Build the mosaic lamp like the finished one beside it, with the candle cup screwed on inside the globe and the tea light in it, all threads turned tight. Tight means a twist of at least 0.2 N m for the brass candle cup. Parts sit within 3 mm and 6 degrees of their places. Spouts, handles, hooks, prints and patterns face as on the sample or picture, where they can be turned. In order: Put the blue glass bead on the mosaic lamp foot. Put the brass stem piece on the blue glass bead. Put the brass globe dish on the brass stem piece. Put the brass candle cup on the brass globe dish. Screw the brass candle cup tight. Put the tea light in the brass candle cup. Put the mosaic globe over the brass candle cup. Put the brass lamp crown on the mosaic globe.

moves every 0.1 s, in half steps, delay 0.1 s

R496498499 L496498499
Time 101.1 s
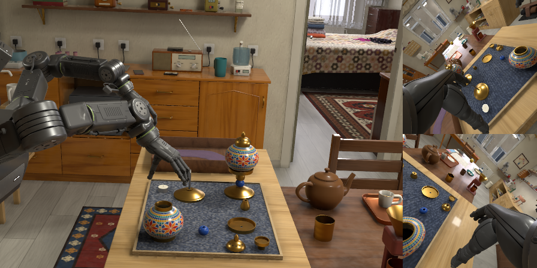C518 R484633560500600500599500486081t513490603i518589604m503590605r489590602l476588586e418580500 L453626655500600500401500514081t513510603i518411604m503410605r489410602l476412586e360586686

B501501503
B503504512
B506509525
B508513537
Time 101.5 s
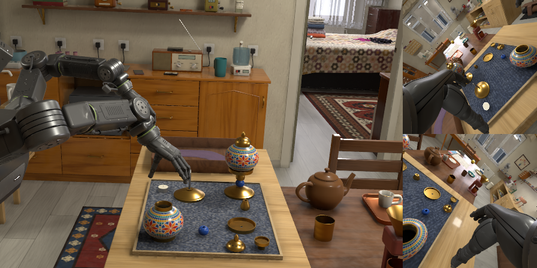C518 R485633564500600500599500489081t513490603i518589604m503590605r489590602l476588586e420580502 L451626658500600500401500511081t513510603i518411604m503410605r489410602l476412586e359586686

R501500504 B510517547
L499500502 B513520556
B515523564
B515525570
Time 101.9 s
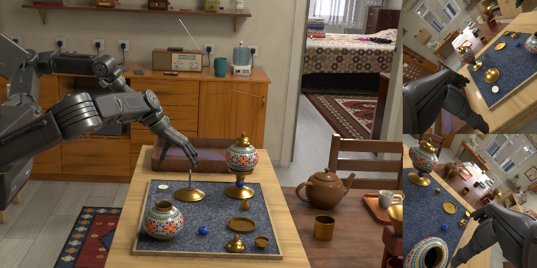C518 R489633594500600500600500504081t513490603i518589604m503590605r489590602l476588586e433580520 L442626682500600500400500496081t513510603i518411604m503410605r489410602l476412586e347586694

B515527574
B516528576
B517528576
B516526573
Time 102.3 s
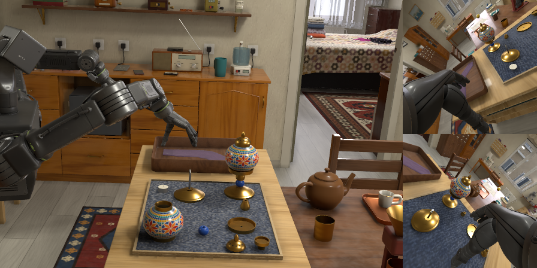C518 R487633638500600500596500527081t513490603i518589604m503590605r489590602l476588586e449580552 L421626713500600500404500473081t513510603i518411604m503410605r489410602l476412586e327586703

B515525569
B514523564
B512520556
B510516547
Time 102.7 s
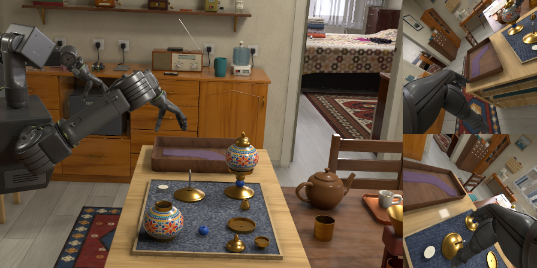C518 R477633676500600500589500546081t513490603i518589604m503590605r489590602l476588586e457580585 L397626736500600500411500454081t513510603i518411604m503410605r489410602l476412586e306586707

B508513536
B506509524
B503504512
hold
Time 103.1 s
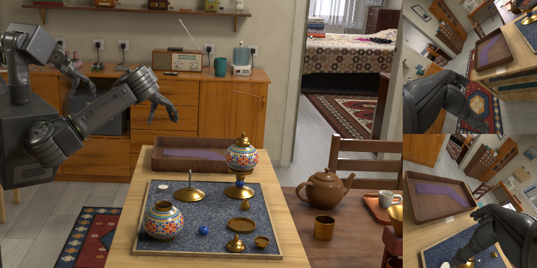C518 R469633694500600499584500554081t513490603i518589604m503590605r489590602l476588586e459580604 L384626745500600499416500446081t513510603i518411604m503410605r489410602l476412586e294586707

hold
hold
hold
hold
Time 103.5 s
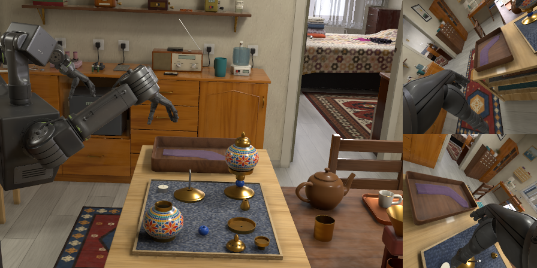C518 R469633693500600500584500554081t513490603i518589604m503590605r489590602l476588586e459580605 L384626745500600500416500446081t513510603i518411604m503410605r489410602l476412586e294586707

hold
hold
hold
R499500497
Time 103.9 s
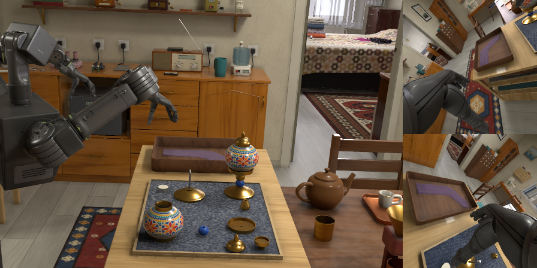C518 R469633694500600500584500554081t513490603i518589604m503590605r489590602l476588586e459580605 L384626745500600500416500446081t513510603i518411604m503410605r489410602l476412586e294586707

R495504496502500507500
R487512495504502518500
R479520493508504532500e514512490
R469528491510508544500e519516483
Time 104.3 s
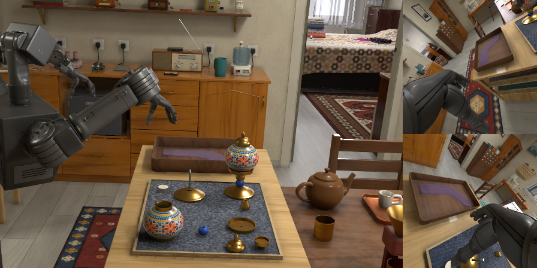C518 R468635693493600501584505554081t513490603i518589604m503590605r489590602l476588586e460581604 L384626745500600500416500446081t513510603i518411604m503410605r489410602l476412586e294586707

R461530490513510558500e525522477
R452526491519514571500e532530471
R447518494523520585500e536538464
R448502496527528597500e539544457
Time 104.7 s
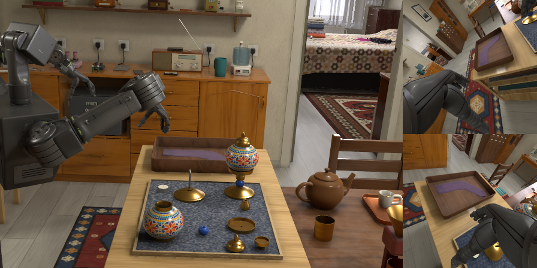C518 R459640693458590512581531550081t513490603i518589604m503590605r489590602l476588586e464584601 L384626745500600500416500446081t513510603i518411604m503410605r489410602l476412586e294586707

R456486499530536606500e541552451
R472466501532546613500e540554442
R499450502533556622500e539562438
R534438499533568628500e537566426
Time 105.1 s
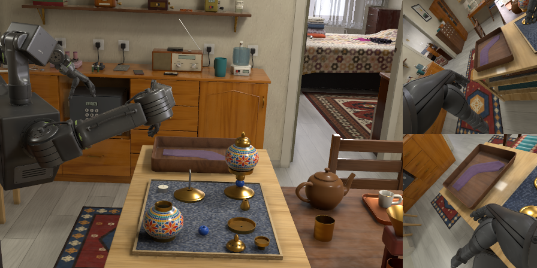C518 R451636694419543540558569543081t513490603i518589604m503590605r489590602l476588586e471592592 L384626745500600500416500446081t513510603i518411604m503410605r489410602l476412586e294586707

R577436493529578633500e533570420
R621446482526588637500e527570418
R661470464519594638500e520574414
R691504441512600640500e513570411
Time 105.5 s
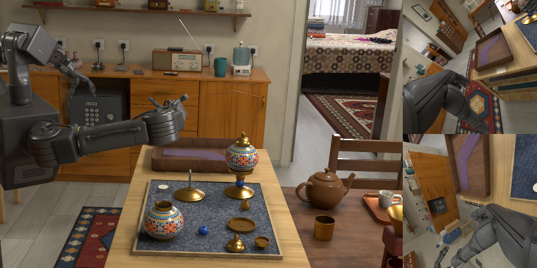C518 R466623695444471578509591540081t513490603i518589604m503590605r489590602l476588586e477603578 L384626745500600500416500446081t513510603i518411604m503410605r489410602l476412586e294586707

R707548413505604642500e504570406
R706592382496606641500e496564403 Le502498501
R686636354488604640500
R654662330484600641500e480548402
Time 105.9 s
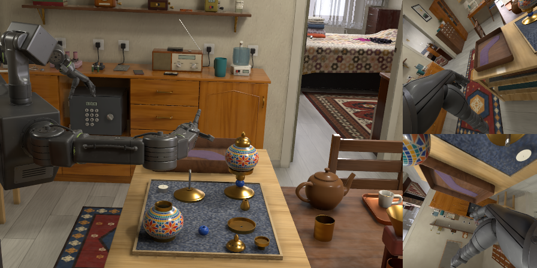C518 R505632679534459585462576552081t513490603i518589604m503590605r489590602l476588586e478615562 L384626745500600500416500446081t513510603i518411604m503410605r489410602l476412586e293586707

R622668312481598637500e476532406
R588658302480596633500e473516414
R559632300480594627500e471504422
R529600306484590622500e472492430
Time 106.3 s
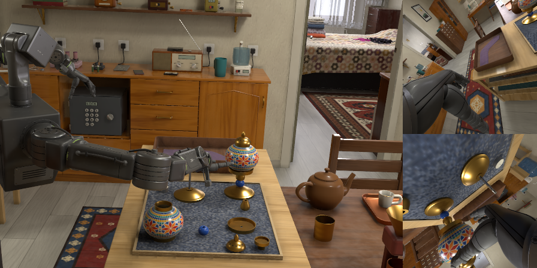C518 R528662645586522546449543574081t513490603i518589604m503590605r489590602l476588586e474622545 L384626745500600500416500446081t513510603i518411604m503410605r489410602l476412586e294587707

R500572322491582616500e469486434
R476550343495574609500e471488443
R455528369500564602500e470488447
R444512395503552592500e474488455
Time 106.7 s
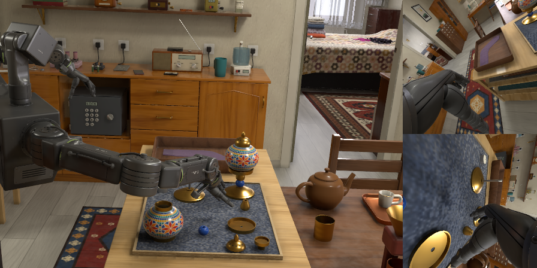C518 R527677613561579505470518594081t513490603i518589604m503590605r489590602l476588586e468620533 L384626745500600500416500446081t513510603i518411604m503410605r489410602l476412586e294586707

R442498418505542580500
R446492436507534568500
R453486453508528556500
R461486467506520543500
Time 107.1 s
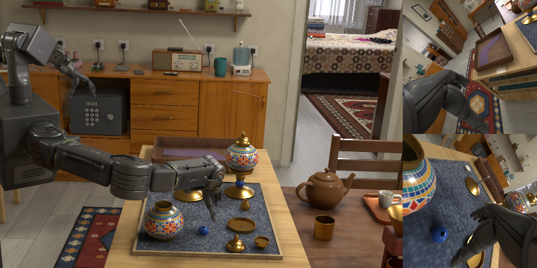C518 R516678599518598498490504599081t513490603i518589604m503590605r489590602l476588586e463619525 L384626745500600500416500446081t513510603i518411604m503410605r489410602l476412586e294586707

R472488477504512531500
R484492486502506518500
hold
hold
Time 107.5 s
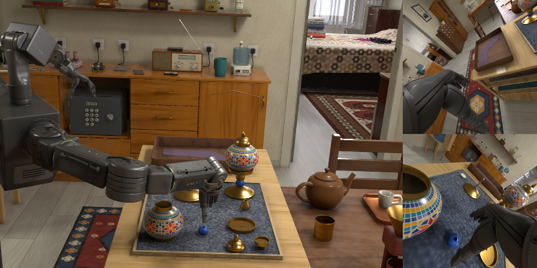C518 R511677595500600500497500600081t513490603i518589604m503590605r489590602l476588586e461619522 L384626745500600500416500446081t513510603i518411604m503410605r489410602l476412586e294586707

R498498499
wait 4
R498498499
hold
hold
hold
Rr500496501
Ri501500500m501500500r500476499l501487505
Ri502500500r501449481l504461502
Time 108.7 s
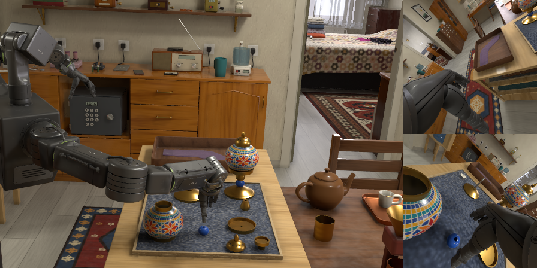C518 R511676595500600500497500600081t513490603i518589604m503590605r490587603l476588586e461619522 L384626745500600500416500446081t513510603i518411604m503410605r489410602l476412586e294586707

Rm502500500r502450459l506447481
Rr503471456l504460462
Rl503484464
Rl501498482
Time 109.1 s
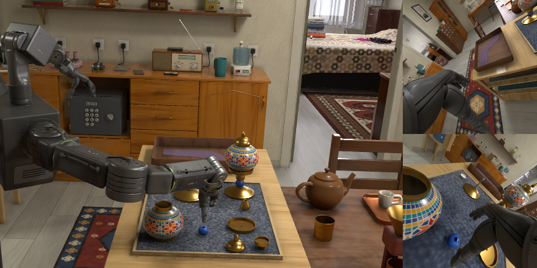C518 R511676595500600500497500600081t513490603i520589604m505590605r492533561l482532562e461619522 L384626745500600500416500446081t513510603i518411604m503410605r489410602l476412586e294586707

Rl500500494
R498502499t500504501i500493501m500496500r500500499l500500497
R499510497t500510501i500487501m500490500
R499520497t500511501i500486501m500488500
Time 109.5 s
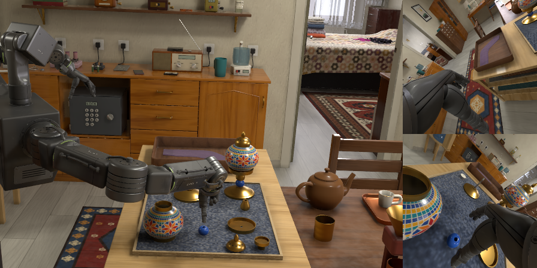C518 R511677595500600500497500600081t513492604i520585605m505587605r492534556l482532551e461619522 L384626745500600500416500446081t513510603i518411604m503410605r489410602l476412586e294586707

R499528497t500513500i500489500m500488500
R498532499t500511500i500496500m500488500
R498532499t500505500i500496500m500495500
R499532497t500504500i500497500m500495500
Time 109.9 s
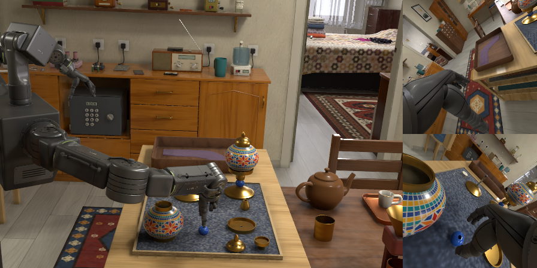C518 R511682595500600500497500600053t513506604i520572606m505572605r492534556l482533550e462620523 L384626745500600500416500446081t513510603i518411604m503410605r489410602l476412586e294586707

R499532497t500508500i500496500r500500499
R499532497t500501500i500499500m500499500
R498530499t500506500i500497500m500496500
R498524499t500498500i501500500m500499500
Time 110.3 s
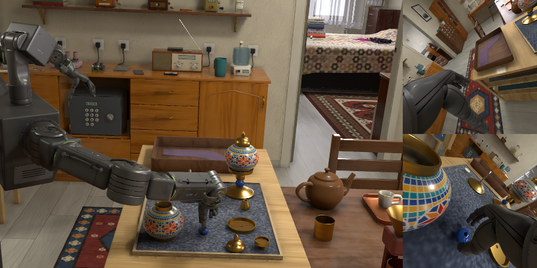C518 R511688595500600500497500600046t513511605i520569606m505570605r492534555l482533550e462622524 L384626745500600500416500446081t513510603i518411604m503410605r489410602l476412586e294586707

hold
R498504499i500501500m500501500
Rm500501500
hold
hold
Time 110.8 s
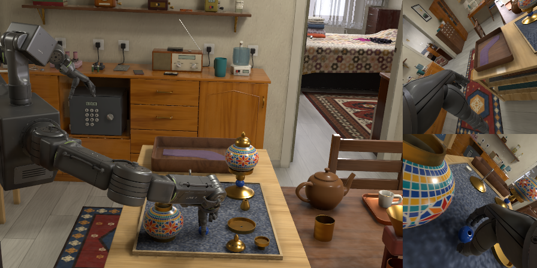C518 R511690595500600500497500600047t513510605i520569606m505569605r492534555l482533550e463623524 L384626745500600500416500446081t513510603i518411604m503410605r489410602l476412586e294586707

Rt500505500i500496500m500495500
Ri500495500
Rt500505500i500495500m500495500
Rt500504500i500494500m500495500
Rt500504500i500494500m500495500
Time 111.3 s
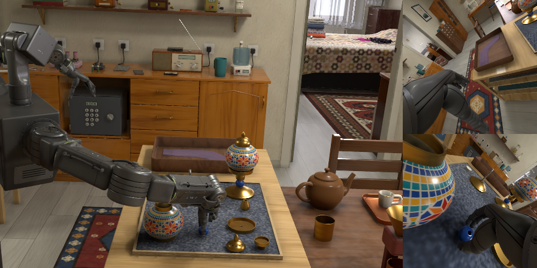C518 R511690595500600500497500600037t513514605i520564606m505564605r492534555l482533550e463623524 L384626745500600500416500446081t513510603i518411604m503410605r489410602l476412586e294586707

Rt500504500i500494500m500495500
Rt500504500i500494500m500495500
Rt500502500i500494500m500495500
Ri500498499m500499499
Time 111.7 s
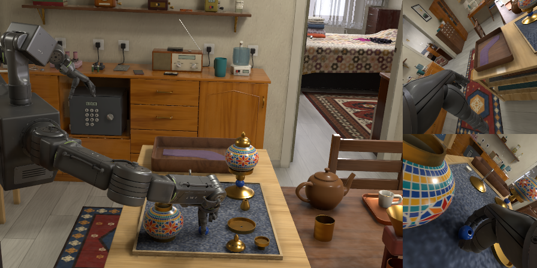C518 R511690595500600500497500600028t513517605i520557606m505558606r492534555l482533550e463623524 L384626745500600500416500446081t513510603i518411604m503410605r489410602l476412586e294586707

Rt500510498i499496499m500497499r500500499l501500499
Rt501518496i499494498m500494498r500500497l501500498
Rt502520494i499492497m500492497
R498494499t502518495i499491497l501500498
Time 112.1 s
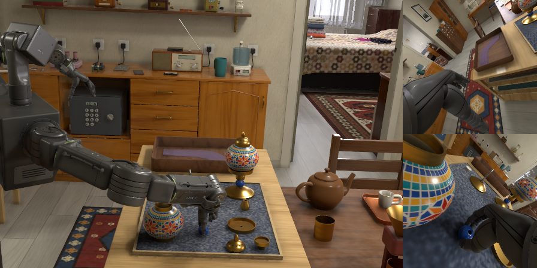C518 R511690595500600500497500600026t513519605i520557606m505558606r492534553l482533549e463623524 L384626745500600500416500446081t513510603i518411604m503410605r489410602l476412586e294586707

R498480499t502519495i499489497m499490496r500500498l501500498e501486498
R498466506r500500498
R494454523r500500498l500500498
R489448547
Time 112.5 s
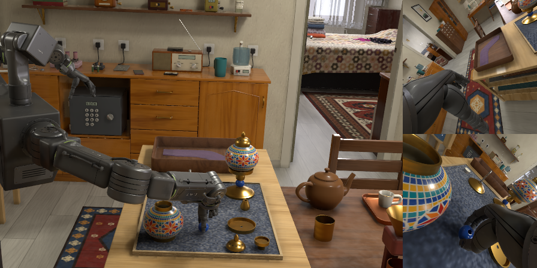C518 R511687595500600500497500600025t513519604i521556605m505557605r492534551l483533546e463621524 L384626745500600500416500446081t513510603i518411604m503410605r489410602l476412586e294586707

R485444577502502501500m500491497r500500498l500500498
R481444600
R479446613
R477450619500500500500
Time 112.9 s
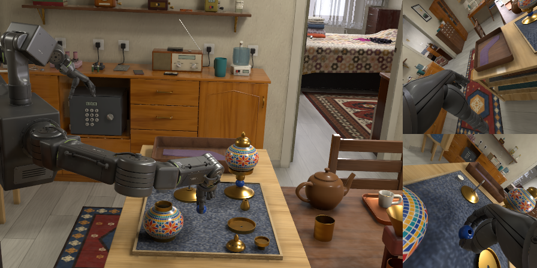C518 R508677609500600500498500600025t513519604i521556605m505557605r492533549l482533544e466619528 L384626745500600500416500446081t513510603i518411604m503410605r489410602l476412586e294586707

R476450621m500492497r500501499l500501499e538474577
R477452619e536472583
R477452619e532472588
R477454619e527474590
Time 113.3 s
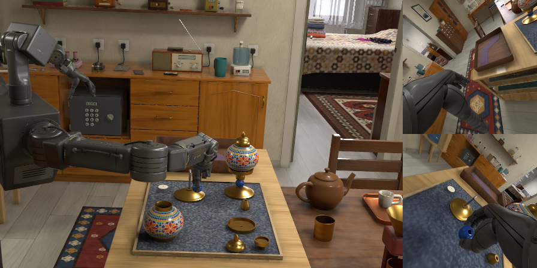C518 R504669631500600500498500600025t513519604i521556605m505557605r492534548l482534543e473615541 L384626745500600500416500446081t513510603i518411604m503410605r489410602l476412586e294586707

R477454619i498489497r500501499l500501500e523474597
R476458615e516474597
R477468606
R482482587
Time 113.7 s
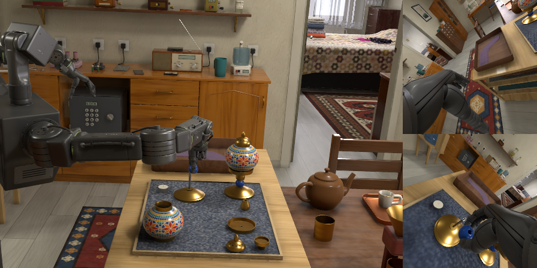C518 R501661653499600500498500600025t513519604i520556605m505557605r492535547l482534543e477610558 L384626745500600500416500446081t513510603i518411604m503410605r489410602l476412586e294586707

R489500555r499501499l500501499
R495512526
R497510508
hold
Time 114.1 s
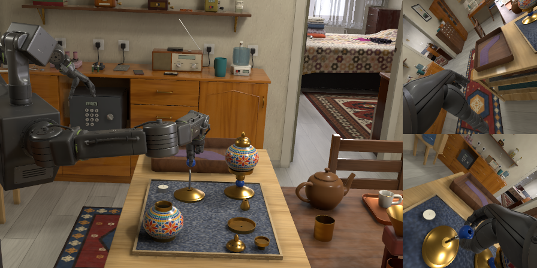C518 R499661663500600500498500600025t513519604i520556605m505557605r491536547l482535542e478609569 L384626745500600500416500446081t513510603i518411604m503410605r489410602l476412586e294586707

hold
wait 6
R499498496
hold
hold
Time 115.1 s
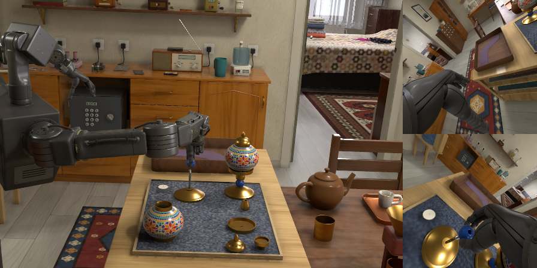C518 R499662663500600500498500600025t513519604i520556605m505557605r491536547l482535542e478609569 L384626745500600500416500446081t513510603i518411604m503410605r489410602l476412586e294586707

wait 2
R499502497
R498508495
R498510495
R497512497
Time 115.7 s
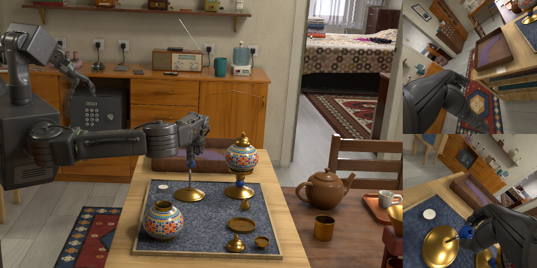C518 R499662662500600500498500600025t513519604i520556605m505557605r491536547l482535542e478610569 L384626745500600500416500446081t513510603i518411604m503410605r489410602l476412586e294586707

R497512497
R499512497
R499512497
R499512497
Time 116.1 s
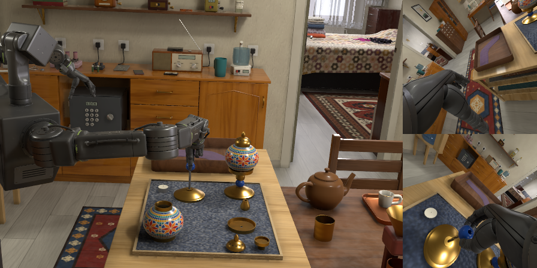C518 R498665662500600500498500600025t513519604i520556605m505557605r491536547l482535542e478611569 L384626745500600500416500446081t513510603i518411604m503410605r489410602l476412586e294586707

R499512497
hold
hold
hold
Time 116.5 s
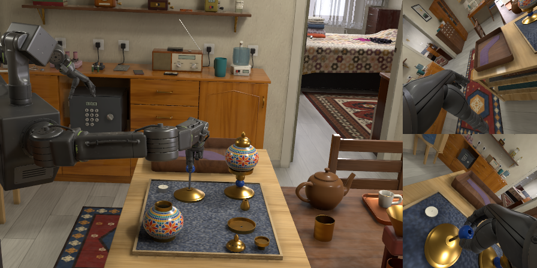C518 R498667662500600500498500600025t513519604i520556605m505557605r491536547l482535542e478612569 L384626745500600500416500446081t513510603i518411604m503410605r489410602l476412586e294586707

R499510497
R499524497
R499540497e501514504
R499550497e501516509
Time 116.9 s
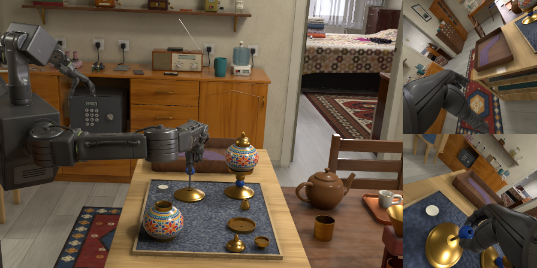C518 R498670662500600500498500600025t513519604i520556605m505557605r491536547l482535542e478613569 L384626745500600500416500446081t513510603i518411604m503410605r489410602l476412586e294586707

R499556497
R499556497
R499546497
R499534497t503519495i498488497m501492498
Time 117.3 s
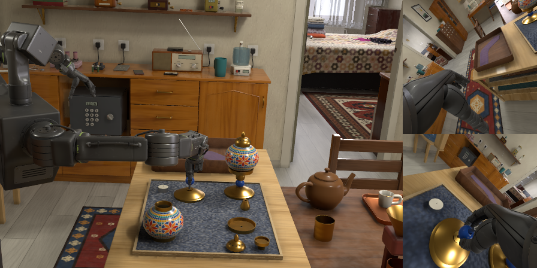C518 R498680662500600500498500600025t513519604i520556605m505557605r491536547l482535542e478616571 L384626745500600500416500446081t513510603i518411604m503410605r489410602l476412586e294586707

hold
R499506497
hold
hold
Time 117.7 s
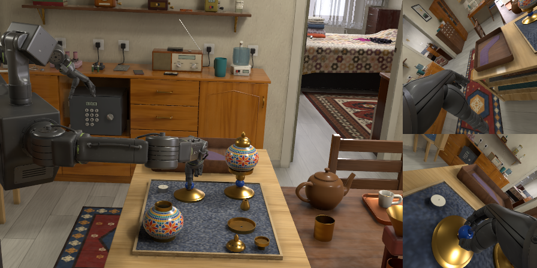C518 R498683662500600500498500600025t513519604i520556606m506557606r491536547l482535542e478619571 L384626745500600500416500446081t513510603i518411604m503410605r489410602l476412586e294586707

Rt502515497i498491497m500494498
R499496497t501505499i499497499m500498499
Rt500499500i500501500m500501500
R499492497t500499500i500501500m500501500
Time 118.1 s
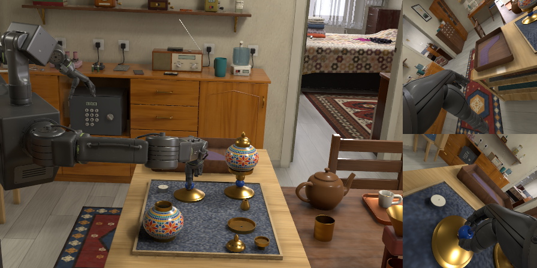C518 R498683662500600500498500600027t514518605i520557606m506558606r491536547l482535542e478619571 L384626745500600500416500446081t513510603i518411604m503410605r489410602l476412586e294586707

R499482497500506500500t500498500i500502500m500502500
R499466497500512500500t500498500i500502500m500502500
R499438497500520500500t500495500i500507500m500506500r500499501l500499501
R499418497500528500500t500490500i500512500m500511500l501498502e496440488
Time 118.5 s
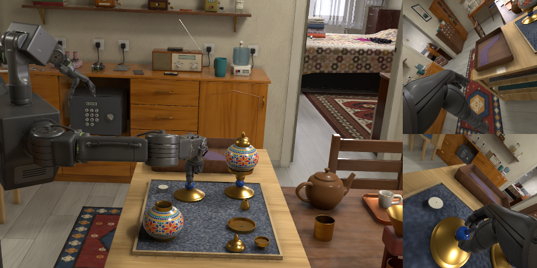C518 R498679662500600500502500600031t513516605i520559606m506560606r491536547l481535542e478617570 L384626745500600500416500446081t513510603i518411604m503410605r489410602l476412586e294586707

R499416497500530500500t500493500r500500504l500499503e494438492
R502426494500530500500r500499504l501498504e493444491
R512450483500530500500i500501500r500499506l500499505e494460487
R528470470500532500500t499500500e494470481
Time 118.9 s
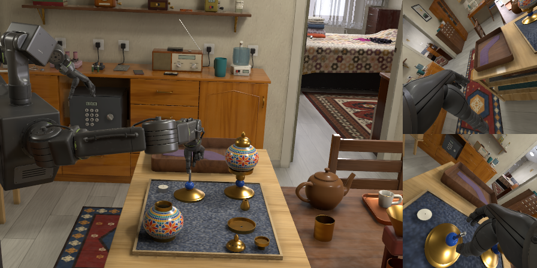C518 R499665662500600500520500598050t513508605i520570606m506570606r491535551l482533546e478607568 L384626745500600500416500446081t513510603i518411604m503410605r489410602l476412586e294586707

R549494445500534500500r500500504
R569510425500536500500r500500502l501500501
R583522417500538500500l501500501
R592528420500542500500
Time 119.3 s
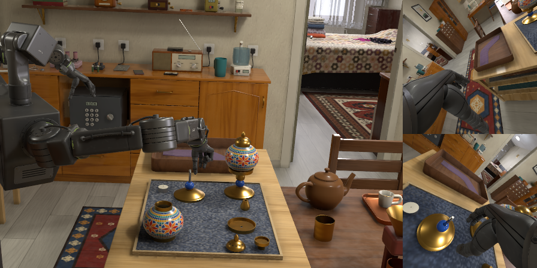C518 R508664652500600500541500591049t512508605i520570606m506571606r491534555l482533549e477604562 L384626745500600500416500446081t513510603i518411604m503410605r489410602l476412586e294586707

R602530435500544500500e500510489
R609530450500546500500e505512517
R618530468499544497500
R619532481499542497500
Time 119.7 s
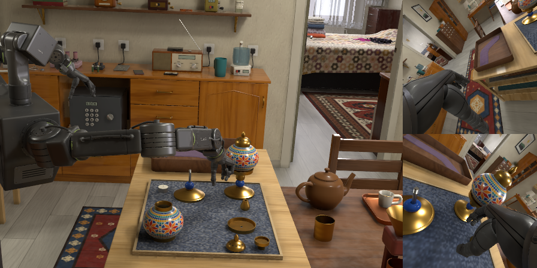C518 R527670641499600501564500577049t512508605i520570606m506571606r491534555l482533550e477606559 L384626745500600500416500446081t513510603i518411604m503410605r489410602l476412586e294586707

R610538490499540497500
R591540496501538498500
R558538497501532498500
R528530499501524498500
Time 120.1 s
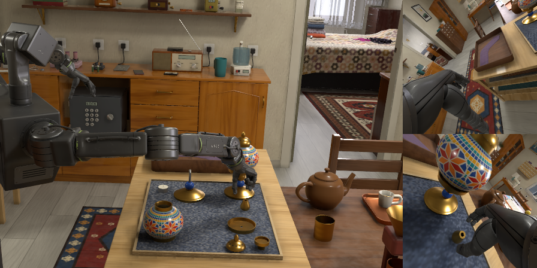C518 R545677639499600500581501559049t512508605i520570606m506571606r491534555l482533550e478612570 L384626745500600500416500446081t513510603i518411604m503410605r489410602l476412586e294586707

R509518499499514497500
R500508500
hold
hold
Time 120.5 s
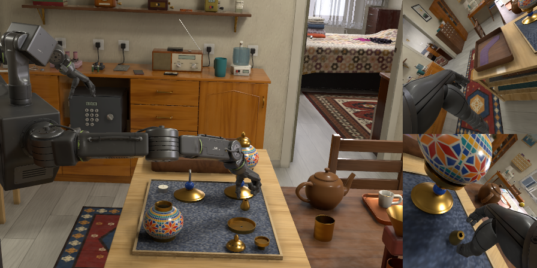C518 R548680639500600500585500552049t512508605i520570606m506571606r491534555l482533550e478615574 L384626745500600500416500446081t513510603i518411604m503410605r489410602l476412586e293586707

hold
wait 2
R498512499
R498526499
R498538499
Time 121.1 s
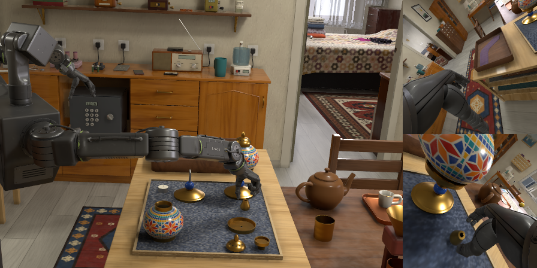C518 R548681639500600500585500552049t512508605i520570606m506571606r491534555l482533550e478615575 L384626745500600500416500446081t513510603i518411604m503410605r489410602l476412586e294586707

R501542498
R499542497
R498536499e498518516
R498522499
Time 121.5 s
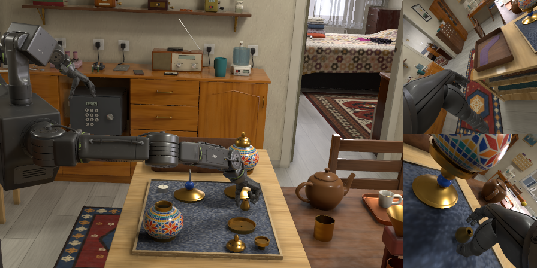C518 R548689639500600500585500552049t512508605i520570606m506571606r491534555l482533550e478620576 L384626745500600500416500446081t513510603i518411604m503410605r489410602l476412586e294586707

hold
R499502497
hold
hold
Rt500502500i500498500m499497500
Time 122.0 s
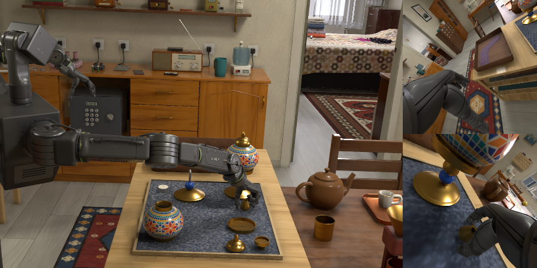C518 R548691639500600500585500552049t512508605i520570606m506571606r491534555l482533550e478621578 L384626745500600500416500446081t513510603i518411604m503410605r489410602l476412586e293586707

Rt500505500i500496500m499495500
Rm500494500
Rt500505500i500495500m500494500
Rt500504500i500494500m500494500
Rt500504500i500494500m500494500
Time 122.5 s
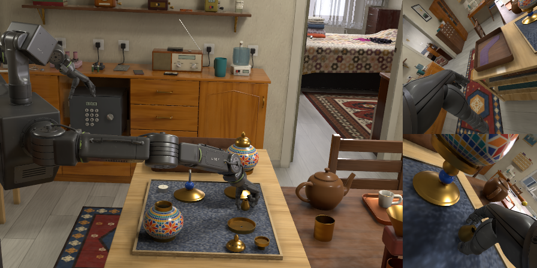C518 R548691639500600500585500552040t512513605i520566606m505564606r491534555l482533550e478621578 L384626745500600500416500446081t513510603i518411604m503410605r489410602l476412586e293586707

Rt500504500i500493500m500494500
Rt500504500i500493500m500494500
Rt500500499i500493500m500499500
Rt500504499i499497499m500497499
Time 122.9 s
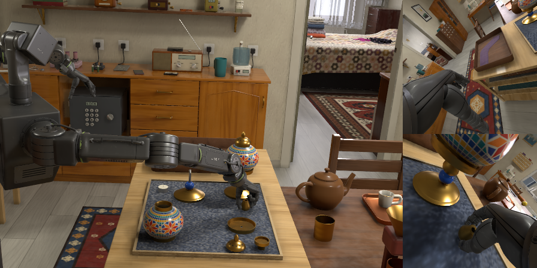C518 R548691639500600500585500552030t512516605i520558606m505558606r491534555l482533550e478621578 L384626745500600500416500446081t513510603i518411604m503410605r489410602l476412586e293586707

Rt501513498i499495498m500495498r500500498l500500499
Rt501516497i499495498m500494497l500500498
R496496499r500500497l501500498
R496484499i499493498m500493497l501500498
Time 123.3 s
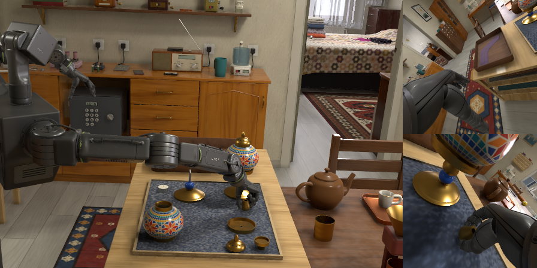C518 R548691639500600500585500552027t512517604i520557605m505557605r491534554l482533549e478621578 L384626745500600500416500446081t513510603i518411604m503410605r489410602l476412586e293586707

R494468498500496500500m500492498r500500498l501501498
R479452499500490500500t501514497r500500498l500500498
R456442499500486500500
R423436500502484501500t502515497i499493498r500500498l500500498
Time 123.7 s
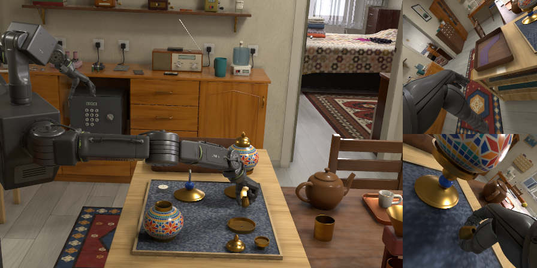C518 R547687640500600500584500554027t512517604i520556605m506557605r492534552l483533546e478618575 L384626745500600500416500446081t513510603i518411604m503410605r489410602l476412586e293586707

R399436502502486501500t502517496i499492498m499491497r500500498
R384438510500484500500t502519495i499491497m499490496r500500498l500501498
R380440521500484500500r500501498
R385442535499482502500i499491498
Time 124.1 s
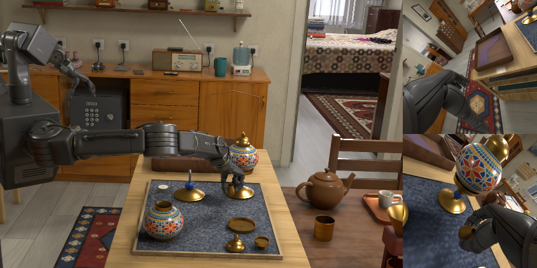C518 R531676641501600500579499562026t513518604i520556605m505557606r492534549l482533544e477608564 L384626745500600500416500446081t513510603i518411604m503410605r489410602l476412586e293586707

R391442550499482502500l500501499
R398442565499482502500
R407446575499482502500r500501499
R420456575499484502500
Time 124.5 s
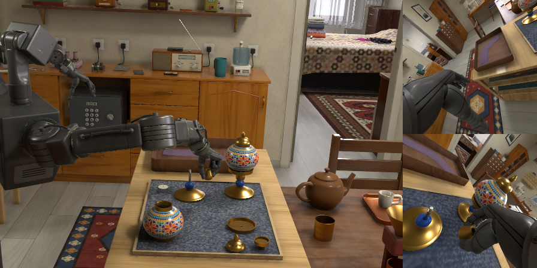C518 R512665649501600500572499570026t513518604i521556605m505557605r492535548l482535543e476601562 L384626745500600500416500446081t513510603i518411604m503410605r489410602l476412586e294586707

R433472568499486502500
R454494545502488501500
R475510523502488501500
R489512507
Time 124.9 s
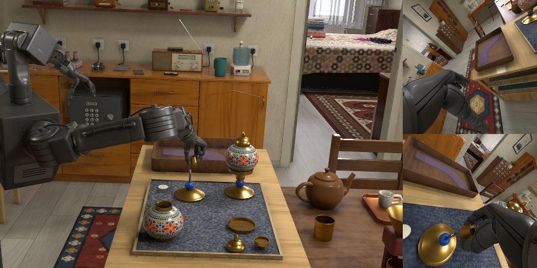C518 R500660661501600500565500576026t513518604i521556605m505557605r492535547l482535543e476598570 L384626745500600500416500446081t513510603i518411604m503410605r489410602l476412586e294586707

hold
R499502497
hold
hold
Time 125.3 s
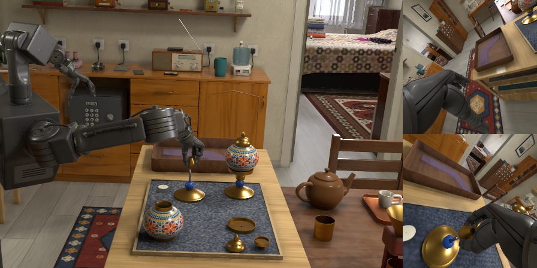C518 R499662663500600500562500578026t513518604i521556605m505557605r492535547l482535543e476600571 L384626745500600500416500446081t513510603i518411604m503410605r489410602l476412586e294586707

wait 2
R499500497
R499502497
R498506499
R498510499
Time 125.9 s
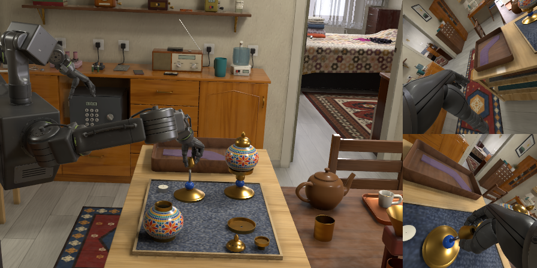C518 R498662663500600500562500578026t513518604i521556605m505557605r492535547l482535543e476600571 L384626745500600500416500446081t513510603i518411604m503410605r489410602l476412586e294586707

R499512497e499500508
R499512497
R499512497
R499512497
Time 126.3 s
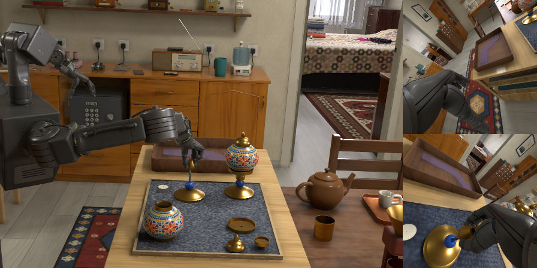C518 R498665663500600500562500578026t513518604i521556605m505557605r492535547l482535543e476600571 L384626745500600500416500446081t513510603i518411604m503410605r489410602l476412586e294586707

R499512497
R499512497
R499512497
R499512497
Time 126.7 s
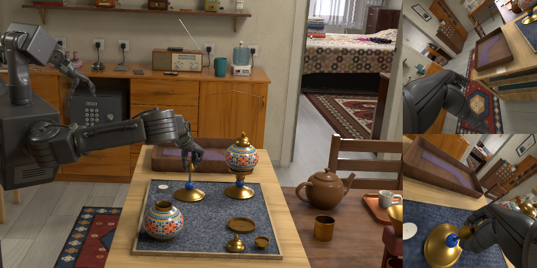C518 R498667663500600500562500578026t513518604i521556605m505557605r492535547l482535543e476601572 L384626745500600500416500446081t513510603i518411604m503410605r489410602l476412586e294586707

R499512497
R499512497
R499512497
R499514497
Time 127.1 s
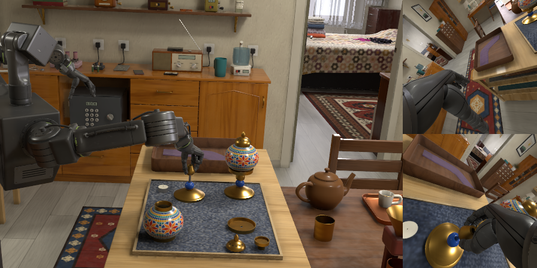C518 R498669663500600500562500578026t513518604i521556605m505557605r492535547l482535543e477602572 L384626745500600500416500446081t513510603i518411604m503410605r489410602l476412586e294586707

R499514497
R499512497
R499512497
R499512497
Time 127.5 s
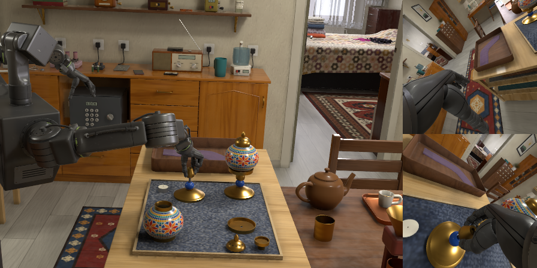C518 R498672663500600500562500578026t513518604i521556605m505557605r492535547l482535543e477604572 L384626745500600500416500446081t513510603i518411604m503410605r489410602l476412586e294586707

R499512497
R501512498
R501512498
R499512497
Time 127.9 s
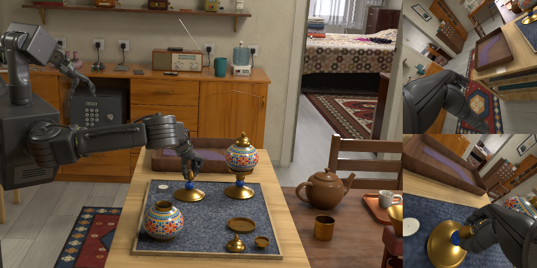C518 R498675663500600500562500578026t513518604i521556605m505557605r492535547l482535543e477605573 L384626745500600500416500446081t513510603i518411604m503410605r489410602l476412586e294586707

R499512497
R499508497
hold
hold
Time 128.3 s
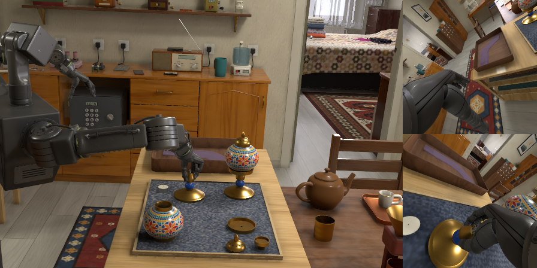C518 R498677663500600500562500578026t513518604i521555605m505557605r492535547l482535543e477607573 L384626745500600500416500446081t513510603i518411604m503410605r489410602l476412586e294586707

R499500497
hold
Rt501517496i498492498m500492497r500501499
Rt500508499i499496499m500496499
R499496497t500499500i500501500m500501500r500499500
Rr500499501
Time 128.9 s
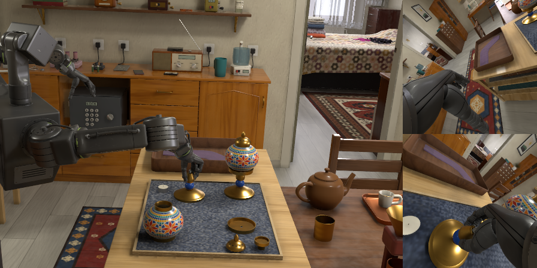C518 R498677663500600500562500578027t512517605i520556606m505557606r492536547l482535543e477607573 L384626745500600500416500446081t513510603i518411604m503410605r489410602l476412586e294586707

R499496497t500499500i500502500m500502500
R499488497500502500500t500498500i500502500m500502500
R501474498t500496500i500504500m500504500
R501454498499504502500t500492500i500511500m500510500r500500502l500500502e496474501
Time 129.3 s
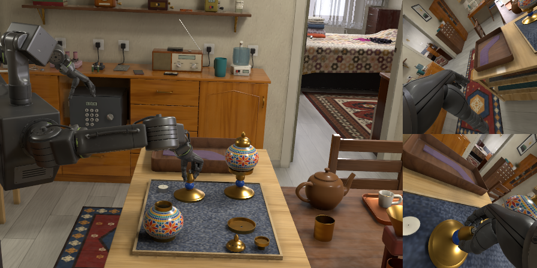C518 R498676663500600500563500578031t512515605i521558606m505559606r492535548l482535543e477606573 L384626745500600500416500446081t513510603i518411604m503410605r489410602l476412586e294586707

R499436497499506502500t500494500r500499505l500499503e493462502
R503436492497508501500t500497500l501498505
R511450487497510501500i499503500l500499503
R530472470497512503500r500500502l500500502
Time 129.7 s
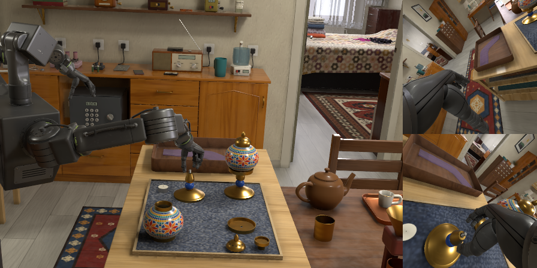C518 R499666662499600499566501575047t512509605i521568606m505569606r492534552l482533547e476601572 L384626745500600500416500446081t513510603i518411604m503410605r489410602l476412586e294586707

R549490452499512504500r500500502l500500501
R568506433499512504500l500500501
R581518423499510502500r500500502l500500501e502518454
R587526418497510501500l500500501e500520458
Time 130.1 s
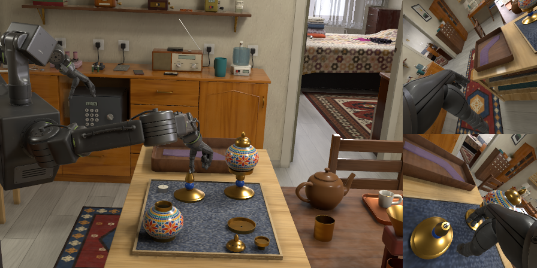C518 R508664654497600498571503570047t512509605i520569606m505569606r492534554l482533548e476601567 L384626745500600500416500446081t513510603i518411604m503410605r489410602l476412586e294586707

R587528416497510501500l501500502e501524462
R585530416497512503500e501524468
R585530418497514503500
R587530418497514501500
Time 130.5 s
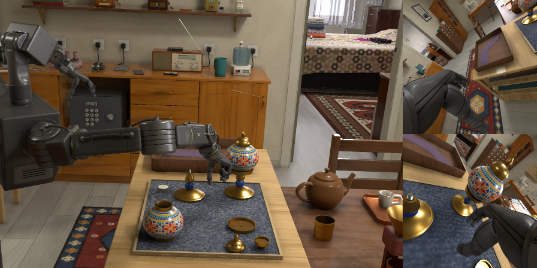C518 R524669639495600497576506565047t512509605i520569606m505569606r492534555l482533550e476605560 L384626745500600500416500446081t513510603i518411604m503410605r489410602l476412586e294586707

R587530416497512501500
R587532418497510501500
R585532418497510501500
R578536424497512501500e504532512
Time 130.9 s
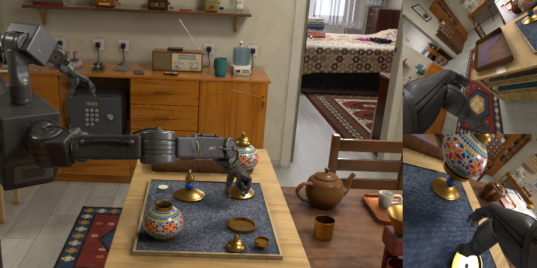C518 R539675625493600496580508560047t512509605i520569606m505569606r492534555l482533550e477610557 L384626745500600500416500446081t513510603i518411604m503410605r489410602l476412586e294586707

R568538433497512501500
R548538454497512501500
R527534473498510499500
R510522491498506499500
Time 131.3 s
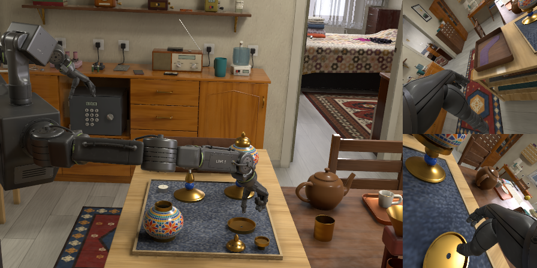C518 R551682614491599495584510554047t512509605i520569606m505569606r492534555l482533550e477616559 L384626745500600500416500446081t513510603i518411604m503410605r489410602l476412586e294586707

R501512496
hold
hold
hold
hold
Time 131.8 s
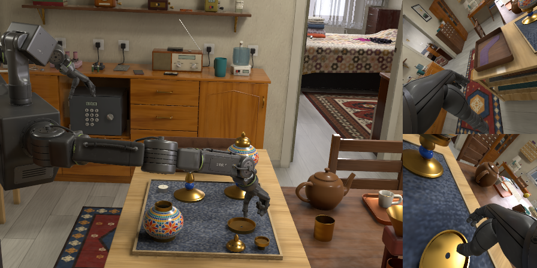C518 R552685613491599494585510552047t512509605i520569606m505569606r492534555l482533550e478618561 L384626745500600500416500446081t513510603i518411604m503410605r489410602l476412586e294586707

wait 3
R498498499
hold
hold
R498504499t500504500i500497500m500496500
R498510499t500510500i500491500m500490500
R500516500t500512500i500488500m500487500
R500520500t500511500i500489500m500494500
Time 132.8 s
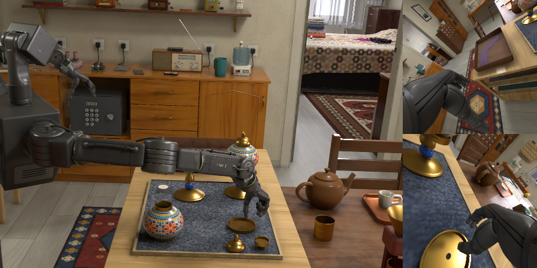C518 R552686613491599495585510552036t512515605i520564606m505563606r492534555l482533550e478619561 L384626745500600500416500446081t513510603i518411604m503410605r489410602l476412586e294586707

R498520499t500504500m500494500
R498520499t500504500
R498518499t500503499i500497499m500496499l500500499
R498516499t501511497i499494498m500494497r500500498l500500498
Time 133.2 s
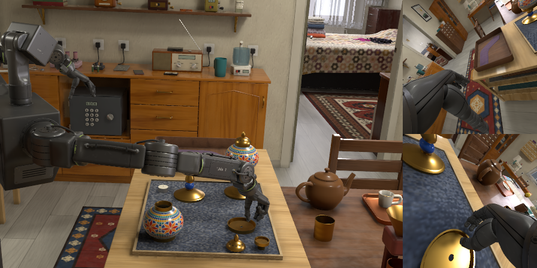C518 R552690613491599495585511552020t512522605i520555606m505555606r492534555l482533550e478621562 L384626745500600500416500446081t513510603i518411604m503410605r489410602l476412586e294586707

R499510497t500501500i500500499m500500499r500499500l500499500
hold
Ri501503501m500503501r500500501l500500501
hold
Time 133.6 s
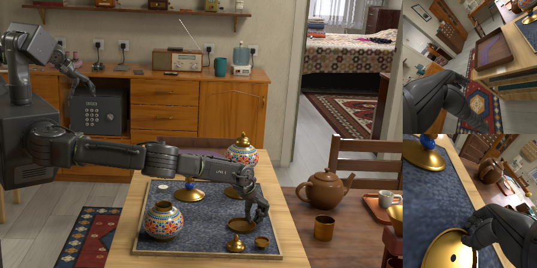C518 R552692613491599495585510552017t512525604i520554605m505554605r492533555l482532550e478622563 L384626745500600500416500446081t513510603i518411604m503410605r489410602l476412586e294586707

hold
Rt500503500i500498500m500498500
Rt500505500i500495500m500496500
Rt500505500
Rt500505500i500495500m500496500
Rt500505500i500495500m500496500
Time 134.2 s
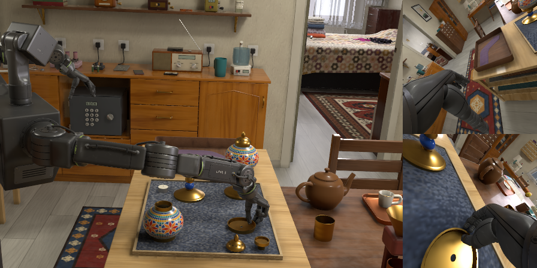C518 R552692613491599495585510552010t512528605i520551605m505551605r492534555l482533550e478622563 L384626745500600500416500446081t513510603i518411604m503410605r489410602l476412586e294586707

Rt500505500i500495500m500496500
Rt500505500i500494500m500496500
Rt500505500i500495500m500496501
R498496499t500500499i499499499m500496500
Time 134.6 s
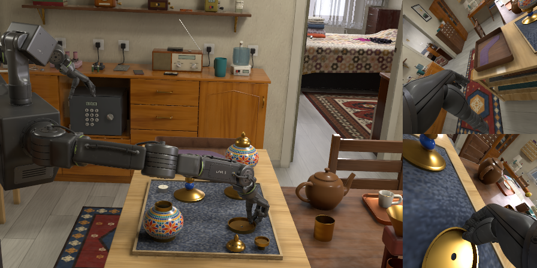C518 R552692613491599495585510552001t513533605i520546606m505547605r492534555l482533550e478622563 L384626745500600500416500446081t513510603i518411604m503410605r489410602l476412586e294586707

R498484499t500504499i499497499m500500499
R496468501500498500500t502516494i497491496m500495496r500500499l500500499
R490438505499494502500t504529487i497488495m499490494r500500497l500500498
R479414512499488502500t505535481i496486493m499487493e499454485
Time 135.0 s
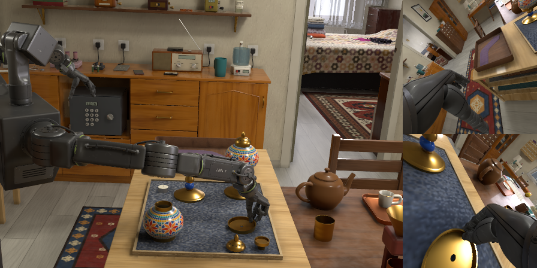C518 R552689613491599494585510552000t512533605i520542606m505545604r492534555l482533550e478621562 L384626745500600500416500446081t513510603i518411604m503410605r489410602l476412586e294586707

R459406526497486501500t506534480m499487492l501500498e497444480
R436412541497486503500t507535480m500486492r500500498l501501498e493444478
R415428554497486503500r500500498e493448483
R405446564499486504500t507533481r500500498l500500498e493456489
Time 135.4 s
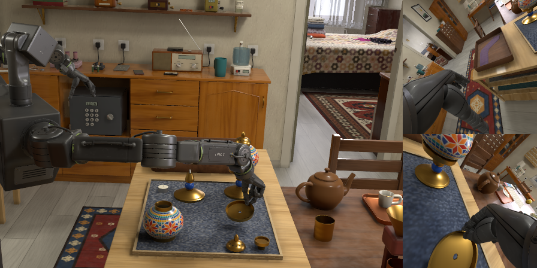C518 R546675618491599493581512558000t511535605i521541605m506545604r492534552l483533547e477612558 L384626745500600500416500446081t513510603i518411604m503410605r489410602l476412586e294586707

R400460571499486504500e496466501
R402468578499486504500r500500498l500500498e500470519
R407470588499486504500e502472537
R415472595497488503500e502474554
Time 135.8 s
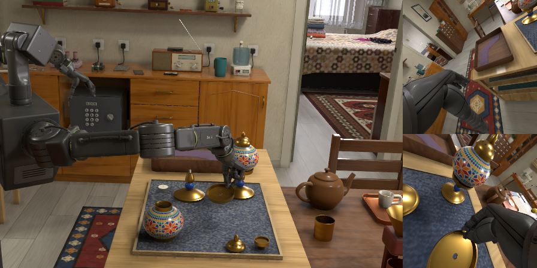C518 R529666630490599491575514565000t511534605i521542605m505545604r492534550l482533545e476605557 L384626745500600500416500446081t513510603i518411604m503410605r489410602l476412586e294586707

R425472603499488504500r499501498l500501498e502476571
R434472606499488504500
R442472609499488504500
R448476611499488504500
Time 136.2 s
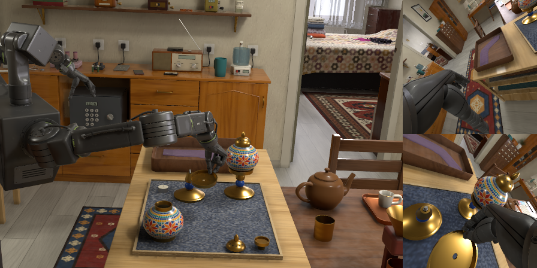C518 R515662648489599488570516570000t511535605i521542605m505545604r492534548l482534543e476600568 L384626745500600500416500446081t513510603i518411604m503410605r489410602l476412586e294586707

R455484603499488504500
R462494588499490502500r500501499
R473506558499490502500e491506561
R485514531500492500500
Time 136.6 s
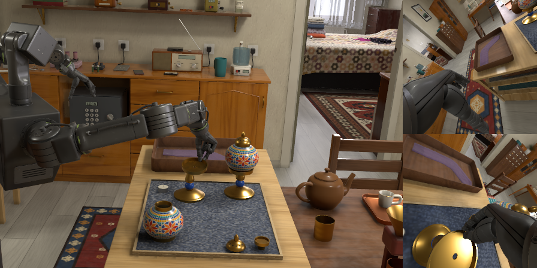C518 R507659667488598486564518574000t511535605i521542605m505545604r491535547l482535543e475600584 L384626745500600500416500446081t513510603i518411604m503410605r489410602l476412586e294586707

R495514509
R498508499500498500500
Rt508534481m499485491r500501500
hold
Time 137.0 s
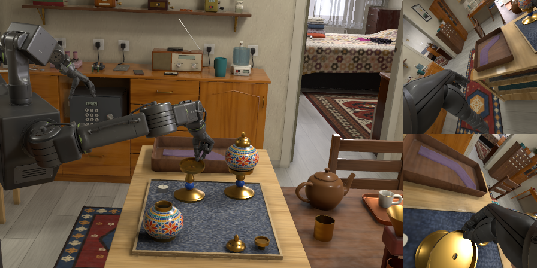C518 R505661671488598485561519577000t511535605i521542605m505545604r492535547l482535543e474601588 L384626745500600500416500446081t513510603i518411604m503410605r489410602l476412586e294586707

hold
hold
hold
hold
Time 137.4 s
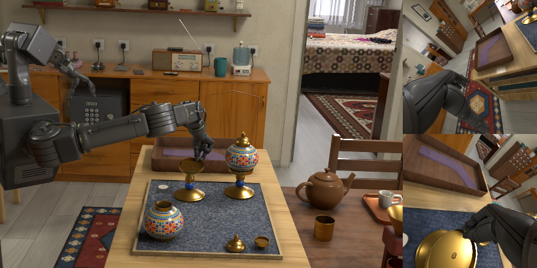C518 R505661671488598485561519577000t512535605i521542605m504545604r492536547l482535543e474601588 L384626745500600500416500446081t513510603i518411604m503410605r489410602l476412586e293586707

hold
R501498496
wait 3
R497498497
R494498498497500501500
R492500499496500501500
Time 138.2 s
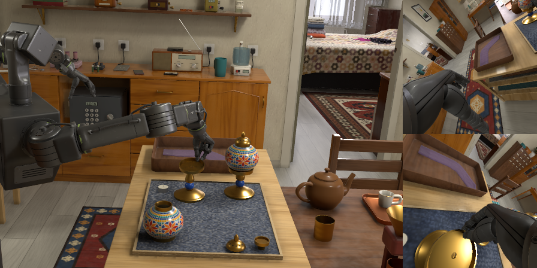C518 R505661671488598485561519577000t512535605i521542605m504545604r492536547l482535543e474601588 L384626745500600500416500446081t513510603i518411604m503410605r489410602l476412586e294586707

R492504499
R494508500497500501500
R496512499
R499512497
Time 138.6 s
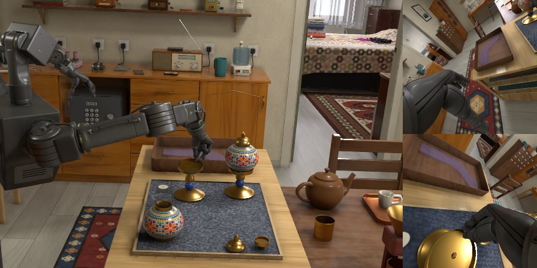C518 R504662671488598483561521576000t512535605i521542605m504545604r492536547l482535543e474601589 L384626745500600500416500446081t513510603i518411604m503410605r489410602l476412586e294586707

R499512497498500499500
R499512497493500502500
R500512500490500503500
R500512500489500502500
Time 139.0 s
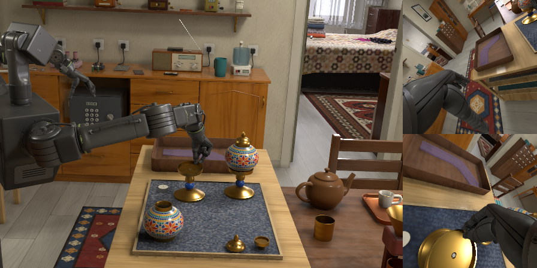C518 R504664671487597481561523576000t512535605i521542605m504545604r492536547l482535543e474603590 L384626745500600500416500446081t513510603i518411604m503410605r489410602l476412586e294586707

R499512502487500502500
R499512502487500502500
R499512502486500503500
R500510500489500502500
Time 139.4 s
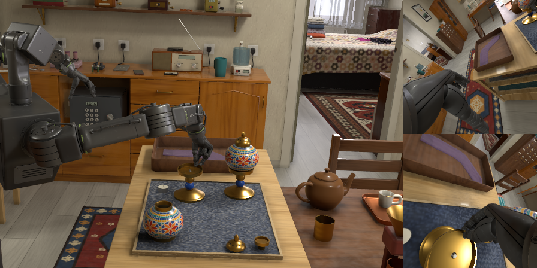C518 R504667672486595474561529574000t512535605i521542605m504545604r492536547l482535543e473604595 L384626745500600500416500446081t513510603i518411604m503410605r489410602l476412586e294586707

hold
hold
hold
Rt506528486i496488495m500488494
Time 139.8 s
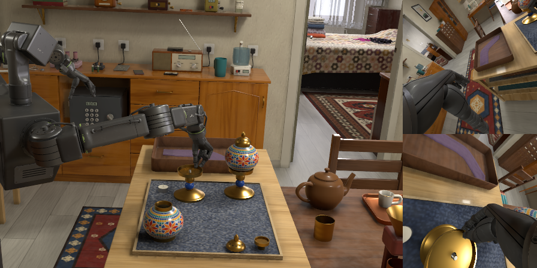C518 R504668672485594469560534572000t512535605i521542605m504545604r492536547l482535543e472606599 L384626745500600500416500446081t513510603i518411604m503410605r489410602l476412586e294586707

Rt502511496i498495498m500495498
Rt500499500i499500500m501500500
Rt499499500i498502500m500501500
R499496497t499499500i500503500m500502500
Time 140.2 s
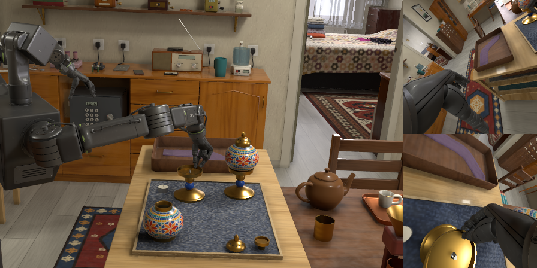C518 R504668672485594469560534572000t513532605i521543606m504545605r492536547l482535543e472605599 L384626745500600500416500446081t513510603i518411604m503410605r489410602l476412586e294586707

R499492497t499499500m500503500
R499482496t500495499i500506500m500506500r500500501l500500501
R500472494503502499500t500490499i500511500m501511500r500499504l500500502
R508468477505502498500t500486499i499515500m501515500r500499503l500499503
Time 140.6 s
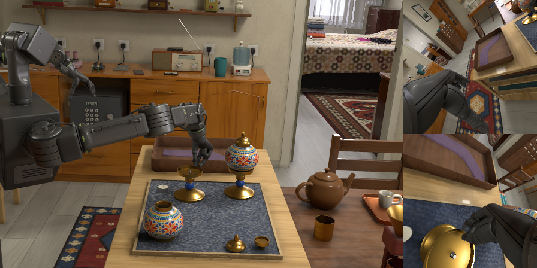C518 R504666672485594469560534572007t512530605i521548606m504550605r492536548l482535543e472605598 L384626745500600500416500446081t513510603i518411604m503410605r489410602l476412586e294586707

R519472458508504496500t500484500i499516500m501518501r500498505l500498505
R536484428510504495500t500483500i499518500m500519501r500500503l500499503e518482426
R547496404510506495500t500484500i499516500m500515500r500501503l500500502e520486409
R555508388508504494500m500508500r500500502l501500501
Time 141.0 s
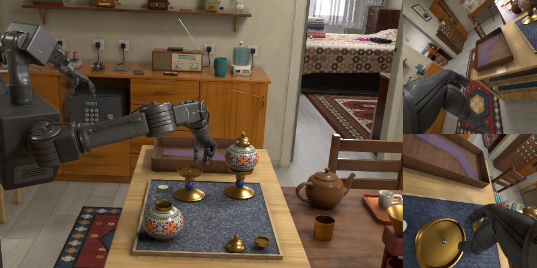C518 R509663664487596474563528572047t512511605i520568606m505572606r492535553l482533548e474602590 L384626745500600500416500446081t513510603i518411604m503410605r489410602l476412586e294586707

R559512383508504496500m500502500l501500502
R559516381508504496500m500499500
R559518381508506494500r500499501e503514403
R559518381508506494500
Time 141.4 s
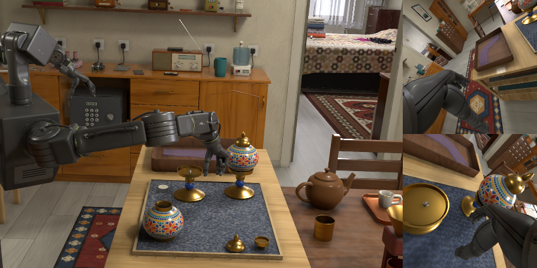C518 R519665644489597479566523572061t512503605i520576606m505576606r492534554l482533550e477602571 L384626745500600500416500446081t513510603i518411604m503410605r489410602l476412586e294586707

R559516383508506494500
R557518382508506494500
R558518380508504494500
R559518381508504494500e484526431
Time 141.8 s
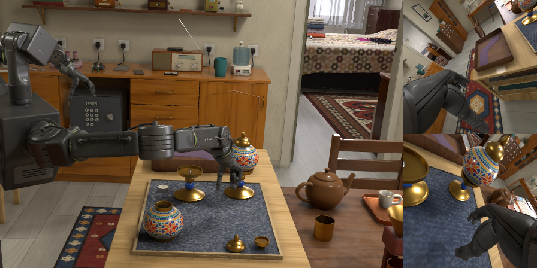C518 R530668623491599485569516571061t512502605i520576606m505576605r492534555l482533550e476606555 L384626745500600500416500446081t513510603i518411604m503410605r489410602l476412586e294586707

R559516383509506493500e484522439
R559518383509506493500e482524445
R557518382508506494500e485526454
R559518383508504494500e486530463
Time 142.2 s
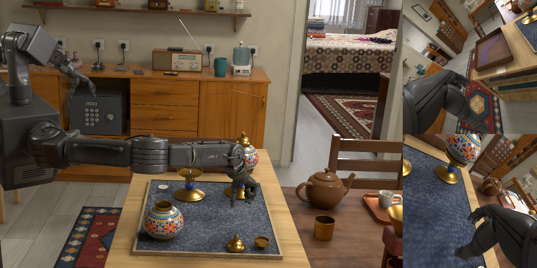C518 R541672602495599491572510569061t512502605i520576606m505576605r492534555l482533550e473611542 L384626745500600500416500446081t513510603i518411604m503410605r489410602l476412586e294586707

R556522384508504494500e494528476
R553526394508504494500
R546530408508506494500
R531530437506506494500
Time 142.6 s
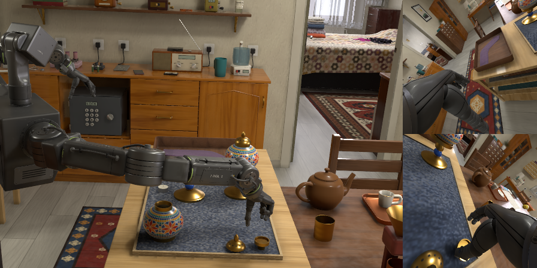C518 R551676582497600497573504568061t512502605i520576606m505576605r492534555l482533550e471616537 L384626745500600500416500446081t513510603i518411604m503410605r489410602l476412586e294586707

R515530463506504494500
R505520487
hold
hold
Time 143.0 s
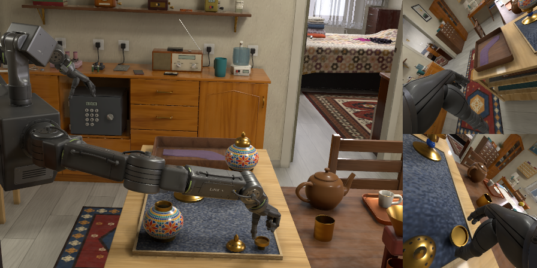C518 R555681576500600500575500566061t512502605i520576606m505576605r492534555l482533550e470620536 L384626745500600500416500446081t513510603i518411604m503410605r489410602l476412586e294586707

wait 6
R497498501
hold
hold
hold
R497506501
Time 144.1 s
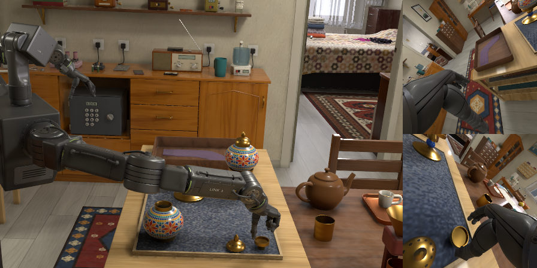C518 R555681576500600500575500566061t512502605i520576606m505576605r492534555l482533550e470620536 L384626745500600500416500446081t513510603i518411604m503410605r489410602l476412586e294586707

R497516501
R497524501
R498528499
R498526499
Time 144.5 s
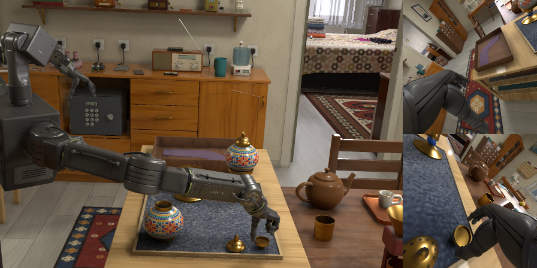C518 R555684577500600500575500566061t512502605i520576606m505576605r492534555l482533550e470621537 L384626745500600500416500446081t513510603i518411604m503410605r489410602l476412586e294586707

R499522497
R498512499
hold
hold
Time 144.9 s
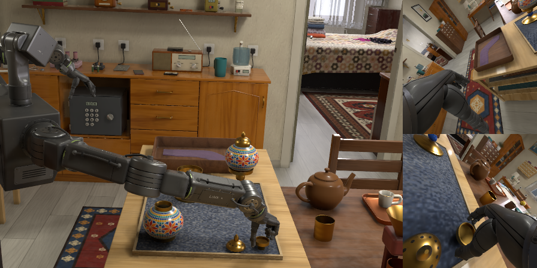C518 R555688577500600500575500566061t512502605i520576606m505576605r492534555l482533550e471623538 L384626745500600500416500446081t513510603i518411604m503410605r489410602l476412586e294586707

hold
Rt500505500i500497500m500495500
hold
Ri500497500m500495500
Rt500504500i500496500m500495500
Rt500504500m500495500
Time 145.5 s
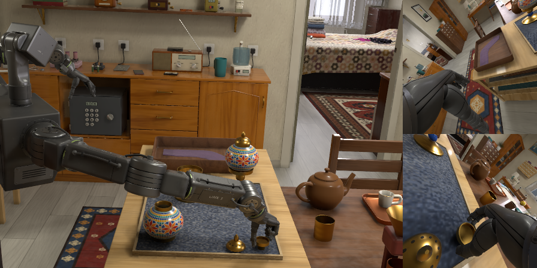C518 R555688577500600500575500566053t512507605i520573606m505571605r492534555l482533550e471623538 L384626745500600500416500446081t513510603i518411604m503410605r489410602l476412586e294586707

Rt500504500i500496500m500495500
Rt500504500i500496500m500495500
Rt500504500i500496500m500495500
Rt500499500i500495500m500499500
Ri500495500
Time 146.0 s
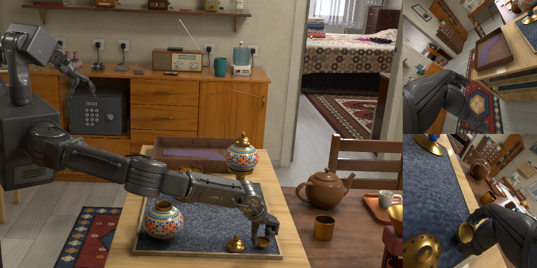C518 R555688577500600500575500566043t512511605i520567606m505565606r492534555l482533550e471623538 L384626745500600500416500446081t513510603i518411604m503410605r489410602l476412586e294586707

Ri500494500
Ri500494500
Rt501508499i500497499m500496499
Rt501516498i499495498m500493498r500500498l500500498
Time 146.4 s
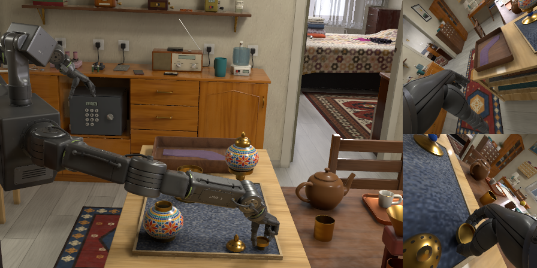C518 R555688577500600500575500566043t512508605i520562606m505565606r492534555l482533550e471623538 L384626745500600500416500446081t513510603i518411604m503410605r489410602l476412586e294586707

Rt502522497i499493498m500491497
Rt501519497i499491498r500500497
R498490499500498500500t501519497i499490498m500490497l501500498
R498476499500496500500t501516498i499491499m500492498r500500498
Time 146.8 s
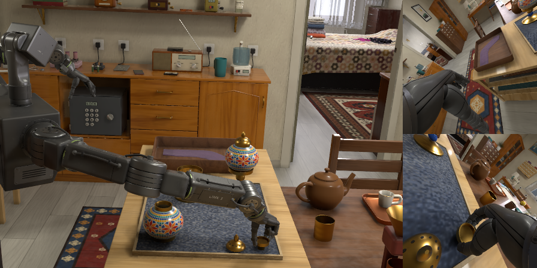C518 R555688577500600500575500566039t513511604i520562605m505563605r492534553l482533548e471623538 L384626745500600500416500446081t513510603i518411604m503410605r489410602l476412586e294586707

R494452504500490500500t501513498i499493499m500493498r500500498l501500498
R489426513500482500500r500500498l500500498
R476410532500474500500r500500498e499464491
R458412557500470500500t501515498r500500498l500500498e496462492
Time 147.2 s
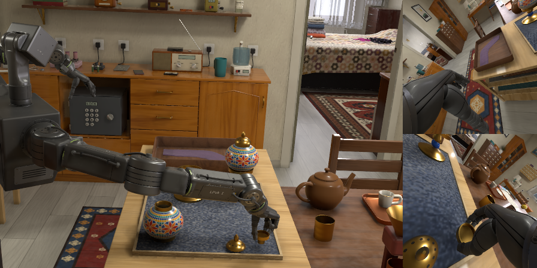C518 R554681578500600500571500570039t513511604i520562605m505563605r492533551l483533546e470621536 L384626745500600500416500446081t513510603i518411604m503410605r489410602l476412586e294586707

R444426580500470500500t501517497i499492498m500492498r500501498e496468492
R434446595500472500500t501519497i499491498m500491498l500501499e499478497
R429462602500474500500t501520497l500501499e502480505
R427474608500474500500r499501499e507480515
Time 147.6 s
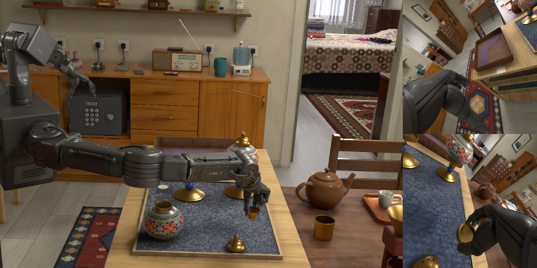C518 R546668590500600500557500582039t513511604i520562605m505563605r492534548l482533544e469615535 L384626745500600500416500446081t513510603i518411604m503410605r489410602l476412586e294586707

R427478610499474502500l500501499
R427480610501474503500
R425480609501474503500
R426480607502474501500
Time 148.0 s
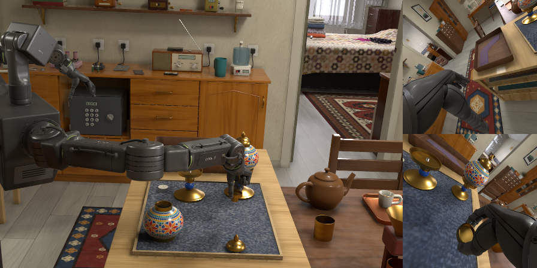C518 R533663610500600499544501590039t512511604i520562605m505563605r491535547l482535543e471612538 L384626745500600500416500446081t513510603i518411604m503410605r489410602l476412586e294586707

R426480607502474501500r500501499e515482546
R426480607502474501500
R427480608500474500500
R428480606500474500500
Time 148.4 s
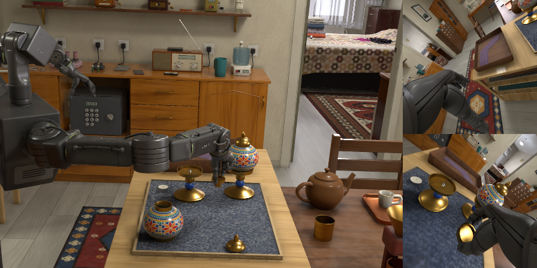C518 R520660629500600500529500596039t512511604i520562605m505563605r491536547l482535543e474609546 L384626745500600500416500446081t513510603i518411604m503410605r489410602l476412586e294586707

R428482606500476500500
R426484607502478501500e513484577
R430490600502478501500e510488578
R439496589502478501500e507496570
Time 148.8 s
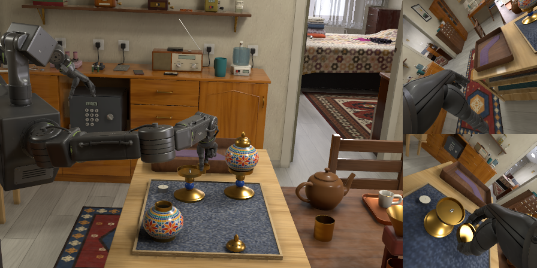C518 R508657649500600499514501599039t512511604i520562605m505563605r491536547l482535543e476607558 L384626745500600500416500446081t513510603i518411604m503410605r489410602l476412586e294586707

R454508564500478500500e504504559
R474516537502482501500e504514537
R488516515502488501500
hold
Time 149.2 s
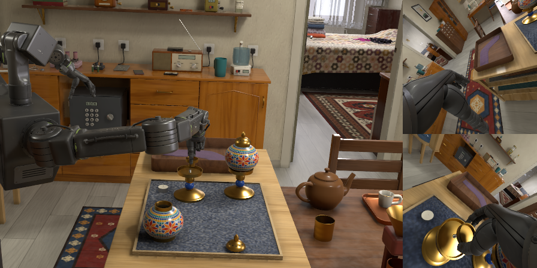C518 R499658662500600499501501600039t512511604i520562605m505563605r491536547l482535543e478607569 L384626745500600500416500446081t513510603i518411604m503410605r489410602l476412586e294586707

R499504497
hold
hold
hold
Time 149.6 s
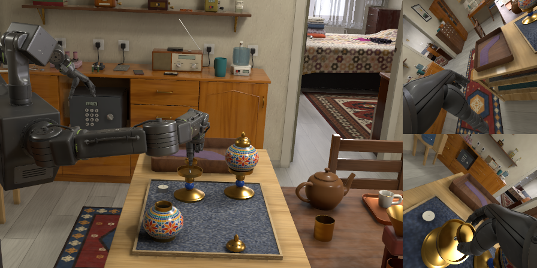C518 R498660663500600500498500600039t512511604i520562605m505563605r491536547l482535543e478608570 L384626745500600500416500446081t513510603i518411604m503410605r489410602l476412586e294586707

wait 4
R499498496
hold
R499498496500498500500
hold
hold
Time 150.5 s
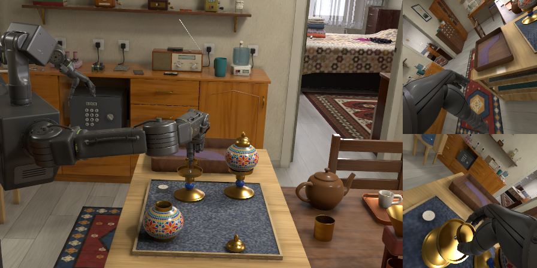C518 R498660663500600500498500600039t512511604i520562605m505563605r491536547l482535543e478608569 L384626745500600500416500446081t513510603i518411604m503410605r489410602l476412586e294586707

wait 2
R497502497
R497506497
R497510497
R499512497
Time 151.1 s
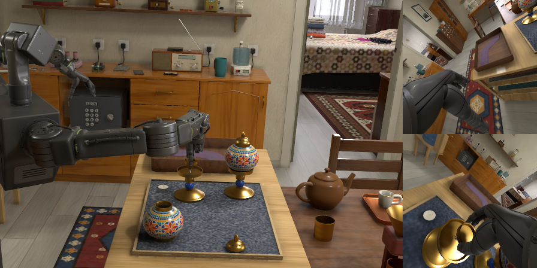C518 R498660663500600500497500600039t512511604i520562605m505563605r491536547l482535543e478608569 L384626745500600500416500446081t513510603i518411604m503410605r489410602l476412586e294586707

R499512497
R499512497
R498508499
hold
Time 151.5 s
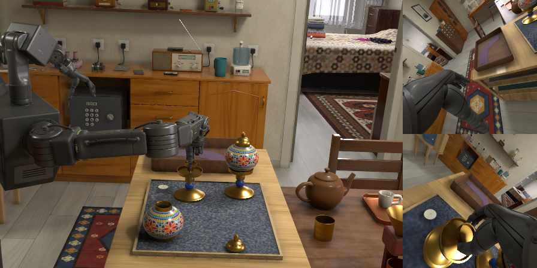C518 R498662663499600500497500600039t512511604i520562605m505563605r491536547l482535543e478610569 L384626745500600500416500446081t513510603i518411604m503410605r489410602l476412586e294586707

R499498497
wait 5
Rt500518497
Rt500509499i500496499m500495499
Rt500499500i500501500m500500501
Rm500501500
Rt500499500i500502500m500502500
Rt500498500i500502500m500502499
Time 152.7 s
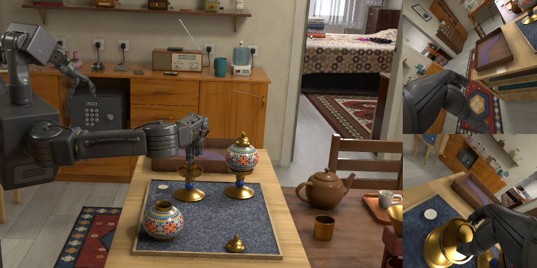C518 R498663663500600500497500600043t513509605i520564605m505565606r491536547l482535543e478610569 L384626745500600500416500446081t513510603i518411604m503410605r489410602l476412586e294586707

Rt500497500i500503500m500503500
Rt500494500i500508500m500507500r500498502l500499501
Rt500497500r500498505l500498505
Rt500499500r500499504l500499503
Rt500501500r500500506l500499502
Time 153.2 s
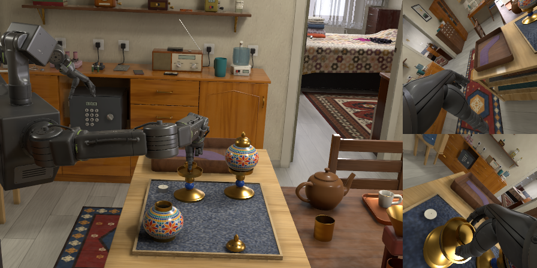C518 R498663663500600500497500600054t513505605i520572605m505571606r492534550l482533545e478610569 L384626745500600500416500446081t513510603i518411604m503410605r489410602l476412586e294586707

R484500509504500499500l500500501
R462500524510500501500
R456498546515500501500r500500502l501500501
R470494561517500500500t500502500l501500501
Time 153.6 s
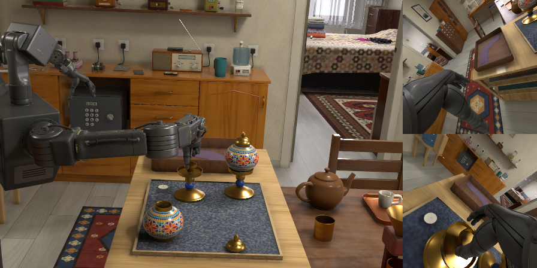C518 R494663665499600503497497600056t513503604i520572605m505572606r492534554l481533547e478610570 L384626745500600500416500446081t513510603i518411604m503410605r489410602l476412586e294586707

R501494564515500499500l500500501
R533496556511500500500t497506500l500500501
R558500529506500500500l500500501e497522537
R570502495t494503500l500500501e500520519
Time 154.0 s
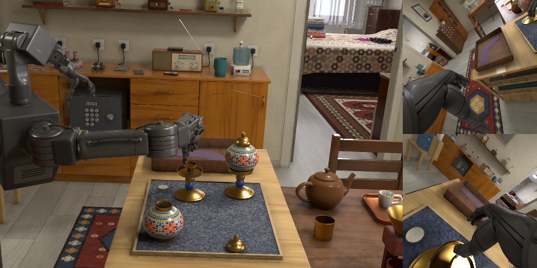C518 R495662677499599511497489599053t516507605i520573605m505572606r492534555l482533548e478613577 L384626745500600500416500446081t513510603i518411604m503410605r489410602l476412586e294586707

R557500461t495500500l500500501e503512486
R532500435t496498500
R498500429t498495500l501500501
R463500436t501493500
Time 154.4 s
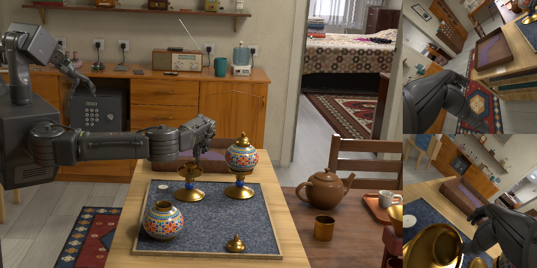C518 R504663671499599512497488599048t509512604i520573605m505572606r492534556l482533549e478615576 L384626745500600500416500446081t513510603i518411604m503410605r489410602l476412586e294586707

R440498466t503493500
R430498499t507495500
R441498534t508499500e499482521
R464500559t508503501e501488558
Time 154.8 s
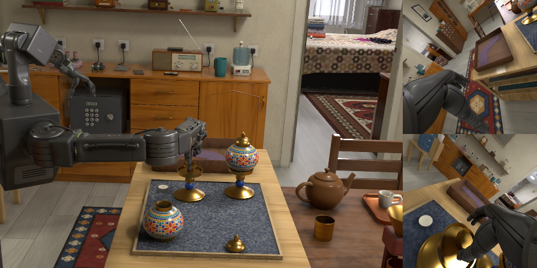C518 R495663665500599512497488599060t509500604i520573605m505572606r492534556l482533550e478613566 L384626744500600500416500446081t513510603i518411604m503410605r489410602l476412586e294586707

R499498568t504505500
R532500558t501506500
R556500528t498505500
R567500496t494504500
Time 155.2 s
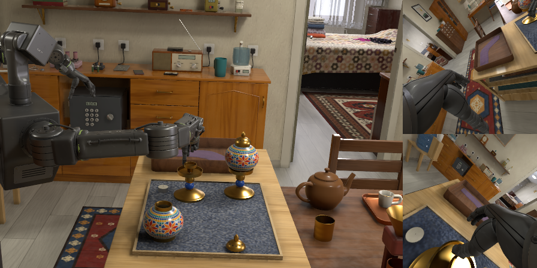C518 R495663677499599512497488599055t519505604i520573605m505572606r492534556l482533550e478613576 L384626745500600500416500446081t513510603i518411604m503410605r489410602l476412586e294586707

R557500461t493501500
R534502436t493497500
R500502428t495493500e503498433
R463500436t499490500e500486430
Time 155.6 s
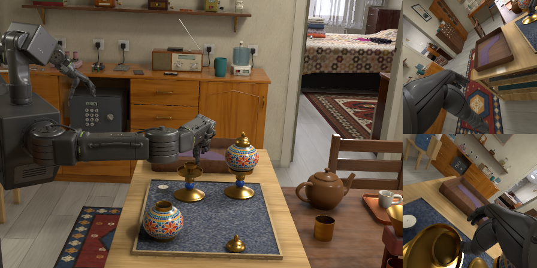C518 R504663671499599512498488599046t510514604i520573605m505572606r492534556l482533550e478616576 L384626745500600500416500446081t513510603i518411604m503410605r489410602l476412586e294586707

R439498463t502490500e499480455
R429498498t506493501
R442498532t507498501
R464498559t507502501
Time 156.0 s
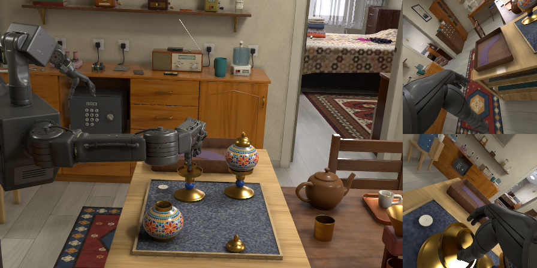C518 R495663665500599512497488599060t509499604i520573605m505572606r492534556l482533550e478613566 L384626744500600500416500446081t513510603i518411604m503410605r489410602l476412586e294586707

R500500566t504506501
R532500558t501508501
R556500528498500499500t498508500
R567504496492500499500t494506500
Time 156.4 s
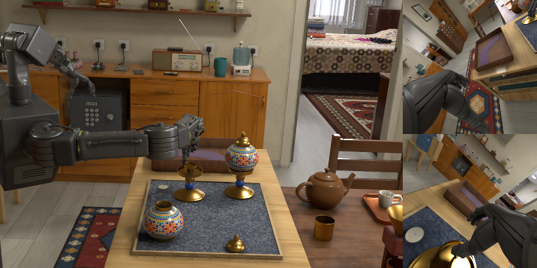C518 R495663677499599511498488599056t519504605i520573605m505572606r492534556l482533550e478614576 L384626745500600500416500446081t513510603i518411604m503410605r489410602l476412586e294586707

R556504463487500500500t493502500e500498511
R535506438484500498500t493497500
R500504428485500499500t495493500
R467500427490500499500t499491500
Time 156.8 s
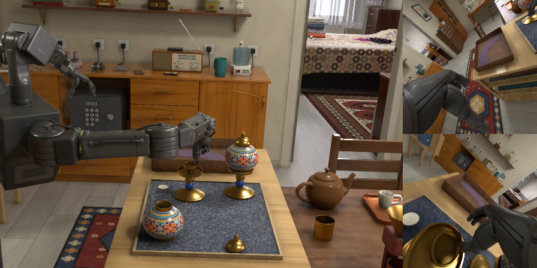C518 R504664671499600504498496600046t510514605i520573605m505572606r492534556l482533550e478614579 L384626745500600500416500446081t513510603i518411604m503410605r489410602l476412586e294586707

R456496444t502491500
R467496469t505494500
Rt504498500
Rt502501500
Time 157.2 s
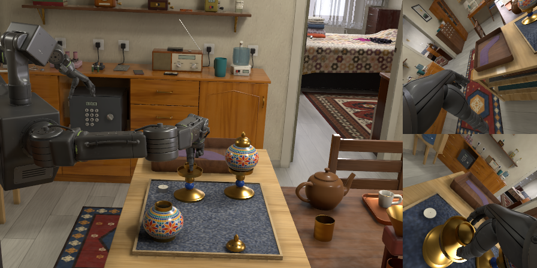C518 R498663662500600501498499600056t511504604i520573605m505572606r492534556l482533550e478611569 L384626745500600500416500446081t513510603i518411604m503410605r489410602l476412586e293586707

Rt501502500
hold
hold
R476498515506500500500
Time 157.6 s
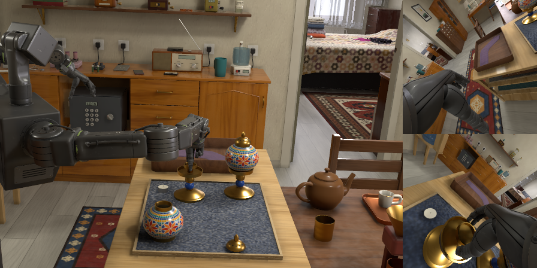C518 R498664663500600500498500600055t512505604i520573605m505572606r492534556l482533550e478611569 L384626745500600500416500446081t513510603i518411604m503410605r489410602l476412586e294586707

R456498535513500500500
R457496555516498502500e499500525
R477494564516498502500t501504500
R510496561513500500500t499507500
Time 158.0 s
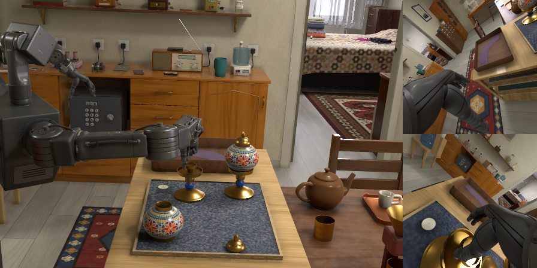C518 R492663669499600507497493600060t514500604i520573605m505572606r492534556l482533550e478612571 L384626745500600500416500446081t513510603i518411604m503410605r489410602l476412586e294586707

R540498548509500499500t497508500
R561500520t495506500
R566502488t494503500
R550500456t495500500
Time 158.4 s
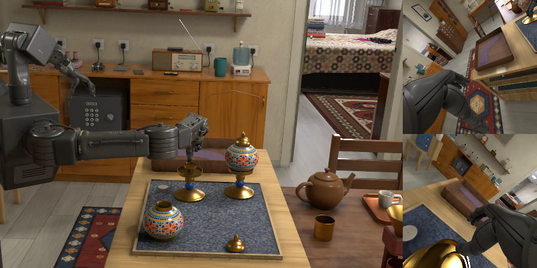C518 R499663677499599512497488599050t514510604i520573605m505572606r492534556l482533550e478615579 L384626745500600499416500446081t513510603i518411604m503410605r489410602l476412586e294586707

R525498435t496497500
R490498433t499495500
R461500443t501494501e499484436
R440500472t504494501
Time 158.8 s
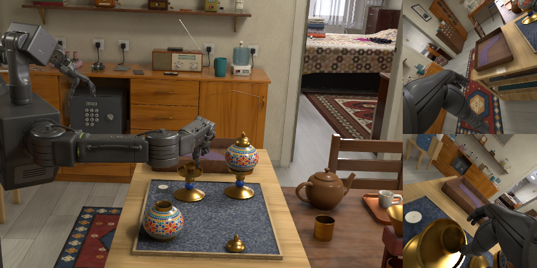C518 R503663667500599512497488599050t506510604i520573605m505572606r492534556l482533550e478616572 L384626745500600500416500446081t513510603i518411604m503410605r489410602l476412586e294586707

R432498501t508497501
R443498535t509500501
R466498560t508505501
R499500568t505507500
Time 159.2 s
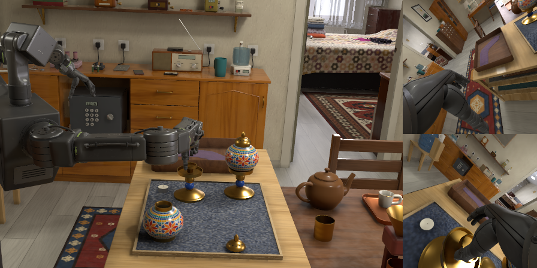C518 R493663668500599512497488599061t513499604i520573605m505572606r492534556l482533550e478613567 L384626745500600500416500446081t513510603i518411604m503410605r489410602l476412586e294586707

R530500558t501509500
R556500528t498508500
R565498498500500500500t495505500
R555502464496500501500t494502500
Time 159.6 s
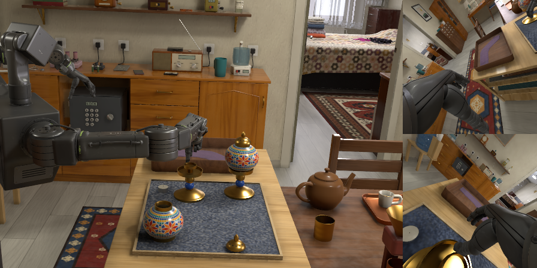C518 R498663677499599512497488599050t519510605i520573605m505572606r492534556l482533550e478615578 L384626745500600500416500446081t513510603i518411604m503410605r489410602l476412586e294586707

R537504443490500499500t493497500e502494482
R519504430485500499500t495494500
R500504428484500498500t498491500
R474498448487500500500t500492500
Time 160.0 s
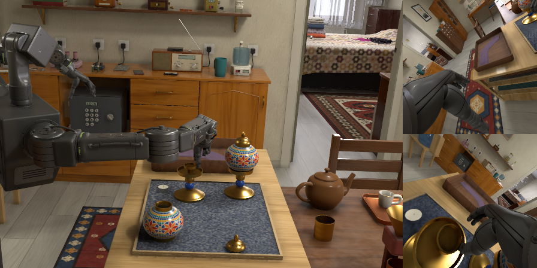C518 R505664668499600505497495600050t511510604i520573605m505572606r492534556l482533550e478615576 L384626745500600500416500446081t513510603i518411604m503410605r489410602l476412586e294587707

R453498471492500499500t501496500
R460498488t502499500
R478498496
R492498497
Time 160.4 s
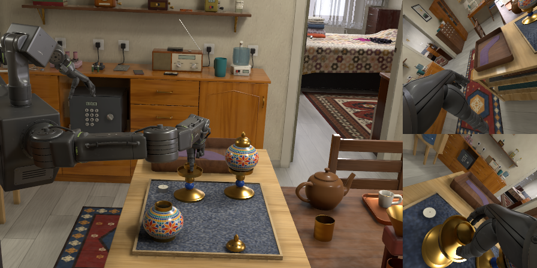C518 R499664662500600500497500600055t512505604i520573605m505572606r492534556l482533550e478613569 L384626745500600500416500446081t513510603i518411604m503410605r489410602l476412586e294587707

hold
hold
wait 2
R471498517504500499500
R448498539511500500500
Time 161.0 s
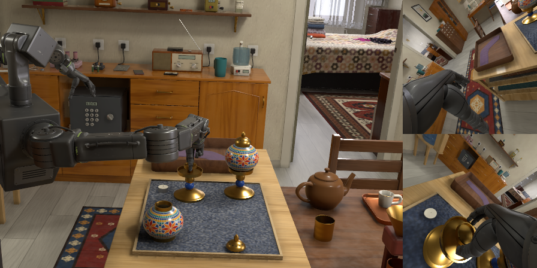C518 R498664662500600500497500600054t512506604i520573605m505572606r492534556l482533550e478612569 L384626745500600500416500446081t513510603i518411604m503410605r489410602l476412586e294587707

R454498562516500502500e501502534
R485496573518500502500t501504500e500512549
R530496564515500501500e499520557
R562498539t498505500
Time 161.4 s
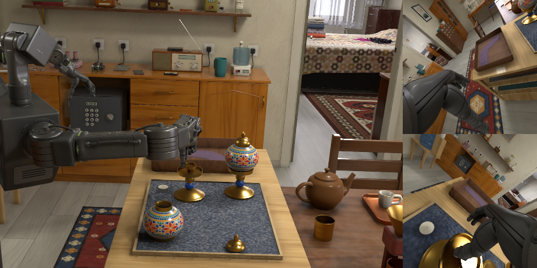C518 R492663672499600508497492600057t515503604i520573605m505572606r492534556l482533550e478613574 L384626745500600500416500446081t513510603i518411604m503410605r489410602l476412586e294586707

R574502495498500499500t495503500
R565504455490500499500t495501500
R543504428485500499500t496498500
R516504419484500498500t497494500
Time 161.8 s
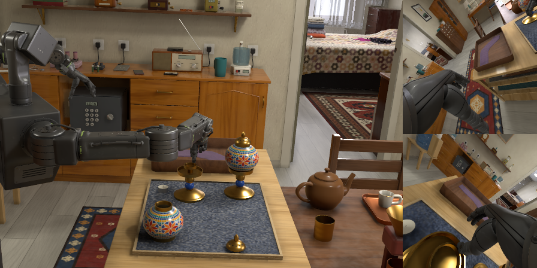C518 R503664675499600508497492600048t513512604i520573605m505572606r492534556l482533550e478616579 L384626745500600499416500446081t513510603i518411604m503410605r489410602l476412586e294586707

R477500434488500498500t500495500e502482448
R449496458492494499500t502497500e501478462
R452496481496466501500t502499500e500496489
R473498492497434501500
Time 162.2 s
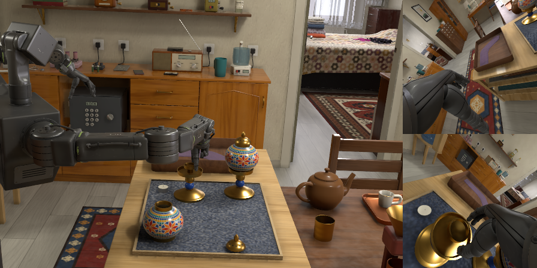C518 R502664663500600501497499600053t511506604i520573605m505572606r492534556l482533550e478613571 L384626745500600500416500446081t513510603i518411604m503410605r489410602l476412586e294586707

R491500497499412502500
R498500499502408501500
R498498499502434501500
hold
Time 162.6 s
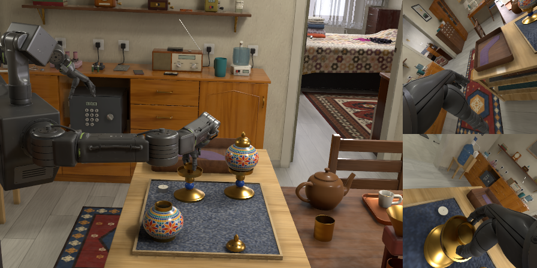C518 R498664662500600499453500588054t512506604i520573605m505572606r492534556l482533550e478618578 L384626745500600500416500446081t513510603i518411604m503410605r489410602l476412586e294586707

R497498497500490500500
hold
hold
hold
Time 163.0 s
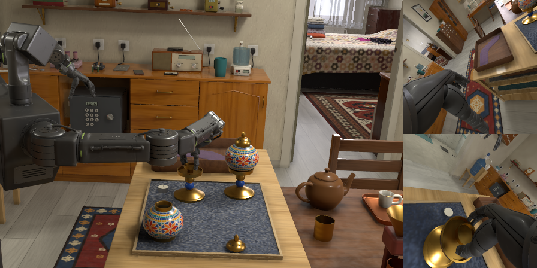C518 R498664662500600500440500580054t512506604i520573605m505572606r492534556l482533550e478619581 L384626745500600500416500446081t513510603i518411604m503410605r489410602l476412586e293586707

hold
hold
Rt500506500i500494500m500494500
Rt500512500i500488500m500489500
Rt500512500i500488500m500488500
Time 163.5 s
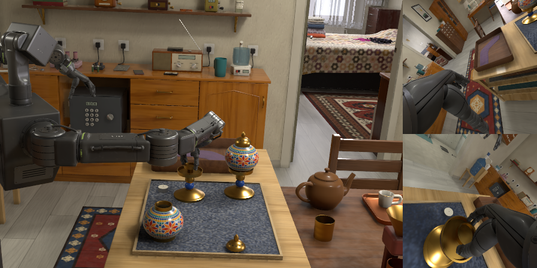C518 R498664662500600500440500580048t512509604i520570605m505569606r492534556l482533550e478619581 L384626745500600500416500446081t513510603i518411604m503410605r489410602l476412586e294586707

Rt501503500i499500500m500500499
Rt501514498i499497499m500496498r500500498l500500499
Rt502527494i498491498m500490496l500500498
Rt503532491i499486498m500487496r500500497
Ri499487497m500487496l501500498
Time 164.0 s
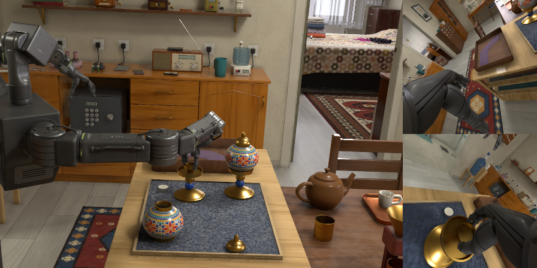C518 R498664662500600500440500580039t513513605i520565605m505565605r492534554l482533548e478619581 L384626745500600500416500446081t513510603i518411604m503410605r489410602l476412586e294586707

R498500499500502500500t503533489i499483496m500483495r500500498l501500498
R498502499500508500500i498483496r500500498
R498504499500520500500r500500498l500500498
R498504499500536500500e504492465
R498502499500550500500r500500498l500500498
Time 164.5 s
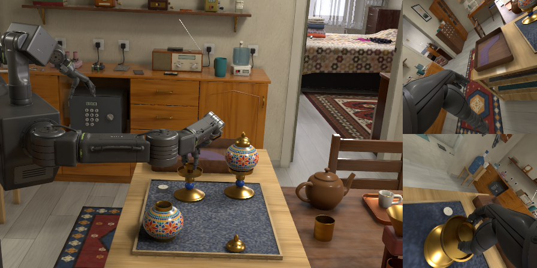C518 R498664662500600500444500583038t512513604i521564605m505564605r492534551l483533546e478619580 L384626745500600500416500446081t513510603i518411604m503410605r489410602l476412586e294586707

R498502499500556500500
R498502499500556500500
R499502497502556501500t504534489r500501498l500501499e500476464
R499502497502556501500
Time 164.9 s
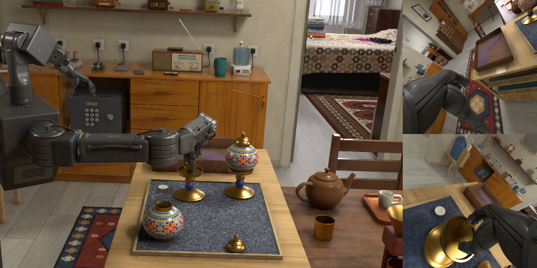C518 R498664662500600499473501596038t512513604i521563605m505564605r492533549l482533544e478616573 L384626745500600500416500446081t513510603i518411604m503410605r489410602l476412586e294586707

R498502499500556500500
R498502499500556500500
R498502499500558500500
R499502497500558500500e494460498
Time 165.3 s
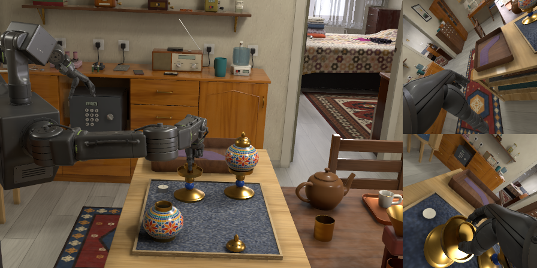C518 R498664662500600499507501600038t511513604i521563605m505564605r492534548l482534543e478611569 L384626745500600500416500446081t513510603i518411604m503410605r489410602l476412586e294586707

R498502499500556500500
R498502499501556498500
R498502499500556500500
R499502497500558500500
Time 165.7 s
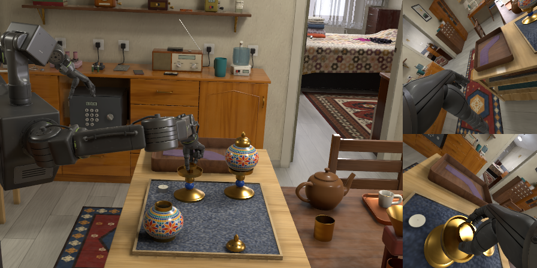C518 R498664662500600500541501591038t511513604i521563605m505564605r492534548l482534543e477604569 L384626745500600500416500446081t513510603i518411604m503410605r489410602l476412586e294586707

R499502497500558500500
R499502497501558498500t507534489r500501499l500501499e496484528
R499502497500556500500
R498502499500556500500
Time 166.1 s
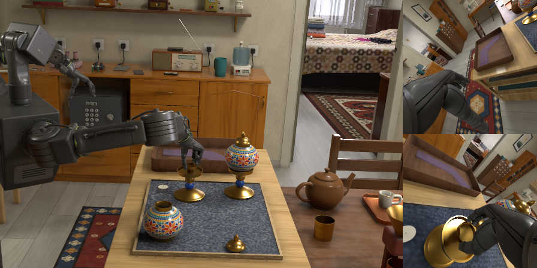C518 R498664662500600500570500571038t511514604i521563605m505564605r492535548l482534543e477601572 L384626745500600500416500446081t513510603i518411604m503410605r489410602l476412586e294586707

R498502499498556499500
R498502499498558499500
R498502499498558499500
R496502499500558500500e488486551
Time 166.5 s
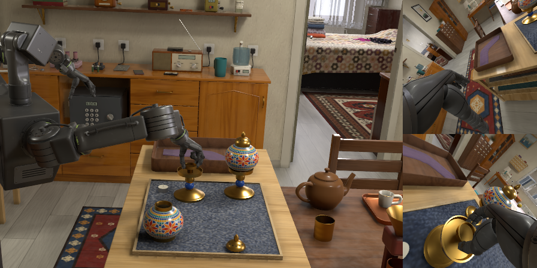C518 R498664662500600500590501543038t512513604i521563605m505564605r492535547l482535542e476600578 L384626745500600500416500446081t513510603i518411604m503410605r489410602l476412586e294586707

R496502499500556500500e482472557
R496502499500556500500e473458563
R496502499498556499500e469458568
R498502499498558499500e464462570
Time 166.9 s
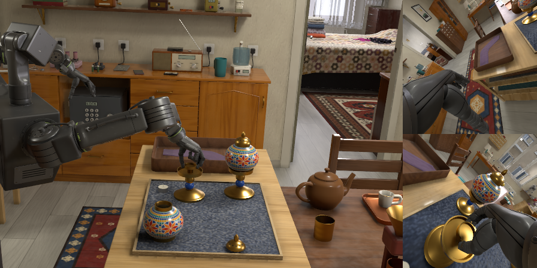C518 R498664662499600500599501510038t512514604i521564605m505564605r492535547l482535542e473596587 L384626745500600500416500446081t513510603i518411604m503410605r489410602l476412586e294586707

R498502499498558499500e465472568
R498502499500558500500
R498502499500556500500e477500553
R498502499500556500500e471498558
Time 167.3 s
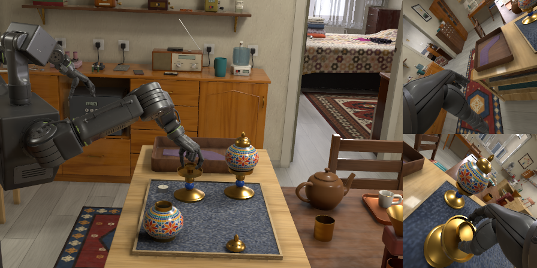C518 R498664662500600500597500475038t512514604i521564605m505564605r492535547l482535542e468590598 L384626745500600500416500446081t513510603i518411604m503410605r489410602l476412586e294586707

R498502499500556500500e462492565
R498502499500556500500e454490569
R498502499500558500500e449492571
R498502499500548500500e455498560
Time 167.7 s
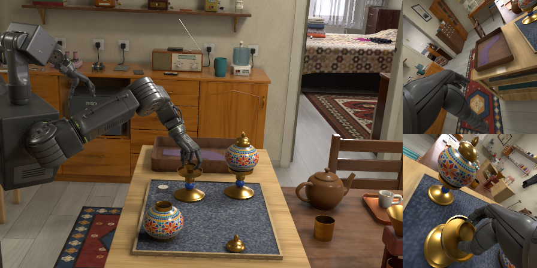C518 R498664662500600500583500444038t513514604i521564605m505564605r492535547l482535542e462589608 L384626745500600500416500446081t513510603i518411604m503410605r489410602l476412586e294586707

hold
hold
R498502499
hold
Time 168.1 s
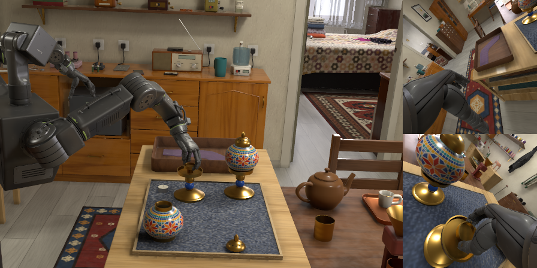C518 R498664662500600500569500428038t513514604i521564605m505564605r492535547l482535542e456588615 L384626745500600500416500446081t513510603i518411604m503410605r489410602l476412586e294586707

hold
R499500497
hold
hold
hold
R499498497
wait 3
R498500499500496500500t503524494i498488498m500489497r500501500
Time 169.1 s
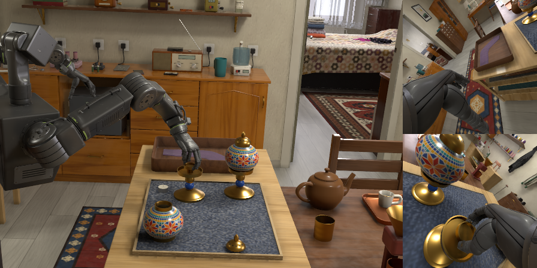C518 R498664662500600500569500428038t513514604i521564605m505564605r492535547l482535542e456588615 L384626745500600500416500446081t513510603i518411604m503410605r489410602l476412586e294586707

R498502499500490500500t501507499i499496499m500497499r500501500
R498502499500484500500t500499500i500501500m500501500r500499500e510502489
R498500499500480500500t500498500i500501500m500501500r500499500
R500498500500482500500t499498500i500501500m500501500
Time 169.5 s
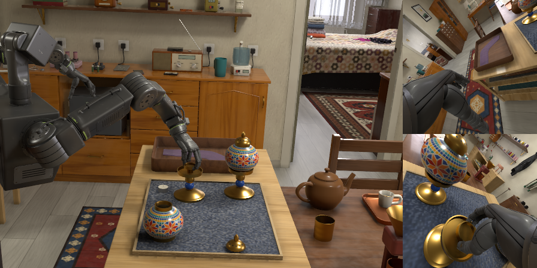C518 R498664662500600499574500433041t514513604i521566605m505566605r492535547l482535542e457587614 L384626745500600500416500446081t513510603i518411604m503410605r489410602l476412586e294586707

Rt500498500i500501500m500501500
R499498497500494500500t500493500i500505500m500505500r500500501l500500501
R499498497t500493500i500507500m500509500l500499503
Rt499495500m500507500r500499505l500498505
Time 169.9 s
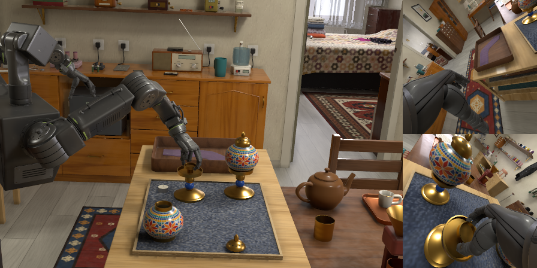C518 R498664662500600499578500438049t513508604i521570605m505570605r492535548l482535543e457586613 L384626745500600500416500446081t513510603i518411604m503410605r489410602l476412586e294586707

Rt499499500i499501500m500502500l500499503
Rm500498500
Rl501499502
Rr499500503l501499503
R499496496500494500500r500500502l500500501
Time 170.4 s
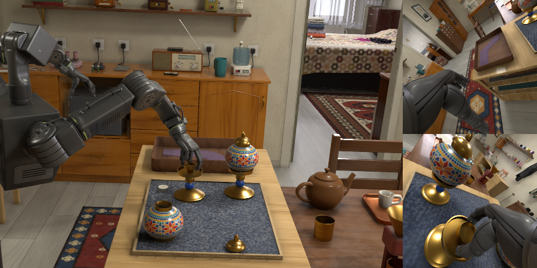C518 R498664662500600499579500438055t512506604i520572605m505573605r492534552l482533547e457586613 L384626745500600500416500446081t513510603i518411604m503410605r489410602l476412586e294586707

R499498496500460500500r500500502l500500502e517490466
R499498496502420501500r500500502e544494424
R499498496502392501500e561504394
R499498497502382501500e563516384
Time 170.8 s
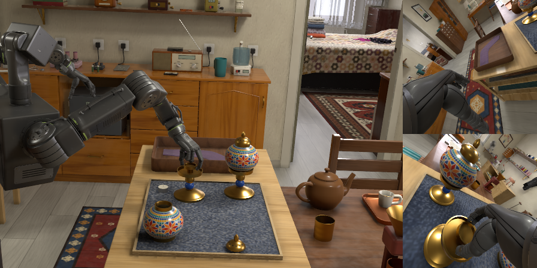C518 R498664662500600499590500456055t512506604i520572605m505573605r492534555l482533550e460585607 L384626745500600499416500446081t513510603i518411604m503410605r489410602l476412586e294586707

R498498499502380501500e563538378
R498498499502380501500
R501498498502380501500
R499498496502380501500e530548404
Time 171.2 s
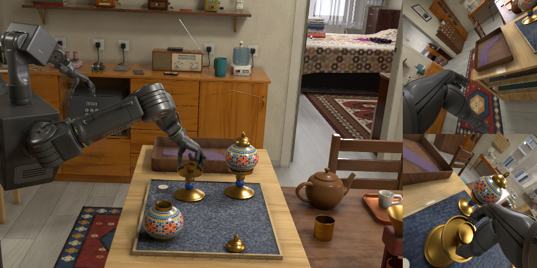C518 R498664663499600499596501528054t512506604i520572605m505573605r492534556l482533550e471589586 L384626745500600500416500446081t513510603i518411604m503410605r489410602l476412586e294586707

R499498496504380501500
R501500496504382501500
R503498497504384501500
R503498499504384501500
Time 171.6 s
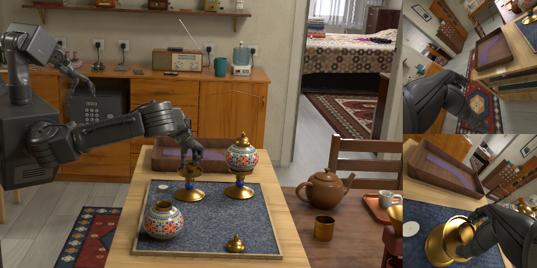C518 R498664662499600498552502585054t512506604i520572605m505573605r492534556l482533550e476597572 L384626745500600500416500446081t513510603i518411604m503410605r489410602l476412586e294586707

R503498499504384501500
R501500498504382501500
R499500497504380501500e502560566
R496500499504382501500e494536594
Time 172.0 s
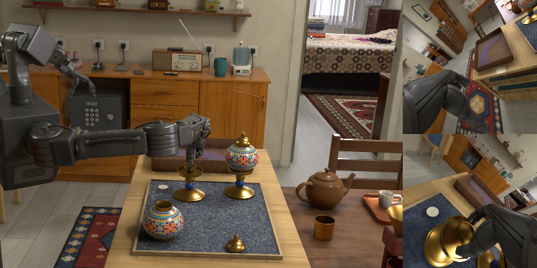C518 R499664662500600498484502599054t512506604i520572605m505573605r492534556l482533550e478611572 L384626745500600500416500446081t513510603i518411604m503410605r489410602l476412586e294586707

R496498501504416501500
R496498499502456501500
hold
hold
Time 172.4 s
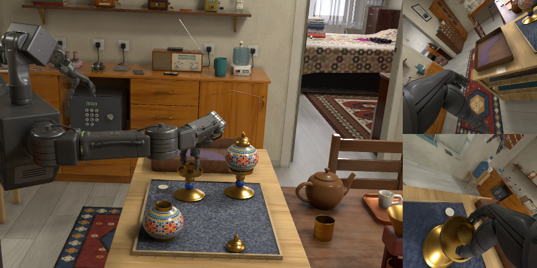C518 R498664663499600500435499576054t512506604i520572605m505573605r492534556l482533550e477616584 L384626745500600500416500446081t513510603i518411604m503410605r489410602l476412586e294586707

hold
hold
hold
hold
R500498500
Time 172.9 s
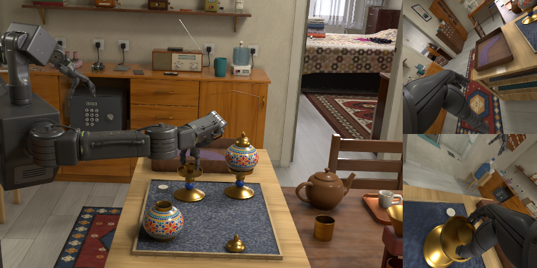C518 R498664662500600500434500575054t512506604i520572605m505573605r492534556l482533550e477616584 L384626745500600500416500446081t513510603i518411604m503410605r489410602l476412586e294586707

hold
hold
R499500497
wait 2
Rt500505500i500495500m500495500
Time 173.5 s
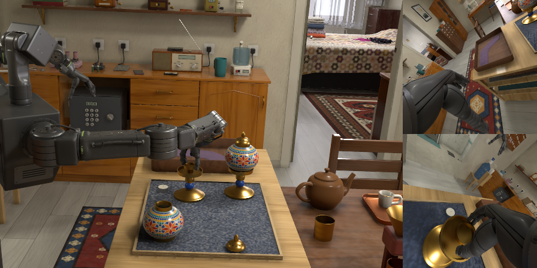C518 R498664663500600500434500575054t512506604i520572605m505573605r492534556l482533550e477616585 L384626745500600500416500446081t513510603i518411604m503410605r489410602l476412586e294586707

Rt500511500i500489500m500489500
Rt500512500i500488500m500488500
Rt500504500i500496500m500495500
Rt501510499i500497500m500499499r500500499l500500499
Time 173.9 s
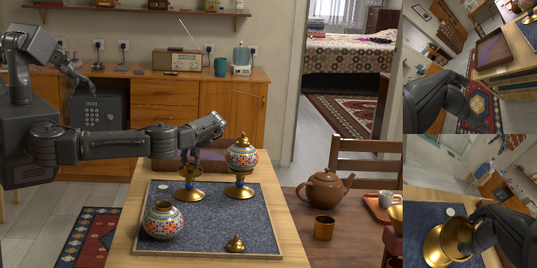C518 R498664663500600500434500575041t512511605i520565606m505564606r492534556l482533550e477616585 L384626745500600500416500446081t513510603i518411604m503410605r489410602l476412586e294586707

Rt502523495i499491498m500493497r500500497l500500498
Rt503532490i499486496m500488495l501500498
Rt503531491i499485497l501500498
R497500497500502500500t503533489i498481495m500484495r500500498l501501498
R497502497500508500500i498481496r500500498
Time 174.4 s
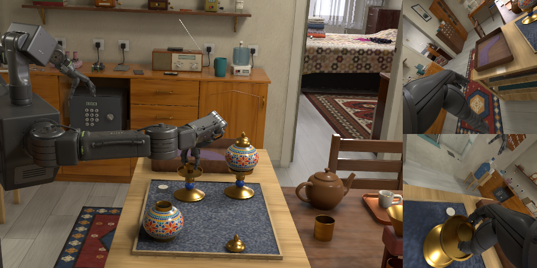C518 R499664662500600500434500575038t513514604i520565605m505564604r492534553l483533548e477616585 L384626745500600500416500446081t513510603i518411604m503410605r489410602l476412586e294586707

R497504497500518500500r500500498l500500498
R497502497500534500500r500500498l500500498
R499502497500548500500
R499502497500554500500t506534489i498483496m499485496r500500498l500500498e504480455
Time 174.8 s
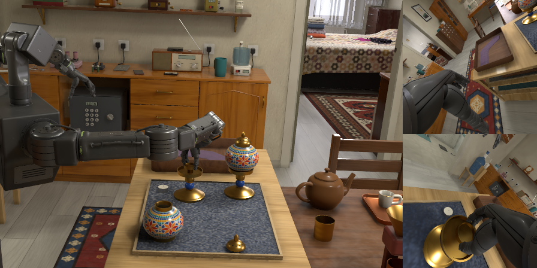C518 R498664662500600499445500583038t510513604i520564605m506563605r492534550l482533545e478616581 L384626745500600500416500446081t513510603i518411604m503410605r489410602l476412586e293586707

R499502497500556500500
R499502497500556500500
R499502497500558500500t507534489r500501499l500501499
R499502497502558501500
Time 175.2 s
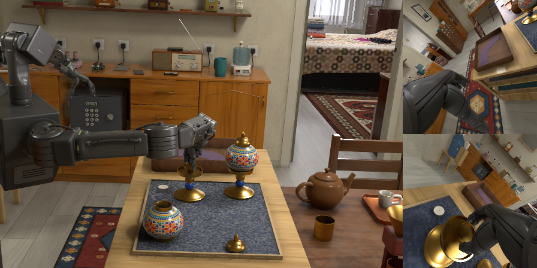C518 R499664662500600499476501597038t510513604i520564605m505563605r492534549l482533544e478612574 L384626745500600500416500446081t513510603i518411604m503410605r489410602l476412586e294586707

R498502499502556501500e495460483
R498502499500556500500
R496502499500556500500t507534489r499501499l500501499
R496502499500556500500
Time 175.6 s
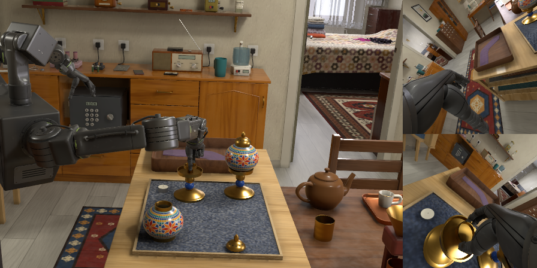C518 R499664662499600500511500599038t511513604i520564605m505563605r492535548l482534543e477605570 L384626745500600500416500446081t513510603i518411604m503410605r489410602l476412586e294586707

R498502499500556500500
R498502499500556500500e490466516
R496502499500558500500e495484515
R496502499501558498500e500500513
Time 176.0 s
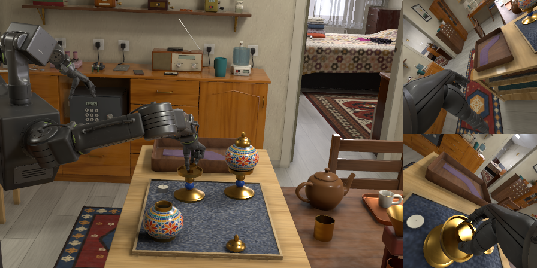C518 R499664662499600500544501590038t512513604i520564605m505563605r491535547l482535542e475597571 L384626745500600500416500446081t513510603i518411604m503410605r489410602l476412586e294586707

R498502499501558498500
R498502499500556500500
R497502501500556500500
R497502501498558499500
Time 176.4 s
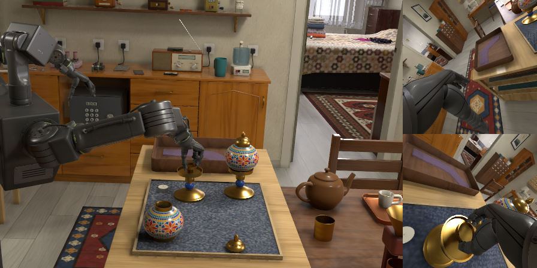C518 R499664662499600500572500569038t511513604i520564605m505563605r491535547l482535542e475596574 L384626745500600500416500446081t513510603i518411604m503410605r489410602l476412586e294586707

R497502501498558499500t509534489r500501499
R497502501500558500500
R497502501500558500500e489492547
R497502501500558500500
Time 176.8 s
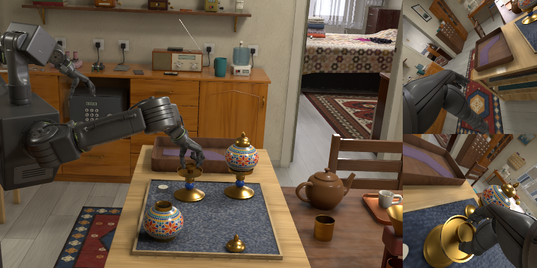C518 R499664662499600500592501540038t511513604i520564605m505563605r491536547l482535542e474595580 L384626745500600500416500446081t513510603i518411604m503410605r489410602l476412586e294586707

R497502501498558499500e484486556
R497502501499556497500
R497502501501552498500t511534489i497482496
R498502499500540500500e486494540
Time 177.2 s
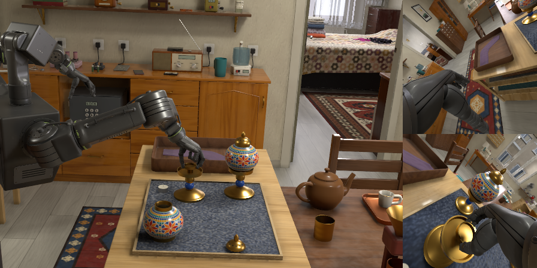C518 R498664662500600500600500507037t509514604i521563605m505564605r491536547l482535542e472593588 L384626745500600500416500446081t513510603i518411604m503410605r489410602l476412586e294586707

R498502499500530500500t513534489m499484495
R498502499500522500500e485488531
R499500497500492500500t514534489e505506493
hold
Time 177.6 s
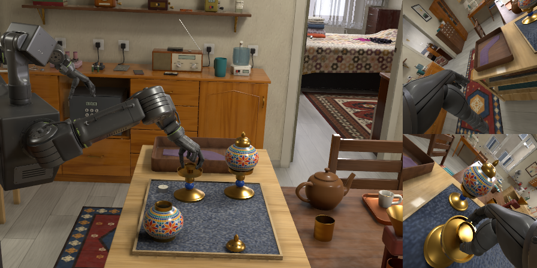C518 R498664662500600500600500491037t509514604i520564605m505564605r491536547l482535542e470592594 L384626745500600500416500446081t513510603i518411604m503410605r489410602l476412586e294586707

hold
R500500500
hold
R500500500500500500500t507518497i499491499m500492498
R500500500500494500500t501500500i501500500m500499500
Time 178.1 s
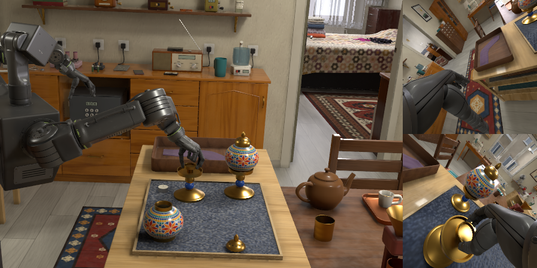C518 R498664662500600500600500499038t511513604i520564605m504563605r491536547l482535542e471593591 L384626745500600500416500446081t513510603i518411604m503410605r489410602l476412586e294586707

R500498500500488500500t500499500i500501500m500501500
R498498499502482501500t500499500i500502500m500502500
R499498497502482501500t501499500i499502500m500502500
R499496497500486500500t501498500i500503500m500502500
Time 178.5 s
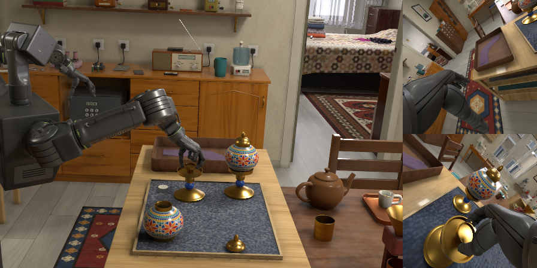C518 R499664662500600500600500505042t511511604i520566605m504565606r491536547l482535542e472593590 L384626745500600500416500446081t513510603i518411604m503410605r489410602l476412586e294586707

Rt501492500i500508500m500508500r500499503l500499503
Rt501494500i500506500m501507500
Rt501497500m501505500r500498506l501498505
Rr500499503l500499502
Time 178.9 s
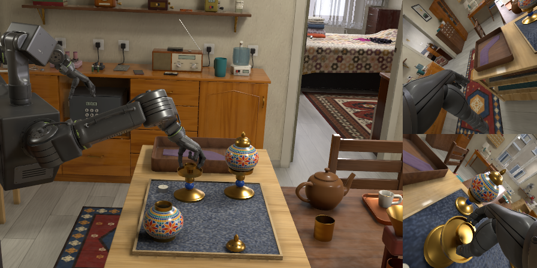C518 R498664662500600500599500511054t512505605i520572606m504572606r491535549l481534544e472593588 L384626745500600500416500446081t513510603i518411604m503410605r489410602l476412586e294586707

Rl501498503
Rt500501500r500500502
Rl501499502
R499498497t500503500i500498500m500498500r500500503l500501502
R499488497502494501500t500505500
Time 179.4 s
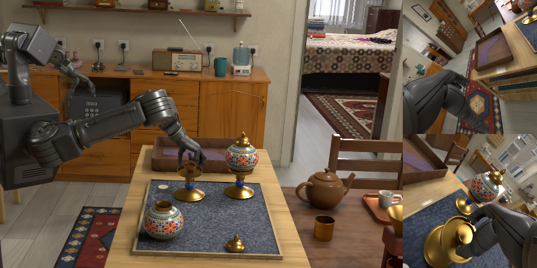C518 R498664662500600500599500511055t512506605i520573606m505573606r492534554l482532549e472593588 L384626745500600500416500446081t513510603i518411604m503410605r489410602l476412586e294586707

R499476497503488499500t501515499i500493500m500492499r500500499l500501499
R497470503501480498500t500503500i500499500m500498500r500500501l500500501
R492472512501474498500t500497500m500501500
R480484531500468500500e495492507
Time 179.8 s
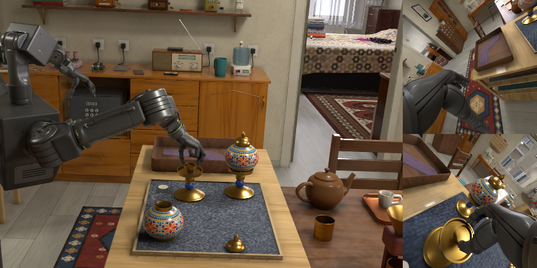C518 R498660663500600500598500520042t513514604i520569606m505568605r492534555l482533550e472591586 L384626745500600500416500446081t513510603i518411604m503410605r489410602l476412586e294586707

R470498549502464501500
R458510557503460499500
R451518553503460499500
R442522532501458498500
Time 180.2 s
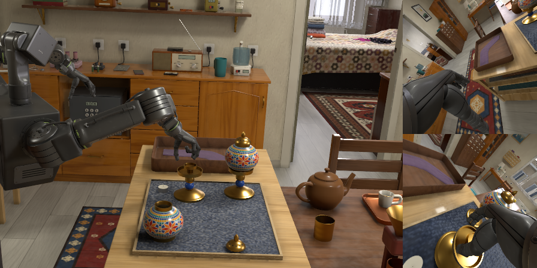C518 R493660672501600501591499541050t513508604i520570606m505571605r492534556l482533550e471591589 L384626745500600500416500446081t513510603i518411604m503410605r489410602l476412586e294586707

R435526511501458498500
R434528494503458499500e505504485
R440530485503458499500
R451542483503458499500
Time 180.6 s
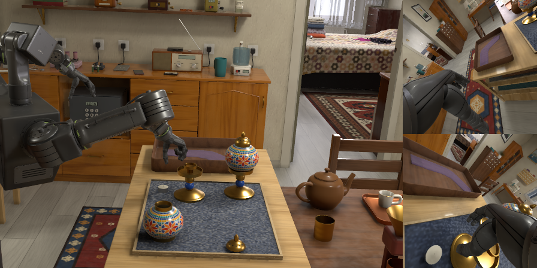C518 R481665674502600501577498563050t513508604i520570606m505571605r492534556l482533551e472593589 L384626745500600500416500446081t513510603i518411604m503410605r489410602l476412586e294586707

R461554484502458501500
R472568488502458501500
R483574490500462500500e513542492
R489564494501470498500e510534497
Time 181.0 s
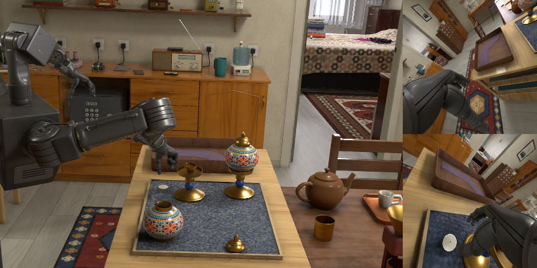C518 R475675672502600503558497581050t513508604i520570606m505571605r492534556l482533551e474597585 L384626745500600500416500446081t513510603i518411604m503410605r489410602l476412586e294586707

R495546496501480498500
R497524497
R499510497502496501500
hold
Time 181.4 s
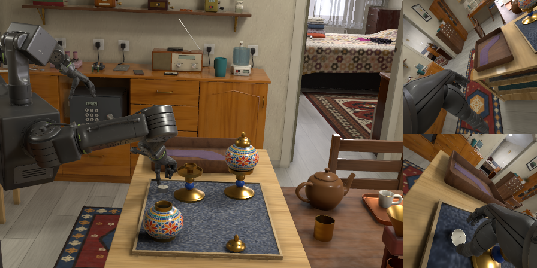C518 R474683672502600503548496587050t513508604i520570606m505571605r492534556l482533551e475603585 L384626745500600500416500446081t513510603i518411604m503410605r489410602l476412586e294586707

hold
hold
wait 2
R499506497
R499516496
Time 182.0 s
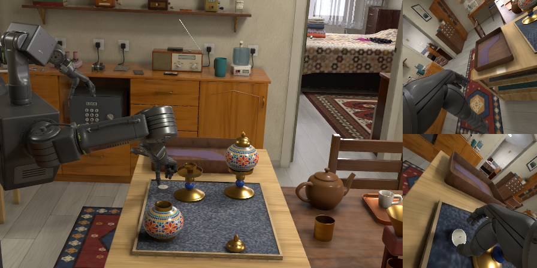C518 R474683672502600504548496588050t513508604i520570606m505571605r492534556l482533551e476603585 L384626745500600500416500446081t513510603i518411604m503410605r489410602l476412586e294586707

R499524496
R499528496
R499526497
R499522497
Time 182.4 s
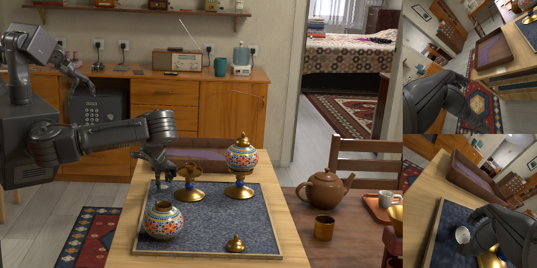C518 R474688672502600504548496588050t513508604i520570606m505571605r492534556l482533551e476606585 L384626745500600500416500446081t513510603i518411604m503410605r489410602l476412586e294586707

R499514497
hold
hold
hold
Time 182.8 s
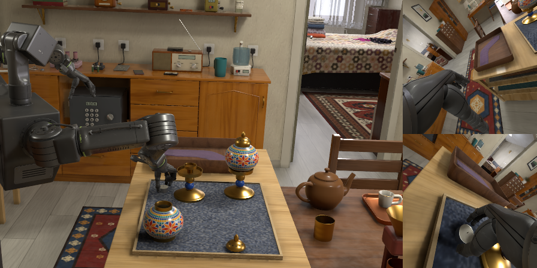C518 R474690672502600504548496588050t513508604i520570606m505571605r492534556l482533551e476609586 L384626745500600500416500446081t513510603i518411604m503410605r489410602l476412586e294586707

Rt500503500i500498500m500497500
Rt500505500i500495500m500495500
Rt500505500m500495500
Rt500505500i500495500m500495500
Rt500504500i500495500m500495500
Rt500504500i500495500m500495500
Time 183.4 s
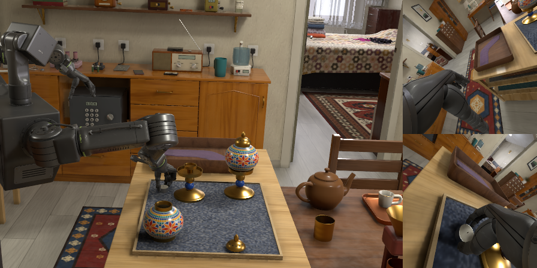C518 R474690672502600504548496588040t513513605i520565606m505565605r492534556l482533551e476609586 L384626745500600500416500446081t513510603i518411604m503410605r489410602l476412586e294586707

Rt500504500i500494500m500495500
Rt500499500i500494500m500499500
Rt500503499i500498499m500498499r500500499l501500499
Rt500507499i500498499m500498499r500500497l501500498
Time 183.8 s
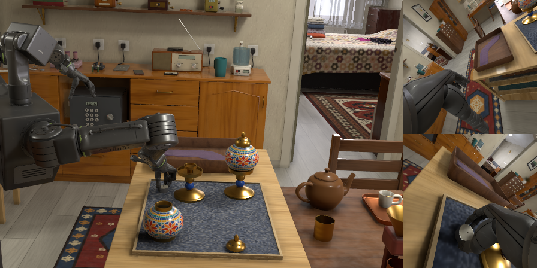C518 R474690672502600504548496588034t513514605i520560606m505561606r492534556l482533551e476609586 L384626745500600500416500446081t513510603i518411604m503410605r489410602l476412586e294586707

R501496498i500500499
R501484498i500498500l500500498
R499468497t501505500m500497500r500500498l500500498
R499440497i499497500e492452497
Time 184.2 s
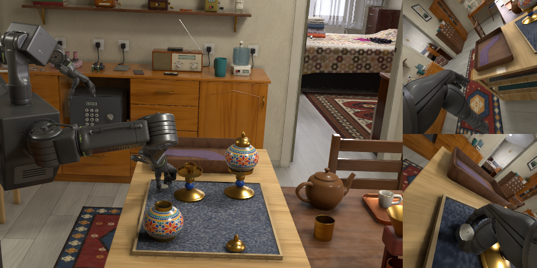C518 R474690672502600504548496588033t512516604i520561605m505562605r492534553l482533548e476608586 L384626745500600500416500446081t513510603i518411604m503410605r489410602l476412586e294586707

R503412497r500501498l500501499
R508392494
R515382493
R528382487t500506499m500497499l500500499e478424467
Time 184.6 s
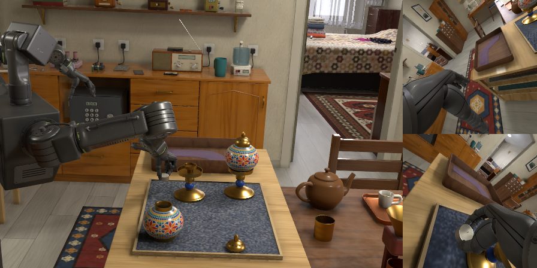C518 R475676671502600504548496587033t513515605i520561606m505561606r492535551l482534547e475598583 L384626745500600500416500446081t513510603i518411604m503410605r489410602l476412586e294586707

R543390481497500501500t500507499r500500499
R565416472
R582444466i500497499
R592476463
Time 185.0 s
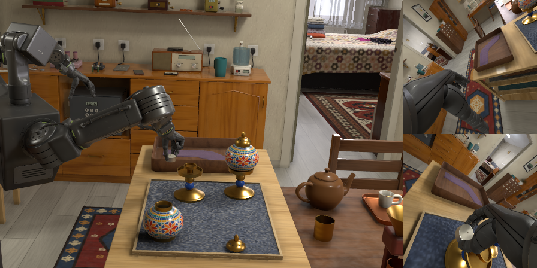C518 R482657669502600503548497588033t513515605i520561606m505561606r492535550l482534546e471587576 L384626745500600500416500446081t513510603i518411604m503410605r489410602l476412586e294586707

R587498465
R562514475
R533522484
R512518491e508522494
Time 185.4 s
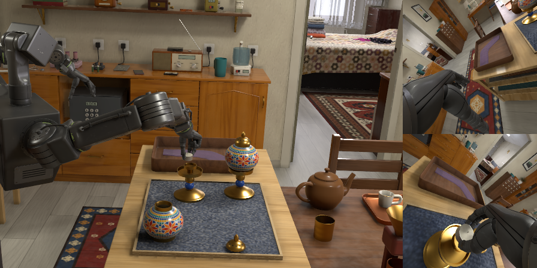C518 R497655663501600503548497588033t513515605i520561605m505561606r492535550l482534546e473590570 L384626745500600500416500446081t513510603i518411604m503410605r489410602l476412586e294586707

Re508520496
hold
hold
hold
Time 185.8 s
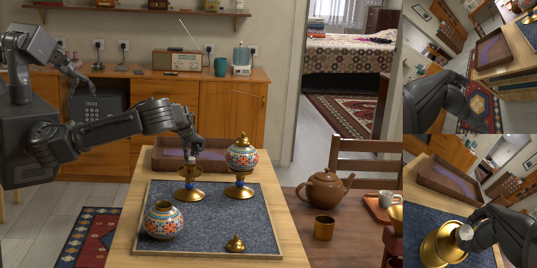C518 R498657662501600503548497588033t513515605i520561605m505561606r492535550l482534546e474593569 L384626745500600500416500446081t513510603i518411604m503410605r489410602l476412586e294586707

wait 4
R499502497501498498500
R499506497499498497500
R499510496499500497500
R499512497499500497500
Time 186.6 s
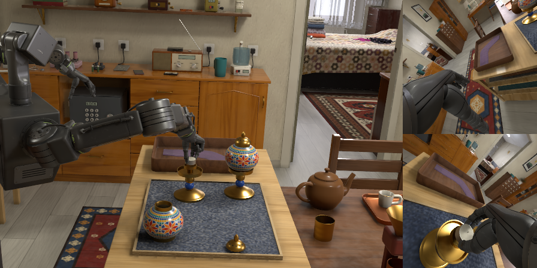C518 R498658662502600502548497588033t513515605i520561605m505561606r492535550l482534546e474594569 L384626745500600500416500446081t513510603i518411604m503410605r489410602l476412586e294586707

R499514497
R499514497
R499510497
hold
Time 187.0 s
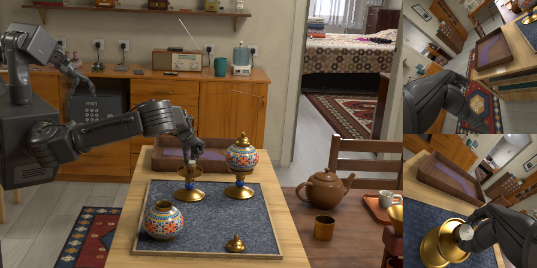C518 R499661662503600502548497588033t513515605i520561605m505561606r492535550l482534546e475595570 L384626745500600500416500446081t513510603i518411604m503410605r489410602l476412586e294586707

hold
R499500497
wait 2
Rt501504499i500498500m500498499
Rt500501500i500499500m500499500
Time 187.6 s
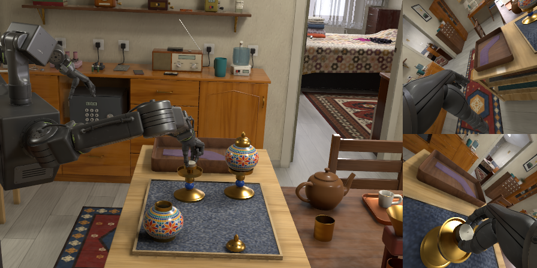C518 R499661662503600502548497588033t513515605i520561605m505561606r492535550l482534546e475595570 L384626745500600500416500446081t513510603i518411604m503410605r489410602l476412586e294586707

R499498497t500499500i500501500m500501500
Rt500498500i500502500m500502500
Rt500498500i500503500m500503500
Rt500497500i500503500m500503500
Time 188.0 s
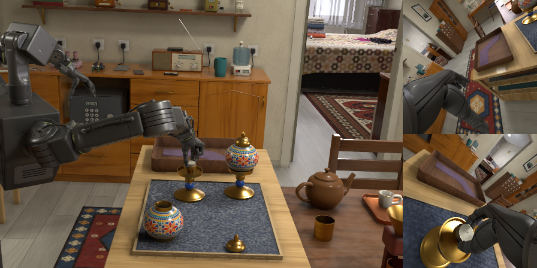C518 R499661662503600502548497588036t513514605i520562605m505563606r492535550l482534546e475595570 L384626745500600500416500446081t513510603i518411604m503410605r489410602l476412586e294586707

Rt500494500i500507500m500508500r500500502l500500501
Rt500489500i500512500m500512500l500499502
Rt500488500i500514500m500513500l501499502
Rr500500502l501499502
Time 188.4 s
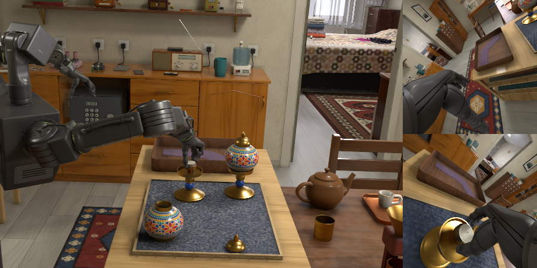C518 R499661662503600502548497588054t513506605i520572606m505573606r492535552l482533547e475595570 L384626745500600500416500446081t513510603i518411604m503410605r489410602l476412586e294586707

hold
Rr500500502l500500501
R499494497l500500501
R499482497
R498470493500498500500r500500501l500500501
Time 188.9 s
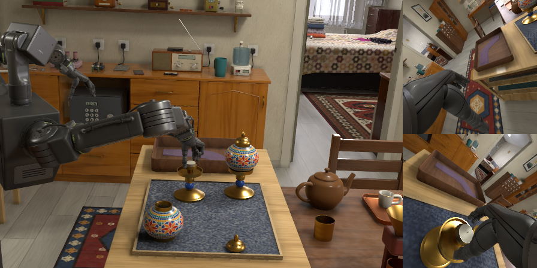C518 R498661662503600502548497588068t513499605i520579605m505579606r492534554l482532549e475595570 L384626745500600500416500446081t513510603i518411604m503410605r489410602l476412586e294586707

R495464483500496500500
R491466465500494500500r500499501
R482474436502494501500e491490435
R477482409502494501500e486496408
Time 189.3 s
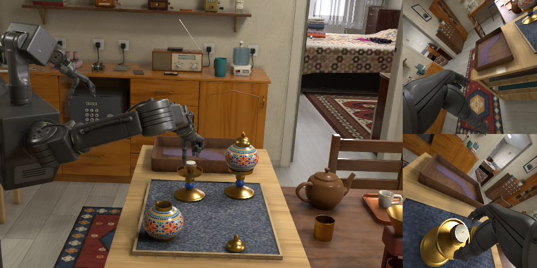C518 R498656660503600502546497589068t513499605i520579605m505579606r492534555l482532550e474593566 L384626745500600500416500446081t513510603i518411604m503410605r489410602l476412586e294586707

R471492390501494503500e482514390
R470498383499494502500e478538377
R469502379499494502500e469546374
R469504379499494502500
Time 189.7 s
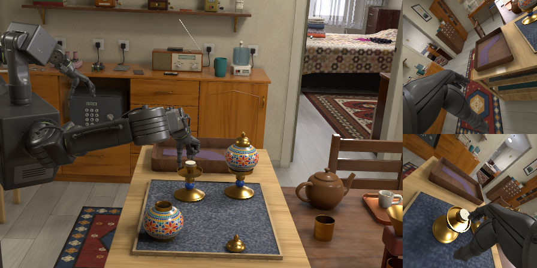C518 R493653643503600503543496590068t513499605i520579605m505579606r492534555l482532550e471595547 L384626745500600500416500446081t513510603i518411604m503410605r489410602l476412586e294586707

R468504380499494502500
R468506380499492502500
R468504380499492502500
R468506380499494502500
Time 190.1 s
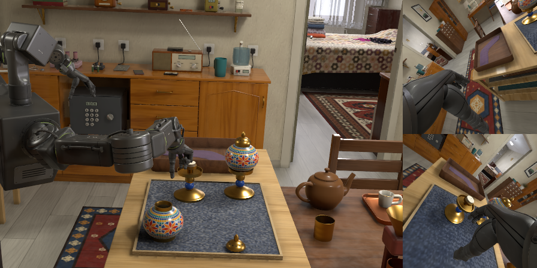C518 R488654622503600504539495592068t513499605i520579605m505579606r492534555l482532550e462605525 L384626745500600500416500446081t513510603i518411604m503410605r489410602l476412586e294586707

R468508380499494502500
R469512385499494502500
R471518396499494502500
R476522417499494502500
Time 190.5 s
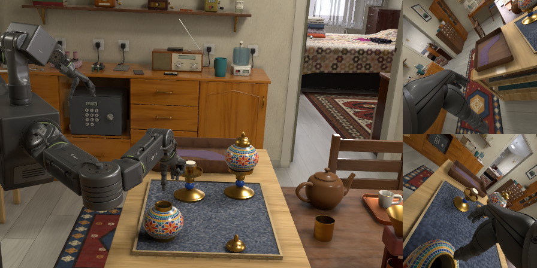C518 R483655601502600505536495593068t513499605i520579605m505579606r492534555l482532550e446620508 L384626745500600500416500446081t513510603i518411604m503410605r489410602l476412586e294586708

R485526448497494501500
R492524474
R497516490
R499506496500498500500
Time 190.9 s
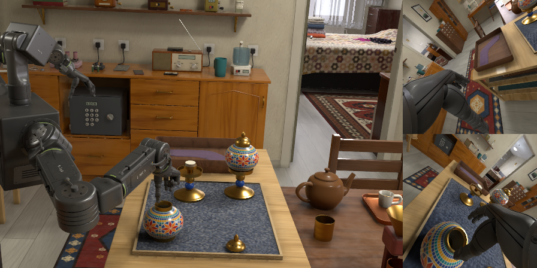C518 R480660590502600504532495595068t513499605i520579605m505579606r492534555l482532550e436628502 L384626745500600500416500446081t513510603i518411604m503410605r489410602l476412586e294586708

hold
R500500500
hold
hold
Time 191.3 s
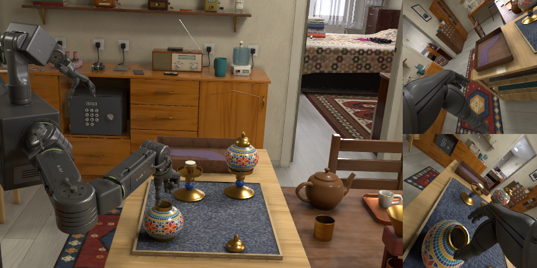C518 R480661589501600504531495595068t513499605i520579605m505579606r492534555l482532550e435629502 L384626745500600500416500446081t513510603i518411604m503410605r489410602l476412586e294586708

hold
R499506497
R497514497
R497524497
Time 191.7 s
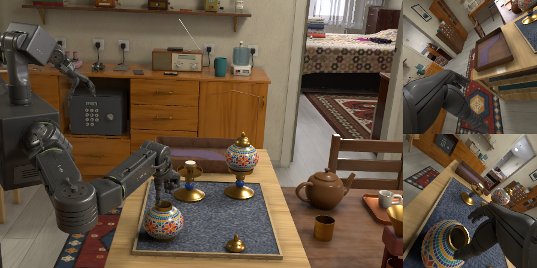C518 R480661589501600504532495595068t513499605i520579605m505579606r492534555l482532550e435628502 L384626745500600500416500446081t513510603i518411604m503410605r489410602l476412586e294586708

R496530499
R498528499
R498522499
R498514499
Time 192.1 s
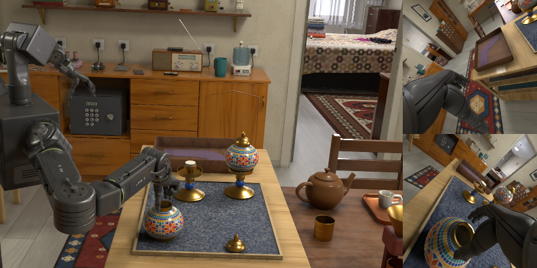C518 R480666589501600504532496595068t513499605i520579605m505579606r492534555l482532550e435629502 L384626745500600500416500446081t513510603i518411604m503410605r489410602l476412586e294586708

R498506499
hold
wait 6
Rt500504500i500495500m500495500
hold
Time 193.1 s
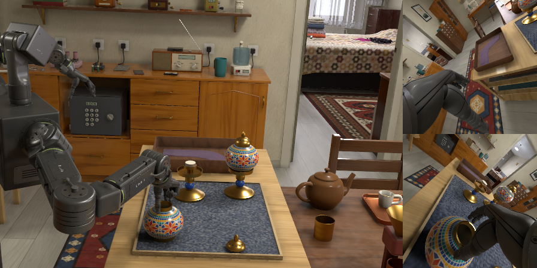C518 R480668589501600504532496595067t513499605i520579605m505579606r492534555l482532550e435629502 L384626745500600500416500446081t513510603i518411604m503410605r489410602l476412586e294586708

Ri500495500
Rt500503500i500495500m500495500
Rt500503500i500495500m500495500
Rt500503500i500495500m500495500
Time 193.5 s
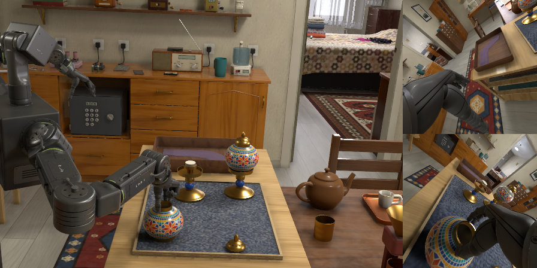C518 R480668589501600504532496595056t513504605i520572605m505572606r492534555l482532550e435629502 L384626745500600500416500446081t513510603i518411604m503410605r489410602l476412586e294586708

Rt500503500i500495500m500495500
Rt500504500i500495500m500494500
Rt500500499i500499500m500499500
Rt500512499i499495499m500495498r500500499l500501499
Rt501524497i499490499m500490497r500500497l501500498
R498498499t502532495i498486498m500486496
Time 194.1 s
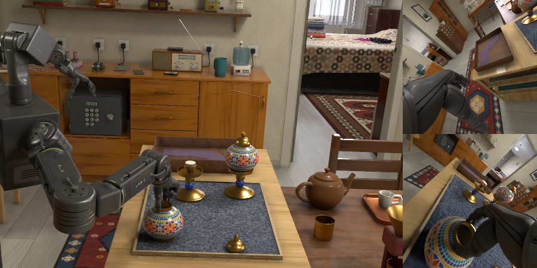C518 R480668589501600504532496595049t513506604i520567605m505568605r492534555l482533549e435629502 L384626745500600500416500446081t513510603i518411604m503410605r489410602l476412586e294586708

R498490499500502500500l501500498
R498476499t502532493i498483497m500483495r500500498l501500498
R498450506500506500500r500500498
R496420516500510500500r500500498l500500498
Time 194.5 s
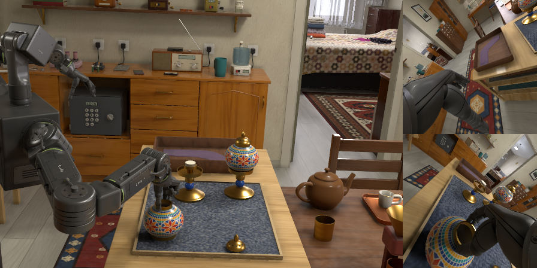C518 R480665589501600504532496594047t513508605i520567605m505567605r492533552l483533547e435628502 L384626745500600500416500446081t513510603i518411604m503410605r489410602l476412586e294586708

R497402537500514500500r500500498l500500498
R496402564500518500500
R496414590500518500500r500500498l500501498
R493432610500516500500
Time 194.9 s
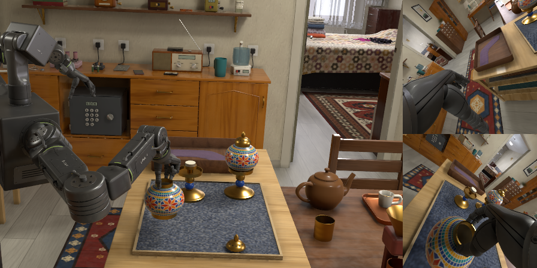C518 R479649597501600504541496591047t513508605i520567605m505567605r492533550l483533545e442623505 L384626745500600500416500446081t513510603i518411604m503410605r489410602l476412586e294586708

R496446619500514500500e591404585
R501456623503514499500r500501499l500501499e581402599
R511458623503516499500
R520460622503516499500
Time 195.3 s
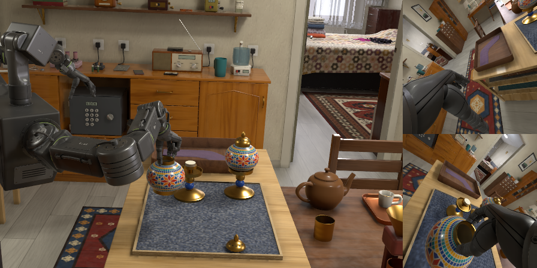C518 R480640619502600503549496587047t513508605i520567605m505567605r492534548l482534543e458606520 L384626745500600500416500446081t513510603i518411604m503410605r489410602l476412586e294586708

R531460621503516499500
R541462617501516498500m500483496r499501499l500501500
R551462614501514498500e529448621
R558464610503514499500e521458620
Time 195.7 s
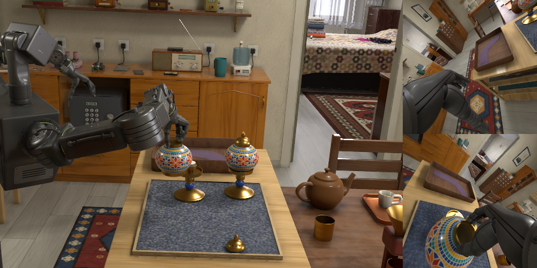C518 R486633640502600502558497582047t513508605i520567605m505567605r492535547l482535543e468593541 L384626745500600500416500446081t513510603i518411604m503410605r489410602l476412586e294586707

R561468603503512499500e515470614
R557478590503514499500e510482603
R545494569501512498500
R528508540501512498500
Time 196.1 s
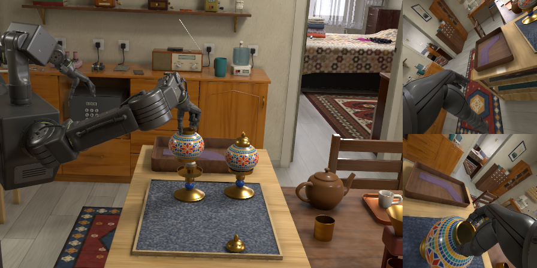C518 R496629659502600503564497577047t513508605i520567605m505567606r491535547l482535543e471586562 L384626745500600500416500446081t513510603i518411604m503410605r489410602l476412586e294586707

R514514515
R506508500503506499500
hold
R501500496
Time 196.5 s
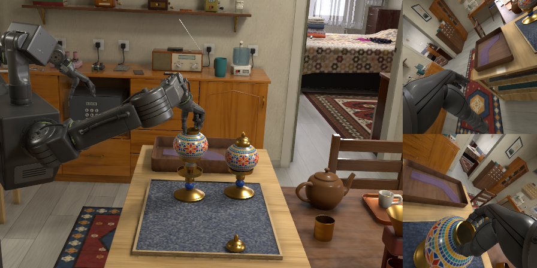C518 R498631663502600503568496574047t513508605i520567605m505567606r491535547l482535543e472586569 L384626745500600500416500446081t513510603i518411604m503410605r489410602l476412586e293586707

hold
hold
hold
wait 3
R499496496
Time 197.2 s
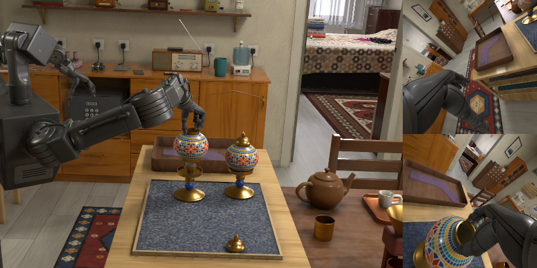C518 R499631663503600503568496573047t513508605i520567605m505567606r491535547l482535543e472587569 L384626745500600500416500446081t513510603i518411604m503410605r489410602l476412586e294586707

hold
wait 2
R499500496t503532493r500501500
R499504496498500499500
R499508496
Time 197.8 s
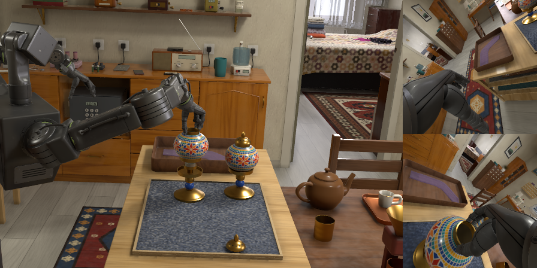C518 R499631663503600503568496573047t513508605i520567605m505567606r491535547l482535543e472587568 L384626745500600500416500446081t513510603i518411604m503410605r489410602l476412586e294586707

R499510497
R499510497
R499510497
R497510497
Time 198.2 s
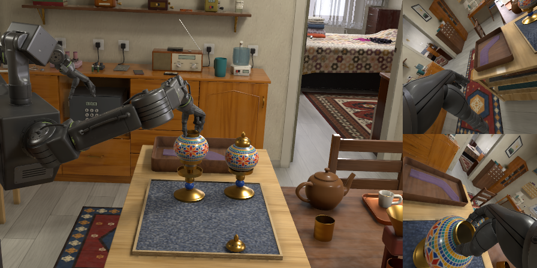C518 R499633662503600502568496573047t513508605i520567605m505567606r491536547l482535543e472587569 L384626745500600500416500446081t513510603i518411604m503410605r489410602l476412586e294586707

R497512497
R499512497
R499512496
R499510496
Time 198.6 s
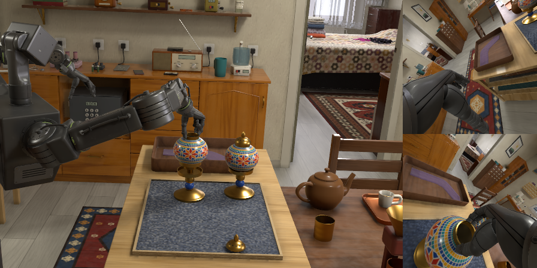C518 R499636662503600502568496573047t513508605i520567605m505567606r491536547l482535543e472588569 L384626745500600500416500446081t513510603i518411604m503410605r489410602l476412586e294586707

R499510497
R499510497
R499512497
R499512497
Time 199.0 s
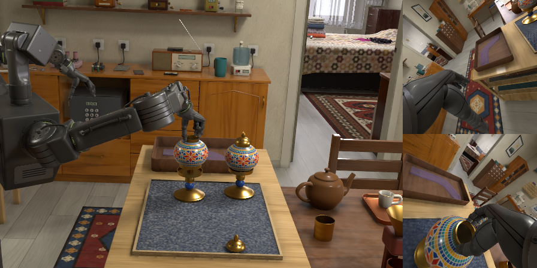C518 R499638662503600502568497573047t513508605i520567605m505567606r491536547l482535543e473589569 L384626745500600500416500446081t513510603i518411604m503410605r489410602l476412586e294586707

R499512497
R499510497
R499510497e499498504
R499510497
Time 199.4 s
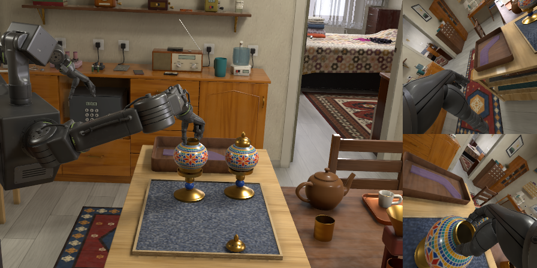C518 R499641662503600502568496573047t513508605i520567605m505567606r491536547l482535543e473590569 L384626745500600500416500446081t513510603i518411604m503410605r489410602l476412586e294586707

R497510497
R497510497
R499510496
R499506496
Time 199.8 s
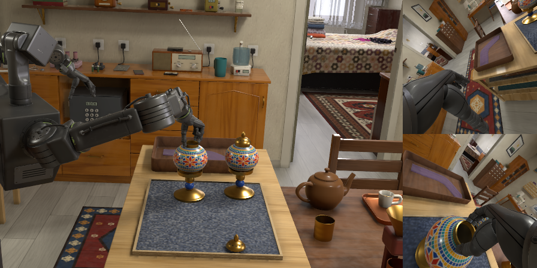C518 R499643662503600502568496573047t513508605i520567605m505567606r491536547l482535543e473590569 L384626745500600500416500446081t513510603i518411604m503410605r489410602l476412586e294586707

hold
hold
R499500497t501523496i499488498m500488497
Rt500507500i500497500m500496500
R501498498t500499500i500501500m500501500
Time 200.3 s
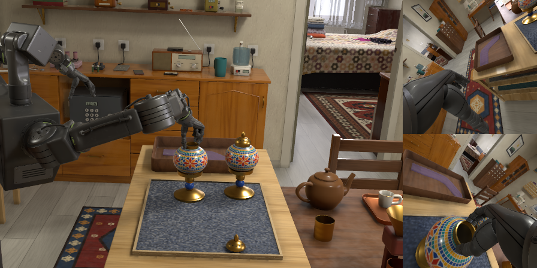C518 R499644662503600502568496573047t513507605i521567605m505567606r491536547l482535543e473591569 L384626745500600500416500446081t513510603i518411604m503410605r489410602l476412586e294586707

Rt500499500i500502500
Rt500499500i500502500m500502500
Rt500499500i500502500m500503500
Rt500496500i499506500m500507500r500500501l500500501
Rt500493500i499509500m500510500l500498502
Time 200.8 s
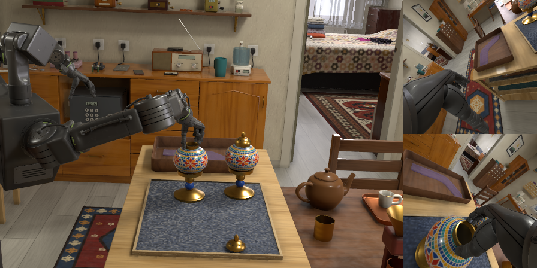C518 R499644662503600502568496573054t513504605i521570605m505570606r491536547l482535543e473591569 L384626745500600500416500446081t513510603i518411604m503410605r489410602l476412586e294586707

Rt500495500m500507500r500498505l501498505
Rt499498500r500499503l500499503
Rt499501500m500501499l500500502
R499498497r500499503l500500501
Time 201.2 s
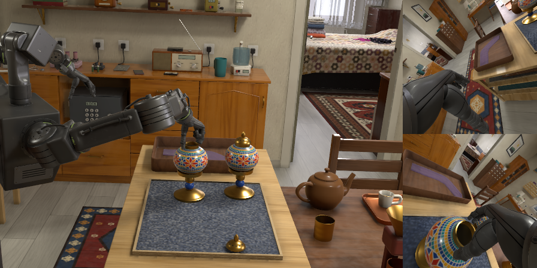C518 R499644662503600502568496573067t513499605i520578605m505579606r491535551l482534547e473591569 L384626745500600500416500446081t513510603i518411604m503410605r489410602l476412586e294586707

R499494497t500501500
R499484497498498499500l500500501
R500474494r500500502l500500501
R509472482500496500500l500500501
R523480466500494500500
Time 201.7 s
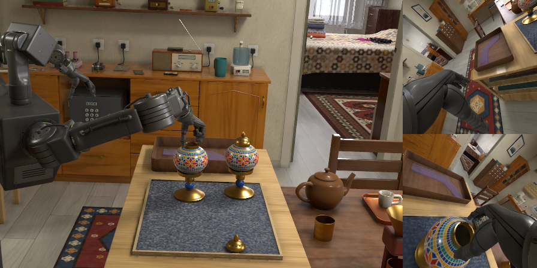C518 R499642662503600501567497574066t513500605i520578605m505579605r492533554l481534548e473590569 L384626745500600500416500446081t513510603i518411604m503410605r489410602l476412586e294586707

R542496443500492500500l501500501
R556512420500492500500e501522437
R565524407499494502500
R567532401499494502500
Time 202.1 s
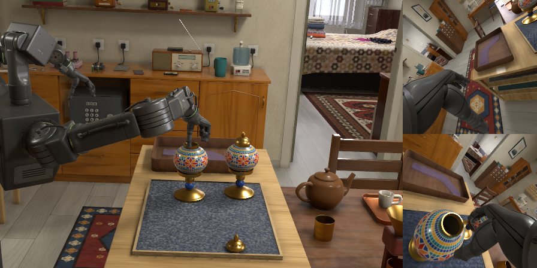C518 R505640654503600502564497577066t513500605i520578605m505579605r492533555l482533549e473592561 L384626745500600500416500446081t513510603i518411604m503410605r489410602l476412586e294586707

R568536399499494502500l500499501
R565538396500494500500
R561538394500492500500e489536436
R556538390498492499500e485534440
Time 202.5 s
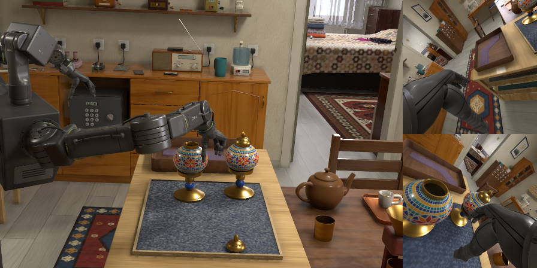C518 R517647636502600502561498579066t513500605i520578605m505579605r492533555l482533550e473600548 L384626745500600500416500446081t513510603i518411604m503410605r489410602l476412586e294586707

R548538390498492499500e481532440
R543538386497494501500e480532444
R537538386499494502500
R531538384499492502500
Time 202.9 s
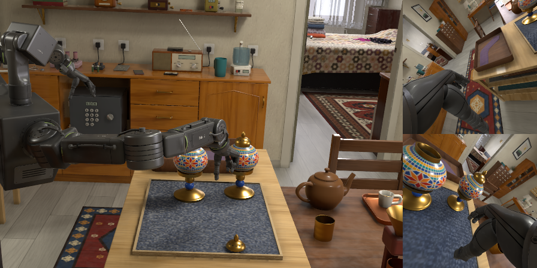C518 R527654616501600501557498582066t513500605i520578605m505579605r492533555l482532550e469606536 L384626745500600500416500446081t513510603i518411604m503410605r489410602l476412586e294586707

R525538382498492499500
R522538380498494499500
R518544383498494499500
R516550389499494502500
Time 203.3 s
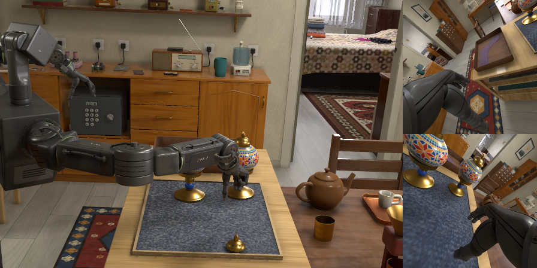C518 R532661595501600501553499585066t513500605i520578605m505579605r492533555l482532550e464612527 L384626745500600500416500446081t513510603i518411604m503410605r489410602l476412586e294586707

R513562403499492502500
R511566423497492501500
R506560453498494499500
R504544478498496499500
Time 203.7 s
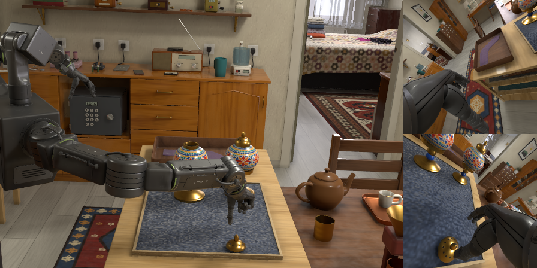C518 R535671577500600501550500587066t513500605i520578605m505579605r492533555l482532550e461616522 L384626745500600500416500446081t513510603i518411604m503410605r489410602l476412586e294586707

R500524494
hold
hold
hold
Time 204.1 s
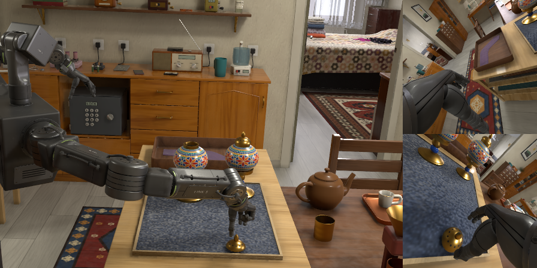C518 R535677575500600500548500588066t513500605i520578605m505579605r492533555l482532550e461618522 L384626745500600500416500446081t513510603i518411604m503410605r489410602l476412586e294586707

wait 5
R497500501
R497500503
hold
hold
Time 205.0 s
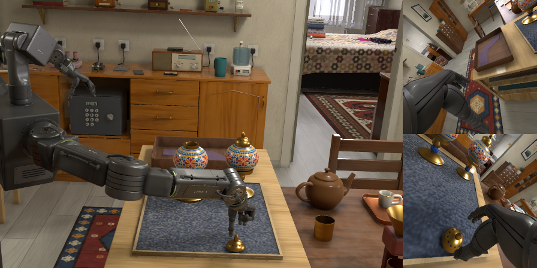C518 R535677575500600500548500588066t513500605i520578605m505579605r492533555l482532550e461618522 L384626745500600500416500446081t513510603i518411604m503410605r489410602l476412586e294586707

R498498499
hold
Rm500499500
R498502499t500505500i500494500m500494500
R498510499t500511500i500489500m500488500
R498516499t500511500i500489500m500488500e505498504
R498520499t500510500i500489500m500488500e507500505
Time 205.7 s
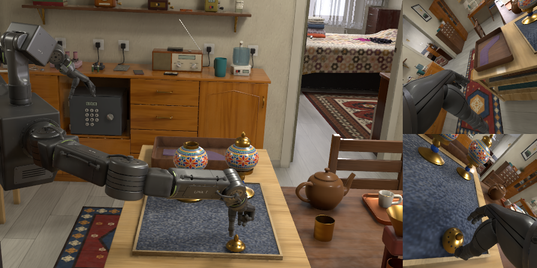C518 R535678575500600500548500588056t513504605i520573605m505573605r492533555l482532550e461618522 L384626745500600500416500446081t513510603i518411604m503410605r489410602l476412586e294586707

R498520499t500510500i500495500m500495500e507502505
R498522499t500503500i500495500m500495500e504504506
R498520499t500503500i500497500
R499520497t500502500m500498500
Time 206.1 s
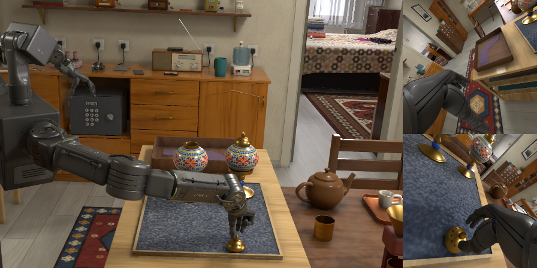C518 R535682575500600500548500588035t513516605i520563606m505563605r492533555l482532550e462618523 L384626745500600500416500446081t513510603i518411604m503410605r489410602l476412586e294586707

R498514499t501514497i499493498m500494498r500501498l500501498
R498508499t500503500i500498500m500499500r500501500l500501500
Rt500499500i500501500m500501500r500500501
Rm500503501l500500501
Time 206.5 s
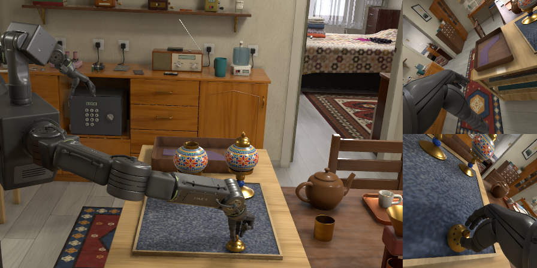C518 R535685575500600500548500588022t513523604i520557604m505558604r492534554l482533549e462619524 L384626745500600500416500446081t513510603i518411604m503410605r489410602l476412586e294586707

hold
Rt500501500
Rt500505500i500496500m500496500
hold
Rt500505500i500496500m500495500
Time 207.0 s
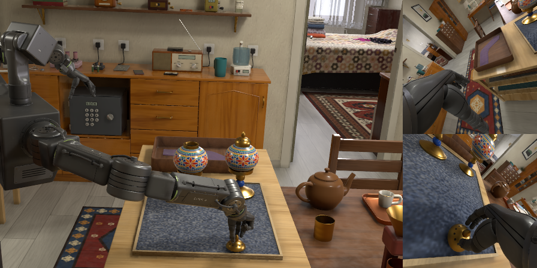C518 R535685575500600500548500588027t513520604i520560605m505560605r492534556l482533550e462619524 L384626745500600500416500446081t513510603i518411604m503410605r489410602l476412586e294586707

Rt500504500i500495500m500496500
Rt500504500m500496500
Rt500504500i500495500m500495500
Rt500504500i500495500m500495500
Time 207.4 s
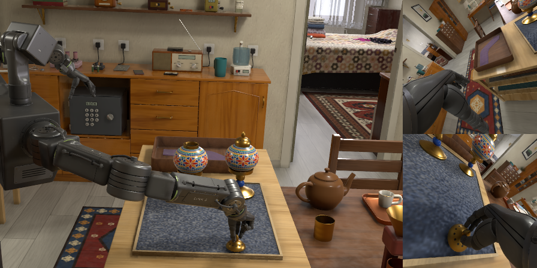C518 R535685575500600500548500588016t513525604i520554605m505554605r492534556l482533550e462619524 L384626745500600500416500446081t513510603i518411604m503410605r489410602l476412586e294586707

Rt500504500i500495500m500495500
Rt499500500i500495500m500499500
Rt500502500i500499500
Rt500508498i499498499m500497499r500500499l501500499
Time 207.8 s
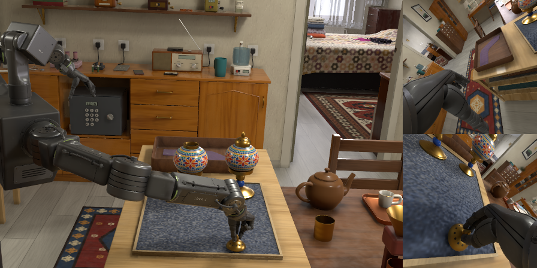C518 R535685575500600500548500588010t513527605i520549606m505550606r492534556l482533550e462619524 L384626745500600500416500446081t513510603i518411604m503410605r489410602l476412586e294586707

Rt501514495i499496498m500494497r500500497l501500498
Rt501512496
Ri499494498m499493497l500500498
R500488500r500500498l500500498
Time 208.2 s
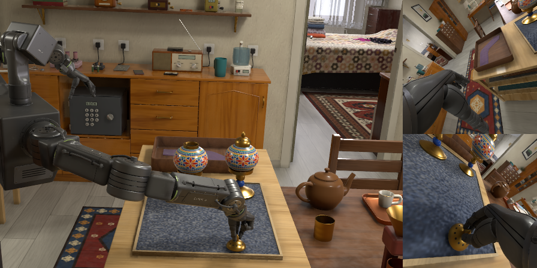C518 R535685575500600500548500588008t513529604i520549605m506550605r492534554l482533548e462619524 L384626745500600500416500446081t513510603i518411604m503410605r489410602l476412586e294586707

R498474499t501511496r500500498
R497444501t501512496r500500498l501500498
R497416501r500500498
R496390505500498500500t501512496i499494498r500500498l500500498
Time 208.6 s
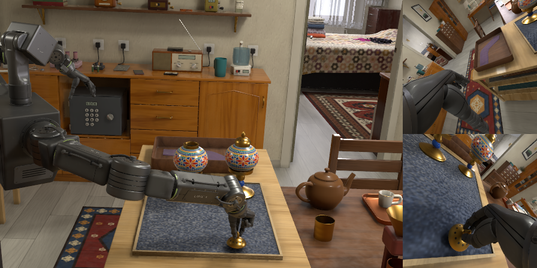C518 R535681575500600500548500588007t513529604i520548605m505550605r492533551l482533546e462618523 L384626745500600500416500446081t513510603i518411604m503410605r489410602l476412586e294586707

R493376513t501514496i499493498m500492497r500500498
R488372521t501515495r500501498l500500498
R485374531l500501499e499468504
R478380545500498500500m500491496r500501499l500501499e503464510
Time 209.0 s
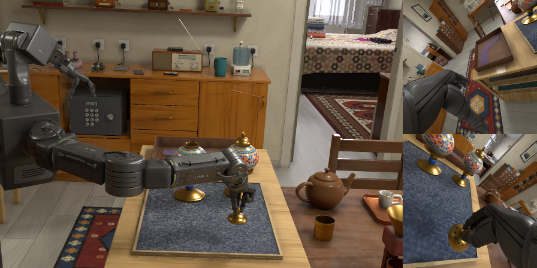C518 R534661577500600500547500588007t513530604i520548605m505550605r492534549l482533544e460614521 L384626745500600500416500446081t513510603i518411604m503410605r489410602l476412586e294586707

R471390562r500501499
R462412582
R456436599
R450458612
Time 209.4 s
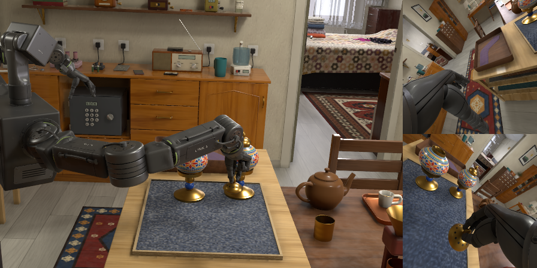C518 R530641588500600500547500588006t513530604i521548605m505550606r492535548l482534543e462608524 L384626745500600500416500446081t513510603i518411604m503410605r489410602l476412586e294586707

R448472617502498501500r499501499l500501499
R447480619e524470547
R447480619e524466553
R448480617e525464562
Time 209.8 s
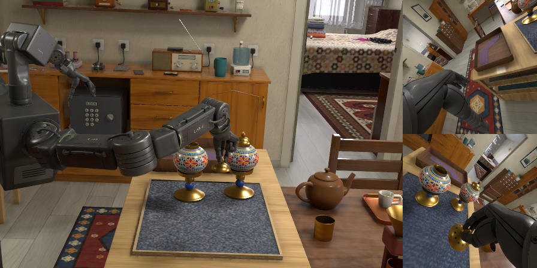C518 R521635608500600500546500589006t513530604i521548605m505550606r491536547l482535543e466604531 L384626745500600500416500446081t513510603i518411604m503410605r489410602l476412586e294586707

R446480616e524466568
R448482617500498500500e522466574
R447482619e520464581
R447482619e516464586
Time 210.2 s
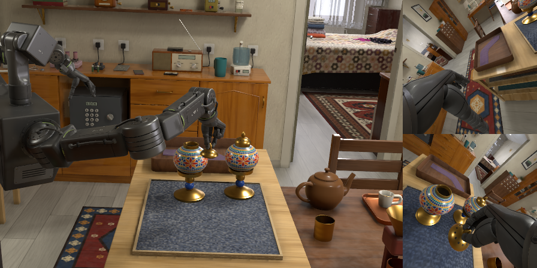C518 R512632630500600500546501589006t513530604i521548605m505550606r491536547l482535542e470597542 L384626745500600500416500446081t513510603i518411604m503410605r489410602l476412586e294586707

R447484619e512468591
R450488612e508474590
R453496602503498499500e506480585
R464506578
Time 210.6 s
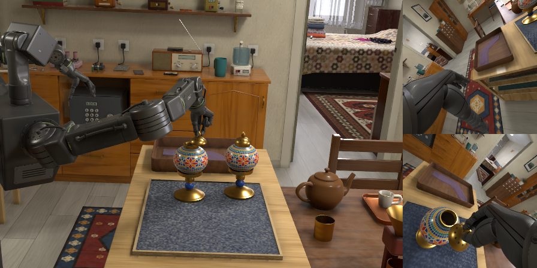C518 R503629651500600499545501589006t513530604i521548605m505550606r491536547l482535542e472591559 L384626745500600500416500446081t513510603i518411604m503410605r489410602l476412586e294586707

R477516547
R489518519
hold
R499504497
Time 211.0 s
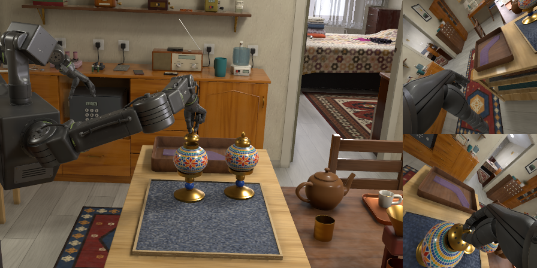C518 R498631663500600500544500590006t513530604i521548605m505550606r491536547l482535542e473590568 L384626745500600500416500446081t513510603i518411604m503410605r489410602l476412586e294586707

hold
hold
Rt502514495i498493497
hold
hold
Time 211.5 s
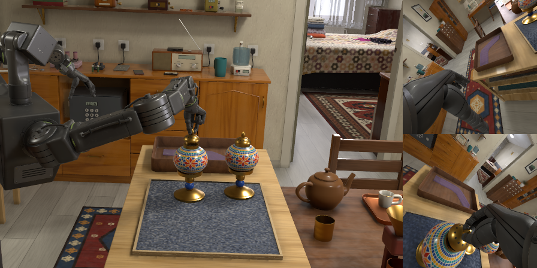C518 R498632663500600500544500590006t513530604i521548605m505550606r491536547l482535542e473590568 L384626745500600500416500446081t513510603i518411604m503410605r489410602l476412586e294586707

Rt501512496i498494498m500492496
Rt500510497i498495498m500493497
R499498496
Ri499495498
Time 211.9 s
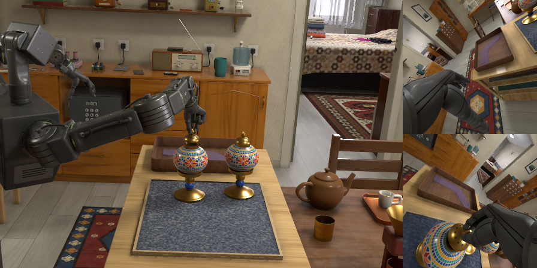C518 R498632663500600500544500590007t513530605i520548605m505550605r491536547l482535542e473590568 L384626745500600500416500446081t513510603i518411604m503410605r489410602l476412586e294586707

Rm500494497
hold
hold
R499500497500498500500
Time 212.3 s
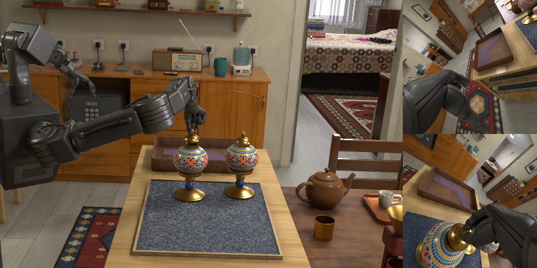C518 R498632662500600500544500590007t513529605i520548605m505550605r491536547l482535542e473590567 L384626745500600500416500446081t513510603i518411604m503410605r489410602l476412586e294586707

R498504495500492500500
R498506495500486500500
R498510495500488500500
R499510496
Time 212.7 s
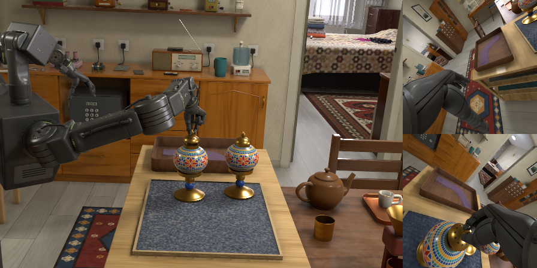C518 R498633662500600500541500591007t513529605i520548605m505550605r491536547l482535542e474591567 L384626745500600500416500446081t513510603i518411604m503410605r489410602l476412586e294586707

R499512496
R499512497
R497510497
hold
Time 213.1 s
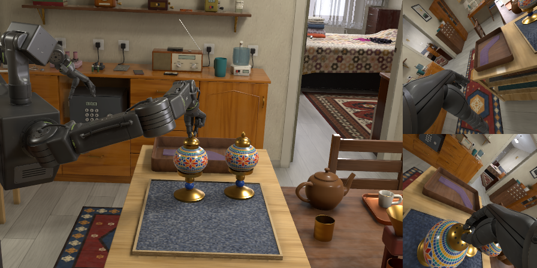C518 R498635662500600500538500592007t513529605i520548605m505550605r491536547l482535542e474593567 L384626745500600500416500446081t513510603i518411604m503410605r489410602l476412586e294586707

hold
hold
Rt500508498i499497499m500495498
R501496498t500502500i500499500m500499500
Rt500499500i500501500m500501500
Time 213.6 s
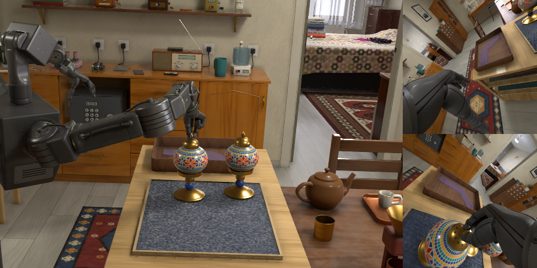C518 R498636662500600500538500592007t513529605i520548605m505550605r491536547l482535542e474593567 L384626745500600500416500446081t513510603i518411604m503410605r489410602l476412586e294586707

R499494497t500499500i500501500m500502500
R499484497t500498500i500502500
R498472495t500498500i500503500m500502500
R494462492t500494500i500507500m500506500r500500501l500500501
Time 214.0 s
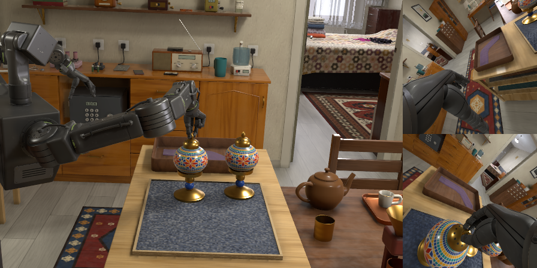C518 R498635662500600500538500592011t513527605i520549605m505552606r491536547l482535542e474593567 L384626745500600500416500446081t513510603i518411604m503410605r489410602l476412586e294586707

R489460483t500490499i500512500m500511500r500499503l500499503
R476464462t500486499i500516500m500515500l501497504e489482464
R460470439t500483499i500517500m500517499r500499505l500499503e485484440
R447478417t500482500i500518500m500518500l501498503e483492417
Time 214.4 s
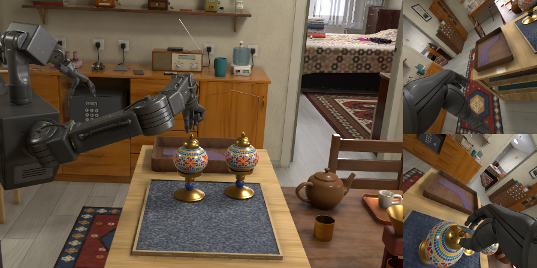C518 R496628659500600500538500592032t513518605i520561605m505562606r491535549l482534545e473590564 L384626745500600500416500446081t513510603i518411604m503410605r489410602l476412586e294586707

R437484408t500481500i500518500m500518500r500500503e480500408
R437490408t500487500i499510500l501499502e478508407
R444494414t500492500i499507500r500500502e476512417
R456496433l500500501
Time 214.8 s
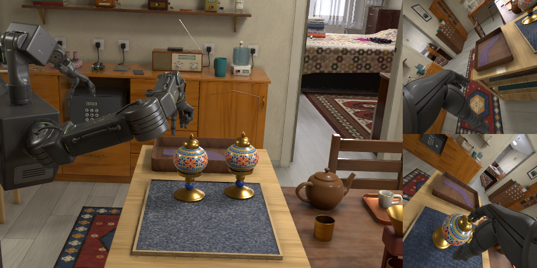C518 R486625645501600501538499592075t513496605i520583606m505584606r491534553l482532548e469589548 L384626745500600500416500446081t513510603i518411604m503410605r489410602l476412586e294586707

R469498455l500500501
R482498474r500500501
Rl500501501
hold
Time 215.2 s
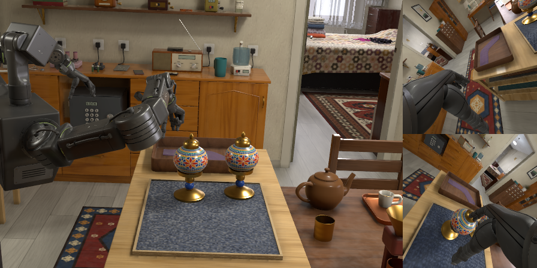C518 R480625635501600500538499592080t513493604i520586606m505586606r491534555l482532549e466591539 L384626745500600500416500446081t513510603i518411604m503410605r489410602l476412586e294586707

hold
hold
hold
hold
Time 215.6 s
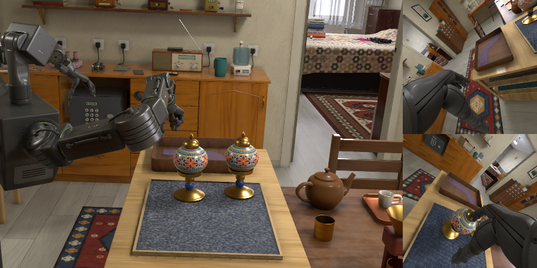C518 R480625635500600500538500592080t513493604i520585606m505586606r491534555l482533550e466592539 L384626745500600500416500446081t513510603i518411604m503410605r489410602l476412586e294586707

hold
hold
hold
hold
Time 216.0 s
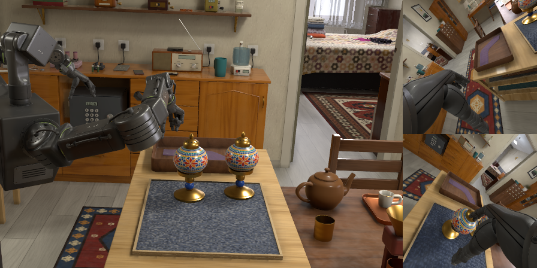C518 R480625635500600500538500592080t513493604i520585606m505586606r491534555l482533550e466592539 L384626745500600500416500446081t513510603i518411604m503410605r489410602l476412586e294586707

done
